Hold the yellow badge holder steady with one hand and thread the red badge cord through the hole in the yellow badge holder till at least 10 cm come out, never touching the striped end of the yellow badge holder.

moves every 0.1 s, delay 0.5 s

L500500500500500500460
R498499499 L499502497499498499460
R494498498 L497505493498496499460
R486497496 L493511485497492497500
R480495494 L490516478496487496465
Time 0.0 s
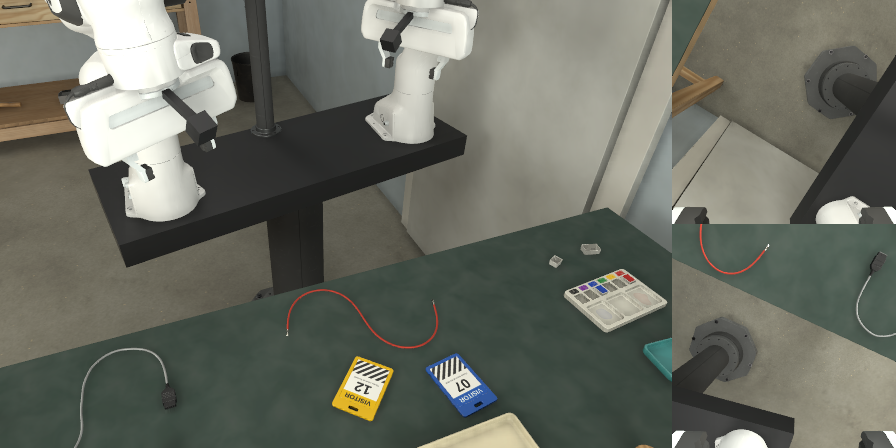C537 R448586398511599500430508429080e367516490 L533585478496600498416498555080e587516586

R476494491 L485521471494483495500
R477494491 L484525466492480494500
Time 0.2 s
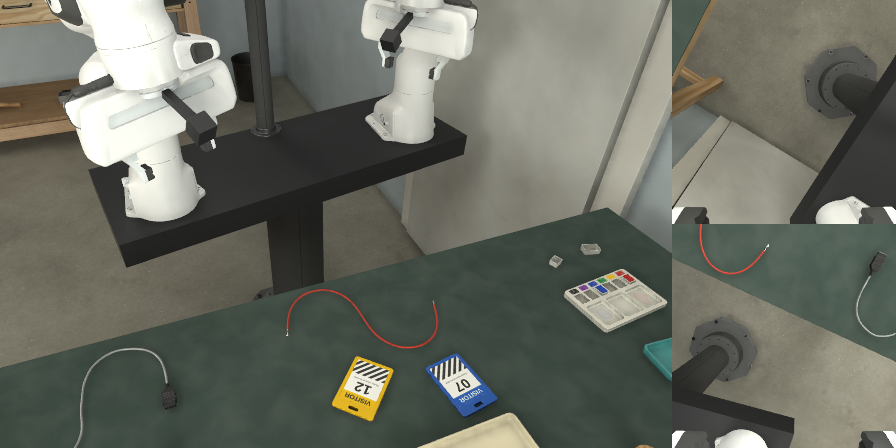C537 R448586398511599500430508429080e367516490 L533585478496600498416498554080e587516586

R481496493 L483528462490479494500
R485496495 L482528462489479494500
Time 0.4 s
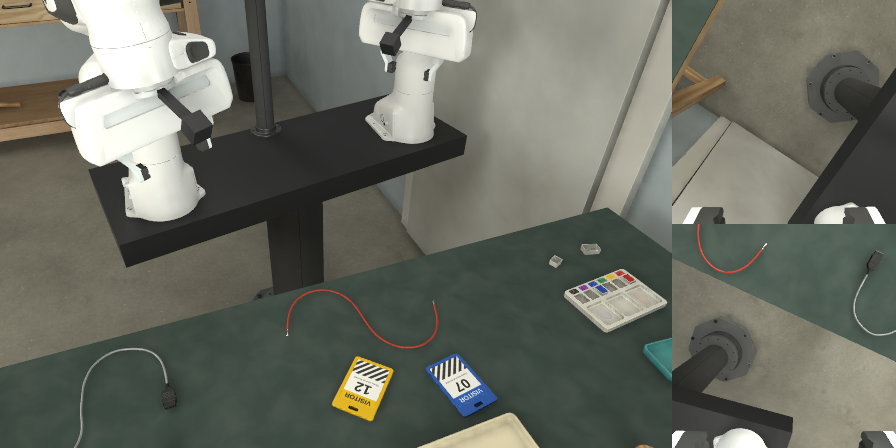C537 R446586397511599500430508429080e366516490 L532587475497600496414500551052e585516585

R492498498 L482528462489478495500
L482528461488478496500
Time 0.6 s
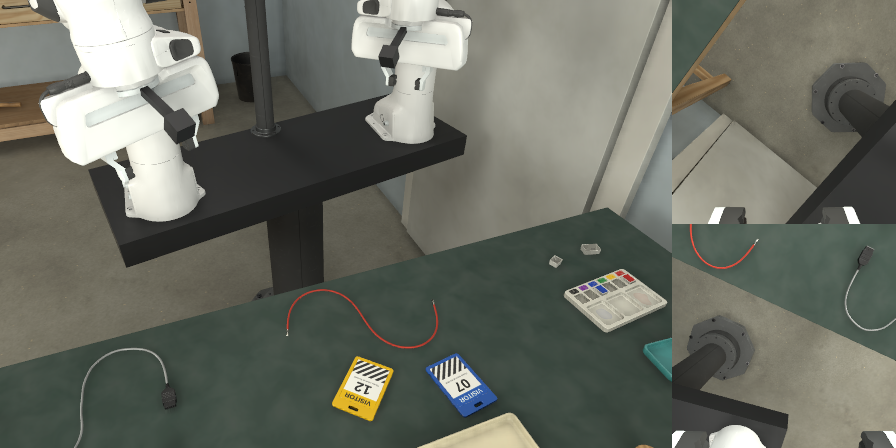C537 R441585396512599500430508429080e365517491 L530591470501600493409504541040e578513582

L483528461487479496500
R501500500 L484528462486480497500e440533478
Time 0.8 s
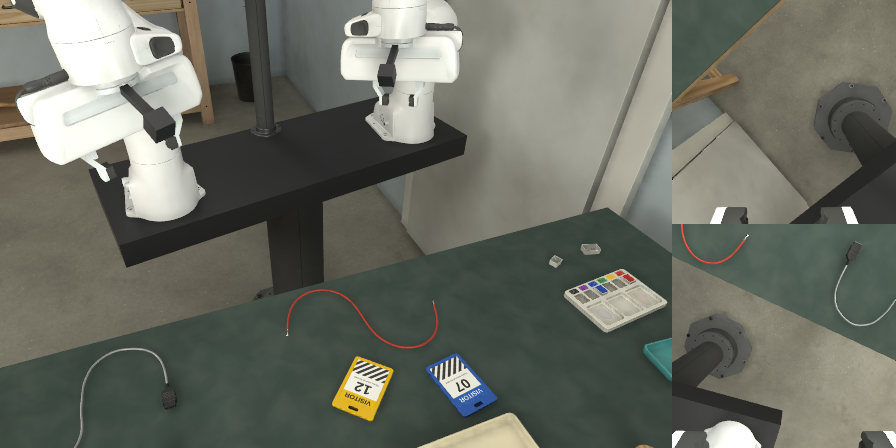C537 R436584394511599500430508429080e363518492 L526596462508599488404511525029e566511577

L482528462485480497500
L481528462485480497500
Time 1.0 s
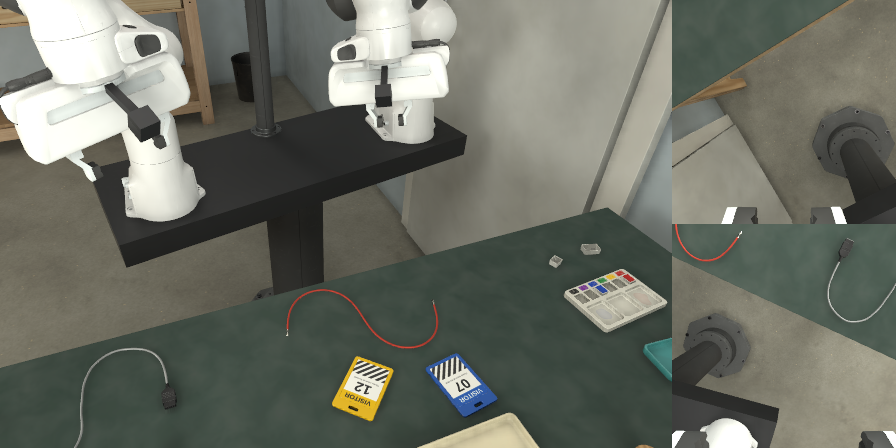C537 R434583393512599500430508429080e362518493 L523602454515597483402516508028e549512572

L483528462484481498500
L483528462484482499500
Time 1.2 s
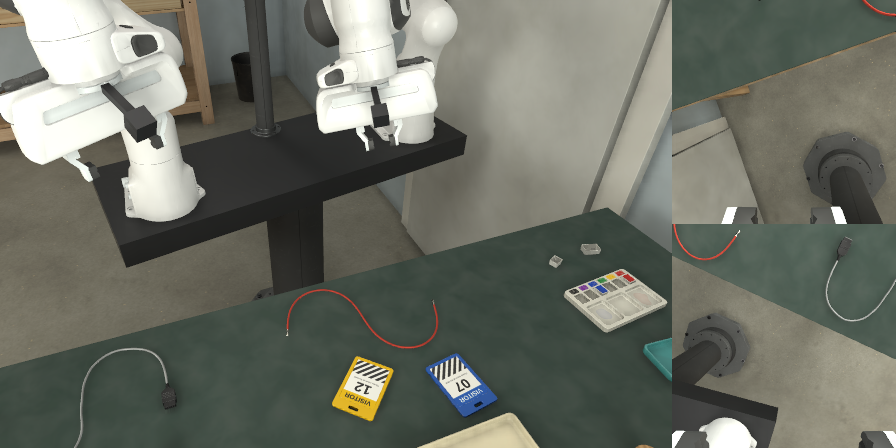C537 R433583393511599500430508429080e362519493 L519608445521595478402519490028e533516567

L483529465485484500500
L485529467486486500500e477549481
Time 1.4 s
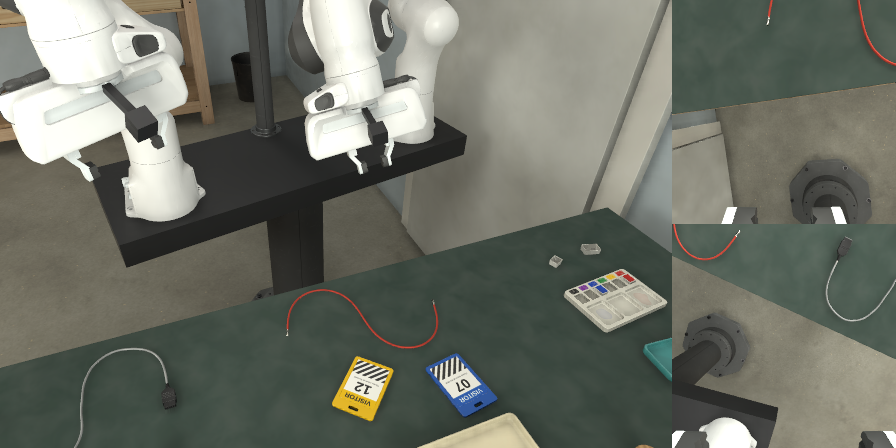C537 R433583393511599500430508429080e362518493 L516613439526593474405520477028e520523561

L488530472488489500500e483547483
L489530477491492500500e490541484
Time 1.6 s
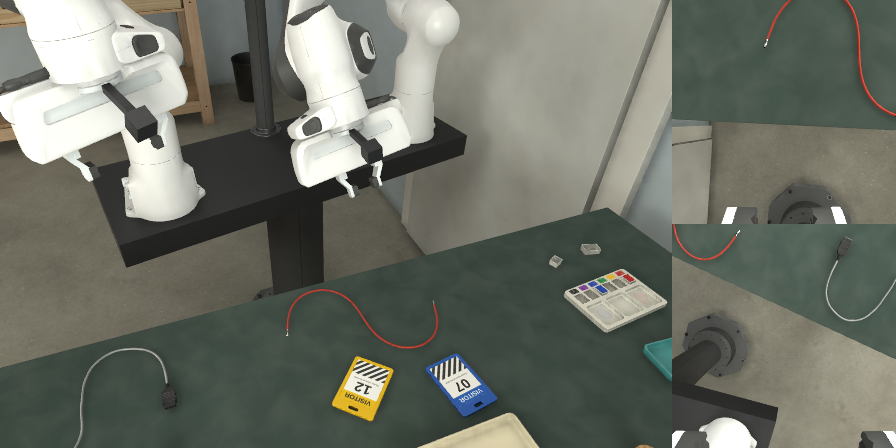C537 R433583393511599500430508429080e362518493 L512620429534588468412518456028e509532556

L492528482493494500500
L493525485495496500500
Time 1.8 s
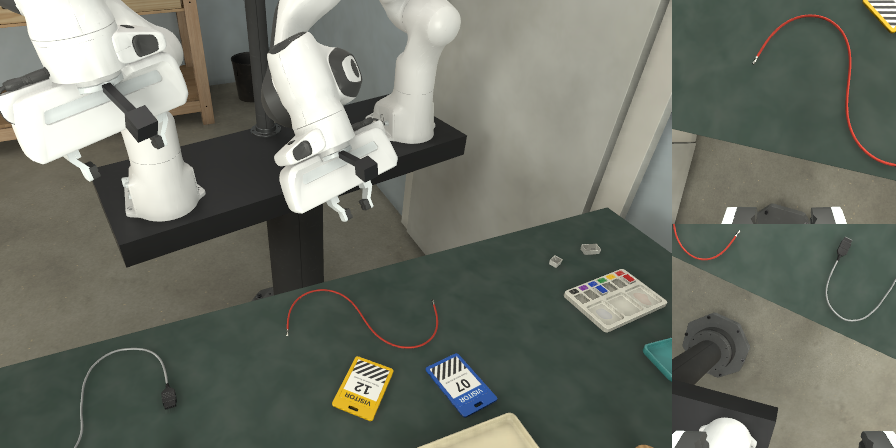C537 R433583393511599500430508429080e362518493 L508626421540584463419513443028e502542551

L495519489496498500500
L498513493
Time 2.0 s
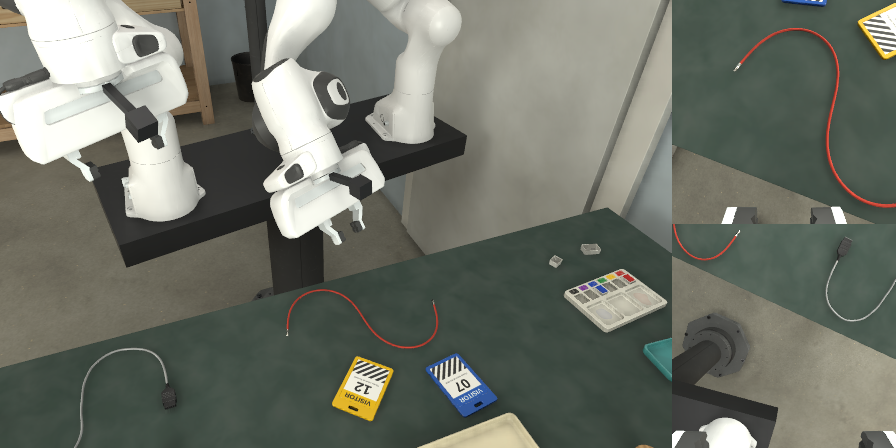C537 R433583393511599500430508429080e362518493 L506631415543581461424509435028e497553546

L498507497
L499503499499500501500
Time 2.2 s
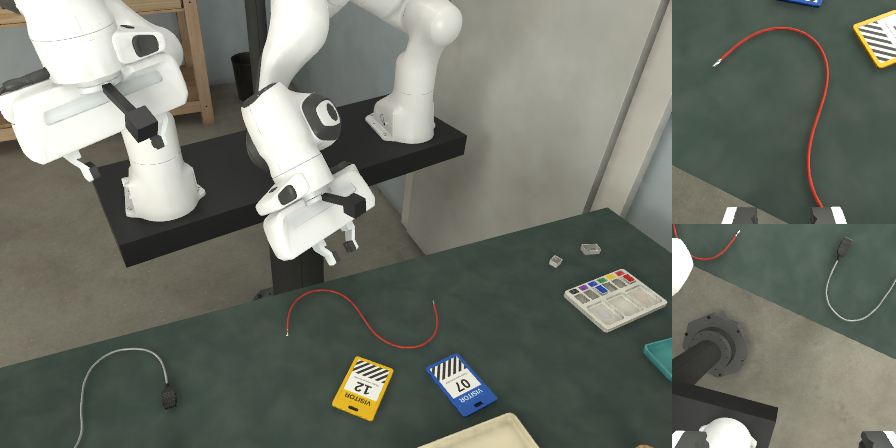C537 R433583393511599500430508429080e362518493 L503639409547578458430504429028e495562543

hold
L500500500500500500500
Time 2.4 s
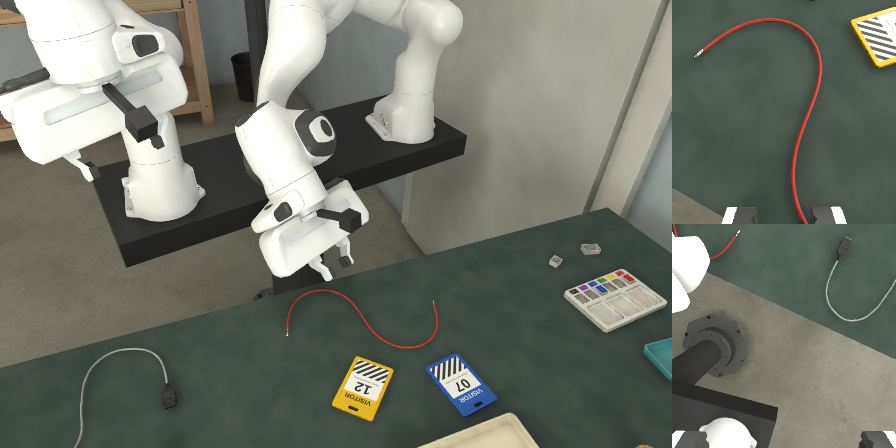C537 R433583393511599500430508429080e362518493 L501644406548576457432502427028e495568540

hold
hold
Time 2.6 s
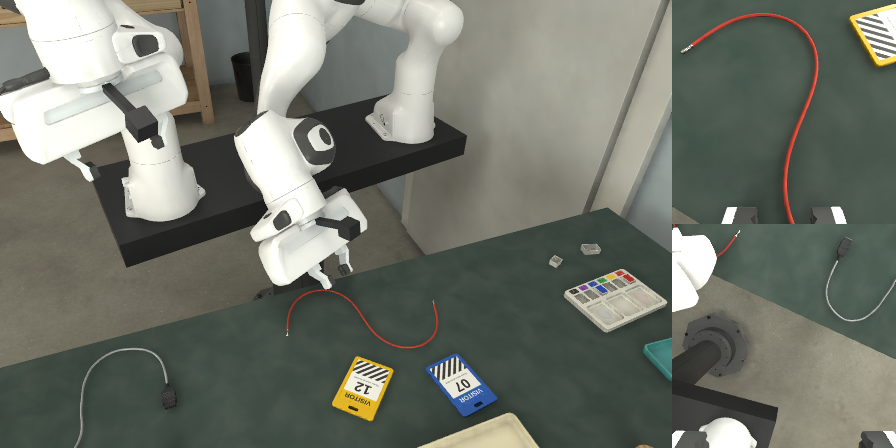C537 R433583393511599500430508429080e362518493 L501646405548576456432501426028e495572538

L500501499
L499503498
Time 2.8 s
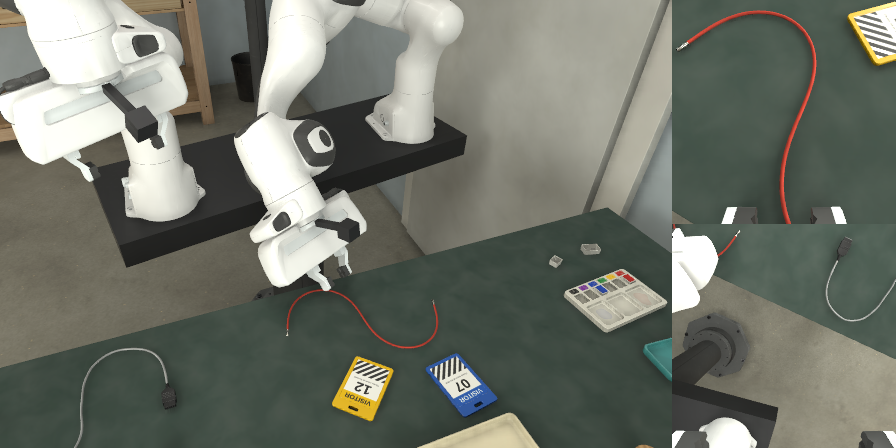C537 R433583393511599500430508429080e362518493 L501647405548576456433500426028e495572538

L498505498
L499506499
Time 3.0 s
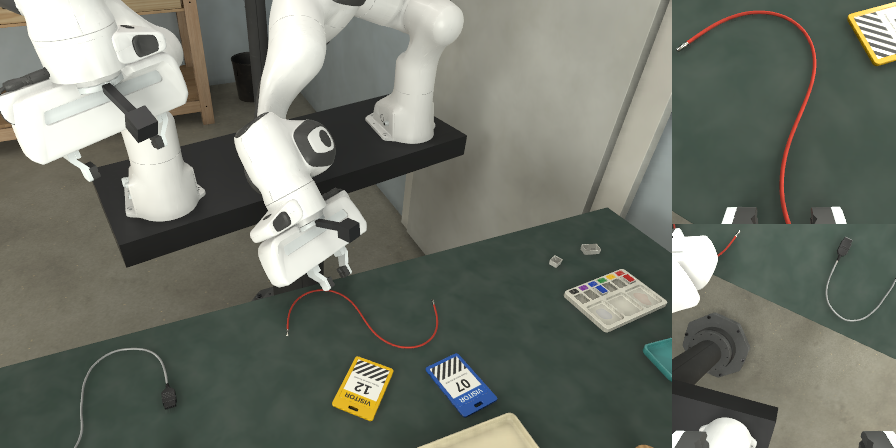C537 R433583393511599500430508429080e362518493 L501647405548576456432500426028e495572538

L500505500
L500505500
L500505500
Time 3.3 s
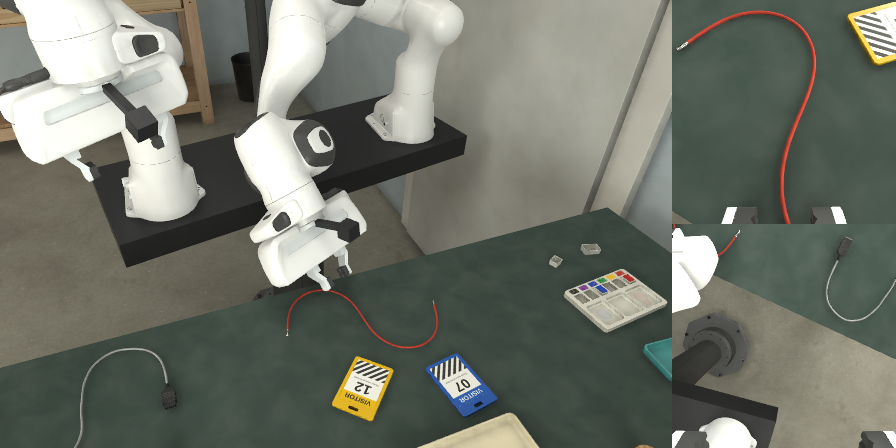C537 R433583393511599500430508429080e362518493 L501647405548576456432500426028e495572538

L500506500
L500505500
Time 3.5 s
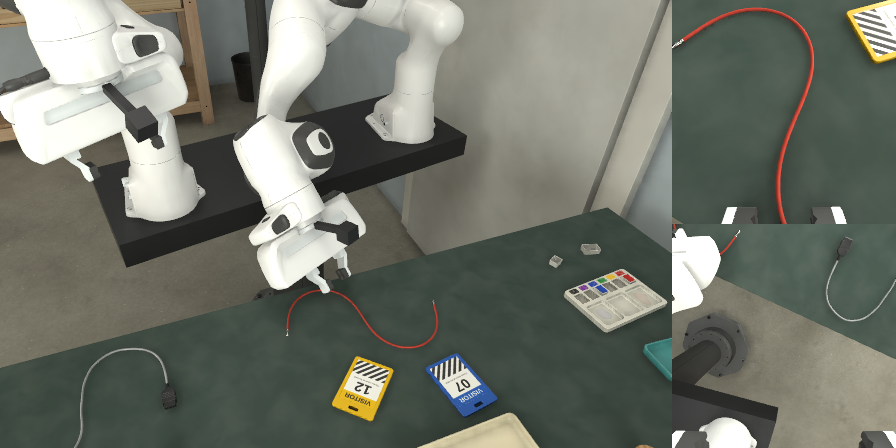C537 R433583393511599500430508429080e362518493 L500648404548576456432500426028e495573537

L500504500
L500504500
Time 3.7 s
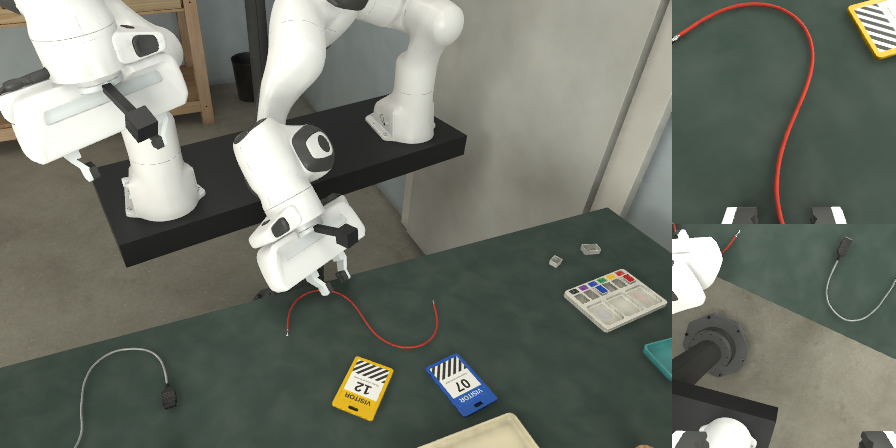C537 R433583393511599500430508429080e362518493 L500649404548576456433500426028e495574537

L500504500
L500504500
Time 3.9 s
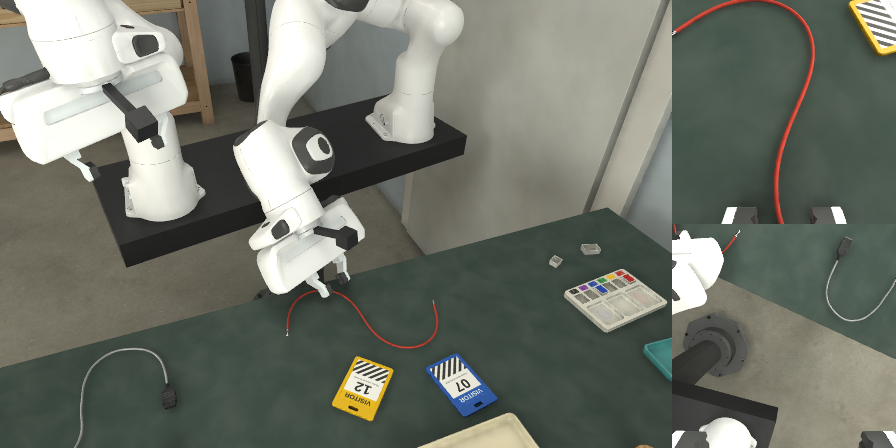C537 R433583393511599500430508429080e362518493 L500650404548576456432500426028e495574537

L500505500
L500500500
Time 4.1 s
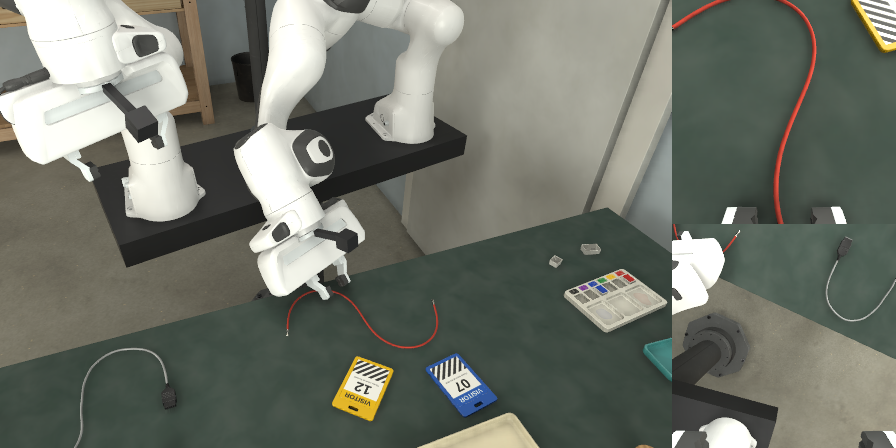C537 R433583393511599500430508429080e362518493 L500652404548576456432500426028e495575537

hold
hold
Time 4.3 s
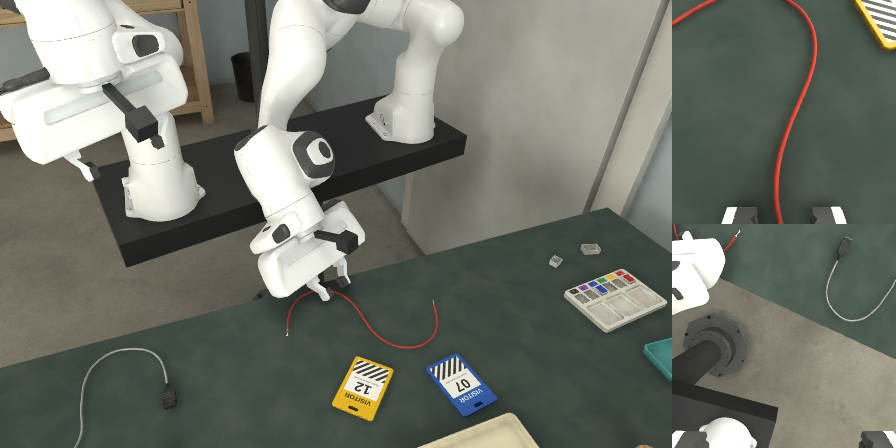C537 R433583393511599500430508429080e362518493 L500652404548576456432500426028e495576536

hold
hold
hold
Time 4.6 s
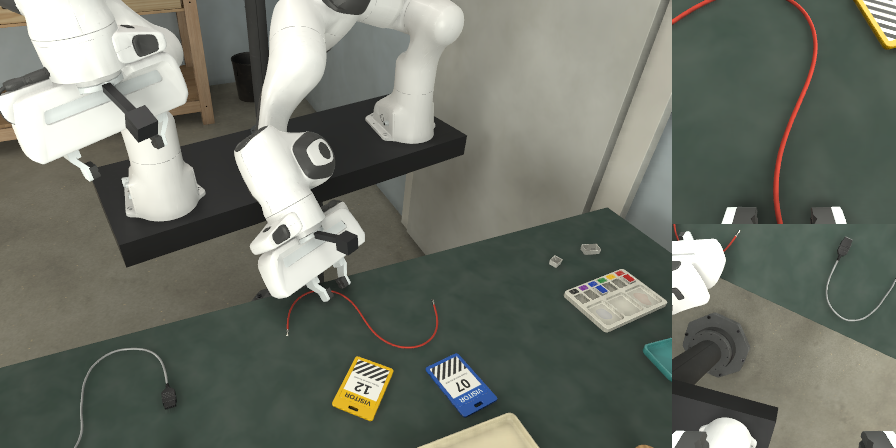C537 R433583393511599500430508429080e362518493 L500652404548576456432500426028e495576536

L499501500
L500502500500500499478
hold
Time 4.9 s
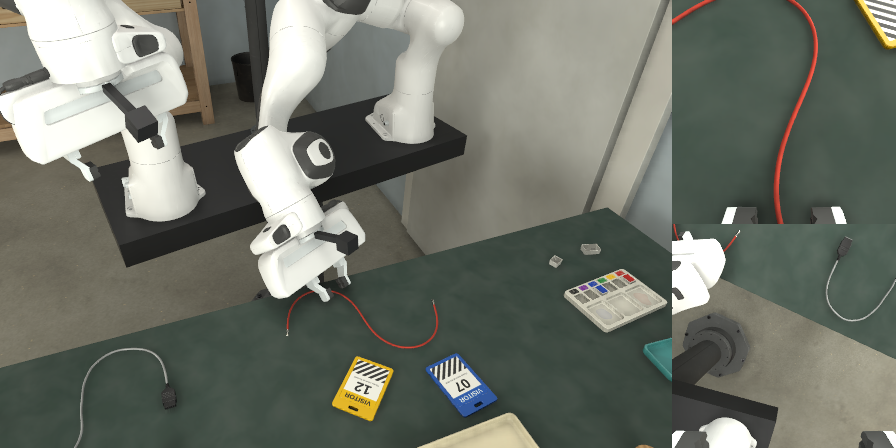C537 R433583393511599500430508429080e362518493 L501652404548576456432500426028e495575536

hold
hold
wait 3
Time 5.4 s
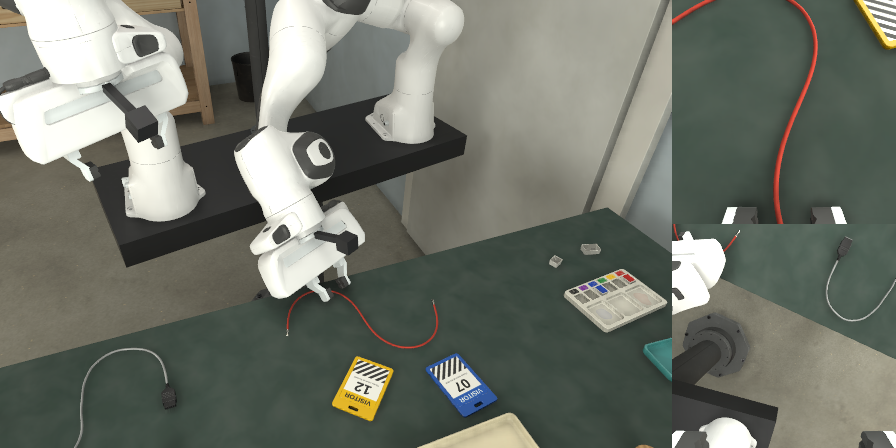C537 R433583393511599500430508429080e362518493 L500652404548576456432500426028e495576536

hold
L502500501
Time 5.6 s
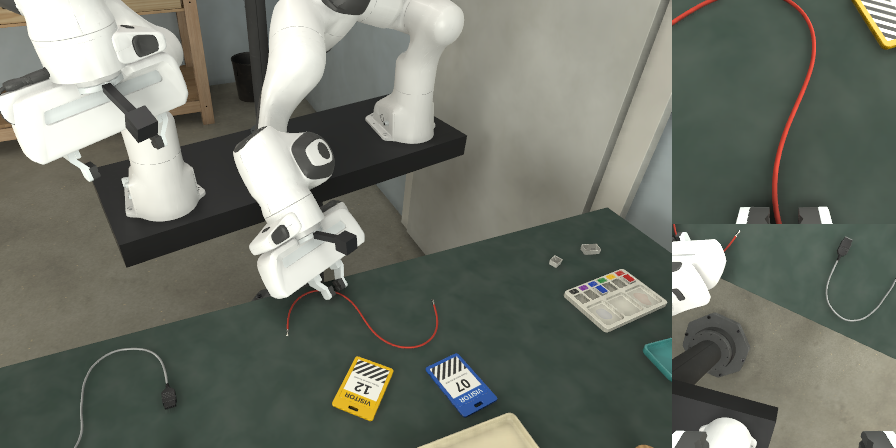C537 R433583393511599500430508429080e362518493 L500652404548575456432500426004e495576536

L502497501
L504491500500501500500
L506486498500502501500
R504503498499502501500 L511483498500503501500
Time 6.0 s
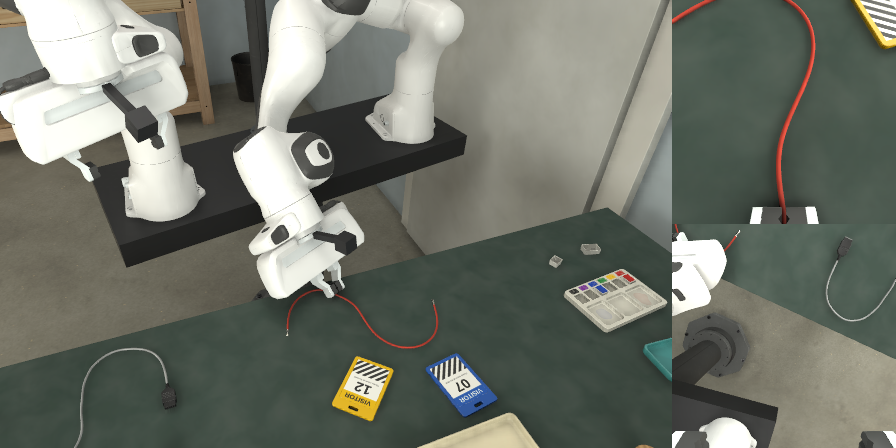C537 R433583393511599500430508429080e362518493 L500652404548575456432500426002e495576536

R509507495498505501500 L514480497501504500500
R517512491497508502500 L517476497501505500500
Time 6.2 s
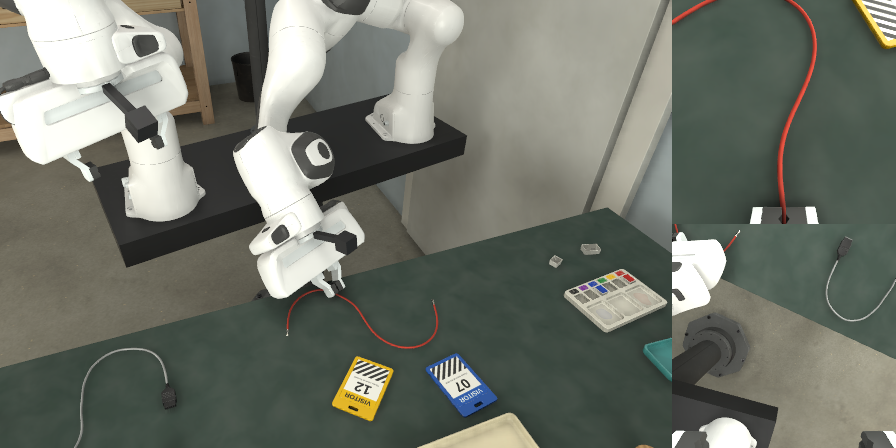C537 R433583393511599500430508429080e362518493 L500652404549575456432500426002e495576537

R522516487495511503500 L520472497500506500500
R530520484493513503500 L525469496500507500500e510475503
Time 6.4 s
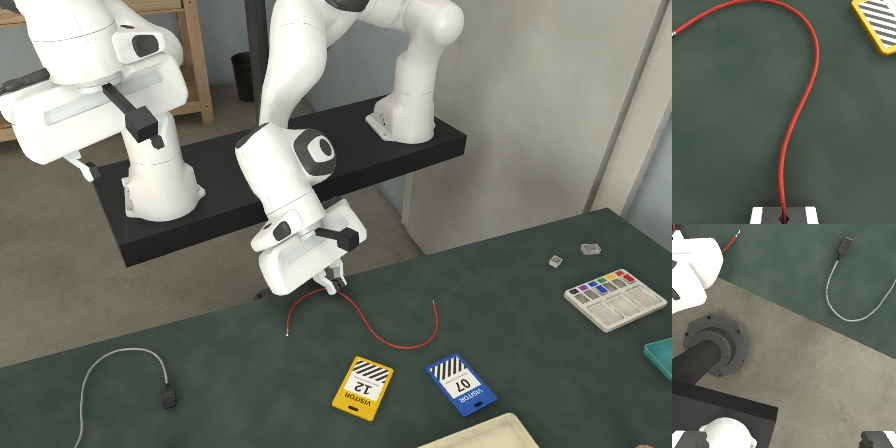C537 R433583393511599500430508429080e362518493 L501651404548575456432500427002e495574537

R533523483492515503500 L528465495501507500500e513473502
R534525481492517503500 L531462494501509501500e519469501
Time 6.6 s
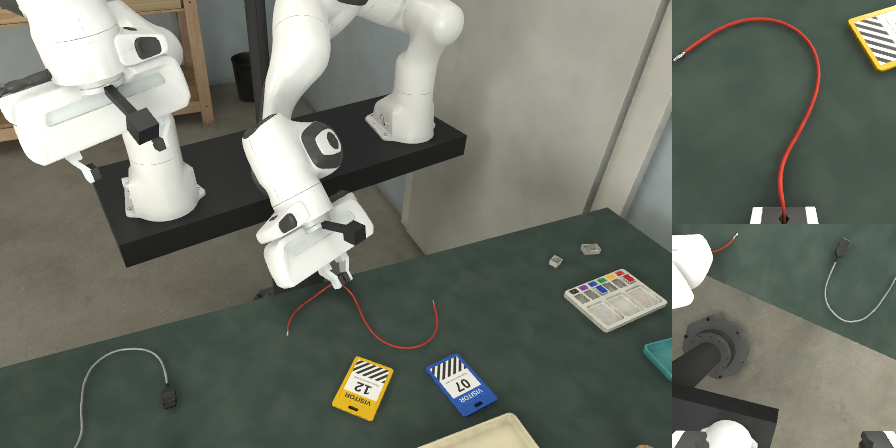C537 R435584392511599499429507430080e363518493 L504646404546576454430500429002e496571537

R535525481491517502500 L535460494500510501500
R535524481490516502500 L535461495500510500500
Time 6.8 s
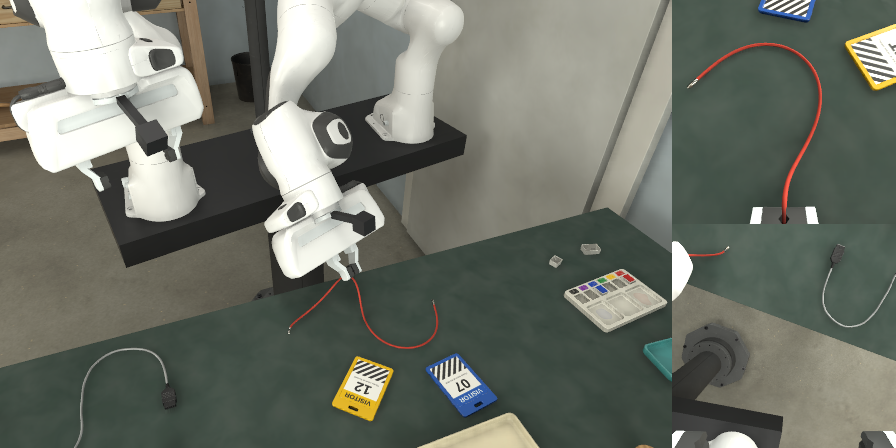C537 R437586391510599497425505434080e366516491 L507642403545576453428501431002e498566537

R535525481490516502500 L534461495501510500500
R535525481490516501500 L533459494501510501500
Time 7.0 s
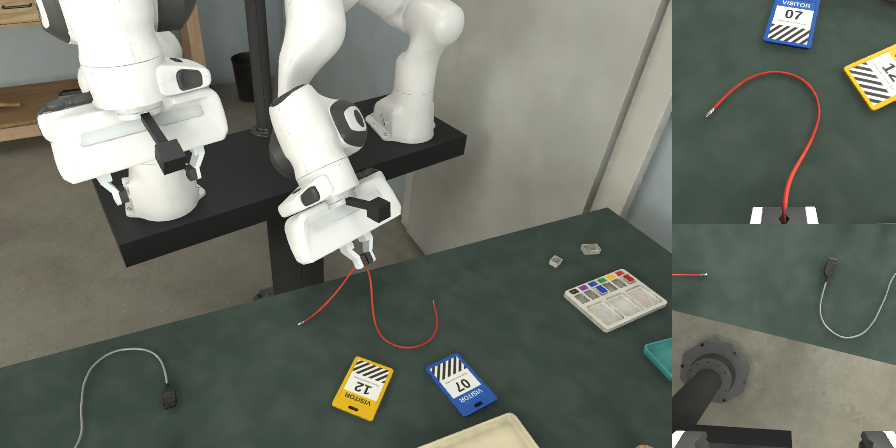C537 R443590387506599491419500442080e374514489 L512635403542576451424501435002e500561538

R535525481490515500500 L531457494500510501500
R535524481489515500500 L526456496500510501500
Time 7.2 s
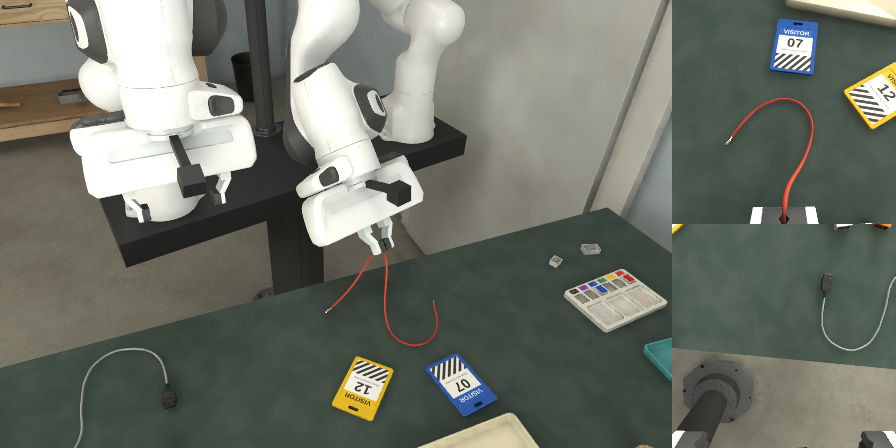C537 R451595384502599486412495453080e385511486 L519627401539576448419501441002e504554538

R535524481488515500500 L524455496501510501500e528479507
R535525481488515499500 L521453496501510501500
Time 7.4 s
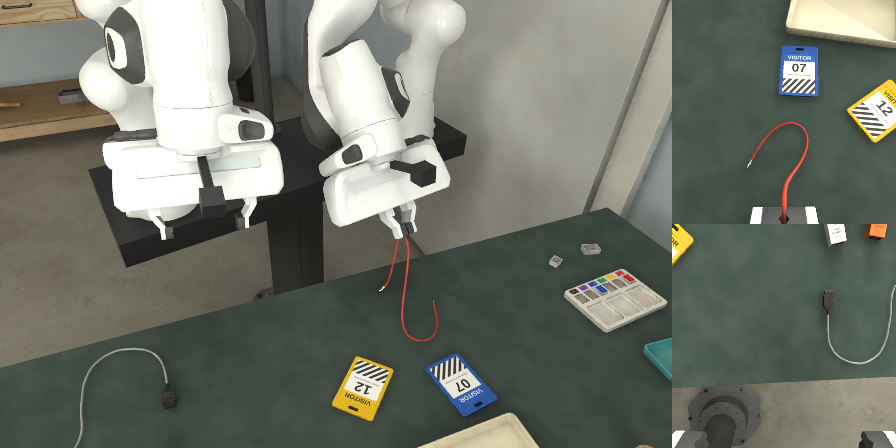C537 R460602379497597477406490468080e397511483 L528616400533576445414501449002e510547539

R534524481488515498500 L516453497501510501500
R535524481488514498500e551531497 L513450498500509501500
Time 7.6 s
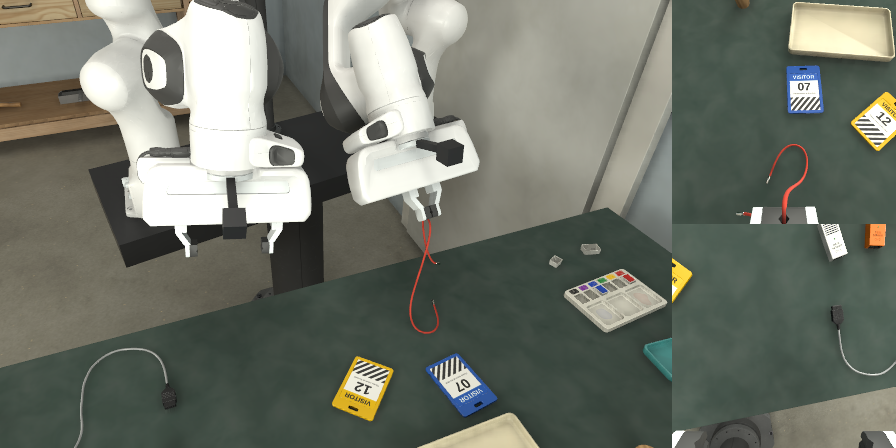C537 R468607374493596471403487481080e410512481 L535607399528577443410501456002e517540539

R535525481488514498500e550535498 L510449499500509500500
R533526482489513498500e544537497 L505449499500510500500
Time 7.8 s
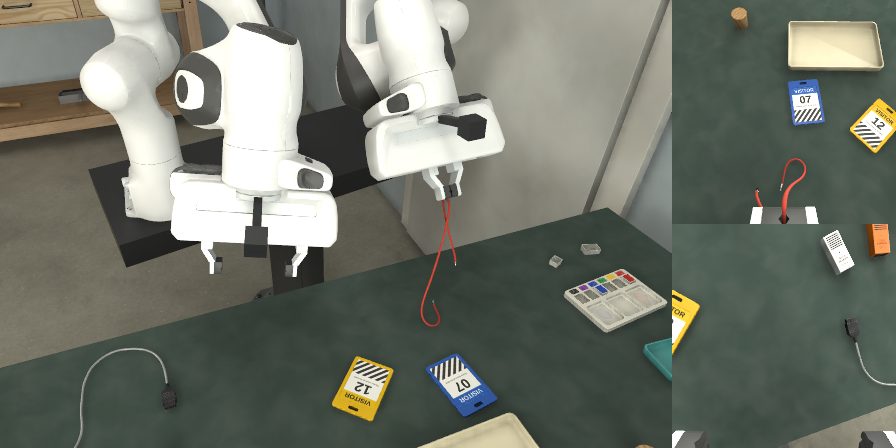C537 R476613370489593465401486494080e422515479 L541597398523577441407500464002e524535540

R529526483490511498500e538538496 L503450499501509501500
R525528486491508498500 L501454499501508501500
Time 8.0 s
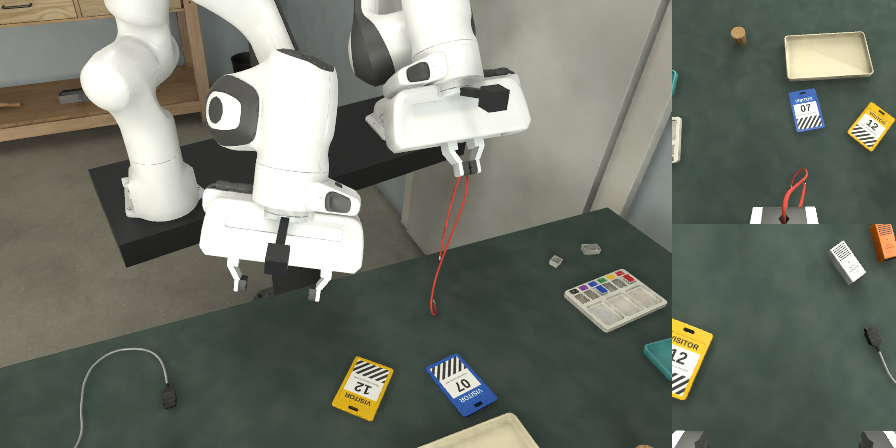C537 R483618366486590459401487507080e433519477 L545587398518578440404500472002e530531542

R523530488492506498500 L499458500500507500500
R518528490494505498500 L499465500500506500500
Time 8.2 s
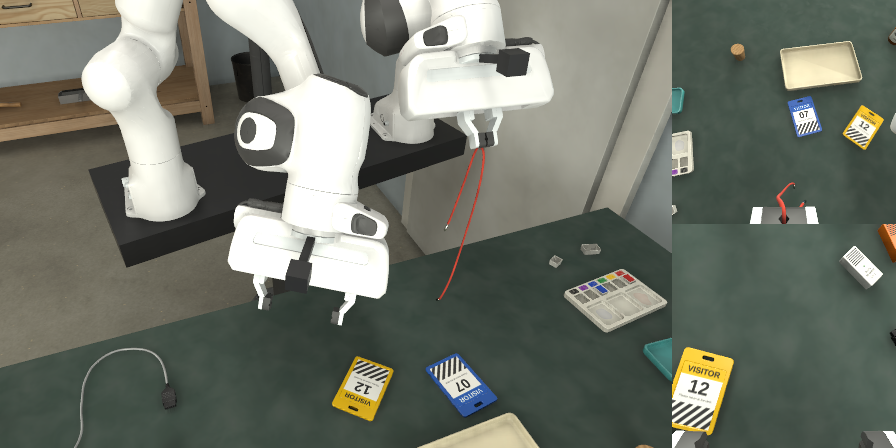C537 R491623362482587453402490519080e444526476 L548576397514578438402500478002e535527544

R513524493496503499500 L500469499500505501500
R509517495497502499500 L500475500500504501500
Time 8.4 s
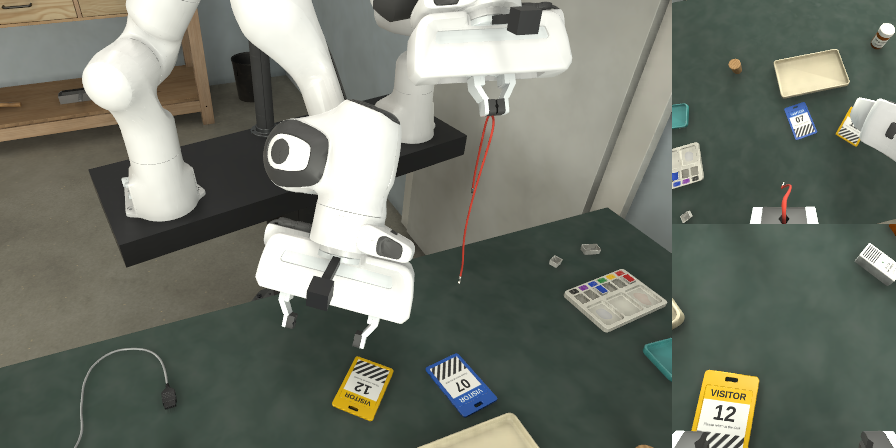C537 R496628360479584450404492527080e454534476 L549568397510578438401501484002e539525545

R506511496 L500480500500504500500
R502505498 L500485500500503500500
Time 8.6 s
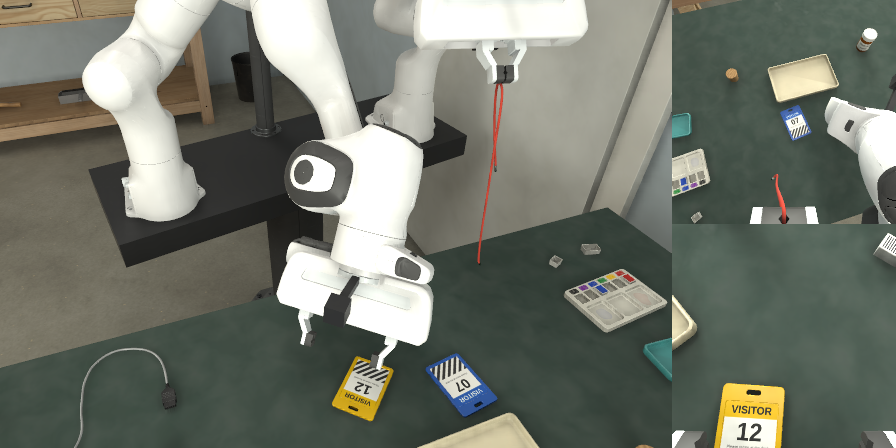C537 R502634357477581446406495534080e461542475 L549557397506578438400500491002e541524546

L500489500500502500500
L499495500
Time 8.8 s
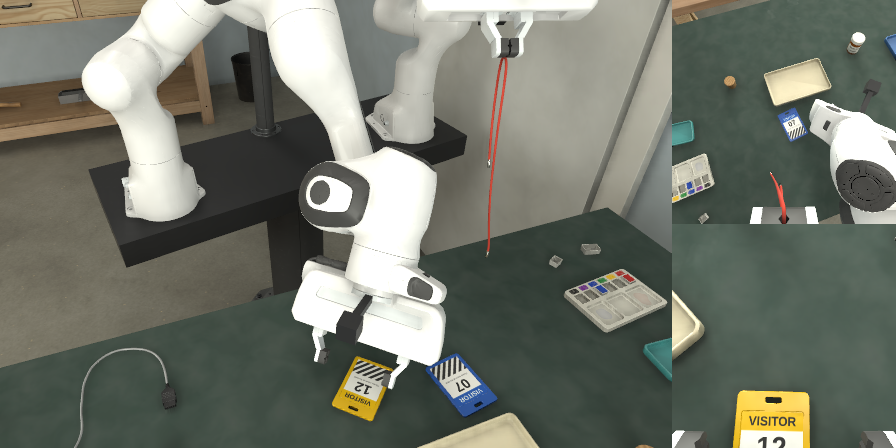C537 R507641354475579444408499539080e465549473 L549548397502578438400500497002e542524546

R500500500
hold
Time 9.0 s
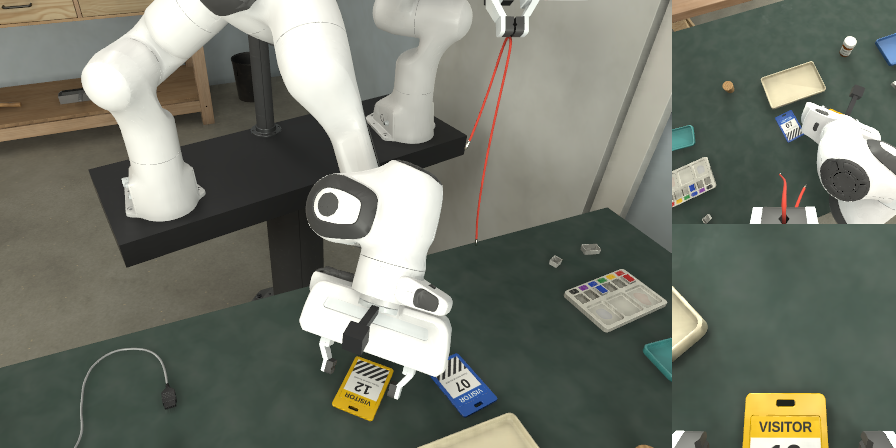C537 R508645353474578443408500540080e467553472 L549543397500578438400500500002e544524546

hold
hold
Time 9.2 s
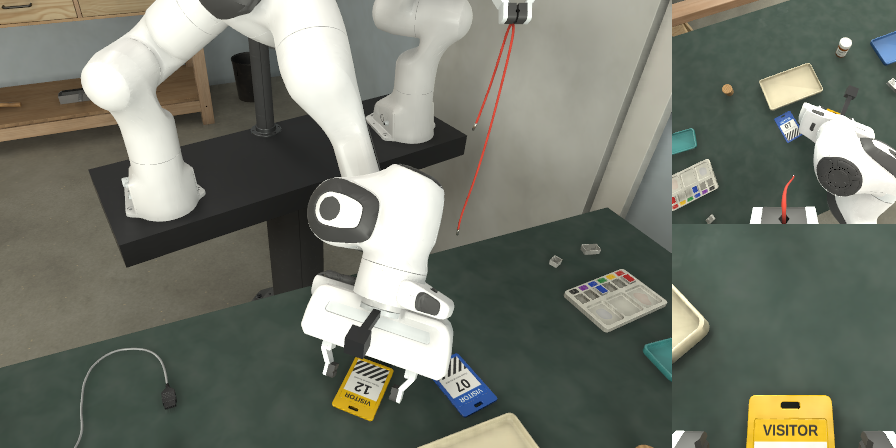C537 R509645353475578442408500540080e468554472 L549539397499578438400500502002e544524545

hold
hold
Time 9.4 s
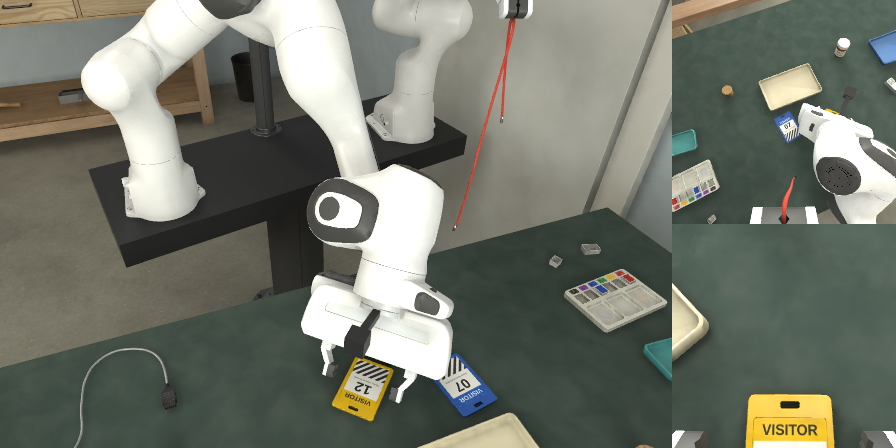C537 R509645353475578442408500540080e468554472 L549538397498578438400500503002e544524545

hold
hold
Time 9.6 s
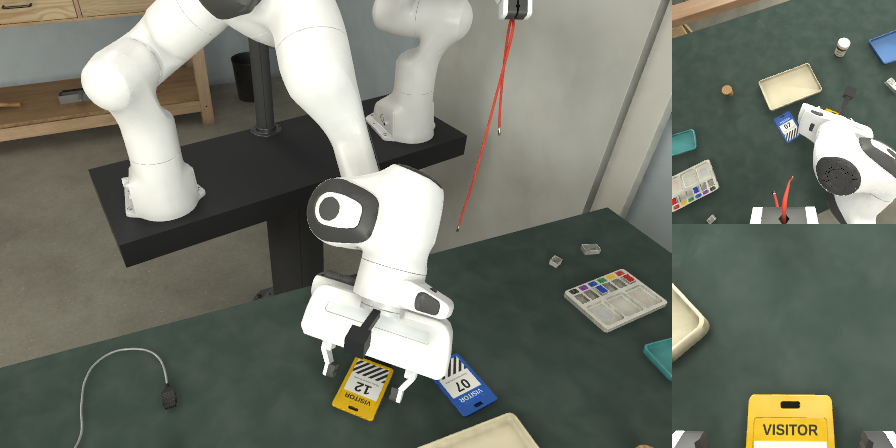C537 R509645353475578442408500540080e468554472 L549539397498578438400500502002e544524545

hold
hold
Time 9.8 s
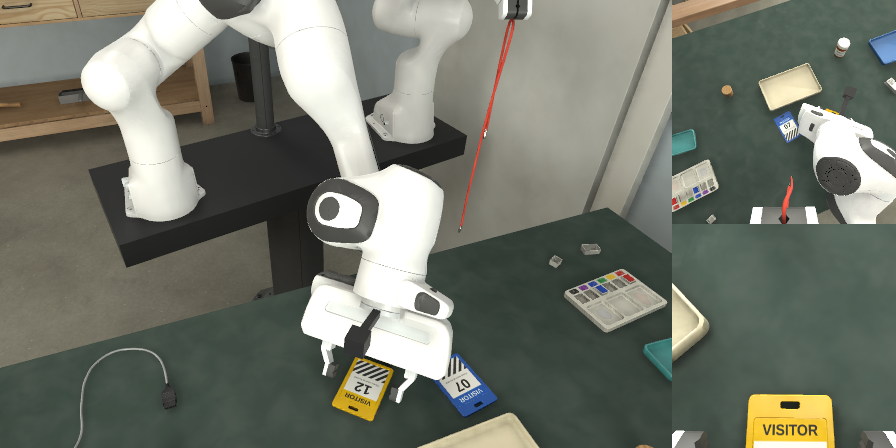C537 R509645353475578442408500540080e468554472 L549539397498578438400500502002e544524545

hold
hold
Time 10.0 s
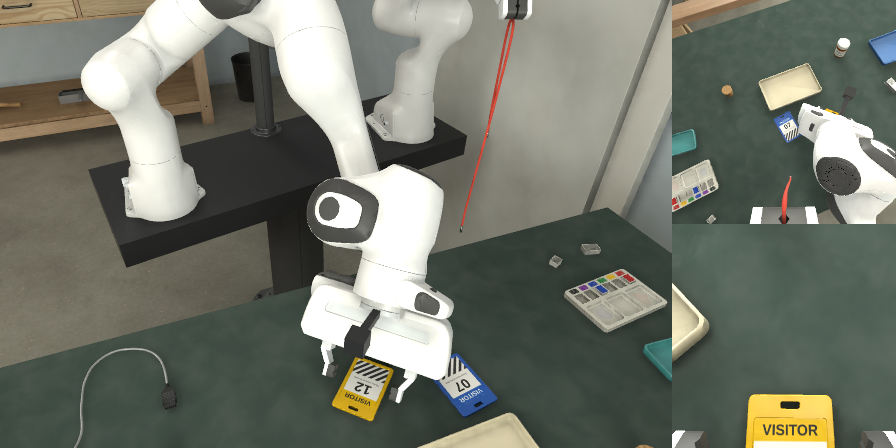C537 R509645353475578442408500540080e468554472 L549539397498578438400500502002e544524545

hold
hold
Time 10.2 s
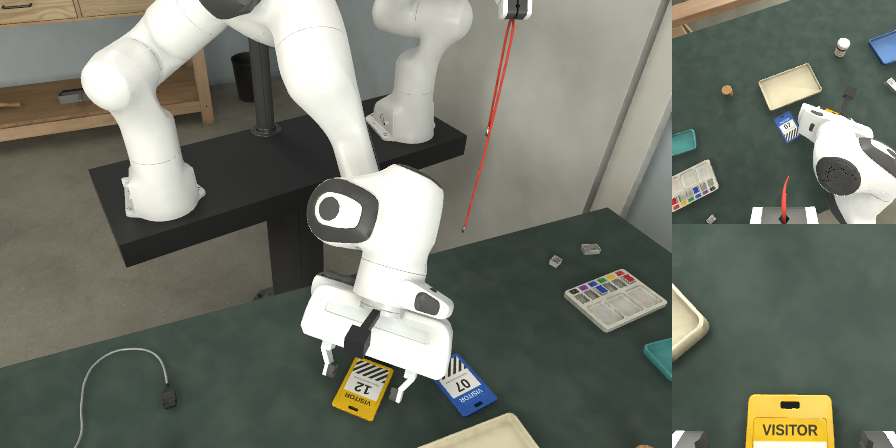C537 R509645353475578442408500540080e468554472 L549539397498578438400500502002e544524545

hold
hold
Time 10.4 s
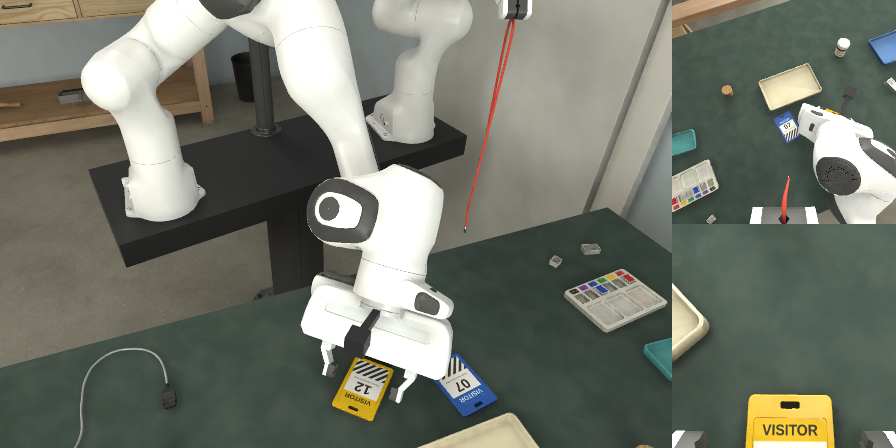C537 R509645353475578442408500540080e468554472 L549539397498578438400500502002e544524545

hold
hold
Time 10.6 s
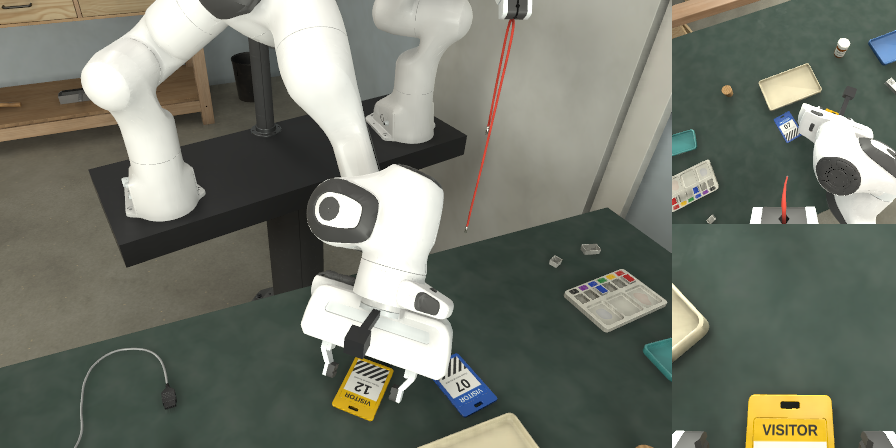C537 R509645353475578442408500540080e468554472 L549539397498578438400500502002e544524545

hold
hold
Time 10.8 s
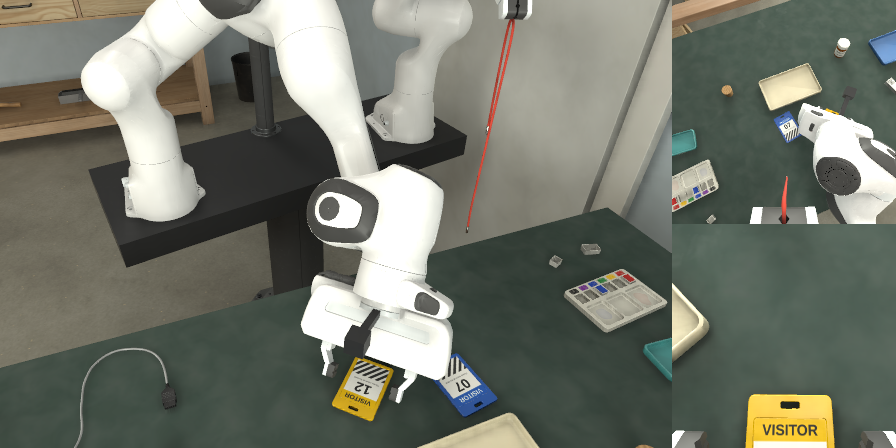C537 R509645353475578442408500540080e468554472 L549539397498578438400500502002e544524545

hold
hold
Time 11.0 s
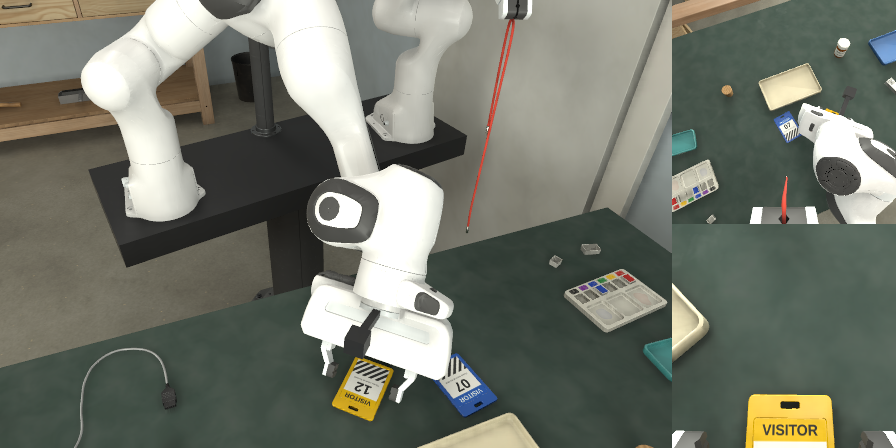C537 R509645353475578442408500540080e468554472 L549539397498578438400500502002e544524545

hold
hold
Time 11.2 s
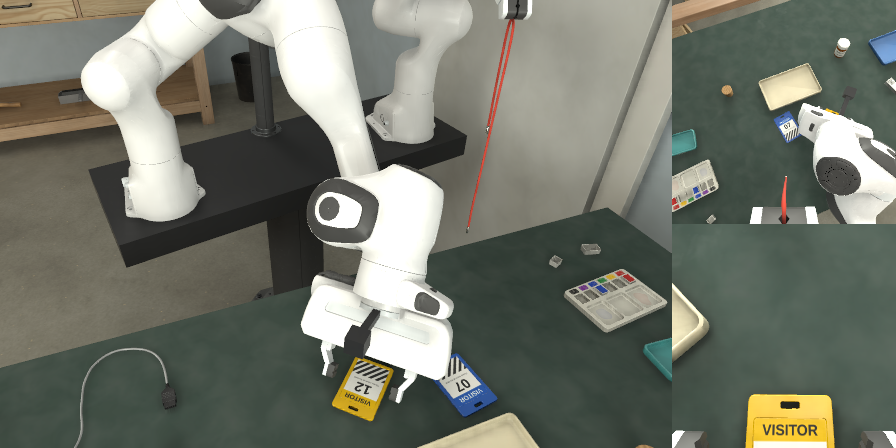C537 R509645353475578442408500540080e468554472 L549539397498578438400500502002e544524545

hold
hold
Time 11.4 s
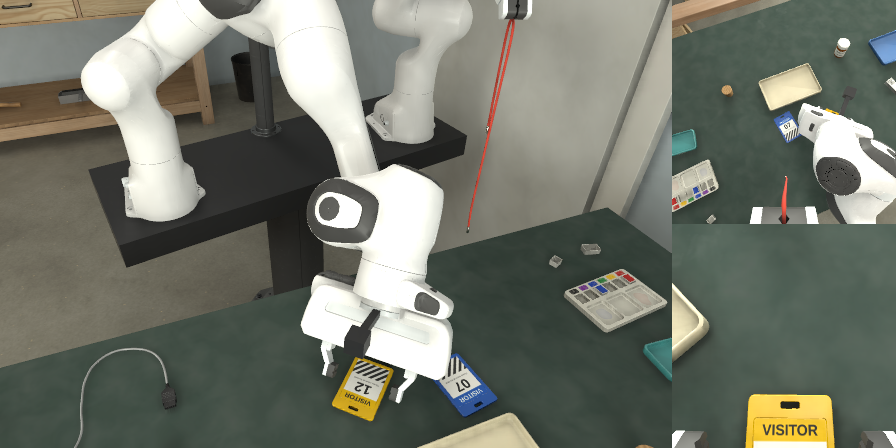C537 R509645353475578442408500540080e468554472 L549539397498578438400500502002e544524545

hold
hold
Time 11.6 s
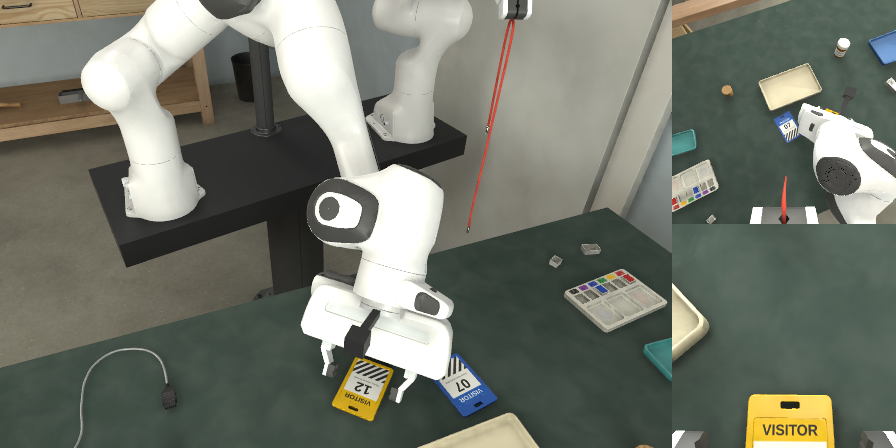C537 R509645353475578442408500540080e468554472 L549539397498578438400500502002e544524545

hold
hold
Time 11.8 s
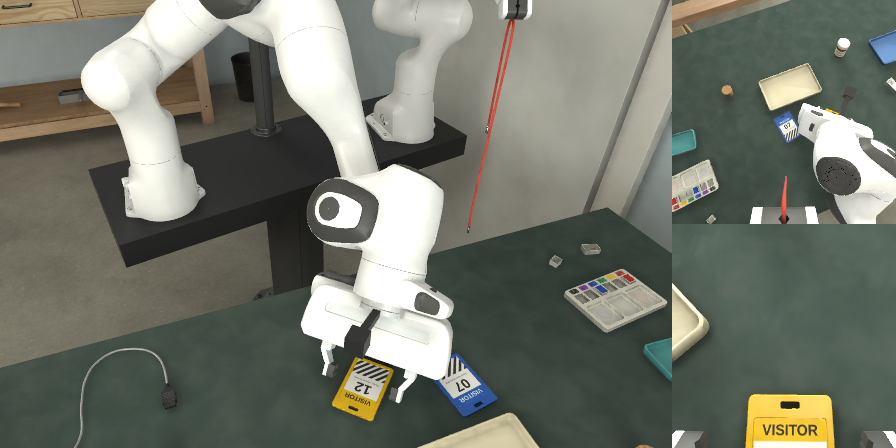C537 R509645353475578442408500540080e468554472 L549539397498578438400500502002e544524545

hold
hold
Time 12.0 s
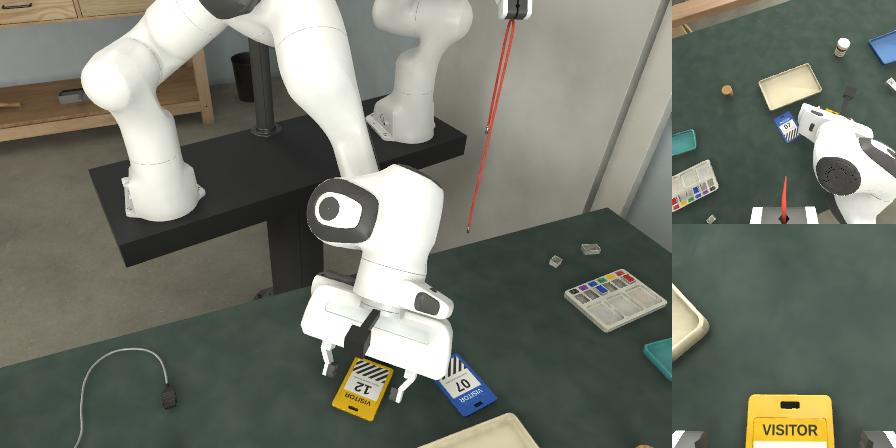C537 R509645353475578442408500540080e468554472 L549539397498578438400500502002e544524545

hold
hold
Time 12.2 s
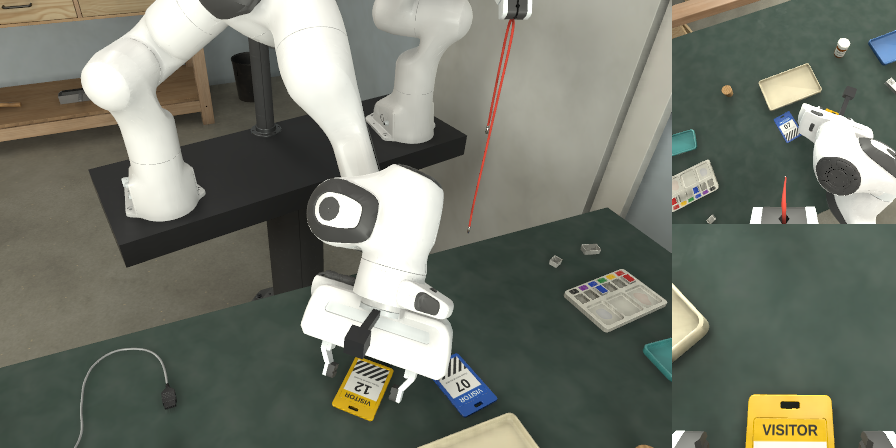C537 R509645353475578442408500540080e468554472 L549539397498578438400500502002e544524545

hold
hold
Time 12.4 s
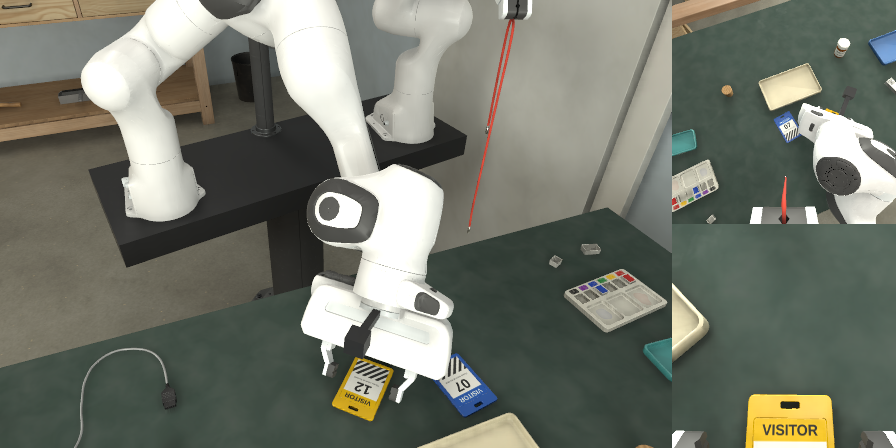C537 R509645353475578442408500540080e468554472 L549539397498578438400500502002e544524545

hold
hold
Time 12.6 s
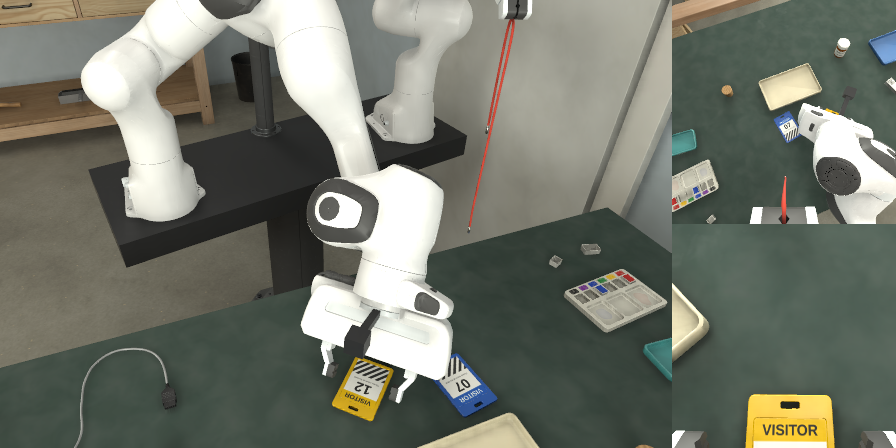C537 R509645353475578442408500540080e468554472 L549539397498578438400500502002e544524545

R500503501
R499506502500501500500
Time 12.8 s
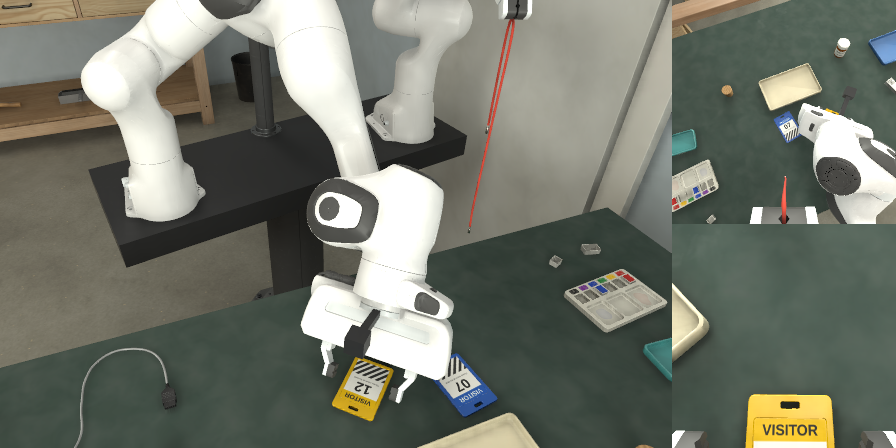C537 R509645353475578442408500540080e468554472 L549539397498578438400500502002e544524545

R498509503
R498511503
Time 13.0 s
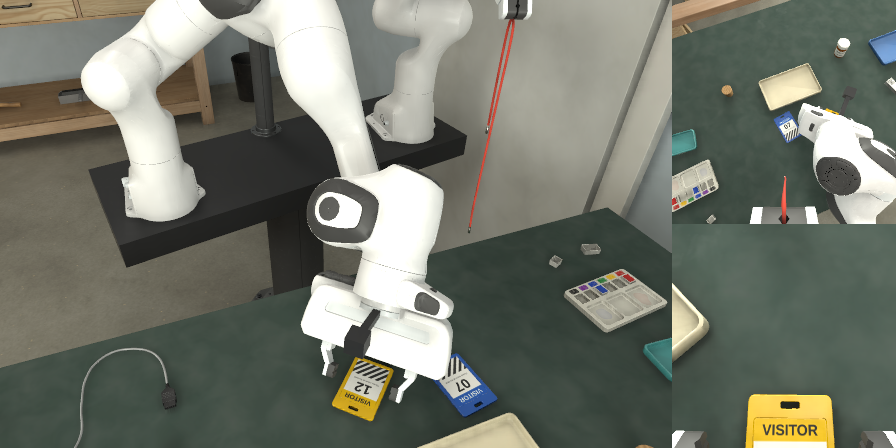C537 R509645353475578442408500540080e468554472 L549539397498578438400500502002e544524545

R499511502
R500509501
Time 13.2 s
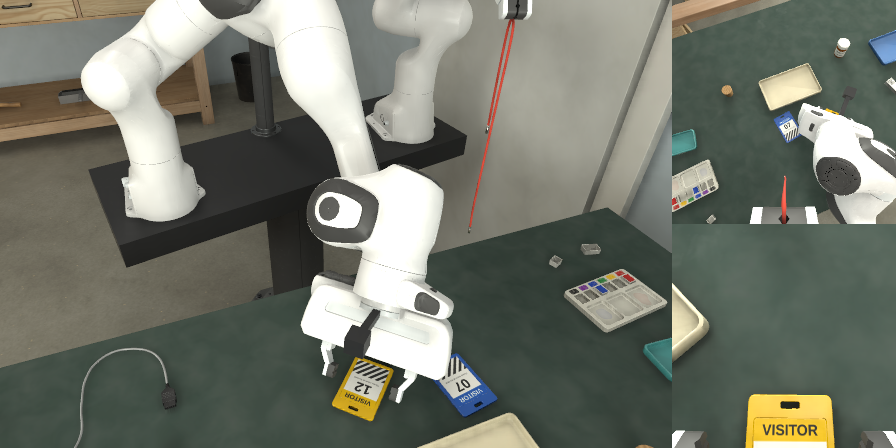C537 R509645353475578442408500540080e468554472 L549539397498578438400500502002e544524545

R500506500
R500504500500500500460
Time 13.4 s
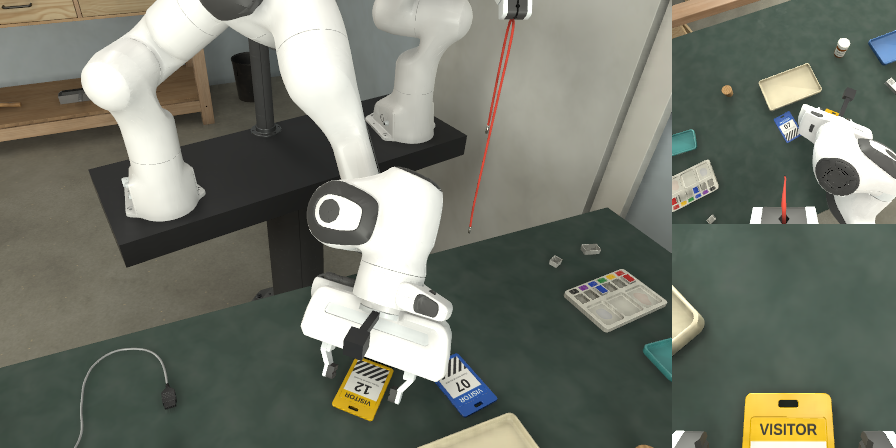C537 R508647354474578443409500541080e468555472 L549539397498578438400500502002e544524545

R500502500500501500460
R500501500500500500460
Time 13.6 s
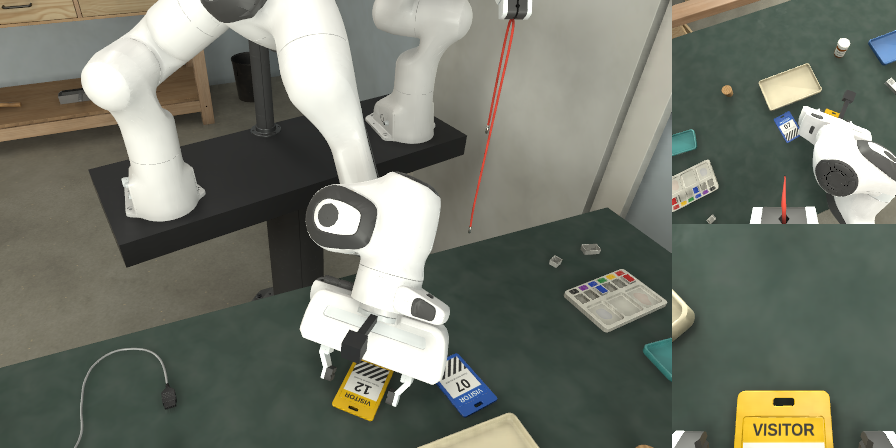C537 R508649354474578443409500541080e468556472 L549539397498578438400500502002e544524545

hold
R500500500500500500460
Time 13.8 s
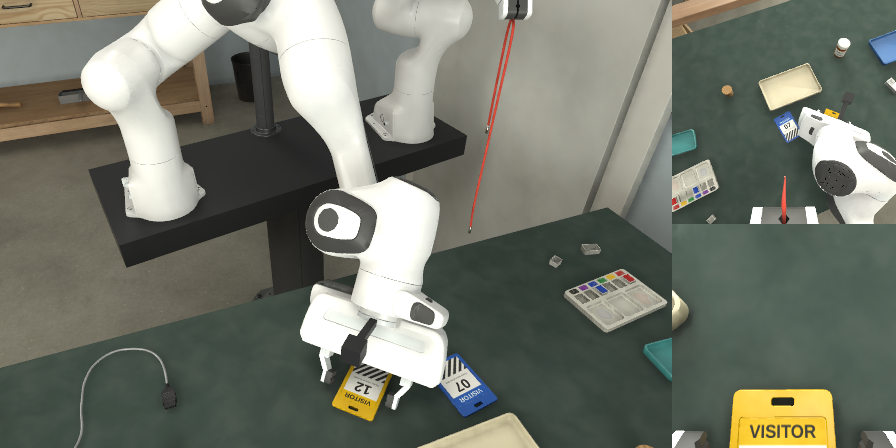C537 R508651354474578443409500541080e469557472 L549539397498578438400500502002e544524545

R500500500500501500490
R500499500500500500490
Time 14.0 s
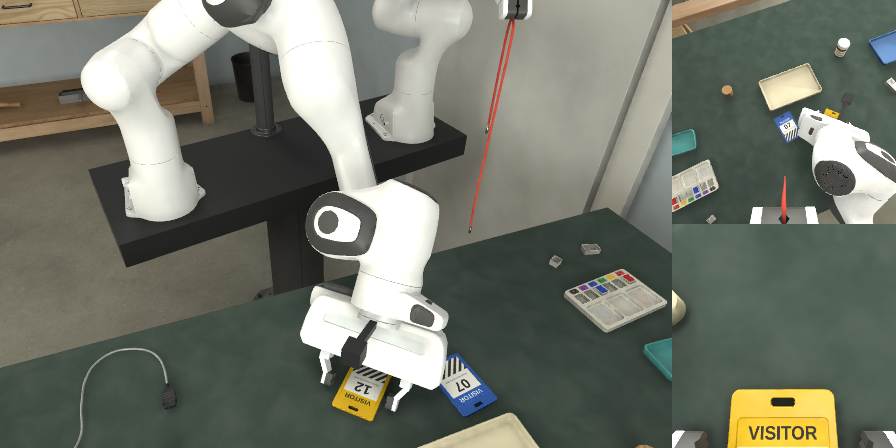C537 R508652354474578443409500541080e469557472 L549539397498578438400500502002e544524545

R500497500500499500490
R501493501
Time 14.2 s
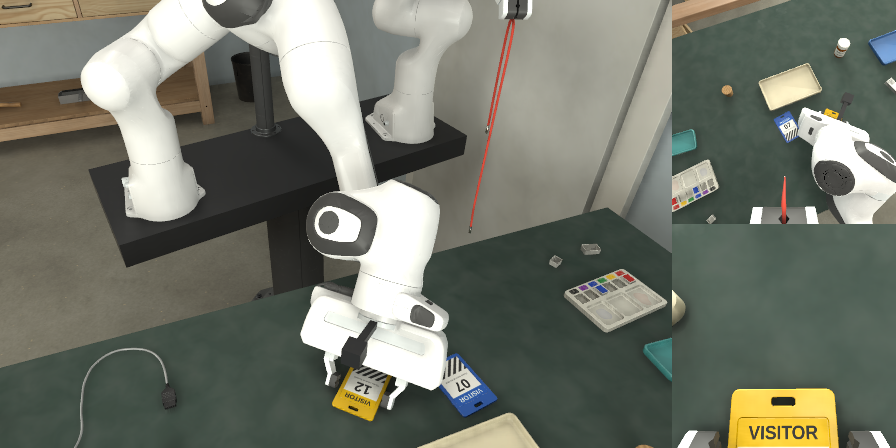C537 R508652354474578443409500541059e469558472 L549539397498578438400500502002e544524545

R504489504500496499500
R507485507501491498500
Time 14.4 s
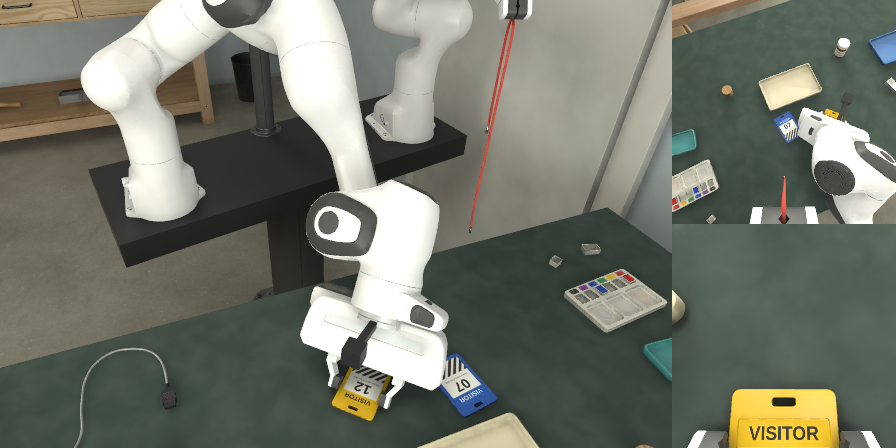C537 R508652354474578443409500541059e469558471 L549539397498578438400500502002e544524545

R510481511502485497500e490478506 L500499500
R513480515502480496500
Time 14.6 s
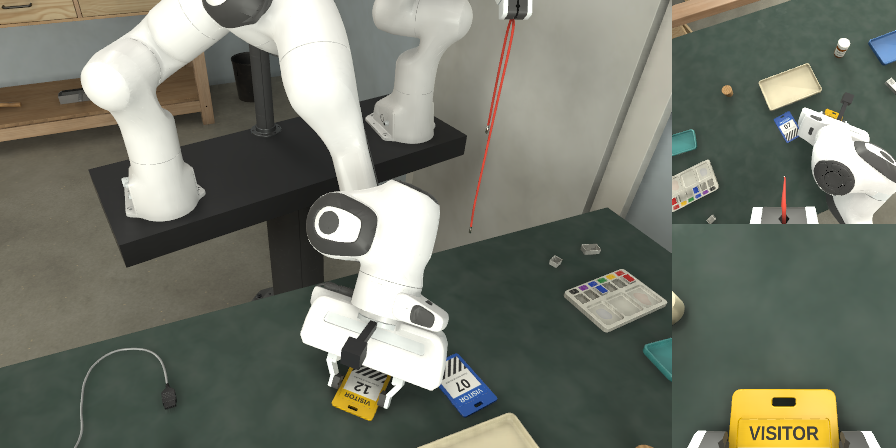C537 R508652354474578443409500541059e469558471 L549539397498578438400500502002e544524545

R516480518503477496500
R517482519504475495500
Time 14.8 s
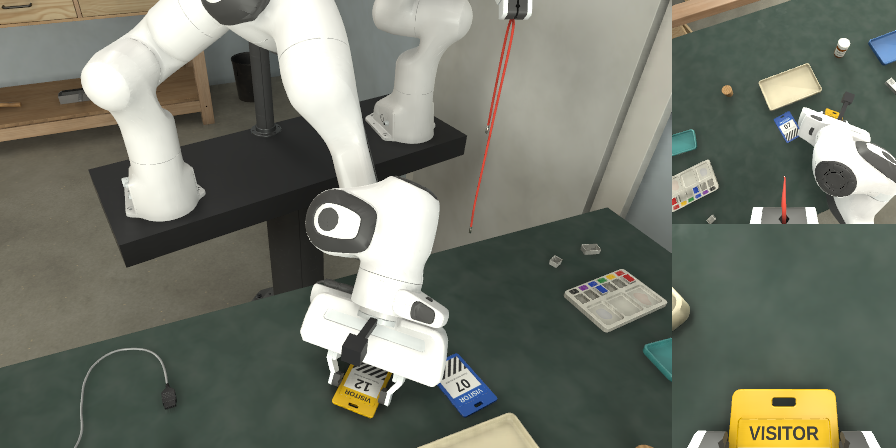C537 R508650355475578442408500540059e469557472 L549539397498578438400500502002e544524545

R518483520504474495500
R518484521503474495500
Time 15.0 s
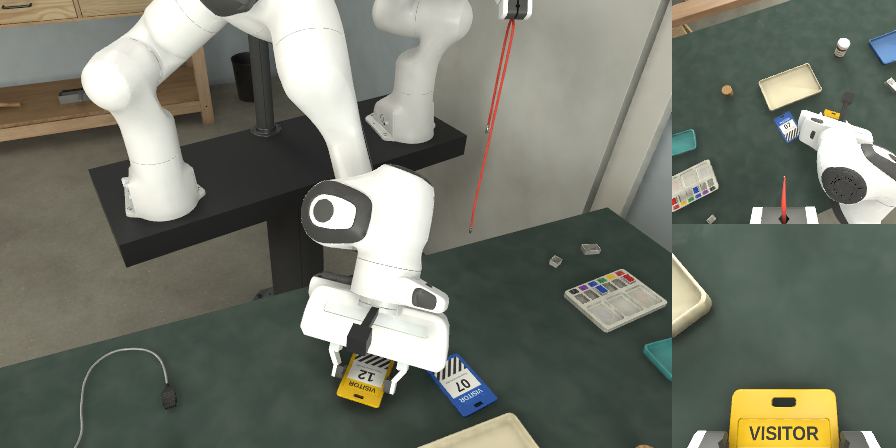C537 R510647357482579441405501531059e467553473 L549539397498578438400500502002e544524545

R519485521504473494500
R518487521504473494500
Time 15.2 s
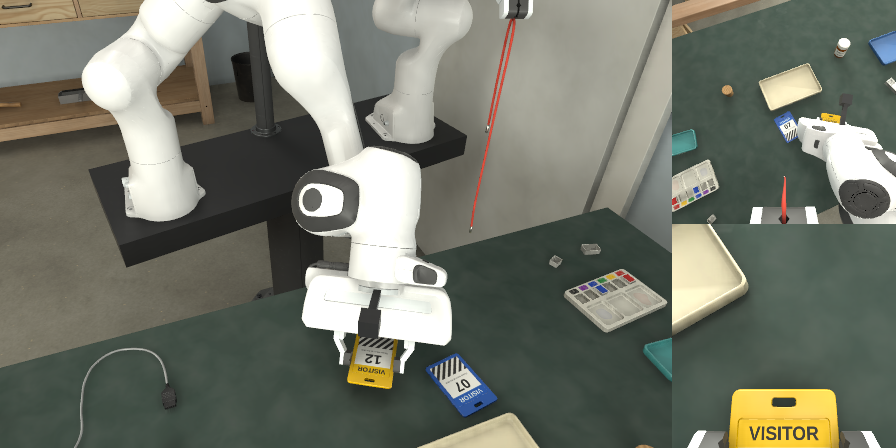C537 R512643359491579440402503519059e464548474 L549539397498578438400500502002e544524545

R517486519504475494500
R517488519504477495500
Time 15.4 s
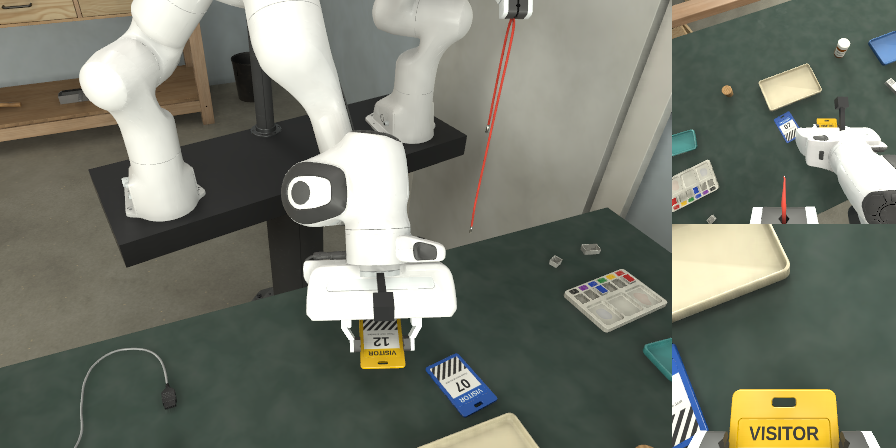C537 R517638365508581442400507496058e459541472 L549539397498578438400500502002e544524545

R515490517504477495500
R515492518504477495500
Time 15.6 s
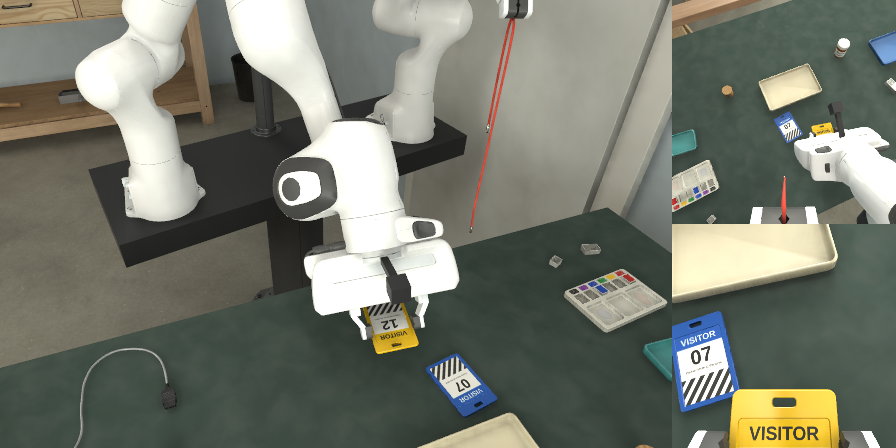C537 R521635370522582447403510476058e453536469 L549538397498578438400500502002e544524545

R515492519504476495500e462509467
R517492521504474494500
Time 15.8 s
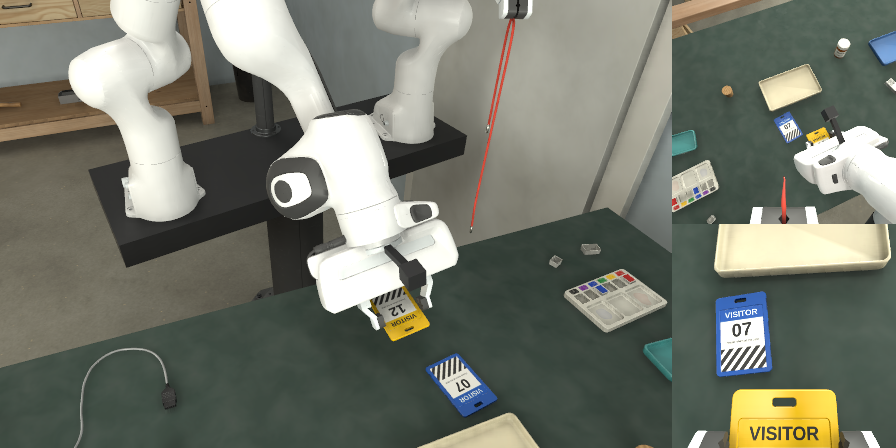C537 R524633373532582452409513462058e445532463 L549539397498578438400500502002e544524545

R517492521504474494500
R517493519504474494500
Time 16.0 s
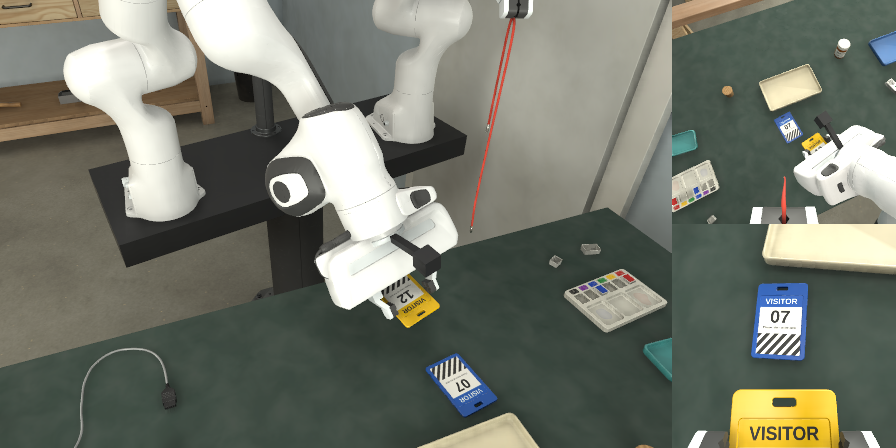C537 R528630379544582463419518443058e437531457 L549538397498578438400500502002e544524545

R517492519504474494500
R514490517504477494500e471537469
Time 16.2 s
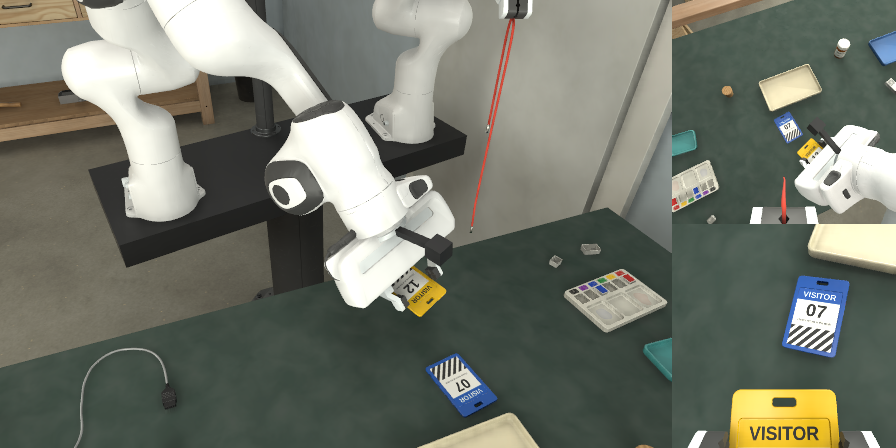C537 R530629382550581471428520434058e429532450 L549538397498578438400500502002e544524545

R511487514504482495500e475537474
R508487509503486497500e482530481
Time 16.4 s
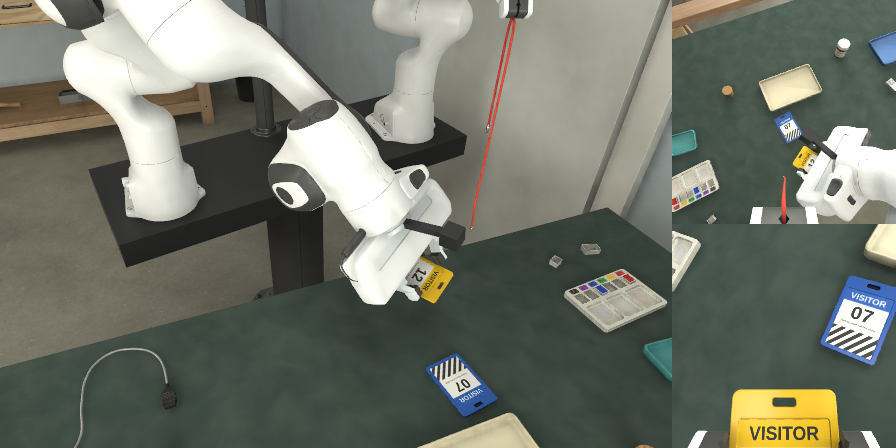C537 R535627388559580486447525419058e422534444 L549538397498578438400500502002e544524545

R506488506502490498500e488523487
R503490503502494498500e493516492
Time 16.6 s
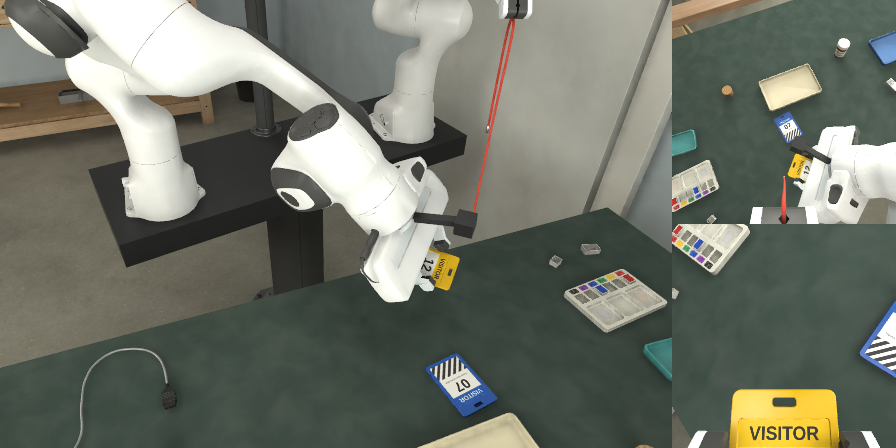C537 R538626392562578496460527412058e415540437 L549539397498578438400500502002e544524545

R502494501e496509495
Re498505498
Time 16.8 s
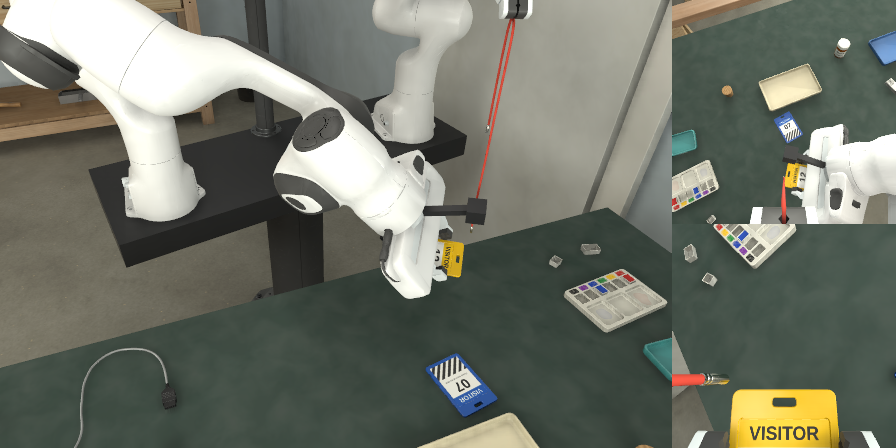C537 R542624397565575512481531407058e409547430 L549538397498578438400500502002e544524545

R500500500
hold
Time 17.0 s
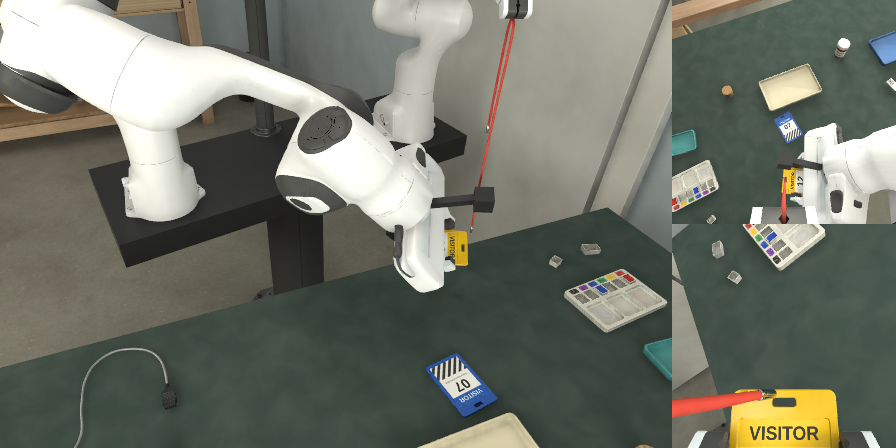C537 R543621399565574519490533406058e406553426 L549539397498578438400500502002e544524545

hold
hold
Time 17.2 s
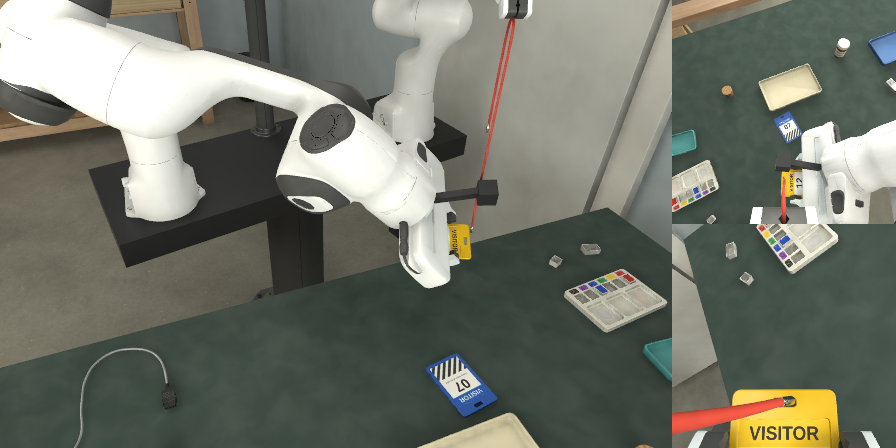C537 R544619399565573522494534406058e404556424 L549538397498578438400500502002e544524545

hold
hold
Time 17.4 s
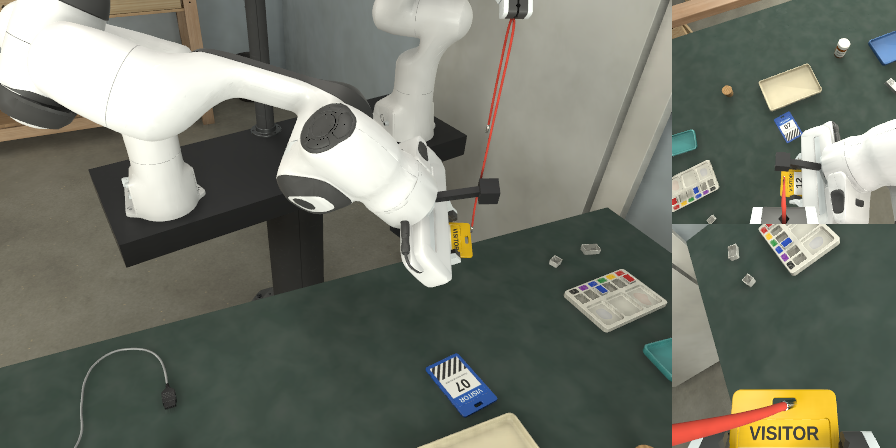C537 R544619399565573523494534406058e404557424 L549539397498578438400500502002e544524545

hold
hold
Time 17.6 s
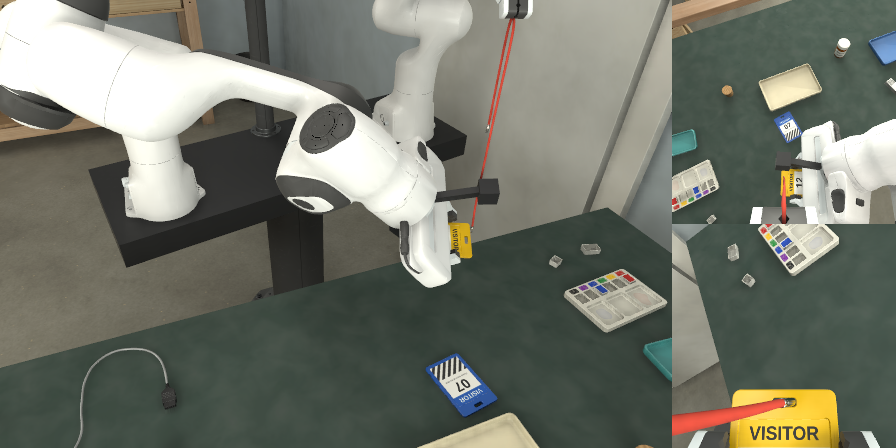C537 R544618399565573523494534406058e404557424 L549538397498578438400500502002e544524545

hold
R500500498 L500501500
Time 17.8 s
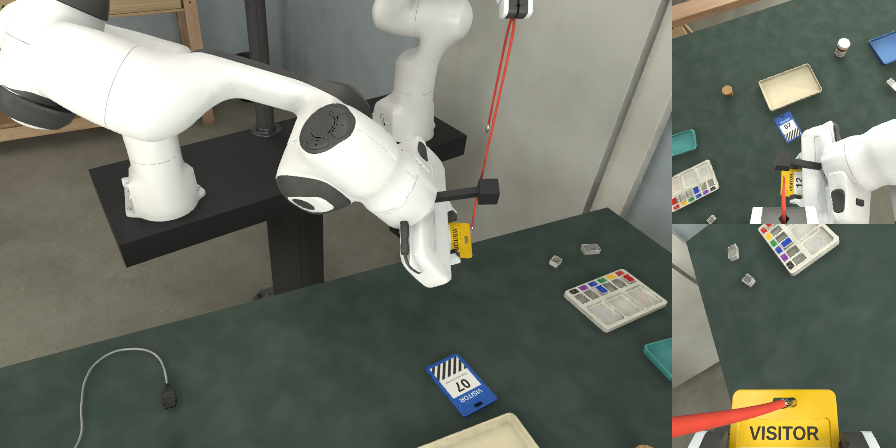C537 R544619399565573523494534406058e404557424 L549538397498578438400500502002e544524545

R500500496e499506497 L500503500
R501500495e498510496 L500505500
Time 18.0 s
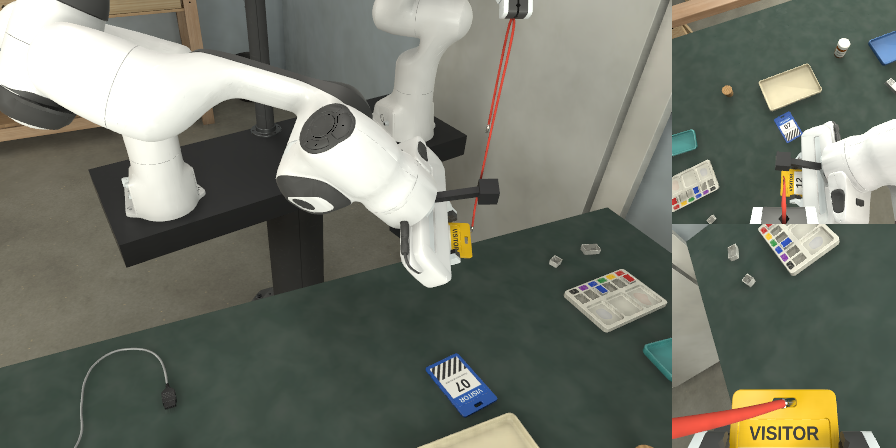C537 R544619399565573523494534406058e404557424 L549538397498578438400500502002e544524545

R500500493e499509496 L500506500
R500500494500499500500e500506498 L500506500
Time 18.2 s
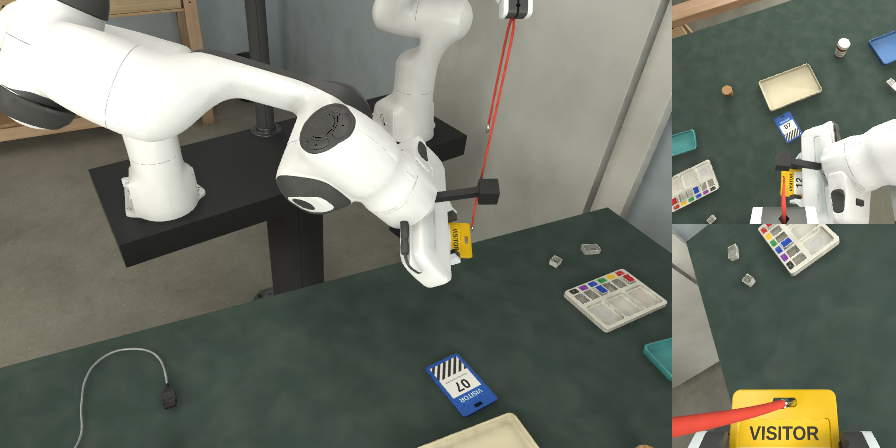C537 R544619399565573523494534406058e404557424 L549539397498578438400500502002e544524545

R500500495e501503499 L500506500
Re501501500 L500507500
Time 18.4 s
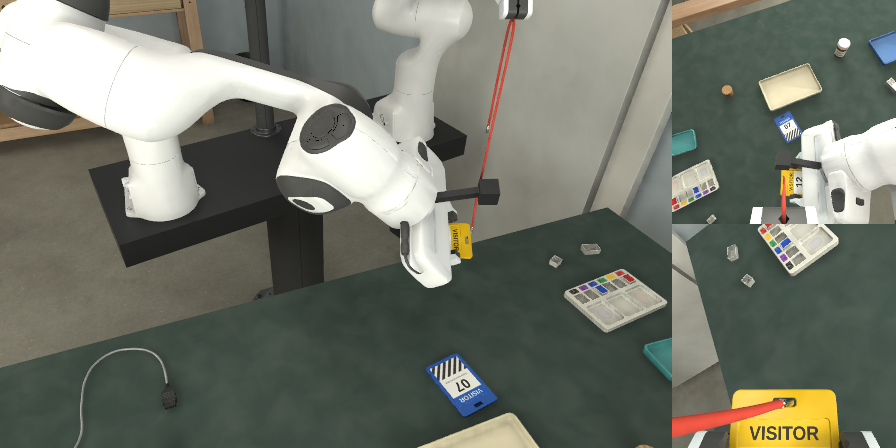C537 R544618399565573522494534406058e404558424 L549539397498578438400500502002e544524545

L500508500
L500507500
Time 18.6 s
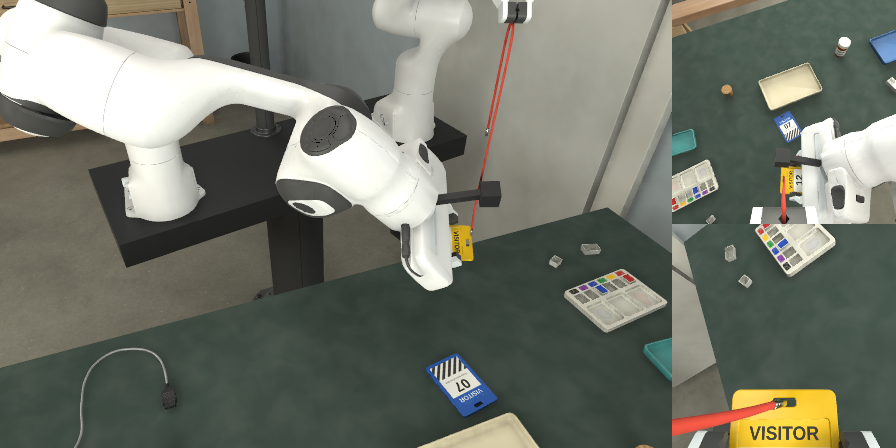C537 R544619398565573522494534406058e403560423 L549540397498578438400500502002e544524545

L500507500
L500508500e496500500
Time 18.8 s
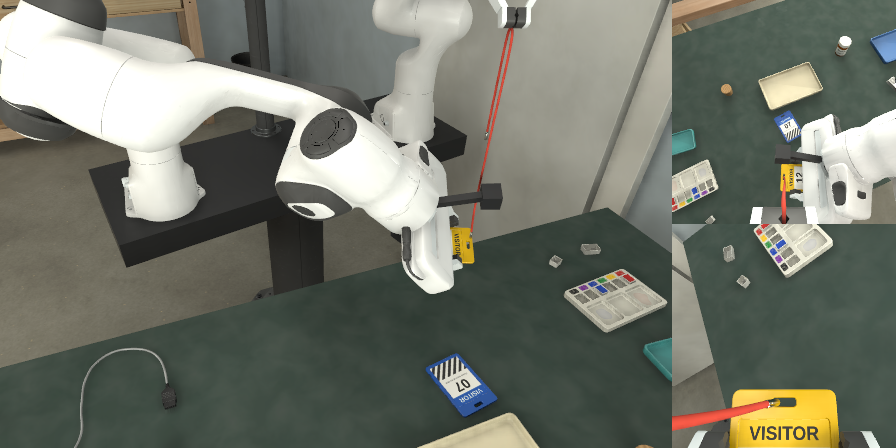C537 R544619396565573523495534406058e403561422 L549541397498578438400500502002e544524545

L500509500
L499509500
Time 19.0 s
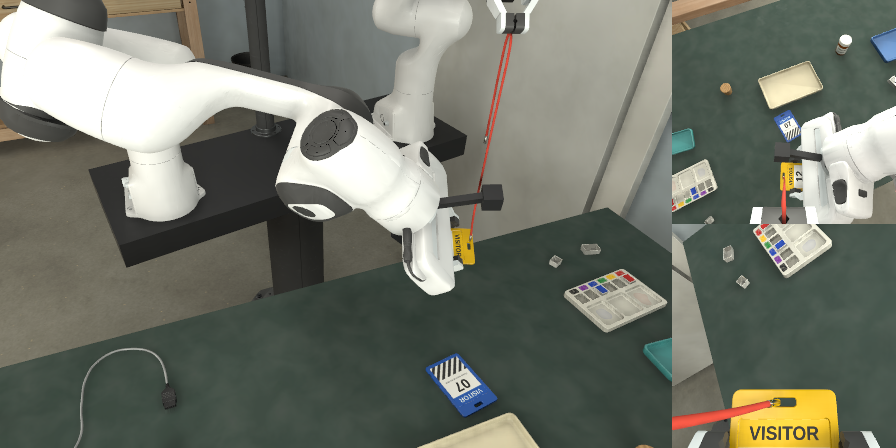C537 R544619396565573523495534406058e403561422 L549543397498578438400500502002e544524546

L501509500
L500510500
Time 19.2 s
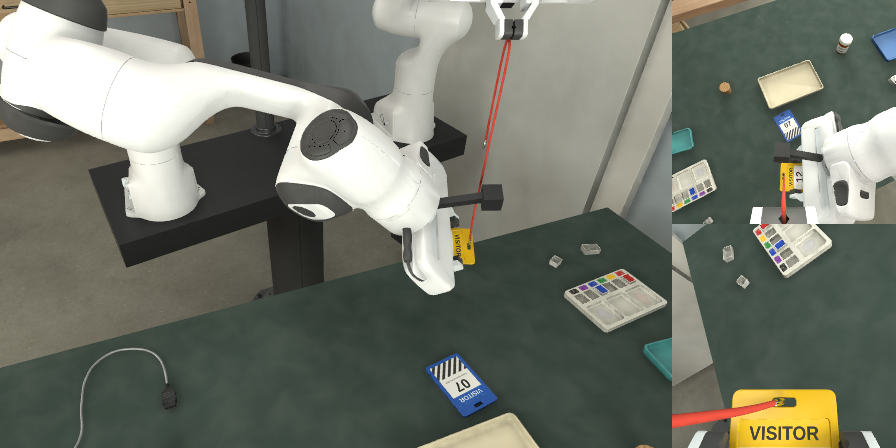C537 R544619396565573523495534406058e403561422 L549544397498578438400500502002e544524546

L499510500
L500507500
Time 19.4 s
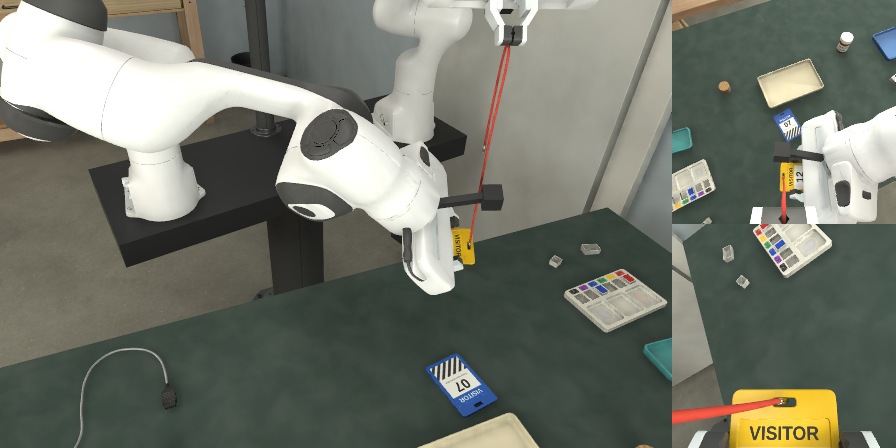C537 R544619396565573523495534406058e403561422 L549546397498578438400500502002e543524546

L500505500
hold
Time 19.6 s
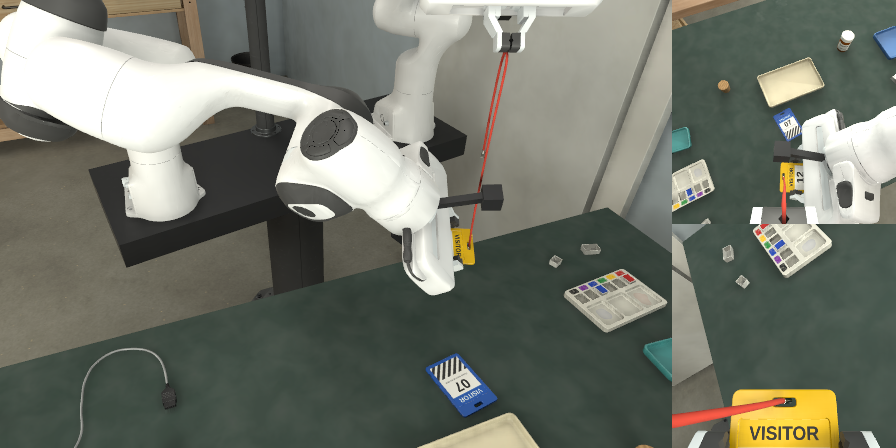C537 R544619396565573523495534406058e403561422 L549548397498578438400500502002e543524546

hold
hold
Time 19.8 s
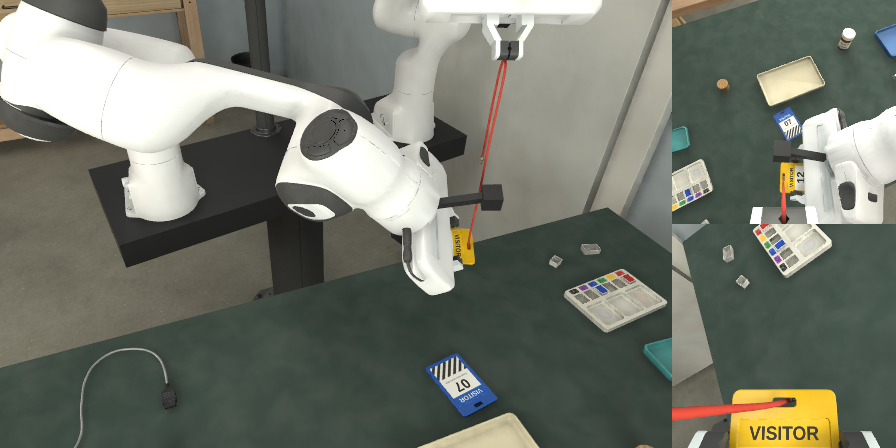C537 R544619396565573523495534406058e403561422 L549551397498578438400500502002e543524546

hold
hold
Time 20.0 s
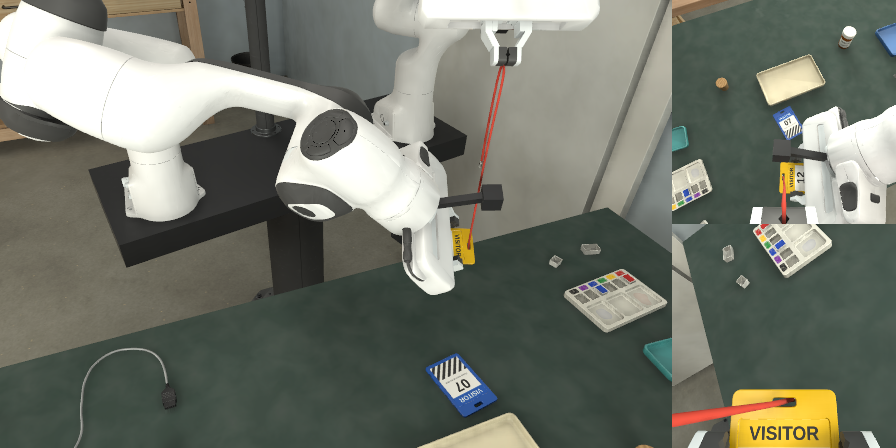C537 R544619396565573523495534406058e403561422 L549552397498578438400500502002e543524546

hold
hold
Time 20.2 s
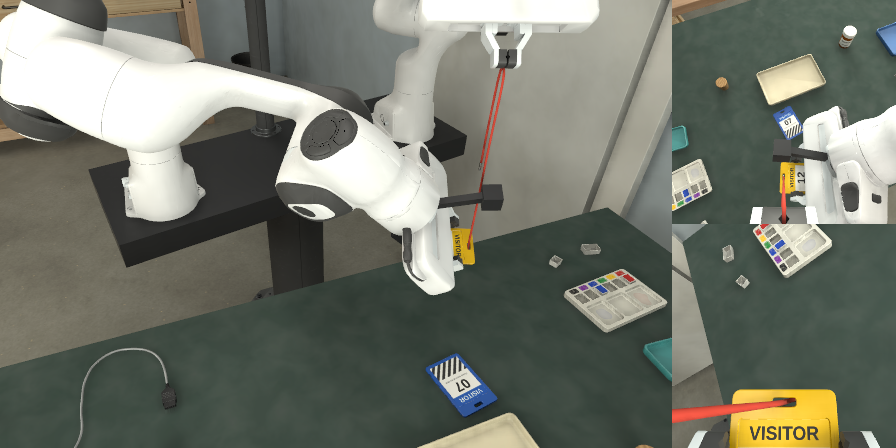C537 R544619396565573523495534406058e403561422 L549552397498578438400500502002e543524546

hold
hold
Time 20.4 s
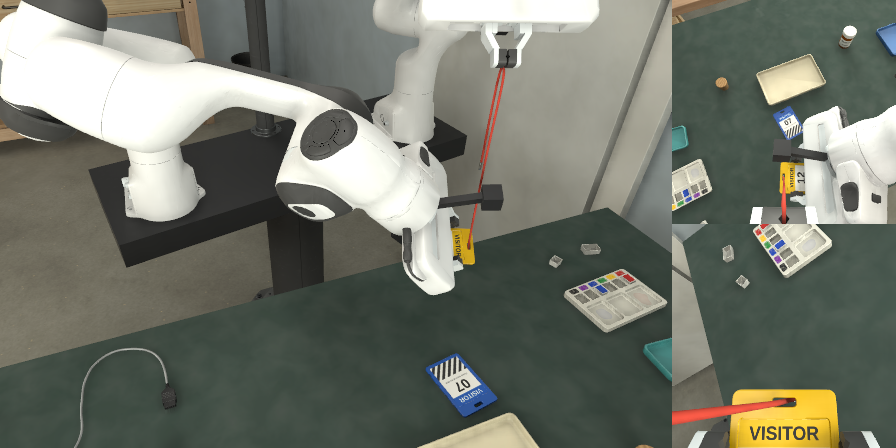C537 R544619396565573523495534406058e403561422 L549552397498578438400500502002e543524546

hold
L500502500
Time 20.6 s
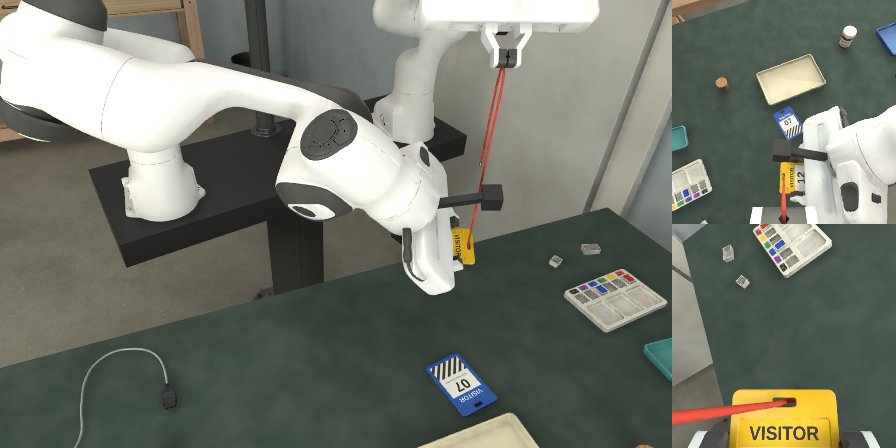C537 R544619396565573523495534406058e403561422 L549552397498578438400500502002e543524546

L500504500
L500507500
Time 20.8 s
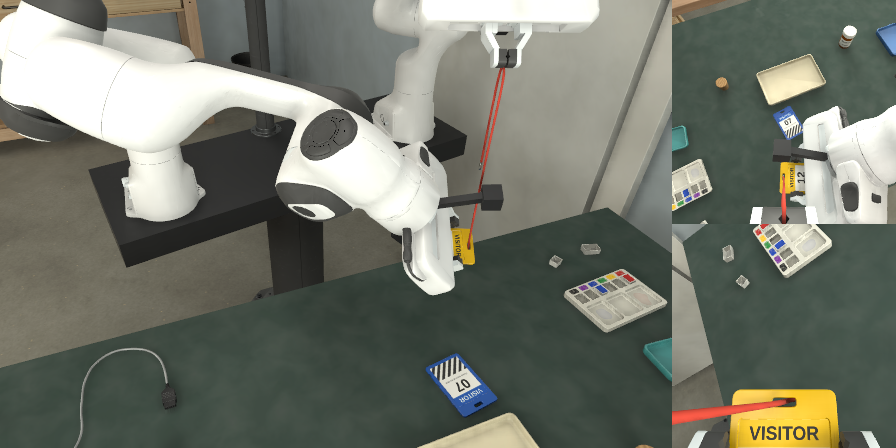C537 R544619396565573523495534406058e403561422 L549552397498578438400500502002e543524546

L500510500
L500514500
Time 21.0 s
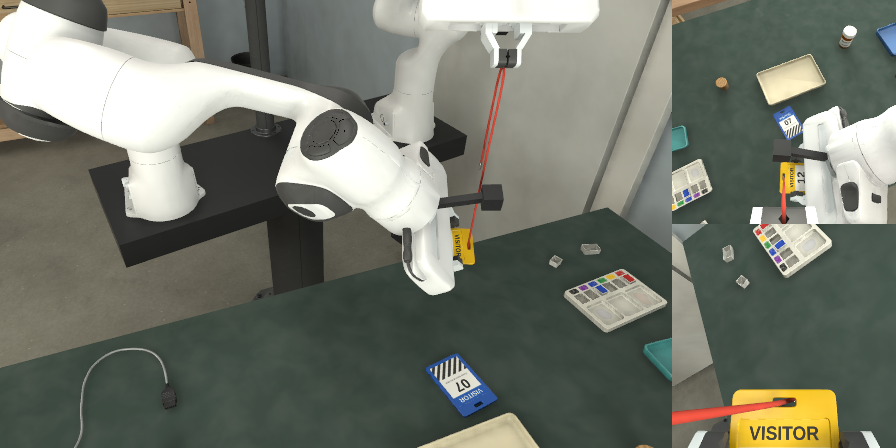C537 R544619396565573523495534406058e403561422 L549552397498578438400500502002e543524546

L500517500
L500519500
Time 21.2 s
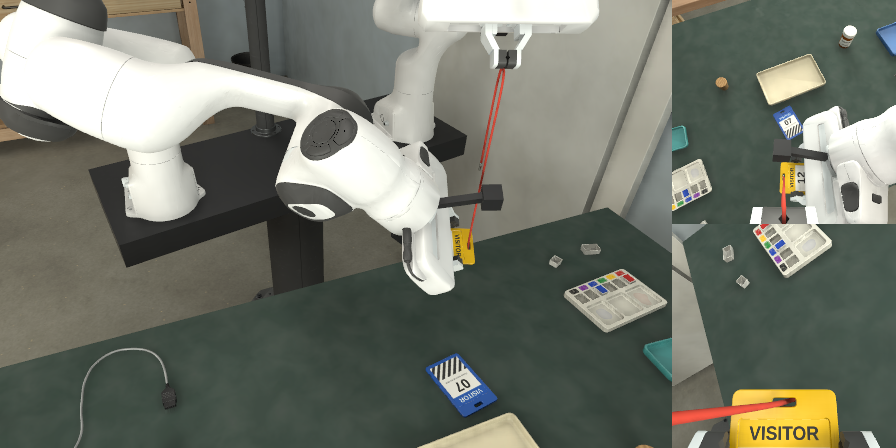C537 R544619396565573523495534406058e403561422 L549553397498578438400500502002e543524546

L500520500
L500521500
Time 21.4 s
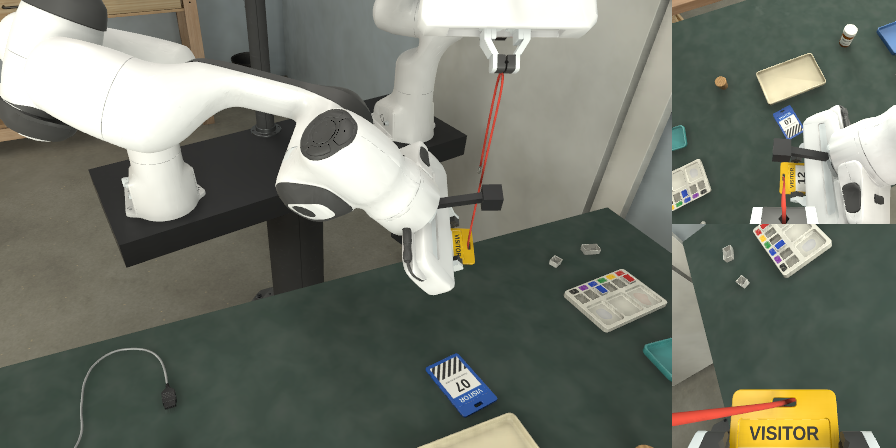C537 R544619396565573523495534406058e403561422 L549555397498578438400500502002e543524546

L500522500
L500523500
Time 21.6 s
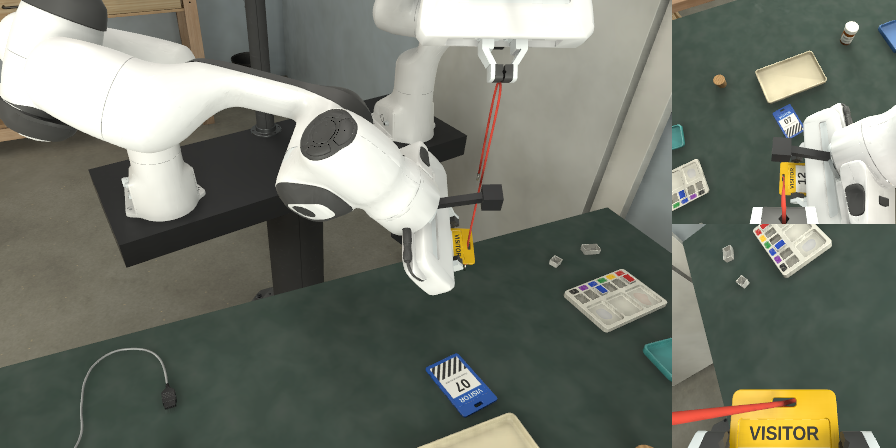C537 R544619396565573523495534406058e403561422 L549558397498578438400500503002e543524546

L500523500e496503497
L500520500e495503497
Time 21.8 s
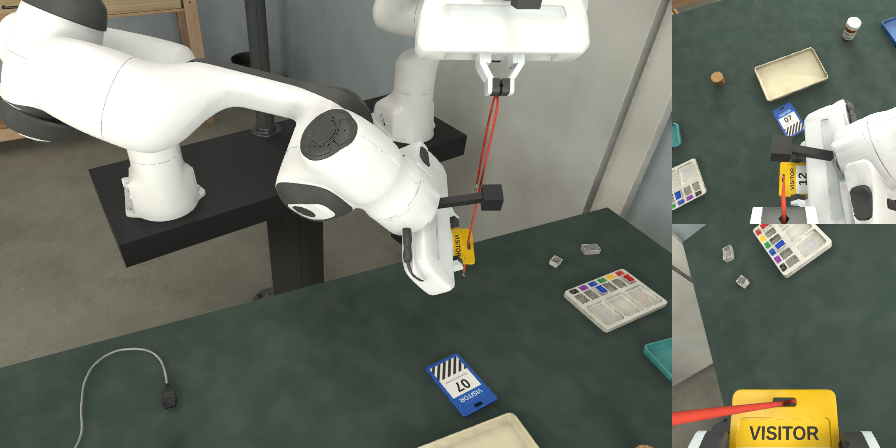C537 R544619396565573523495534406058e403561422 L549562397498578438400500502002e543524546

L500517500
L501512500
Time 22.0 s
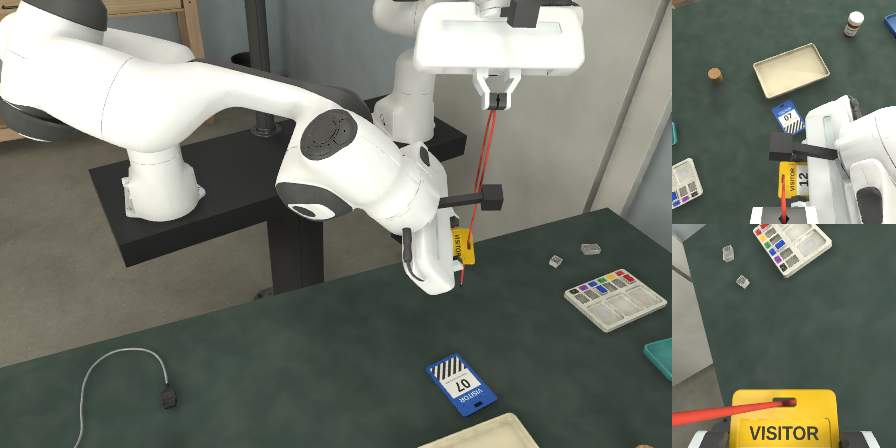C537 R544619396565573523495534406058e403561422 L549567397498578438400500502002e542524545

L500508500
hold
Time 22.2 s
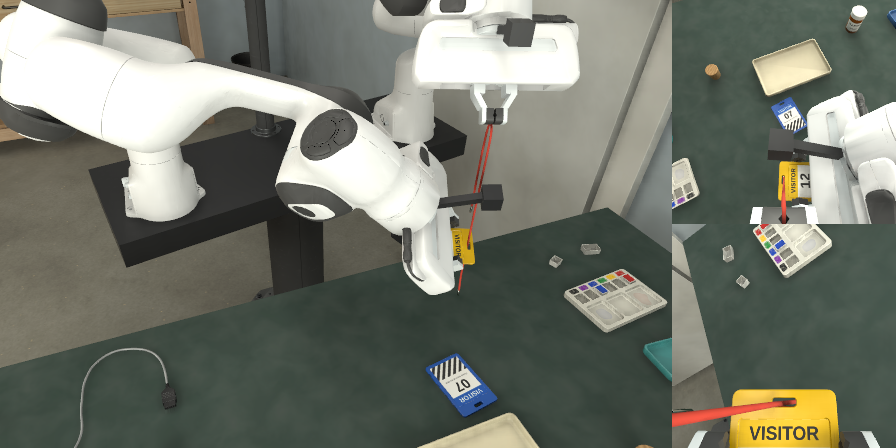C537 R544619396565573523495534406058e403561422 L549572397498578438400500502002e542525545

hold
L500500500
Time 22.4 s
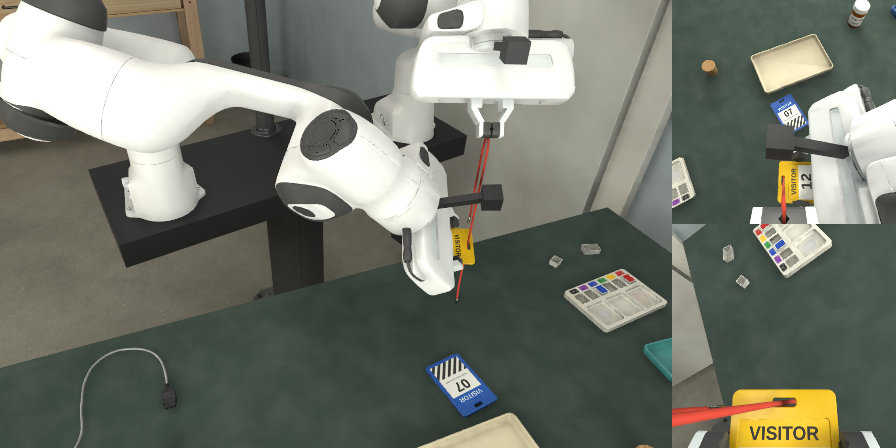C537 R544619396565573523495534406058e403561422 L548575397498578438400500503002e541526544

hold
hold
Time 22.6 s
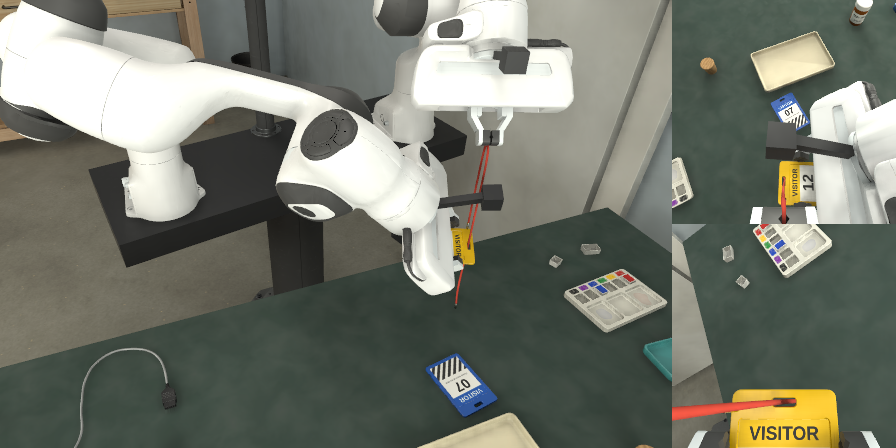C537 R544619396565573523495534406058e403561422 L549578397498578438400500502002e541526543

hold
hold
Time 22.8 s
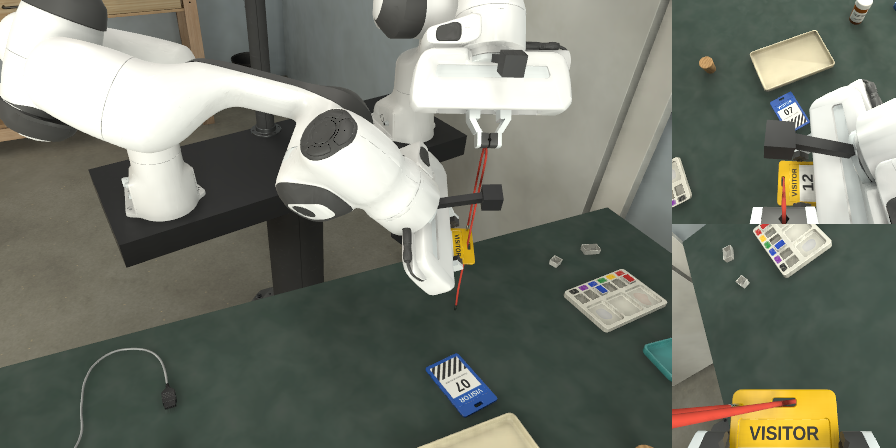C537 R544619396565573523495534406058e403561422 L549579397498578438400500502002e541526543

hold
hold
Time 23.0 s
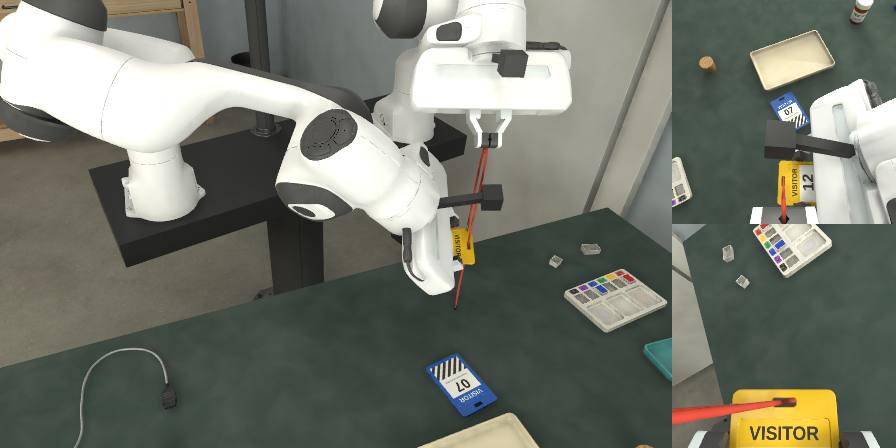C537 R544619396565573523495534406058e403561422 L549579397498578438400500502002e541526543

hold
hold
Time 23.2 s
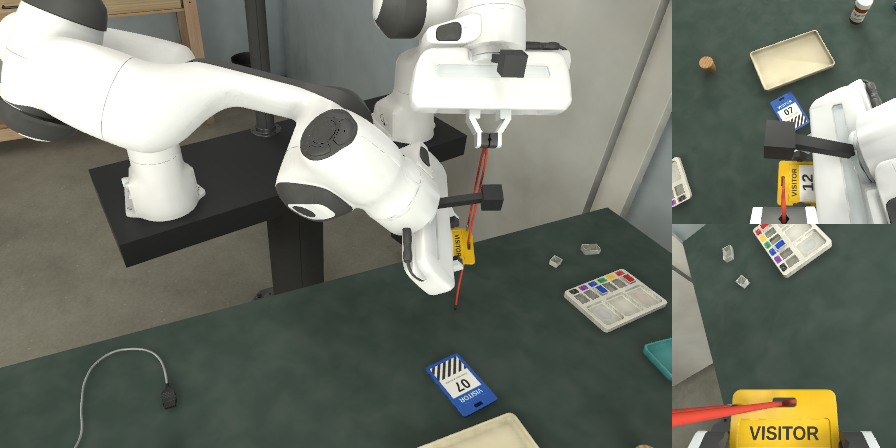C537 R544619396565573523495534406058e403561422 L548579397498578438400500502002e541526543

hold
hold
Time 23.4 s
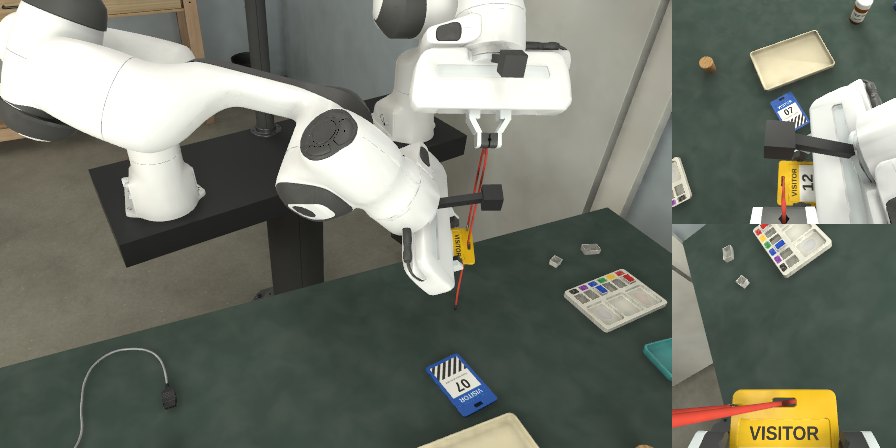C537 R544619396565573523495534406058e403561422 L548579397498578438400500502002e541526543

hold
R497503499499500500500 L498505500500503500500
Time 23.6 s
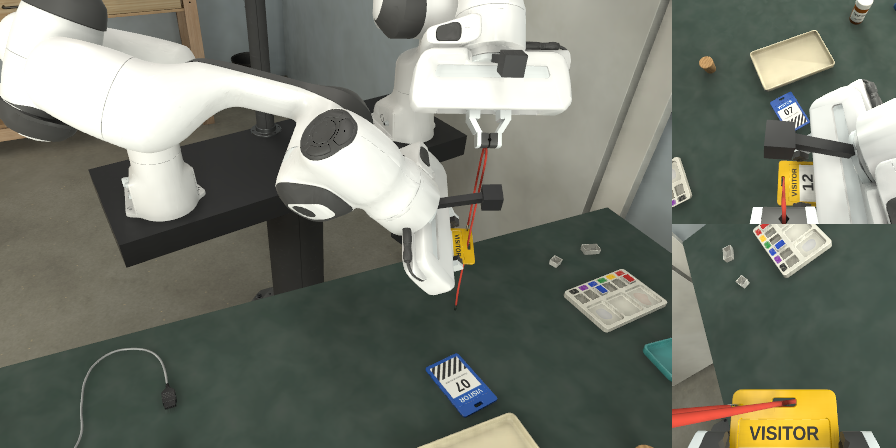C537 R544619396565573523495534406058e403561422 L548579397498578438400500502002e541526543

R493508498497500500500 L496510500500505500500
R487515496495501500500 L493518500499506500500
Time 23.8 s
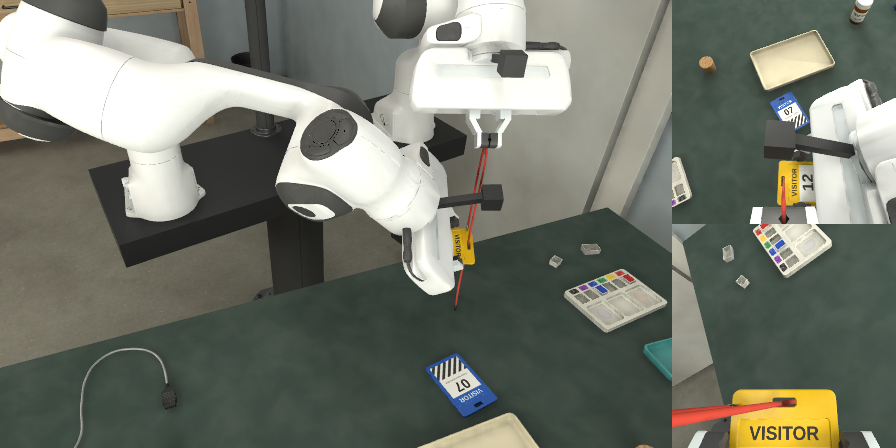C537 R544619396565573523495534406058e403561422 L548579397498578438400500502002e541526543

R482520494493501500500e487504498 L489525501499506500500
R476526492491500500500e482509497 L486532501499506501500
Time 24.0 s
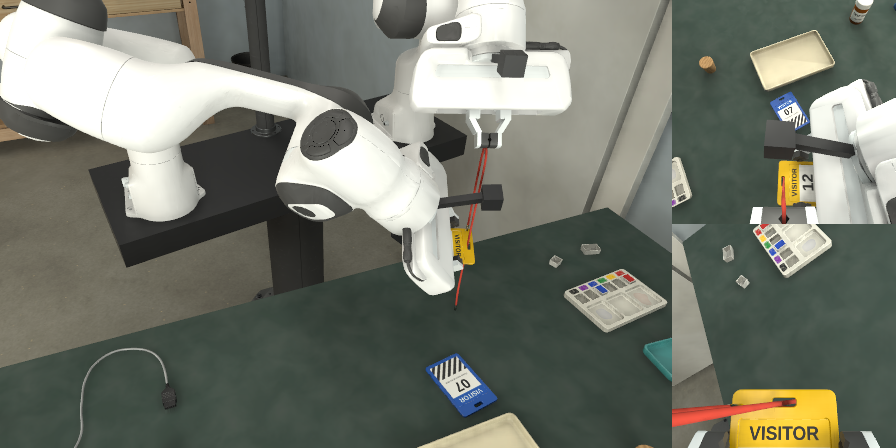C537 R544619396565573523495534406058e403561422 L548579397498578438400500502002e541526543

R473530492491500499500 L484535500499505501500e507507490
R473531493490500499500 L484537500500505500500e511508488
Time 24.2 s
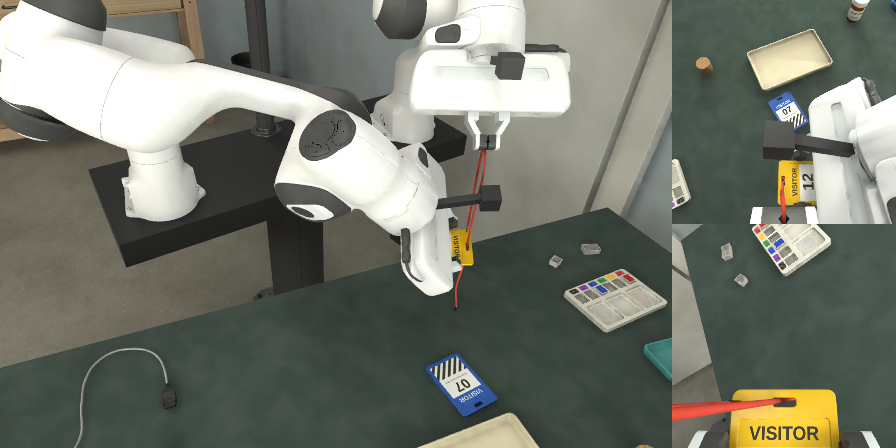C537 R543620396564573522495533406058e403561422 L548580397497578438400500505002e541526543

R473530492490500500500 L485537501500506500500e512509487
R474529492491500500500 L485535501499506500500e513510487
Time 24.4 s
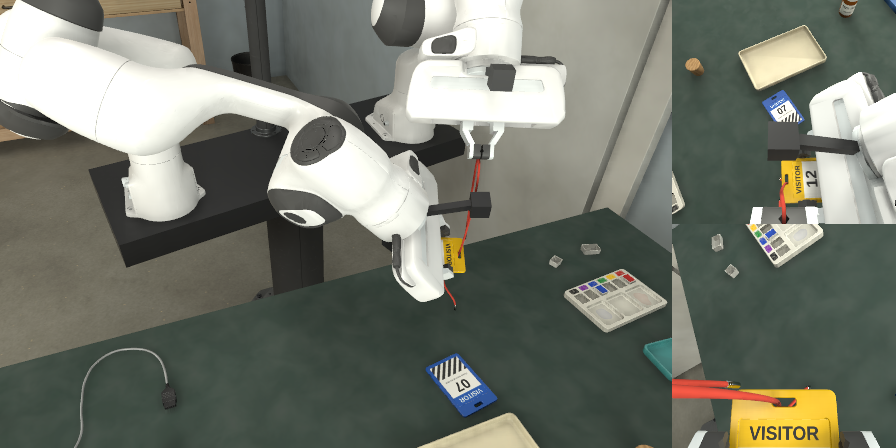C537 R540623395565574518494528404058e401561423 L546585397494578437400500510002e542527542

R476527493492500500500e493502500 L486531500499506501500e514510487
R479524494494500500500e492506498 L487527500499506501500e513511488
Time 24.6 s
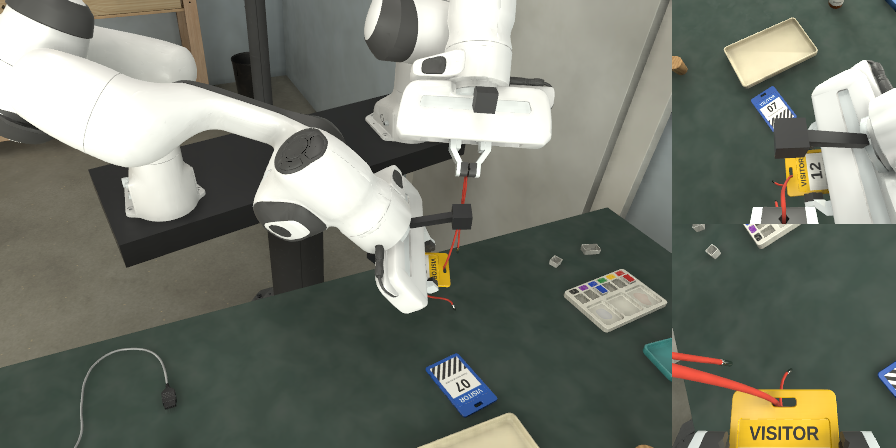C537 R535629393565575513494521402058e398562422 L543592397491577437401499514002e542528541

R481520495496500501500e493506499 L488523500499506501500e513510489
R486516497497500501500 L489517500499506501500e515509491
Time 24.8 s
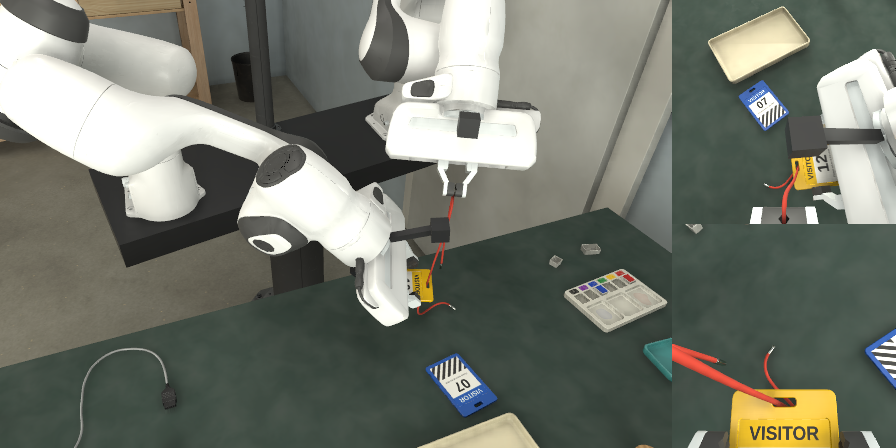C537 R529636391566575507494513401058e395562422 L540600397489578438402500518002e544530538

R492511498 L492512499499506500500e516508492
R495508499 L495508499499506500500e517507494
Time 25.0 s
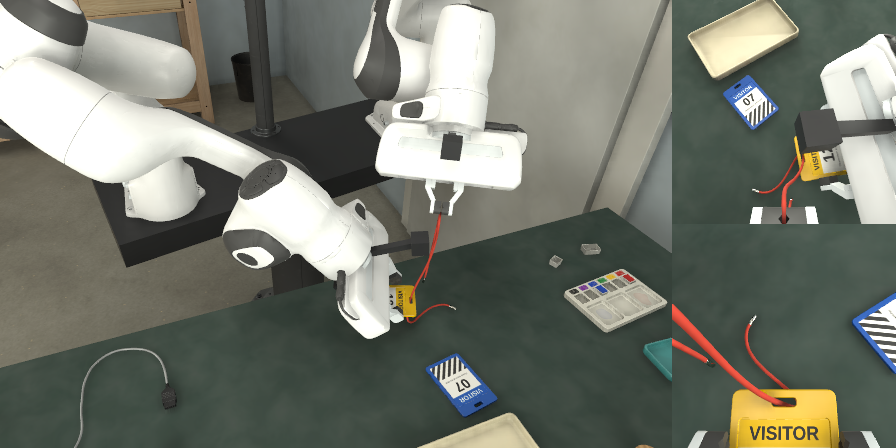C537 R524641389566575503494508401058e393562422 L537606397487577438402500521002e547532535

R497505499500500500522 L497504500499506501500e517505496
R499502500 Le512503498
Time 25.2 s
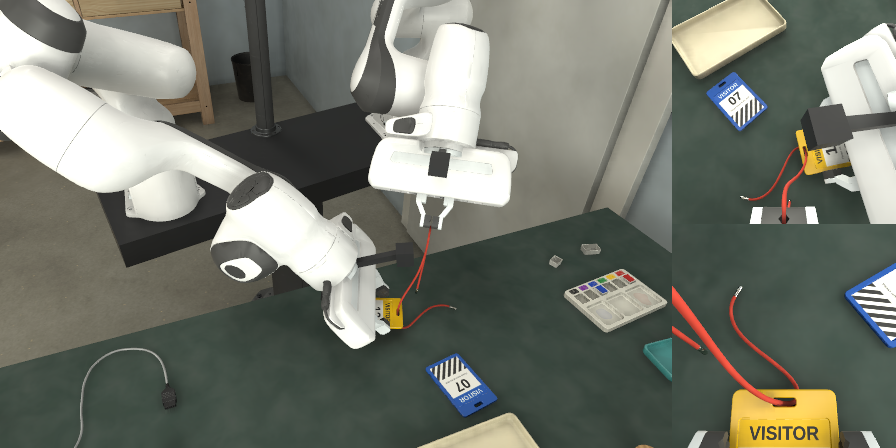C537 R519647388566575498494502400058e392563422 L533613397483577438404500527002e549534533

L500500500
hold
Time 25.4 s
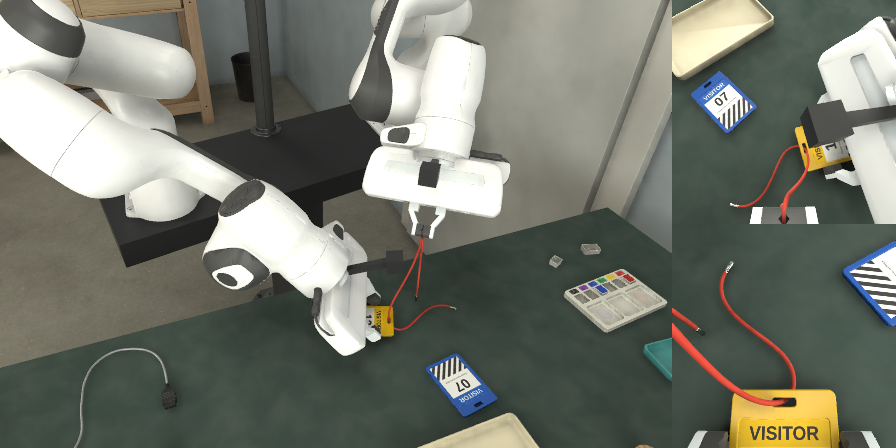C537 R516649387566575497494501400058e391563422 L531616397480576438405500530002e552536531

hold
hold
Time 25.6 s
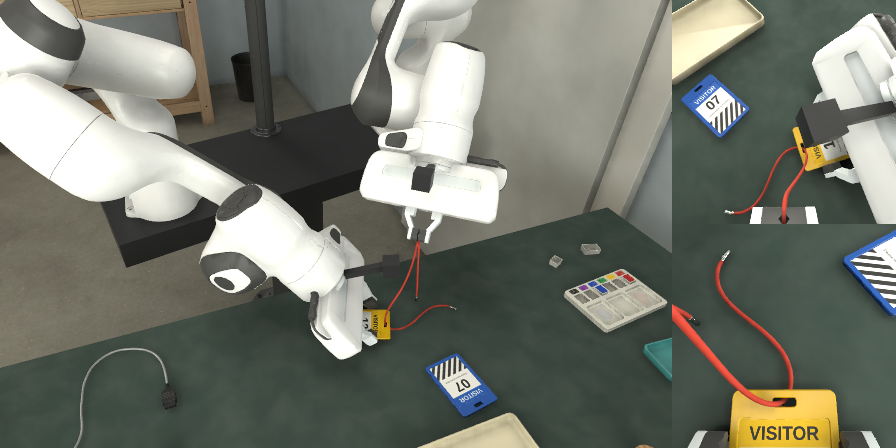C537 R515652387565576496494500400058e391564422 L530618397477576439406501535002e555538530

hold
R500499500
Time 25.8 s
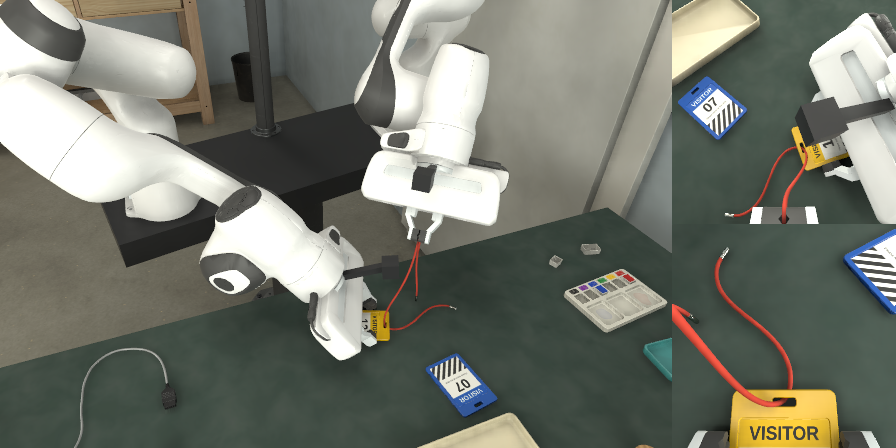C537 R515652387565575496494500400058e390564422 L530618397476575439407500537002e558538529

R499497500
R496491499 L502504501500498500500
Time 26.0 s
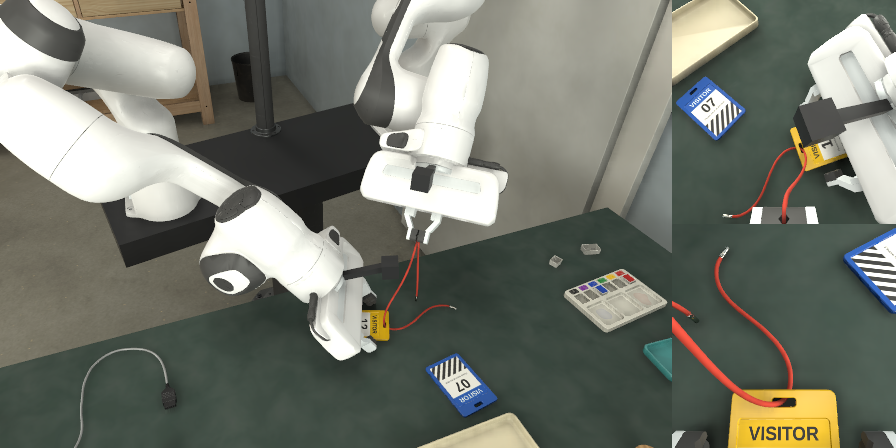C537 R515652387565576496494500400080e390564422 L530618397476575439407500537002e558538529

R493486498 L504509502501495500500
R486480495 L505516504501492500500e492503497
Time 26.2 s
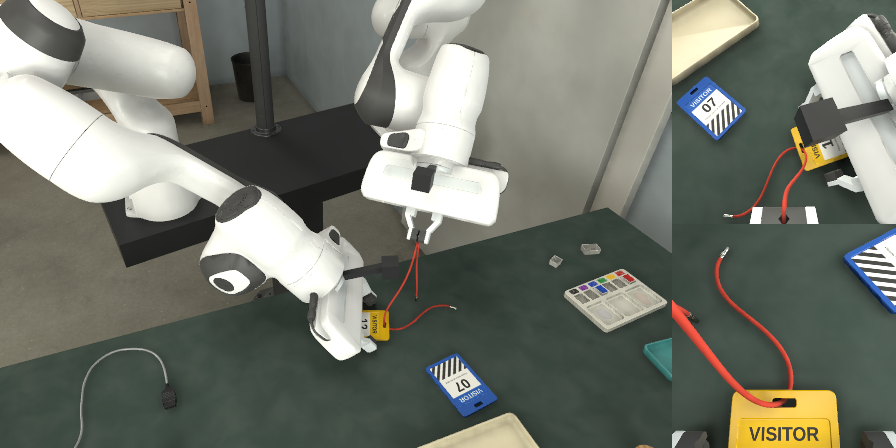C537 R515652387565576496494500400080e390564422 L530618397476575439407500537002e558538529

R479475491 L508521505500488500500e488504496
R471471485 L511528507501484500500e479506495
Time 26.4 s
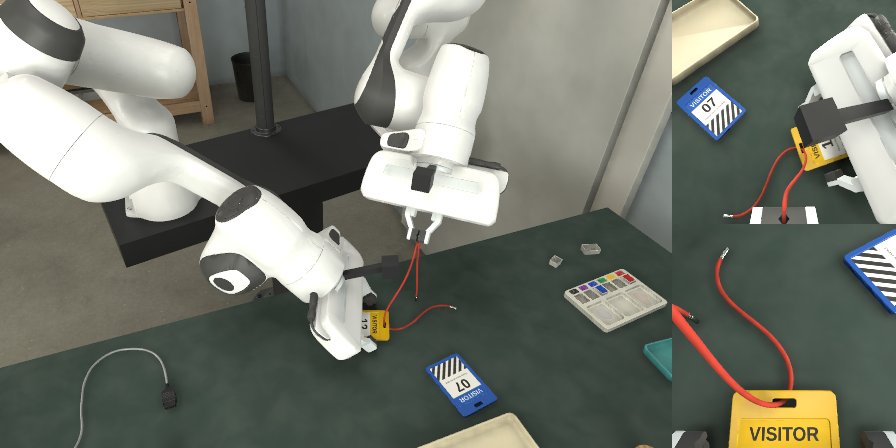C537 R515652387565576496494500400080e390564422 L530618397476575439407500537002e558538529

R466471482e455508512 L512532507501482499500e469508495
R462472479e451518513 L512533507500482499500e464512495
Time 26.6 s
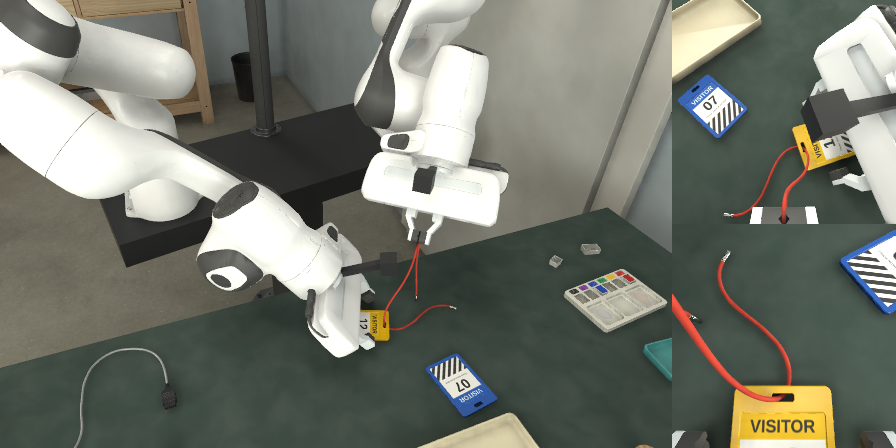C537 R514649387565576496494500400080e389563422 L531620397477576439406500535002e558538529

R462472477e455519515 L511532507500483499500
R466474481e465515514 L510529506500485499500
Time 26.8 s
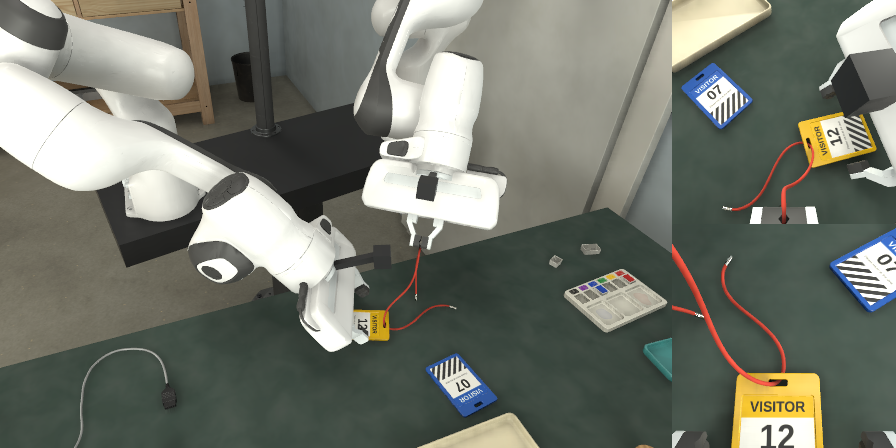C537 R510645385565576496494500400080e385562423 L532623398481576438404499528002e556539529

R471479484e472515512 L508526504500489499500
R479485488e481512509 L505522503500493499500
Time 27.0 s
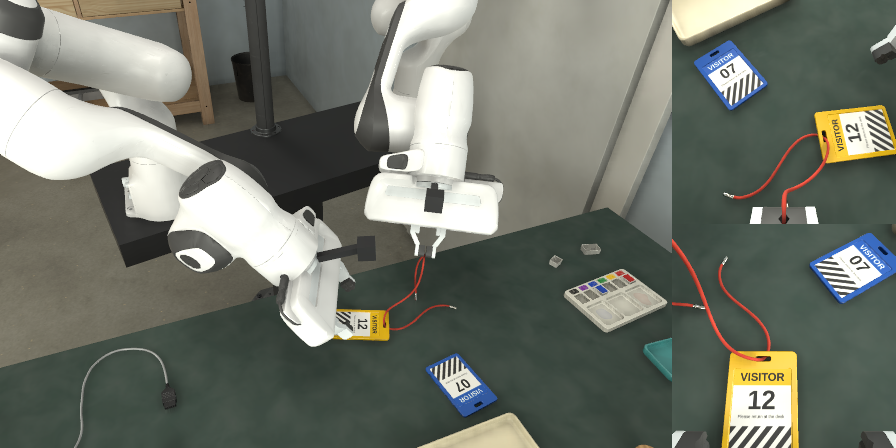C537 R504638382565576496494500400080e378560426 L535630400489577437401499515002e552540528

R487490492 L503518502500496499500
R494495496 L500512501
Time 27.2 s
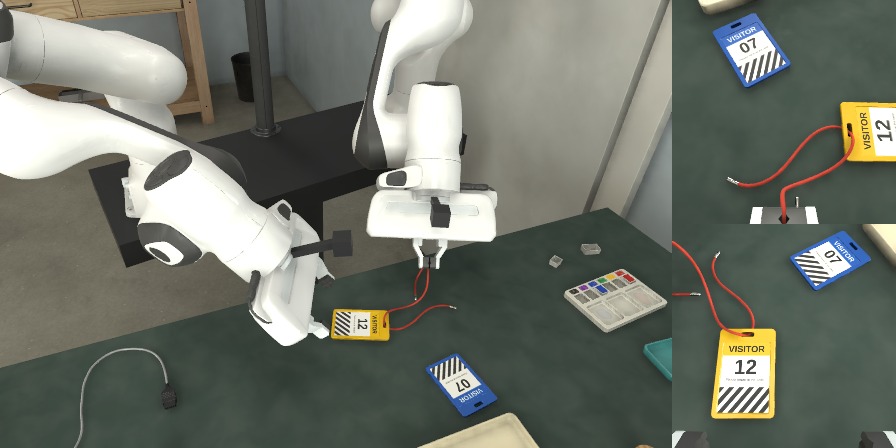C537 R495632377565576496494500400080e367564428 L537637401498577436400499502002e545542526

L501507500500500500522
L501504500500500500500
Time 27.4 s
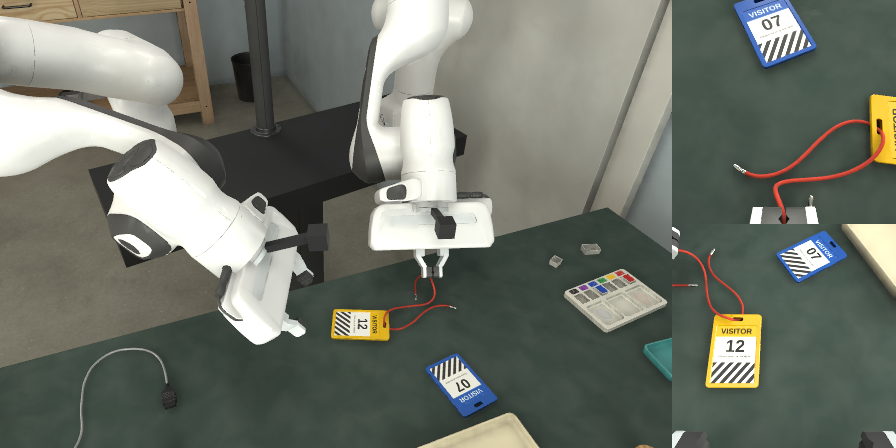C537 R488627373565576496494500400080e359567432 L539643403505577436400499492002e538546525

hold
hold
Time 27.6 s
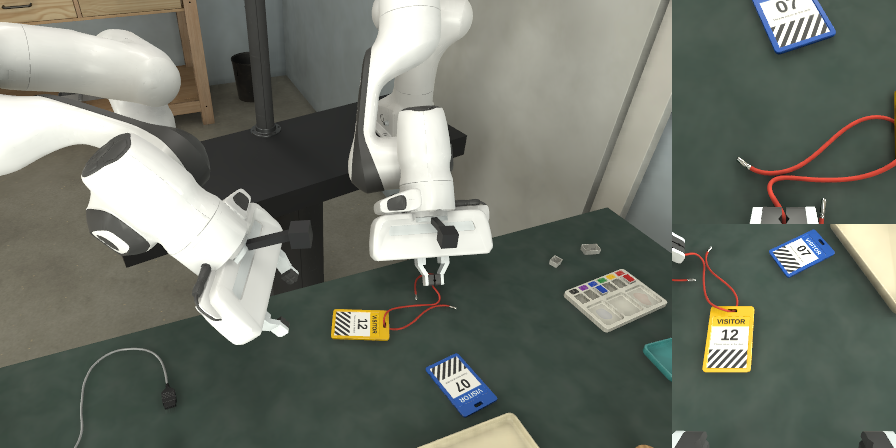C537 R484624371565575496494500400080e354570434 L540647403508577437401500487002e535549524

R500500500 L500499500
hold
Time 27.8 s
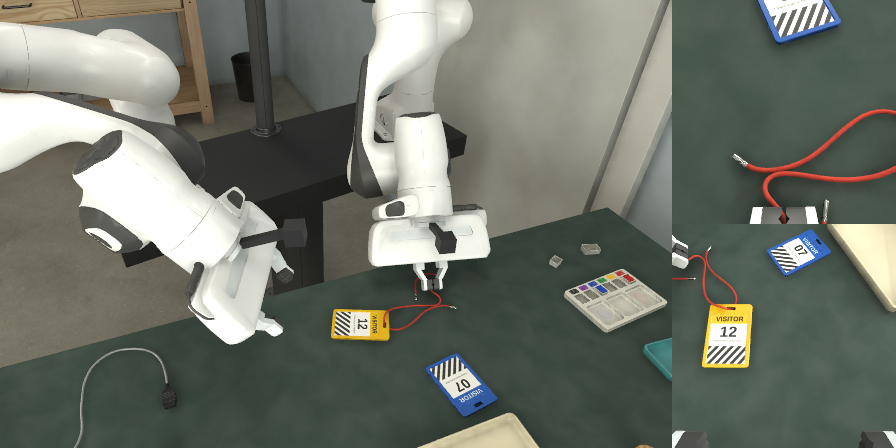C537 R483623370565576496494500400080e353570434 L540650403508577437401500487002e533551523

hold
L500497500
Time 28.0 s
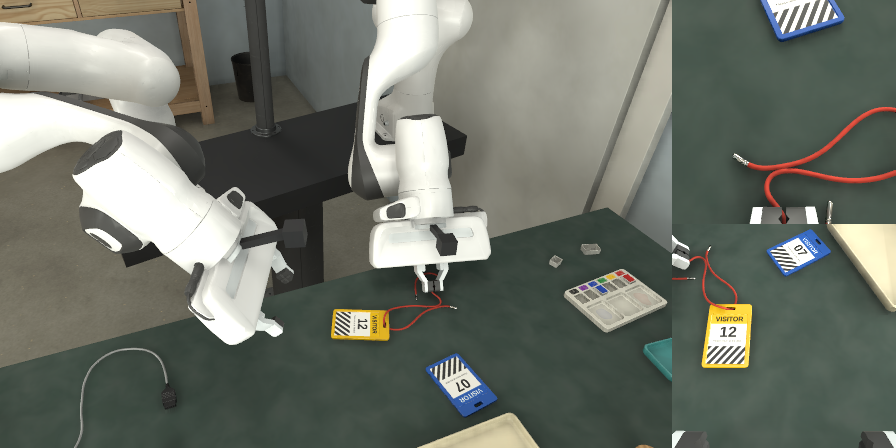C537 R483623370565576496494500400080e353570434 L540650403508577437401500487002e534551523

L500493500
L501486501
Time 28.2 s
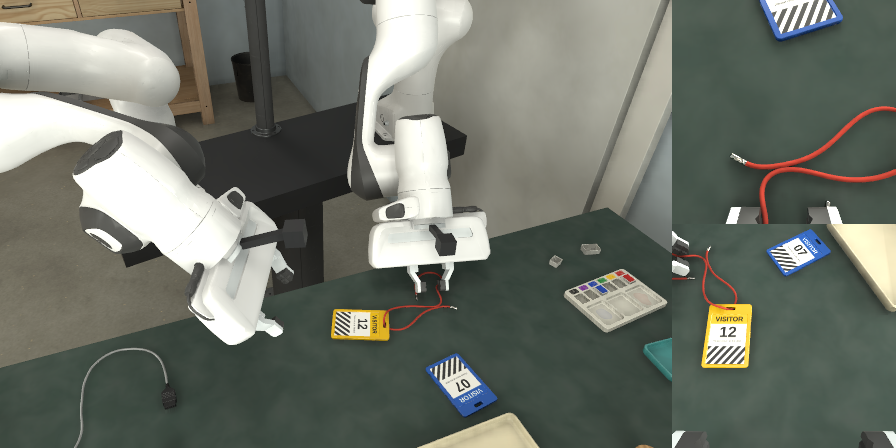C537 R483623370565576496494500400080e353570434 L540650403508577437401500487024e534551523

L504480504
L509473508
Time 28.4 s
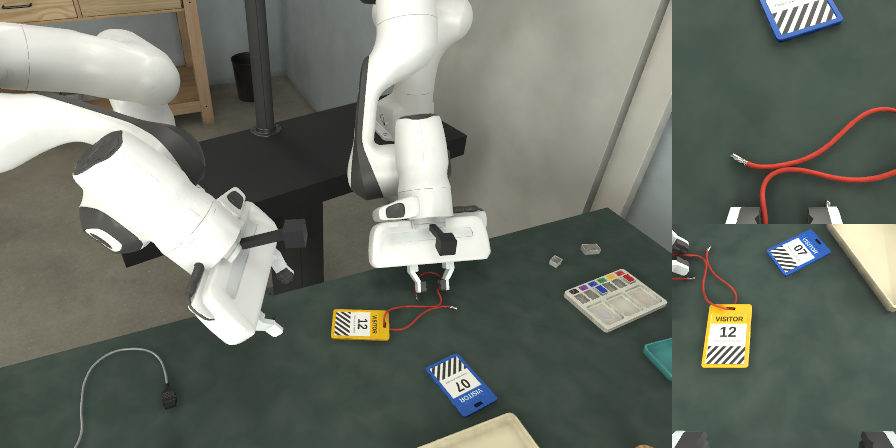C537 R483623370565576496494500400080e353570434 L540650403508577437401500487024e534551523

L513469511
L517467515
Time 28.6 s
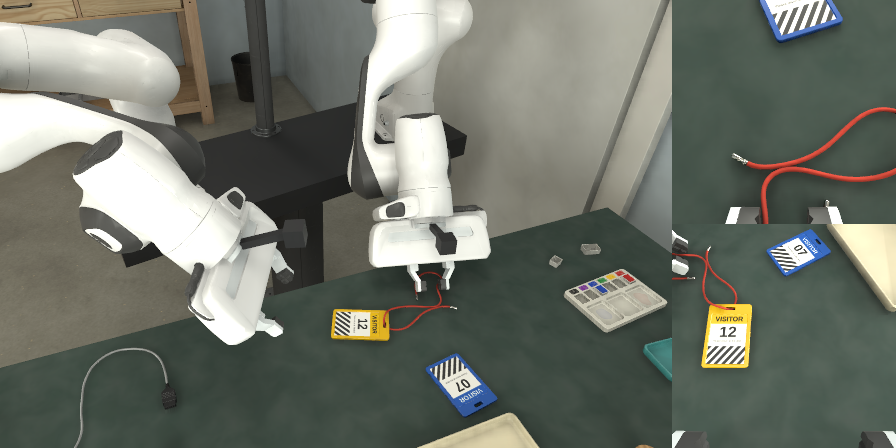C537 R483623370565576496494500400080e353570434 L540649403508577437401500487024e534551523

L519467517
L519470517
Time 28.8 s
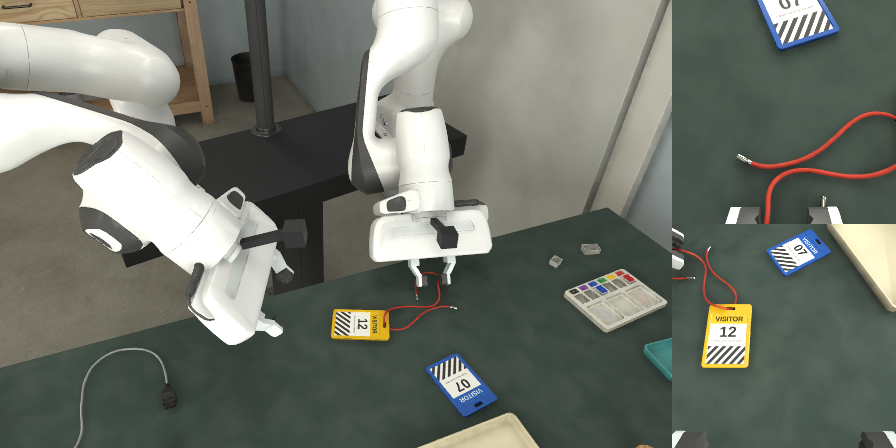C537 R483623370565576496494500400080e353570434 L541646404508577437401500487024e534549524

L516475514
L512482510
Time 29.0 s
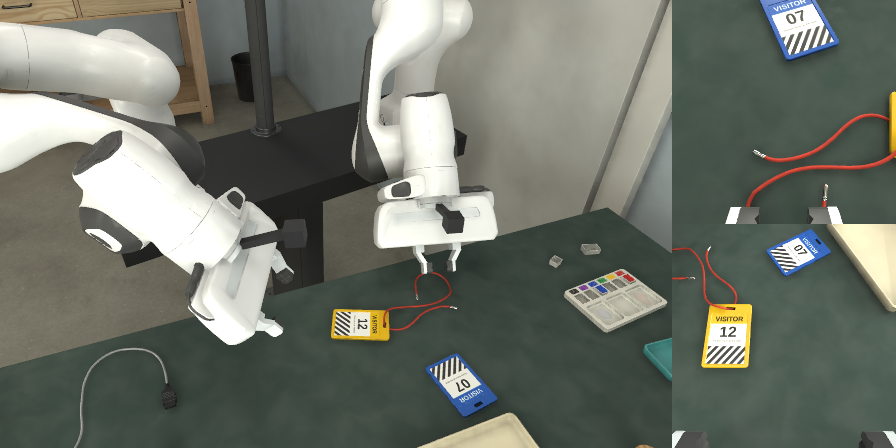C537 R483623370565576496494500400080e353570434 L543639406508577436401500487024e535544527

L508488507
hold
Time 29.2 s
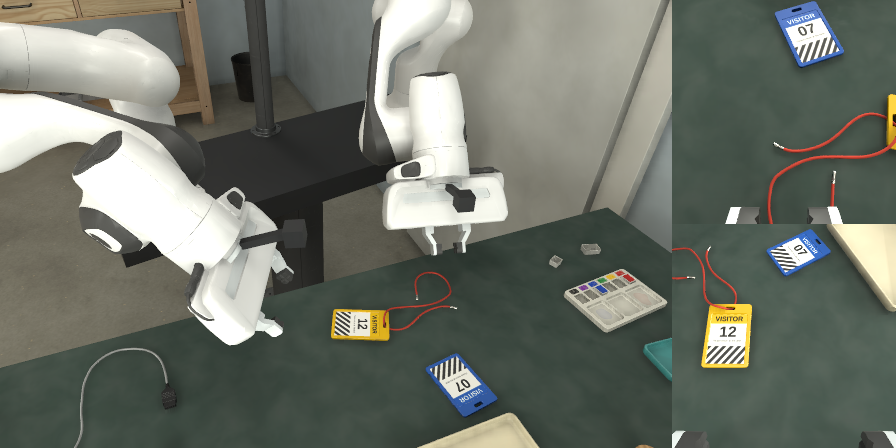C537 R483623370565575496494500400080e353570434 L546632409508577436401500487024e538538531

L501499501
hold
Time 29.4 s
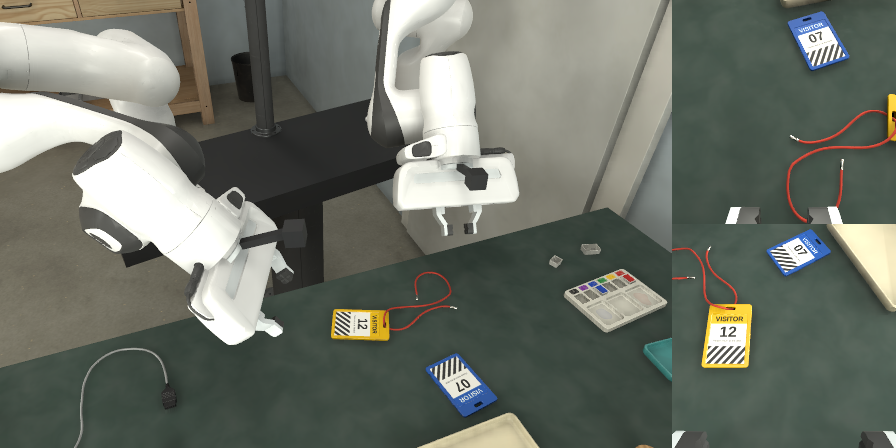C537 R483623370565575496494500400080e353570434 L550626413508577436401500487024e541533536

hold
hold
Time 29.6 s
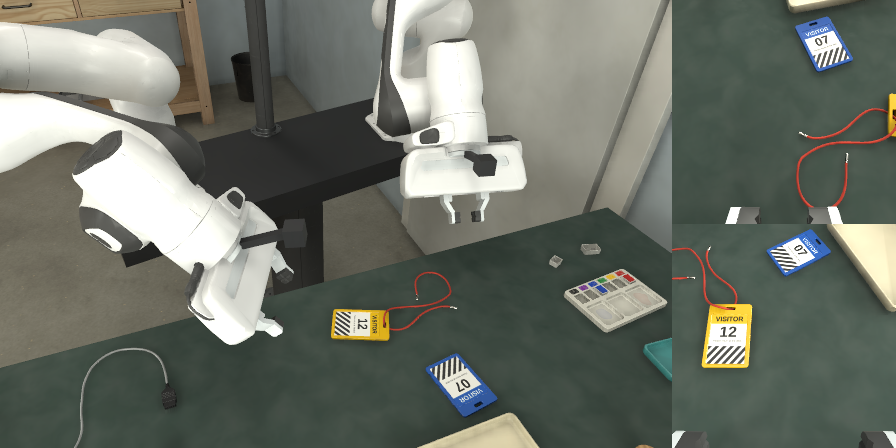C537 R483623370565576496494500400080e353570434 L553622415508577436401500487024e543529539

hold
hold
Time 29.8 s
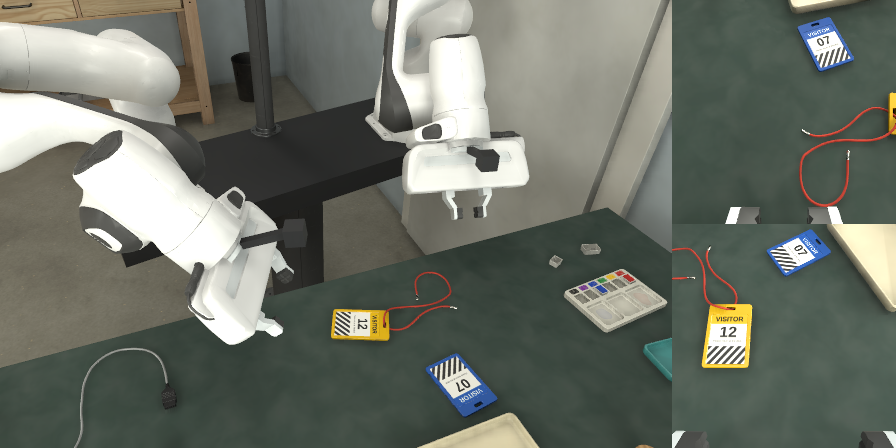C537 R483623370565576496494500400080e353570434 L553622416508577437401500487024e543528540

hold
hold
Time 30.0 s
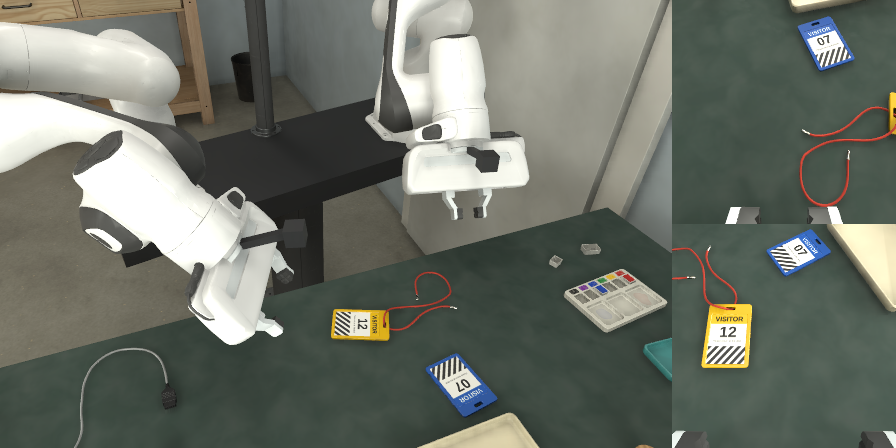C537 R483623370565576496494500400080e353570434 L553621416508577437401500487024e543528540

hold
hold
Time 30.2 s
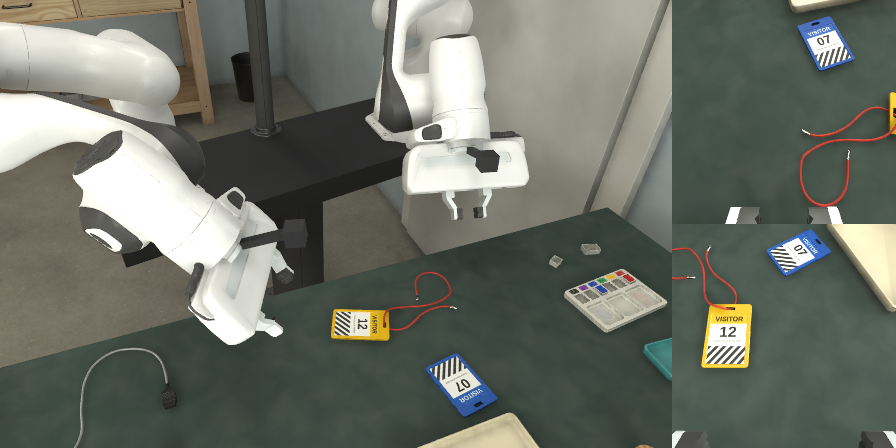C537 R483623370565576496494500400080e353570434 L553621415508577437401500487024e543528540

hold
hold
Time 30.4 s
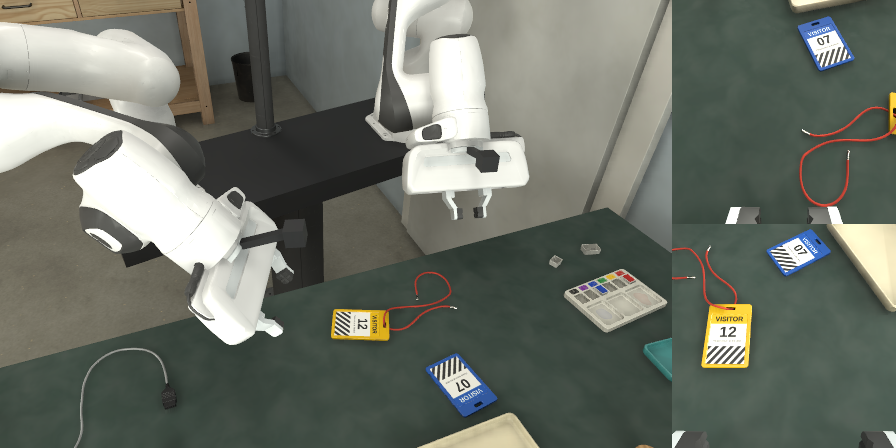C537 R483623370565576496494500400080e353570434 L553621415508577437401500487024e543528540

hold
hold
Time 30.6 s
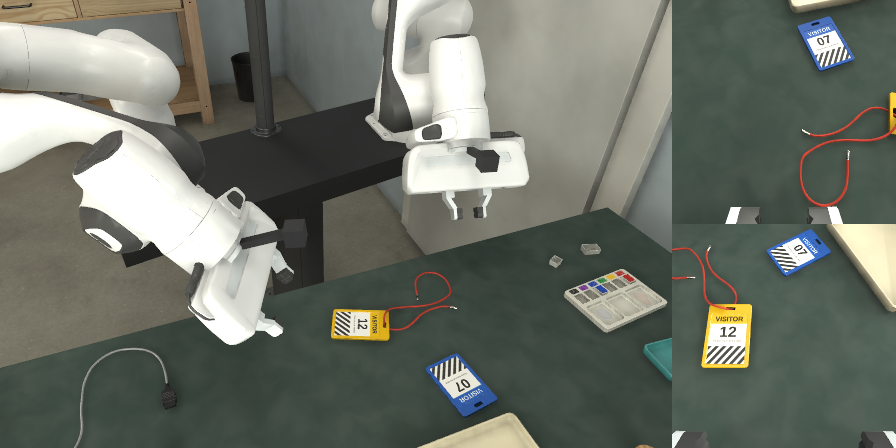C537 R483623370565576496494500400080e353570434 L553621415508577437401500487024e543528540

hold
hold
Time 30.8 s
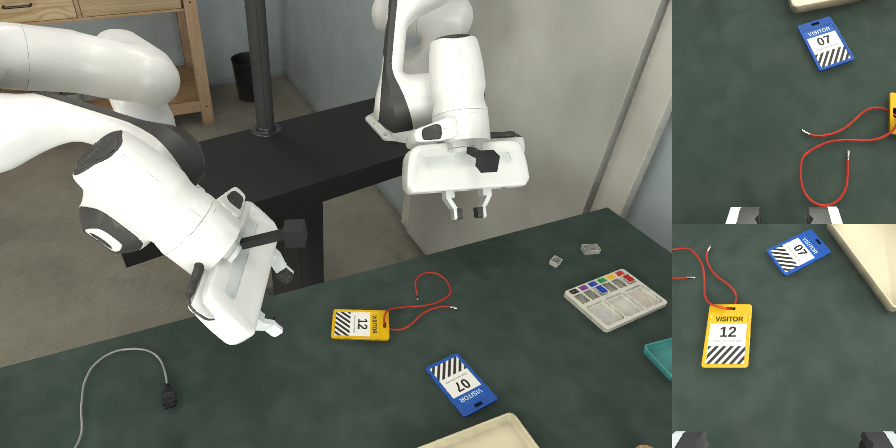C537 R483623370565576496494500400080e353570434 L553621415508577437401500487024e543528540

hold
hold
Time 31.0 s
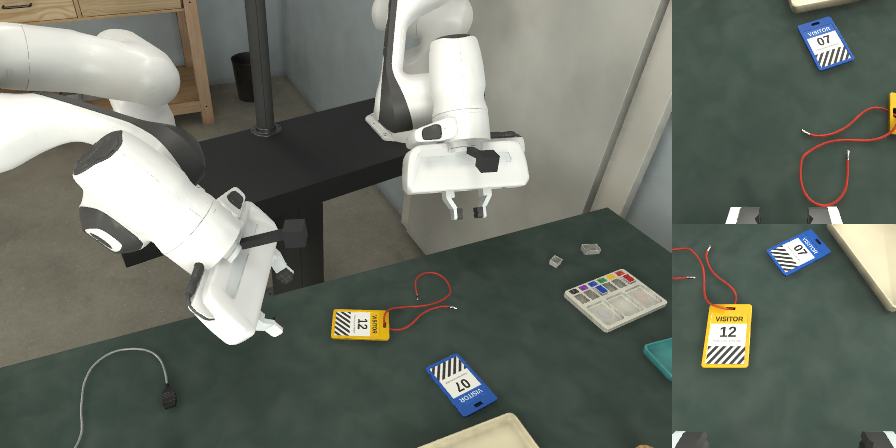C537 R483623370565576496494500400080e353570434 L553621415508577437401500487024e543528540

hold
hold
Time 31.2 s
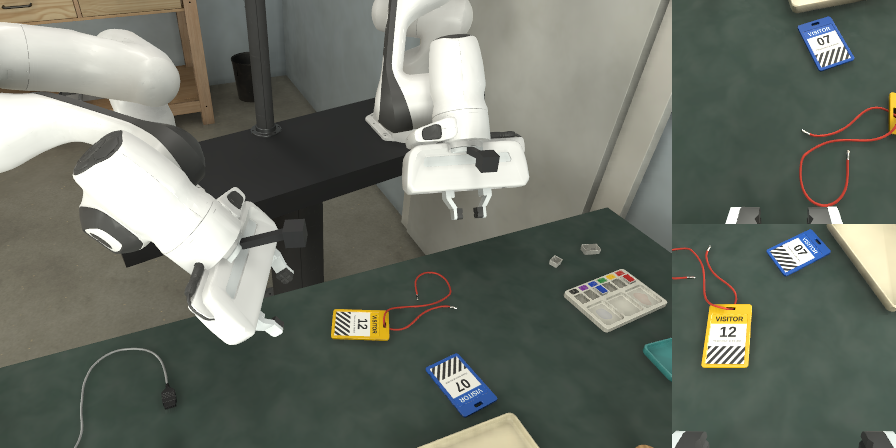C537 R483623370565576496494500400080e353570434 L553622415508577437401500487024e543528540

hold
hold
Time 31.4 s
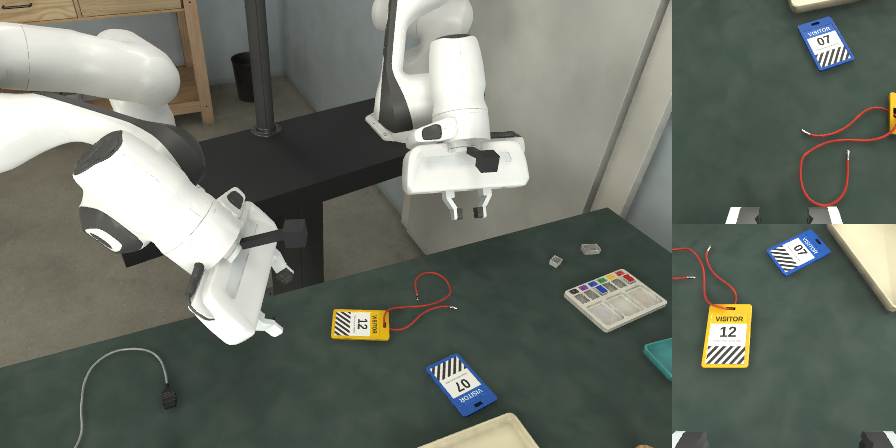C537 R483623370565576496494500400080e353570434 L553622415508577437401500487024e543528540

hold
hold
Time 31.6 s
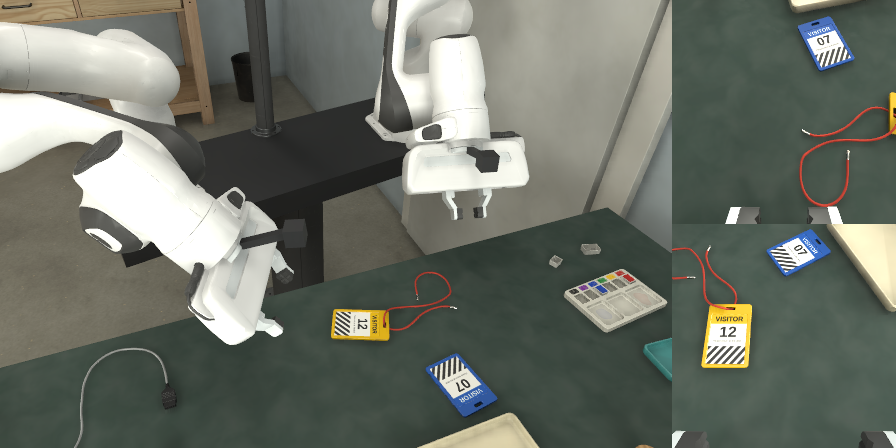C537 R483623370565576496494500400080e353570434 L553621415508577437401500487024e543528540

hold
hold
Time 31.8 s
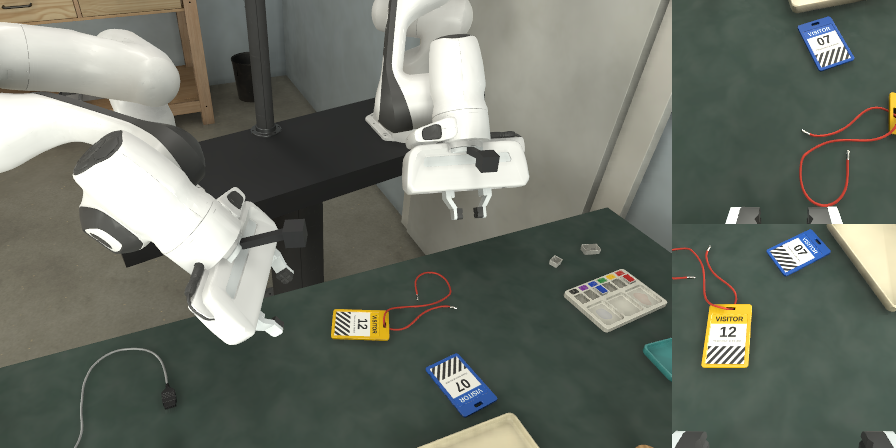C537 R483623370565576496494500400080e353570434 L553621415508577437401500487024e543528540

hold
hold
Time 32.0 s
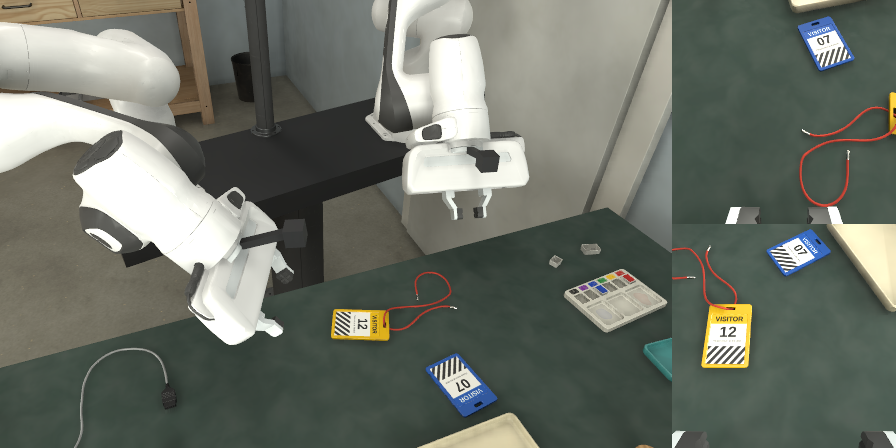C537 R483623370565576496494500400080e353570434 L553621415508577437401500487024e543528540

hold
hold
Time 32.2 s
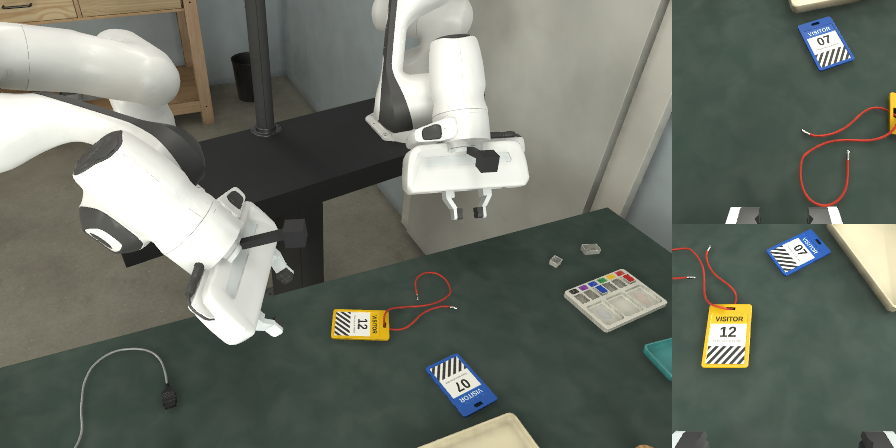C537 R483623370565576496494500400080e353570434 L553621415508577437401500487024e543528540

hold
hold
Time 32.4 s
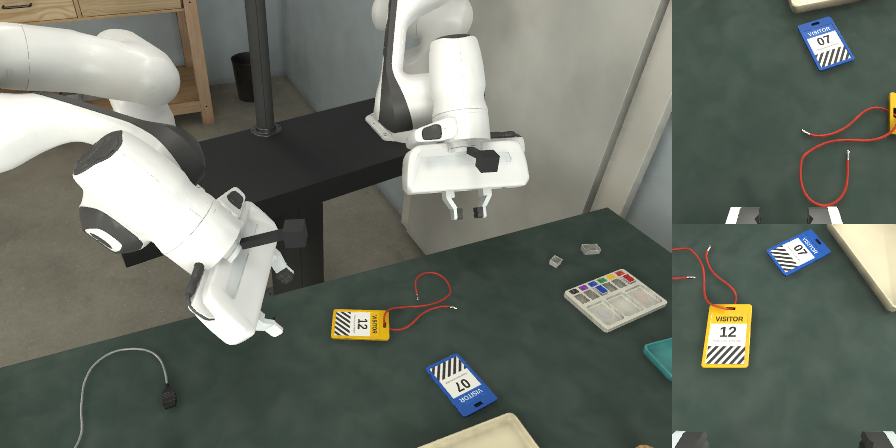C537 R483623370565576496494500400080e353570434 L553621415508577437401500487024e543528540

done
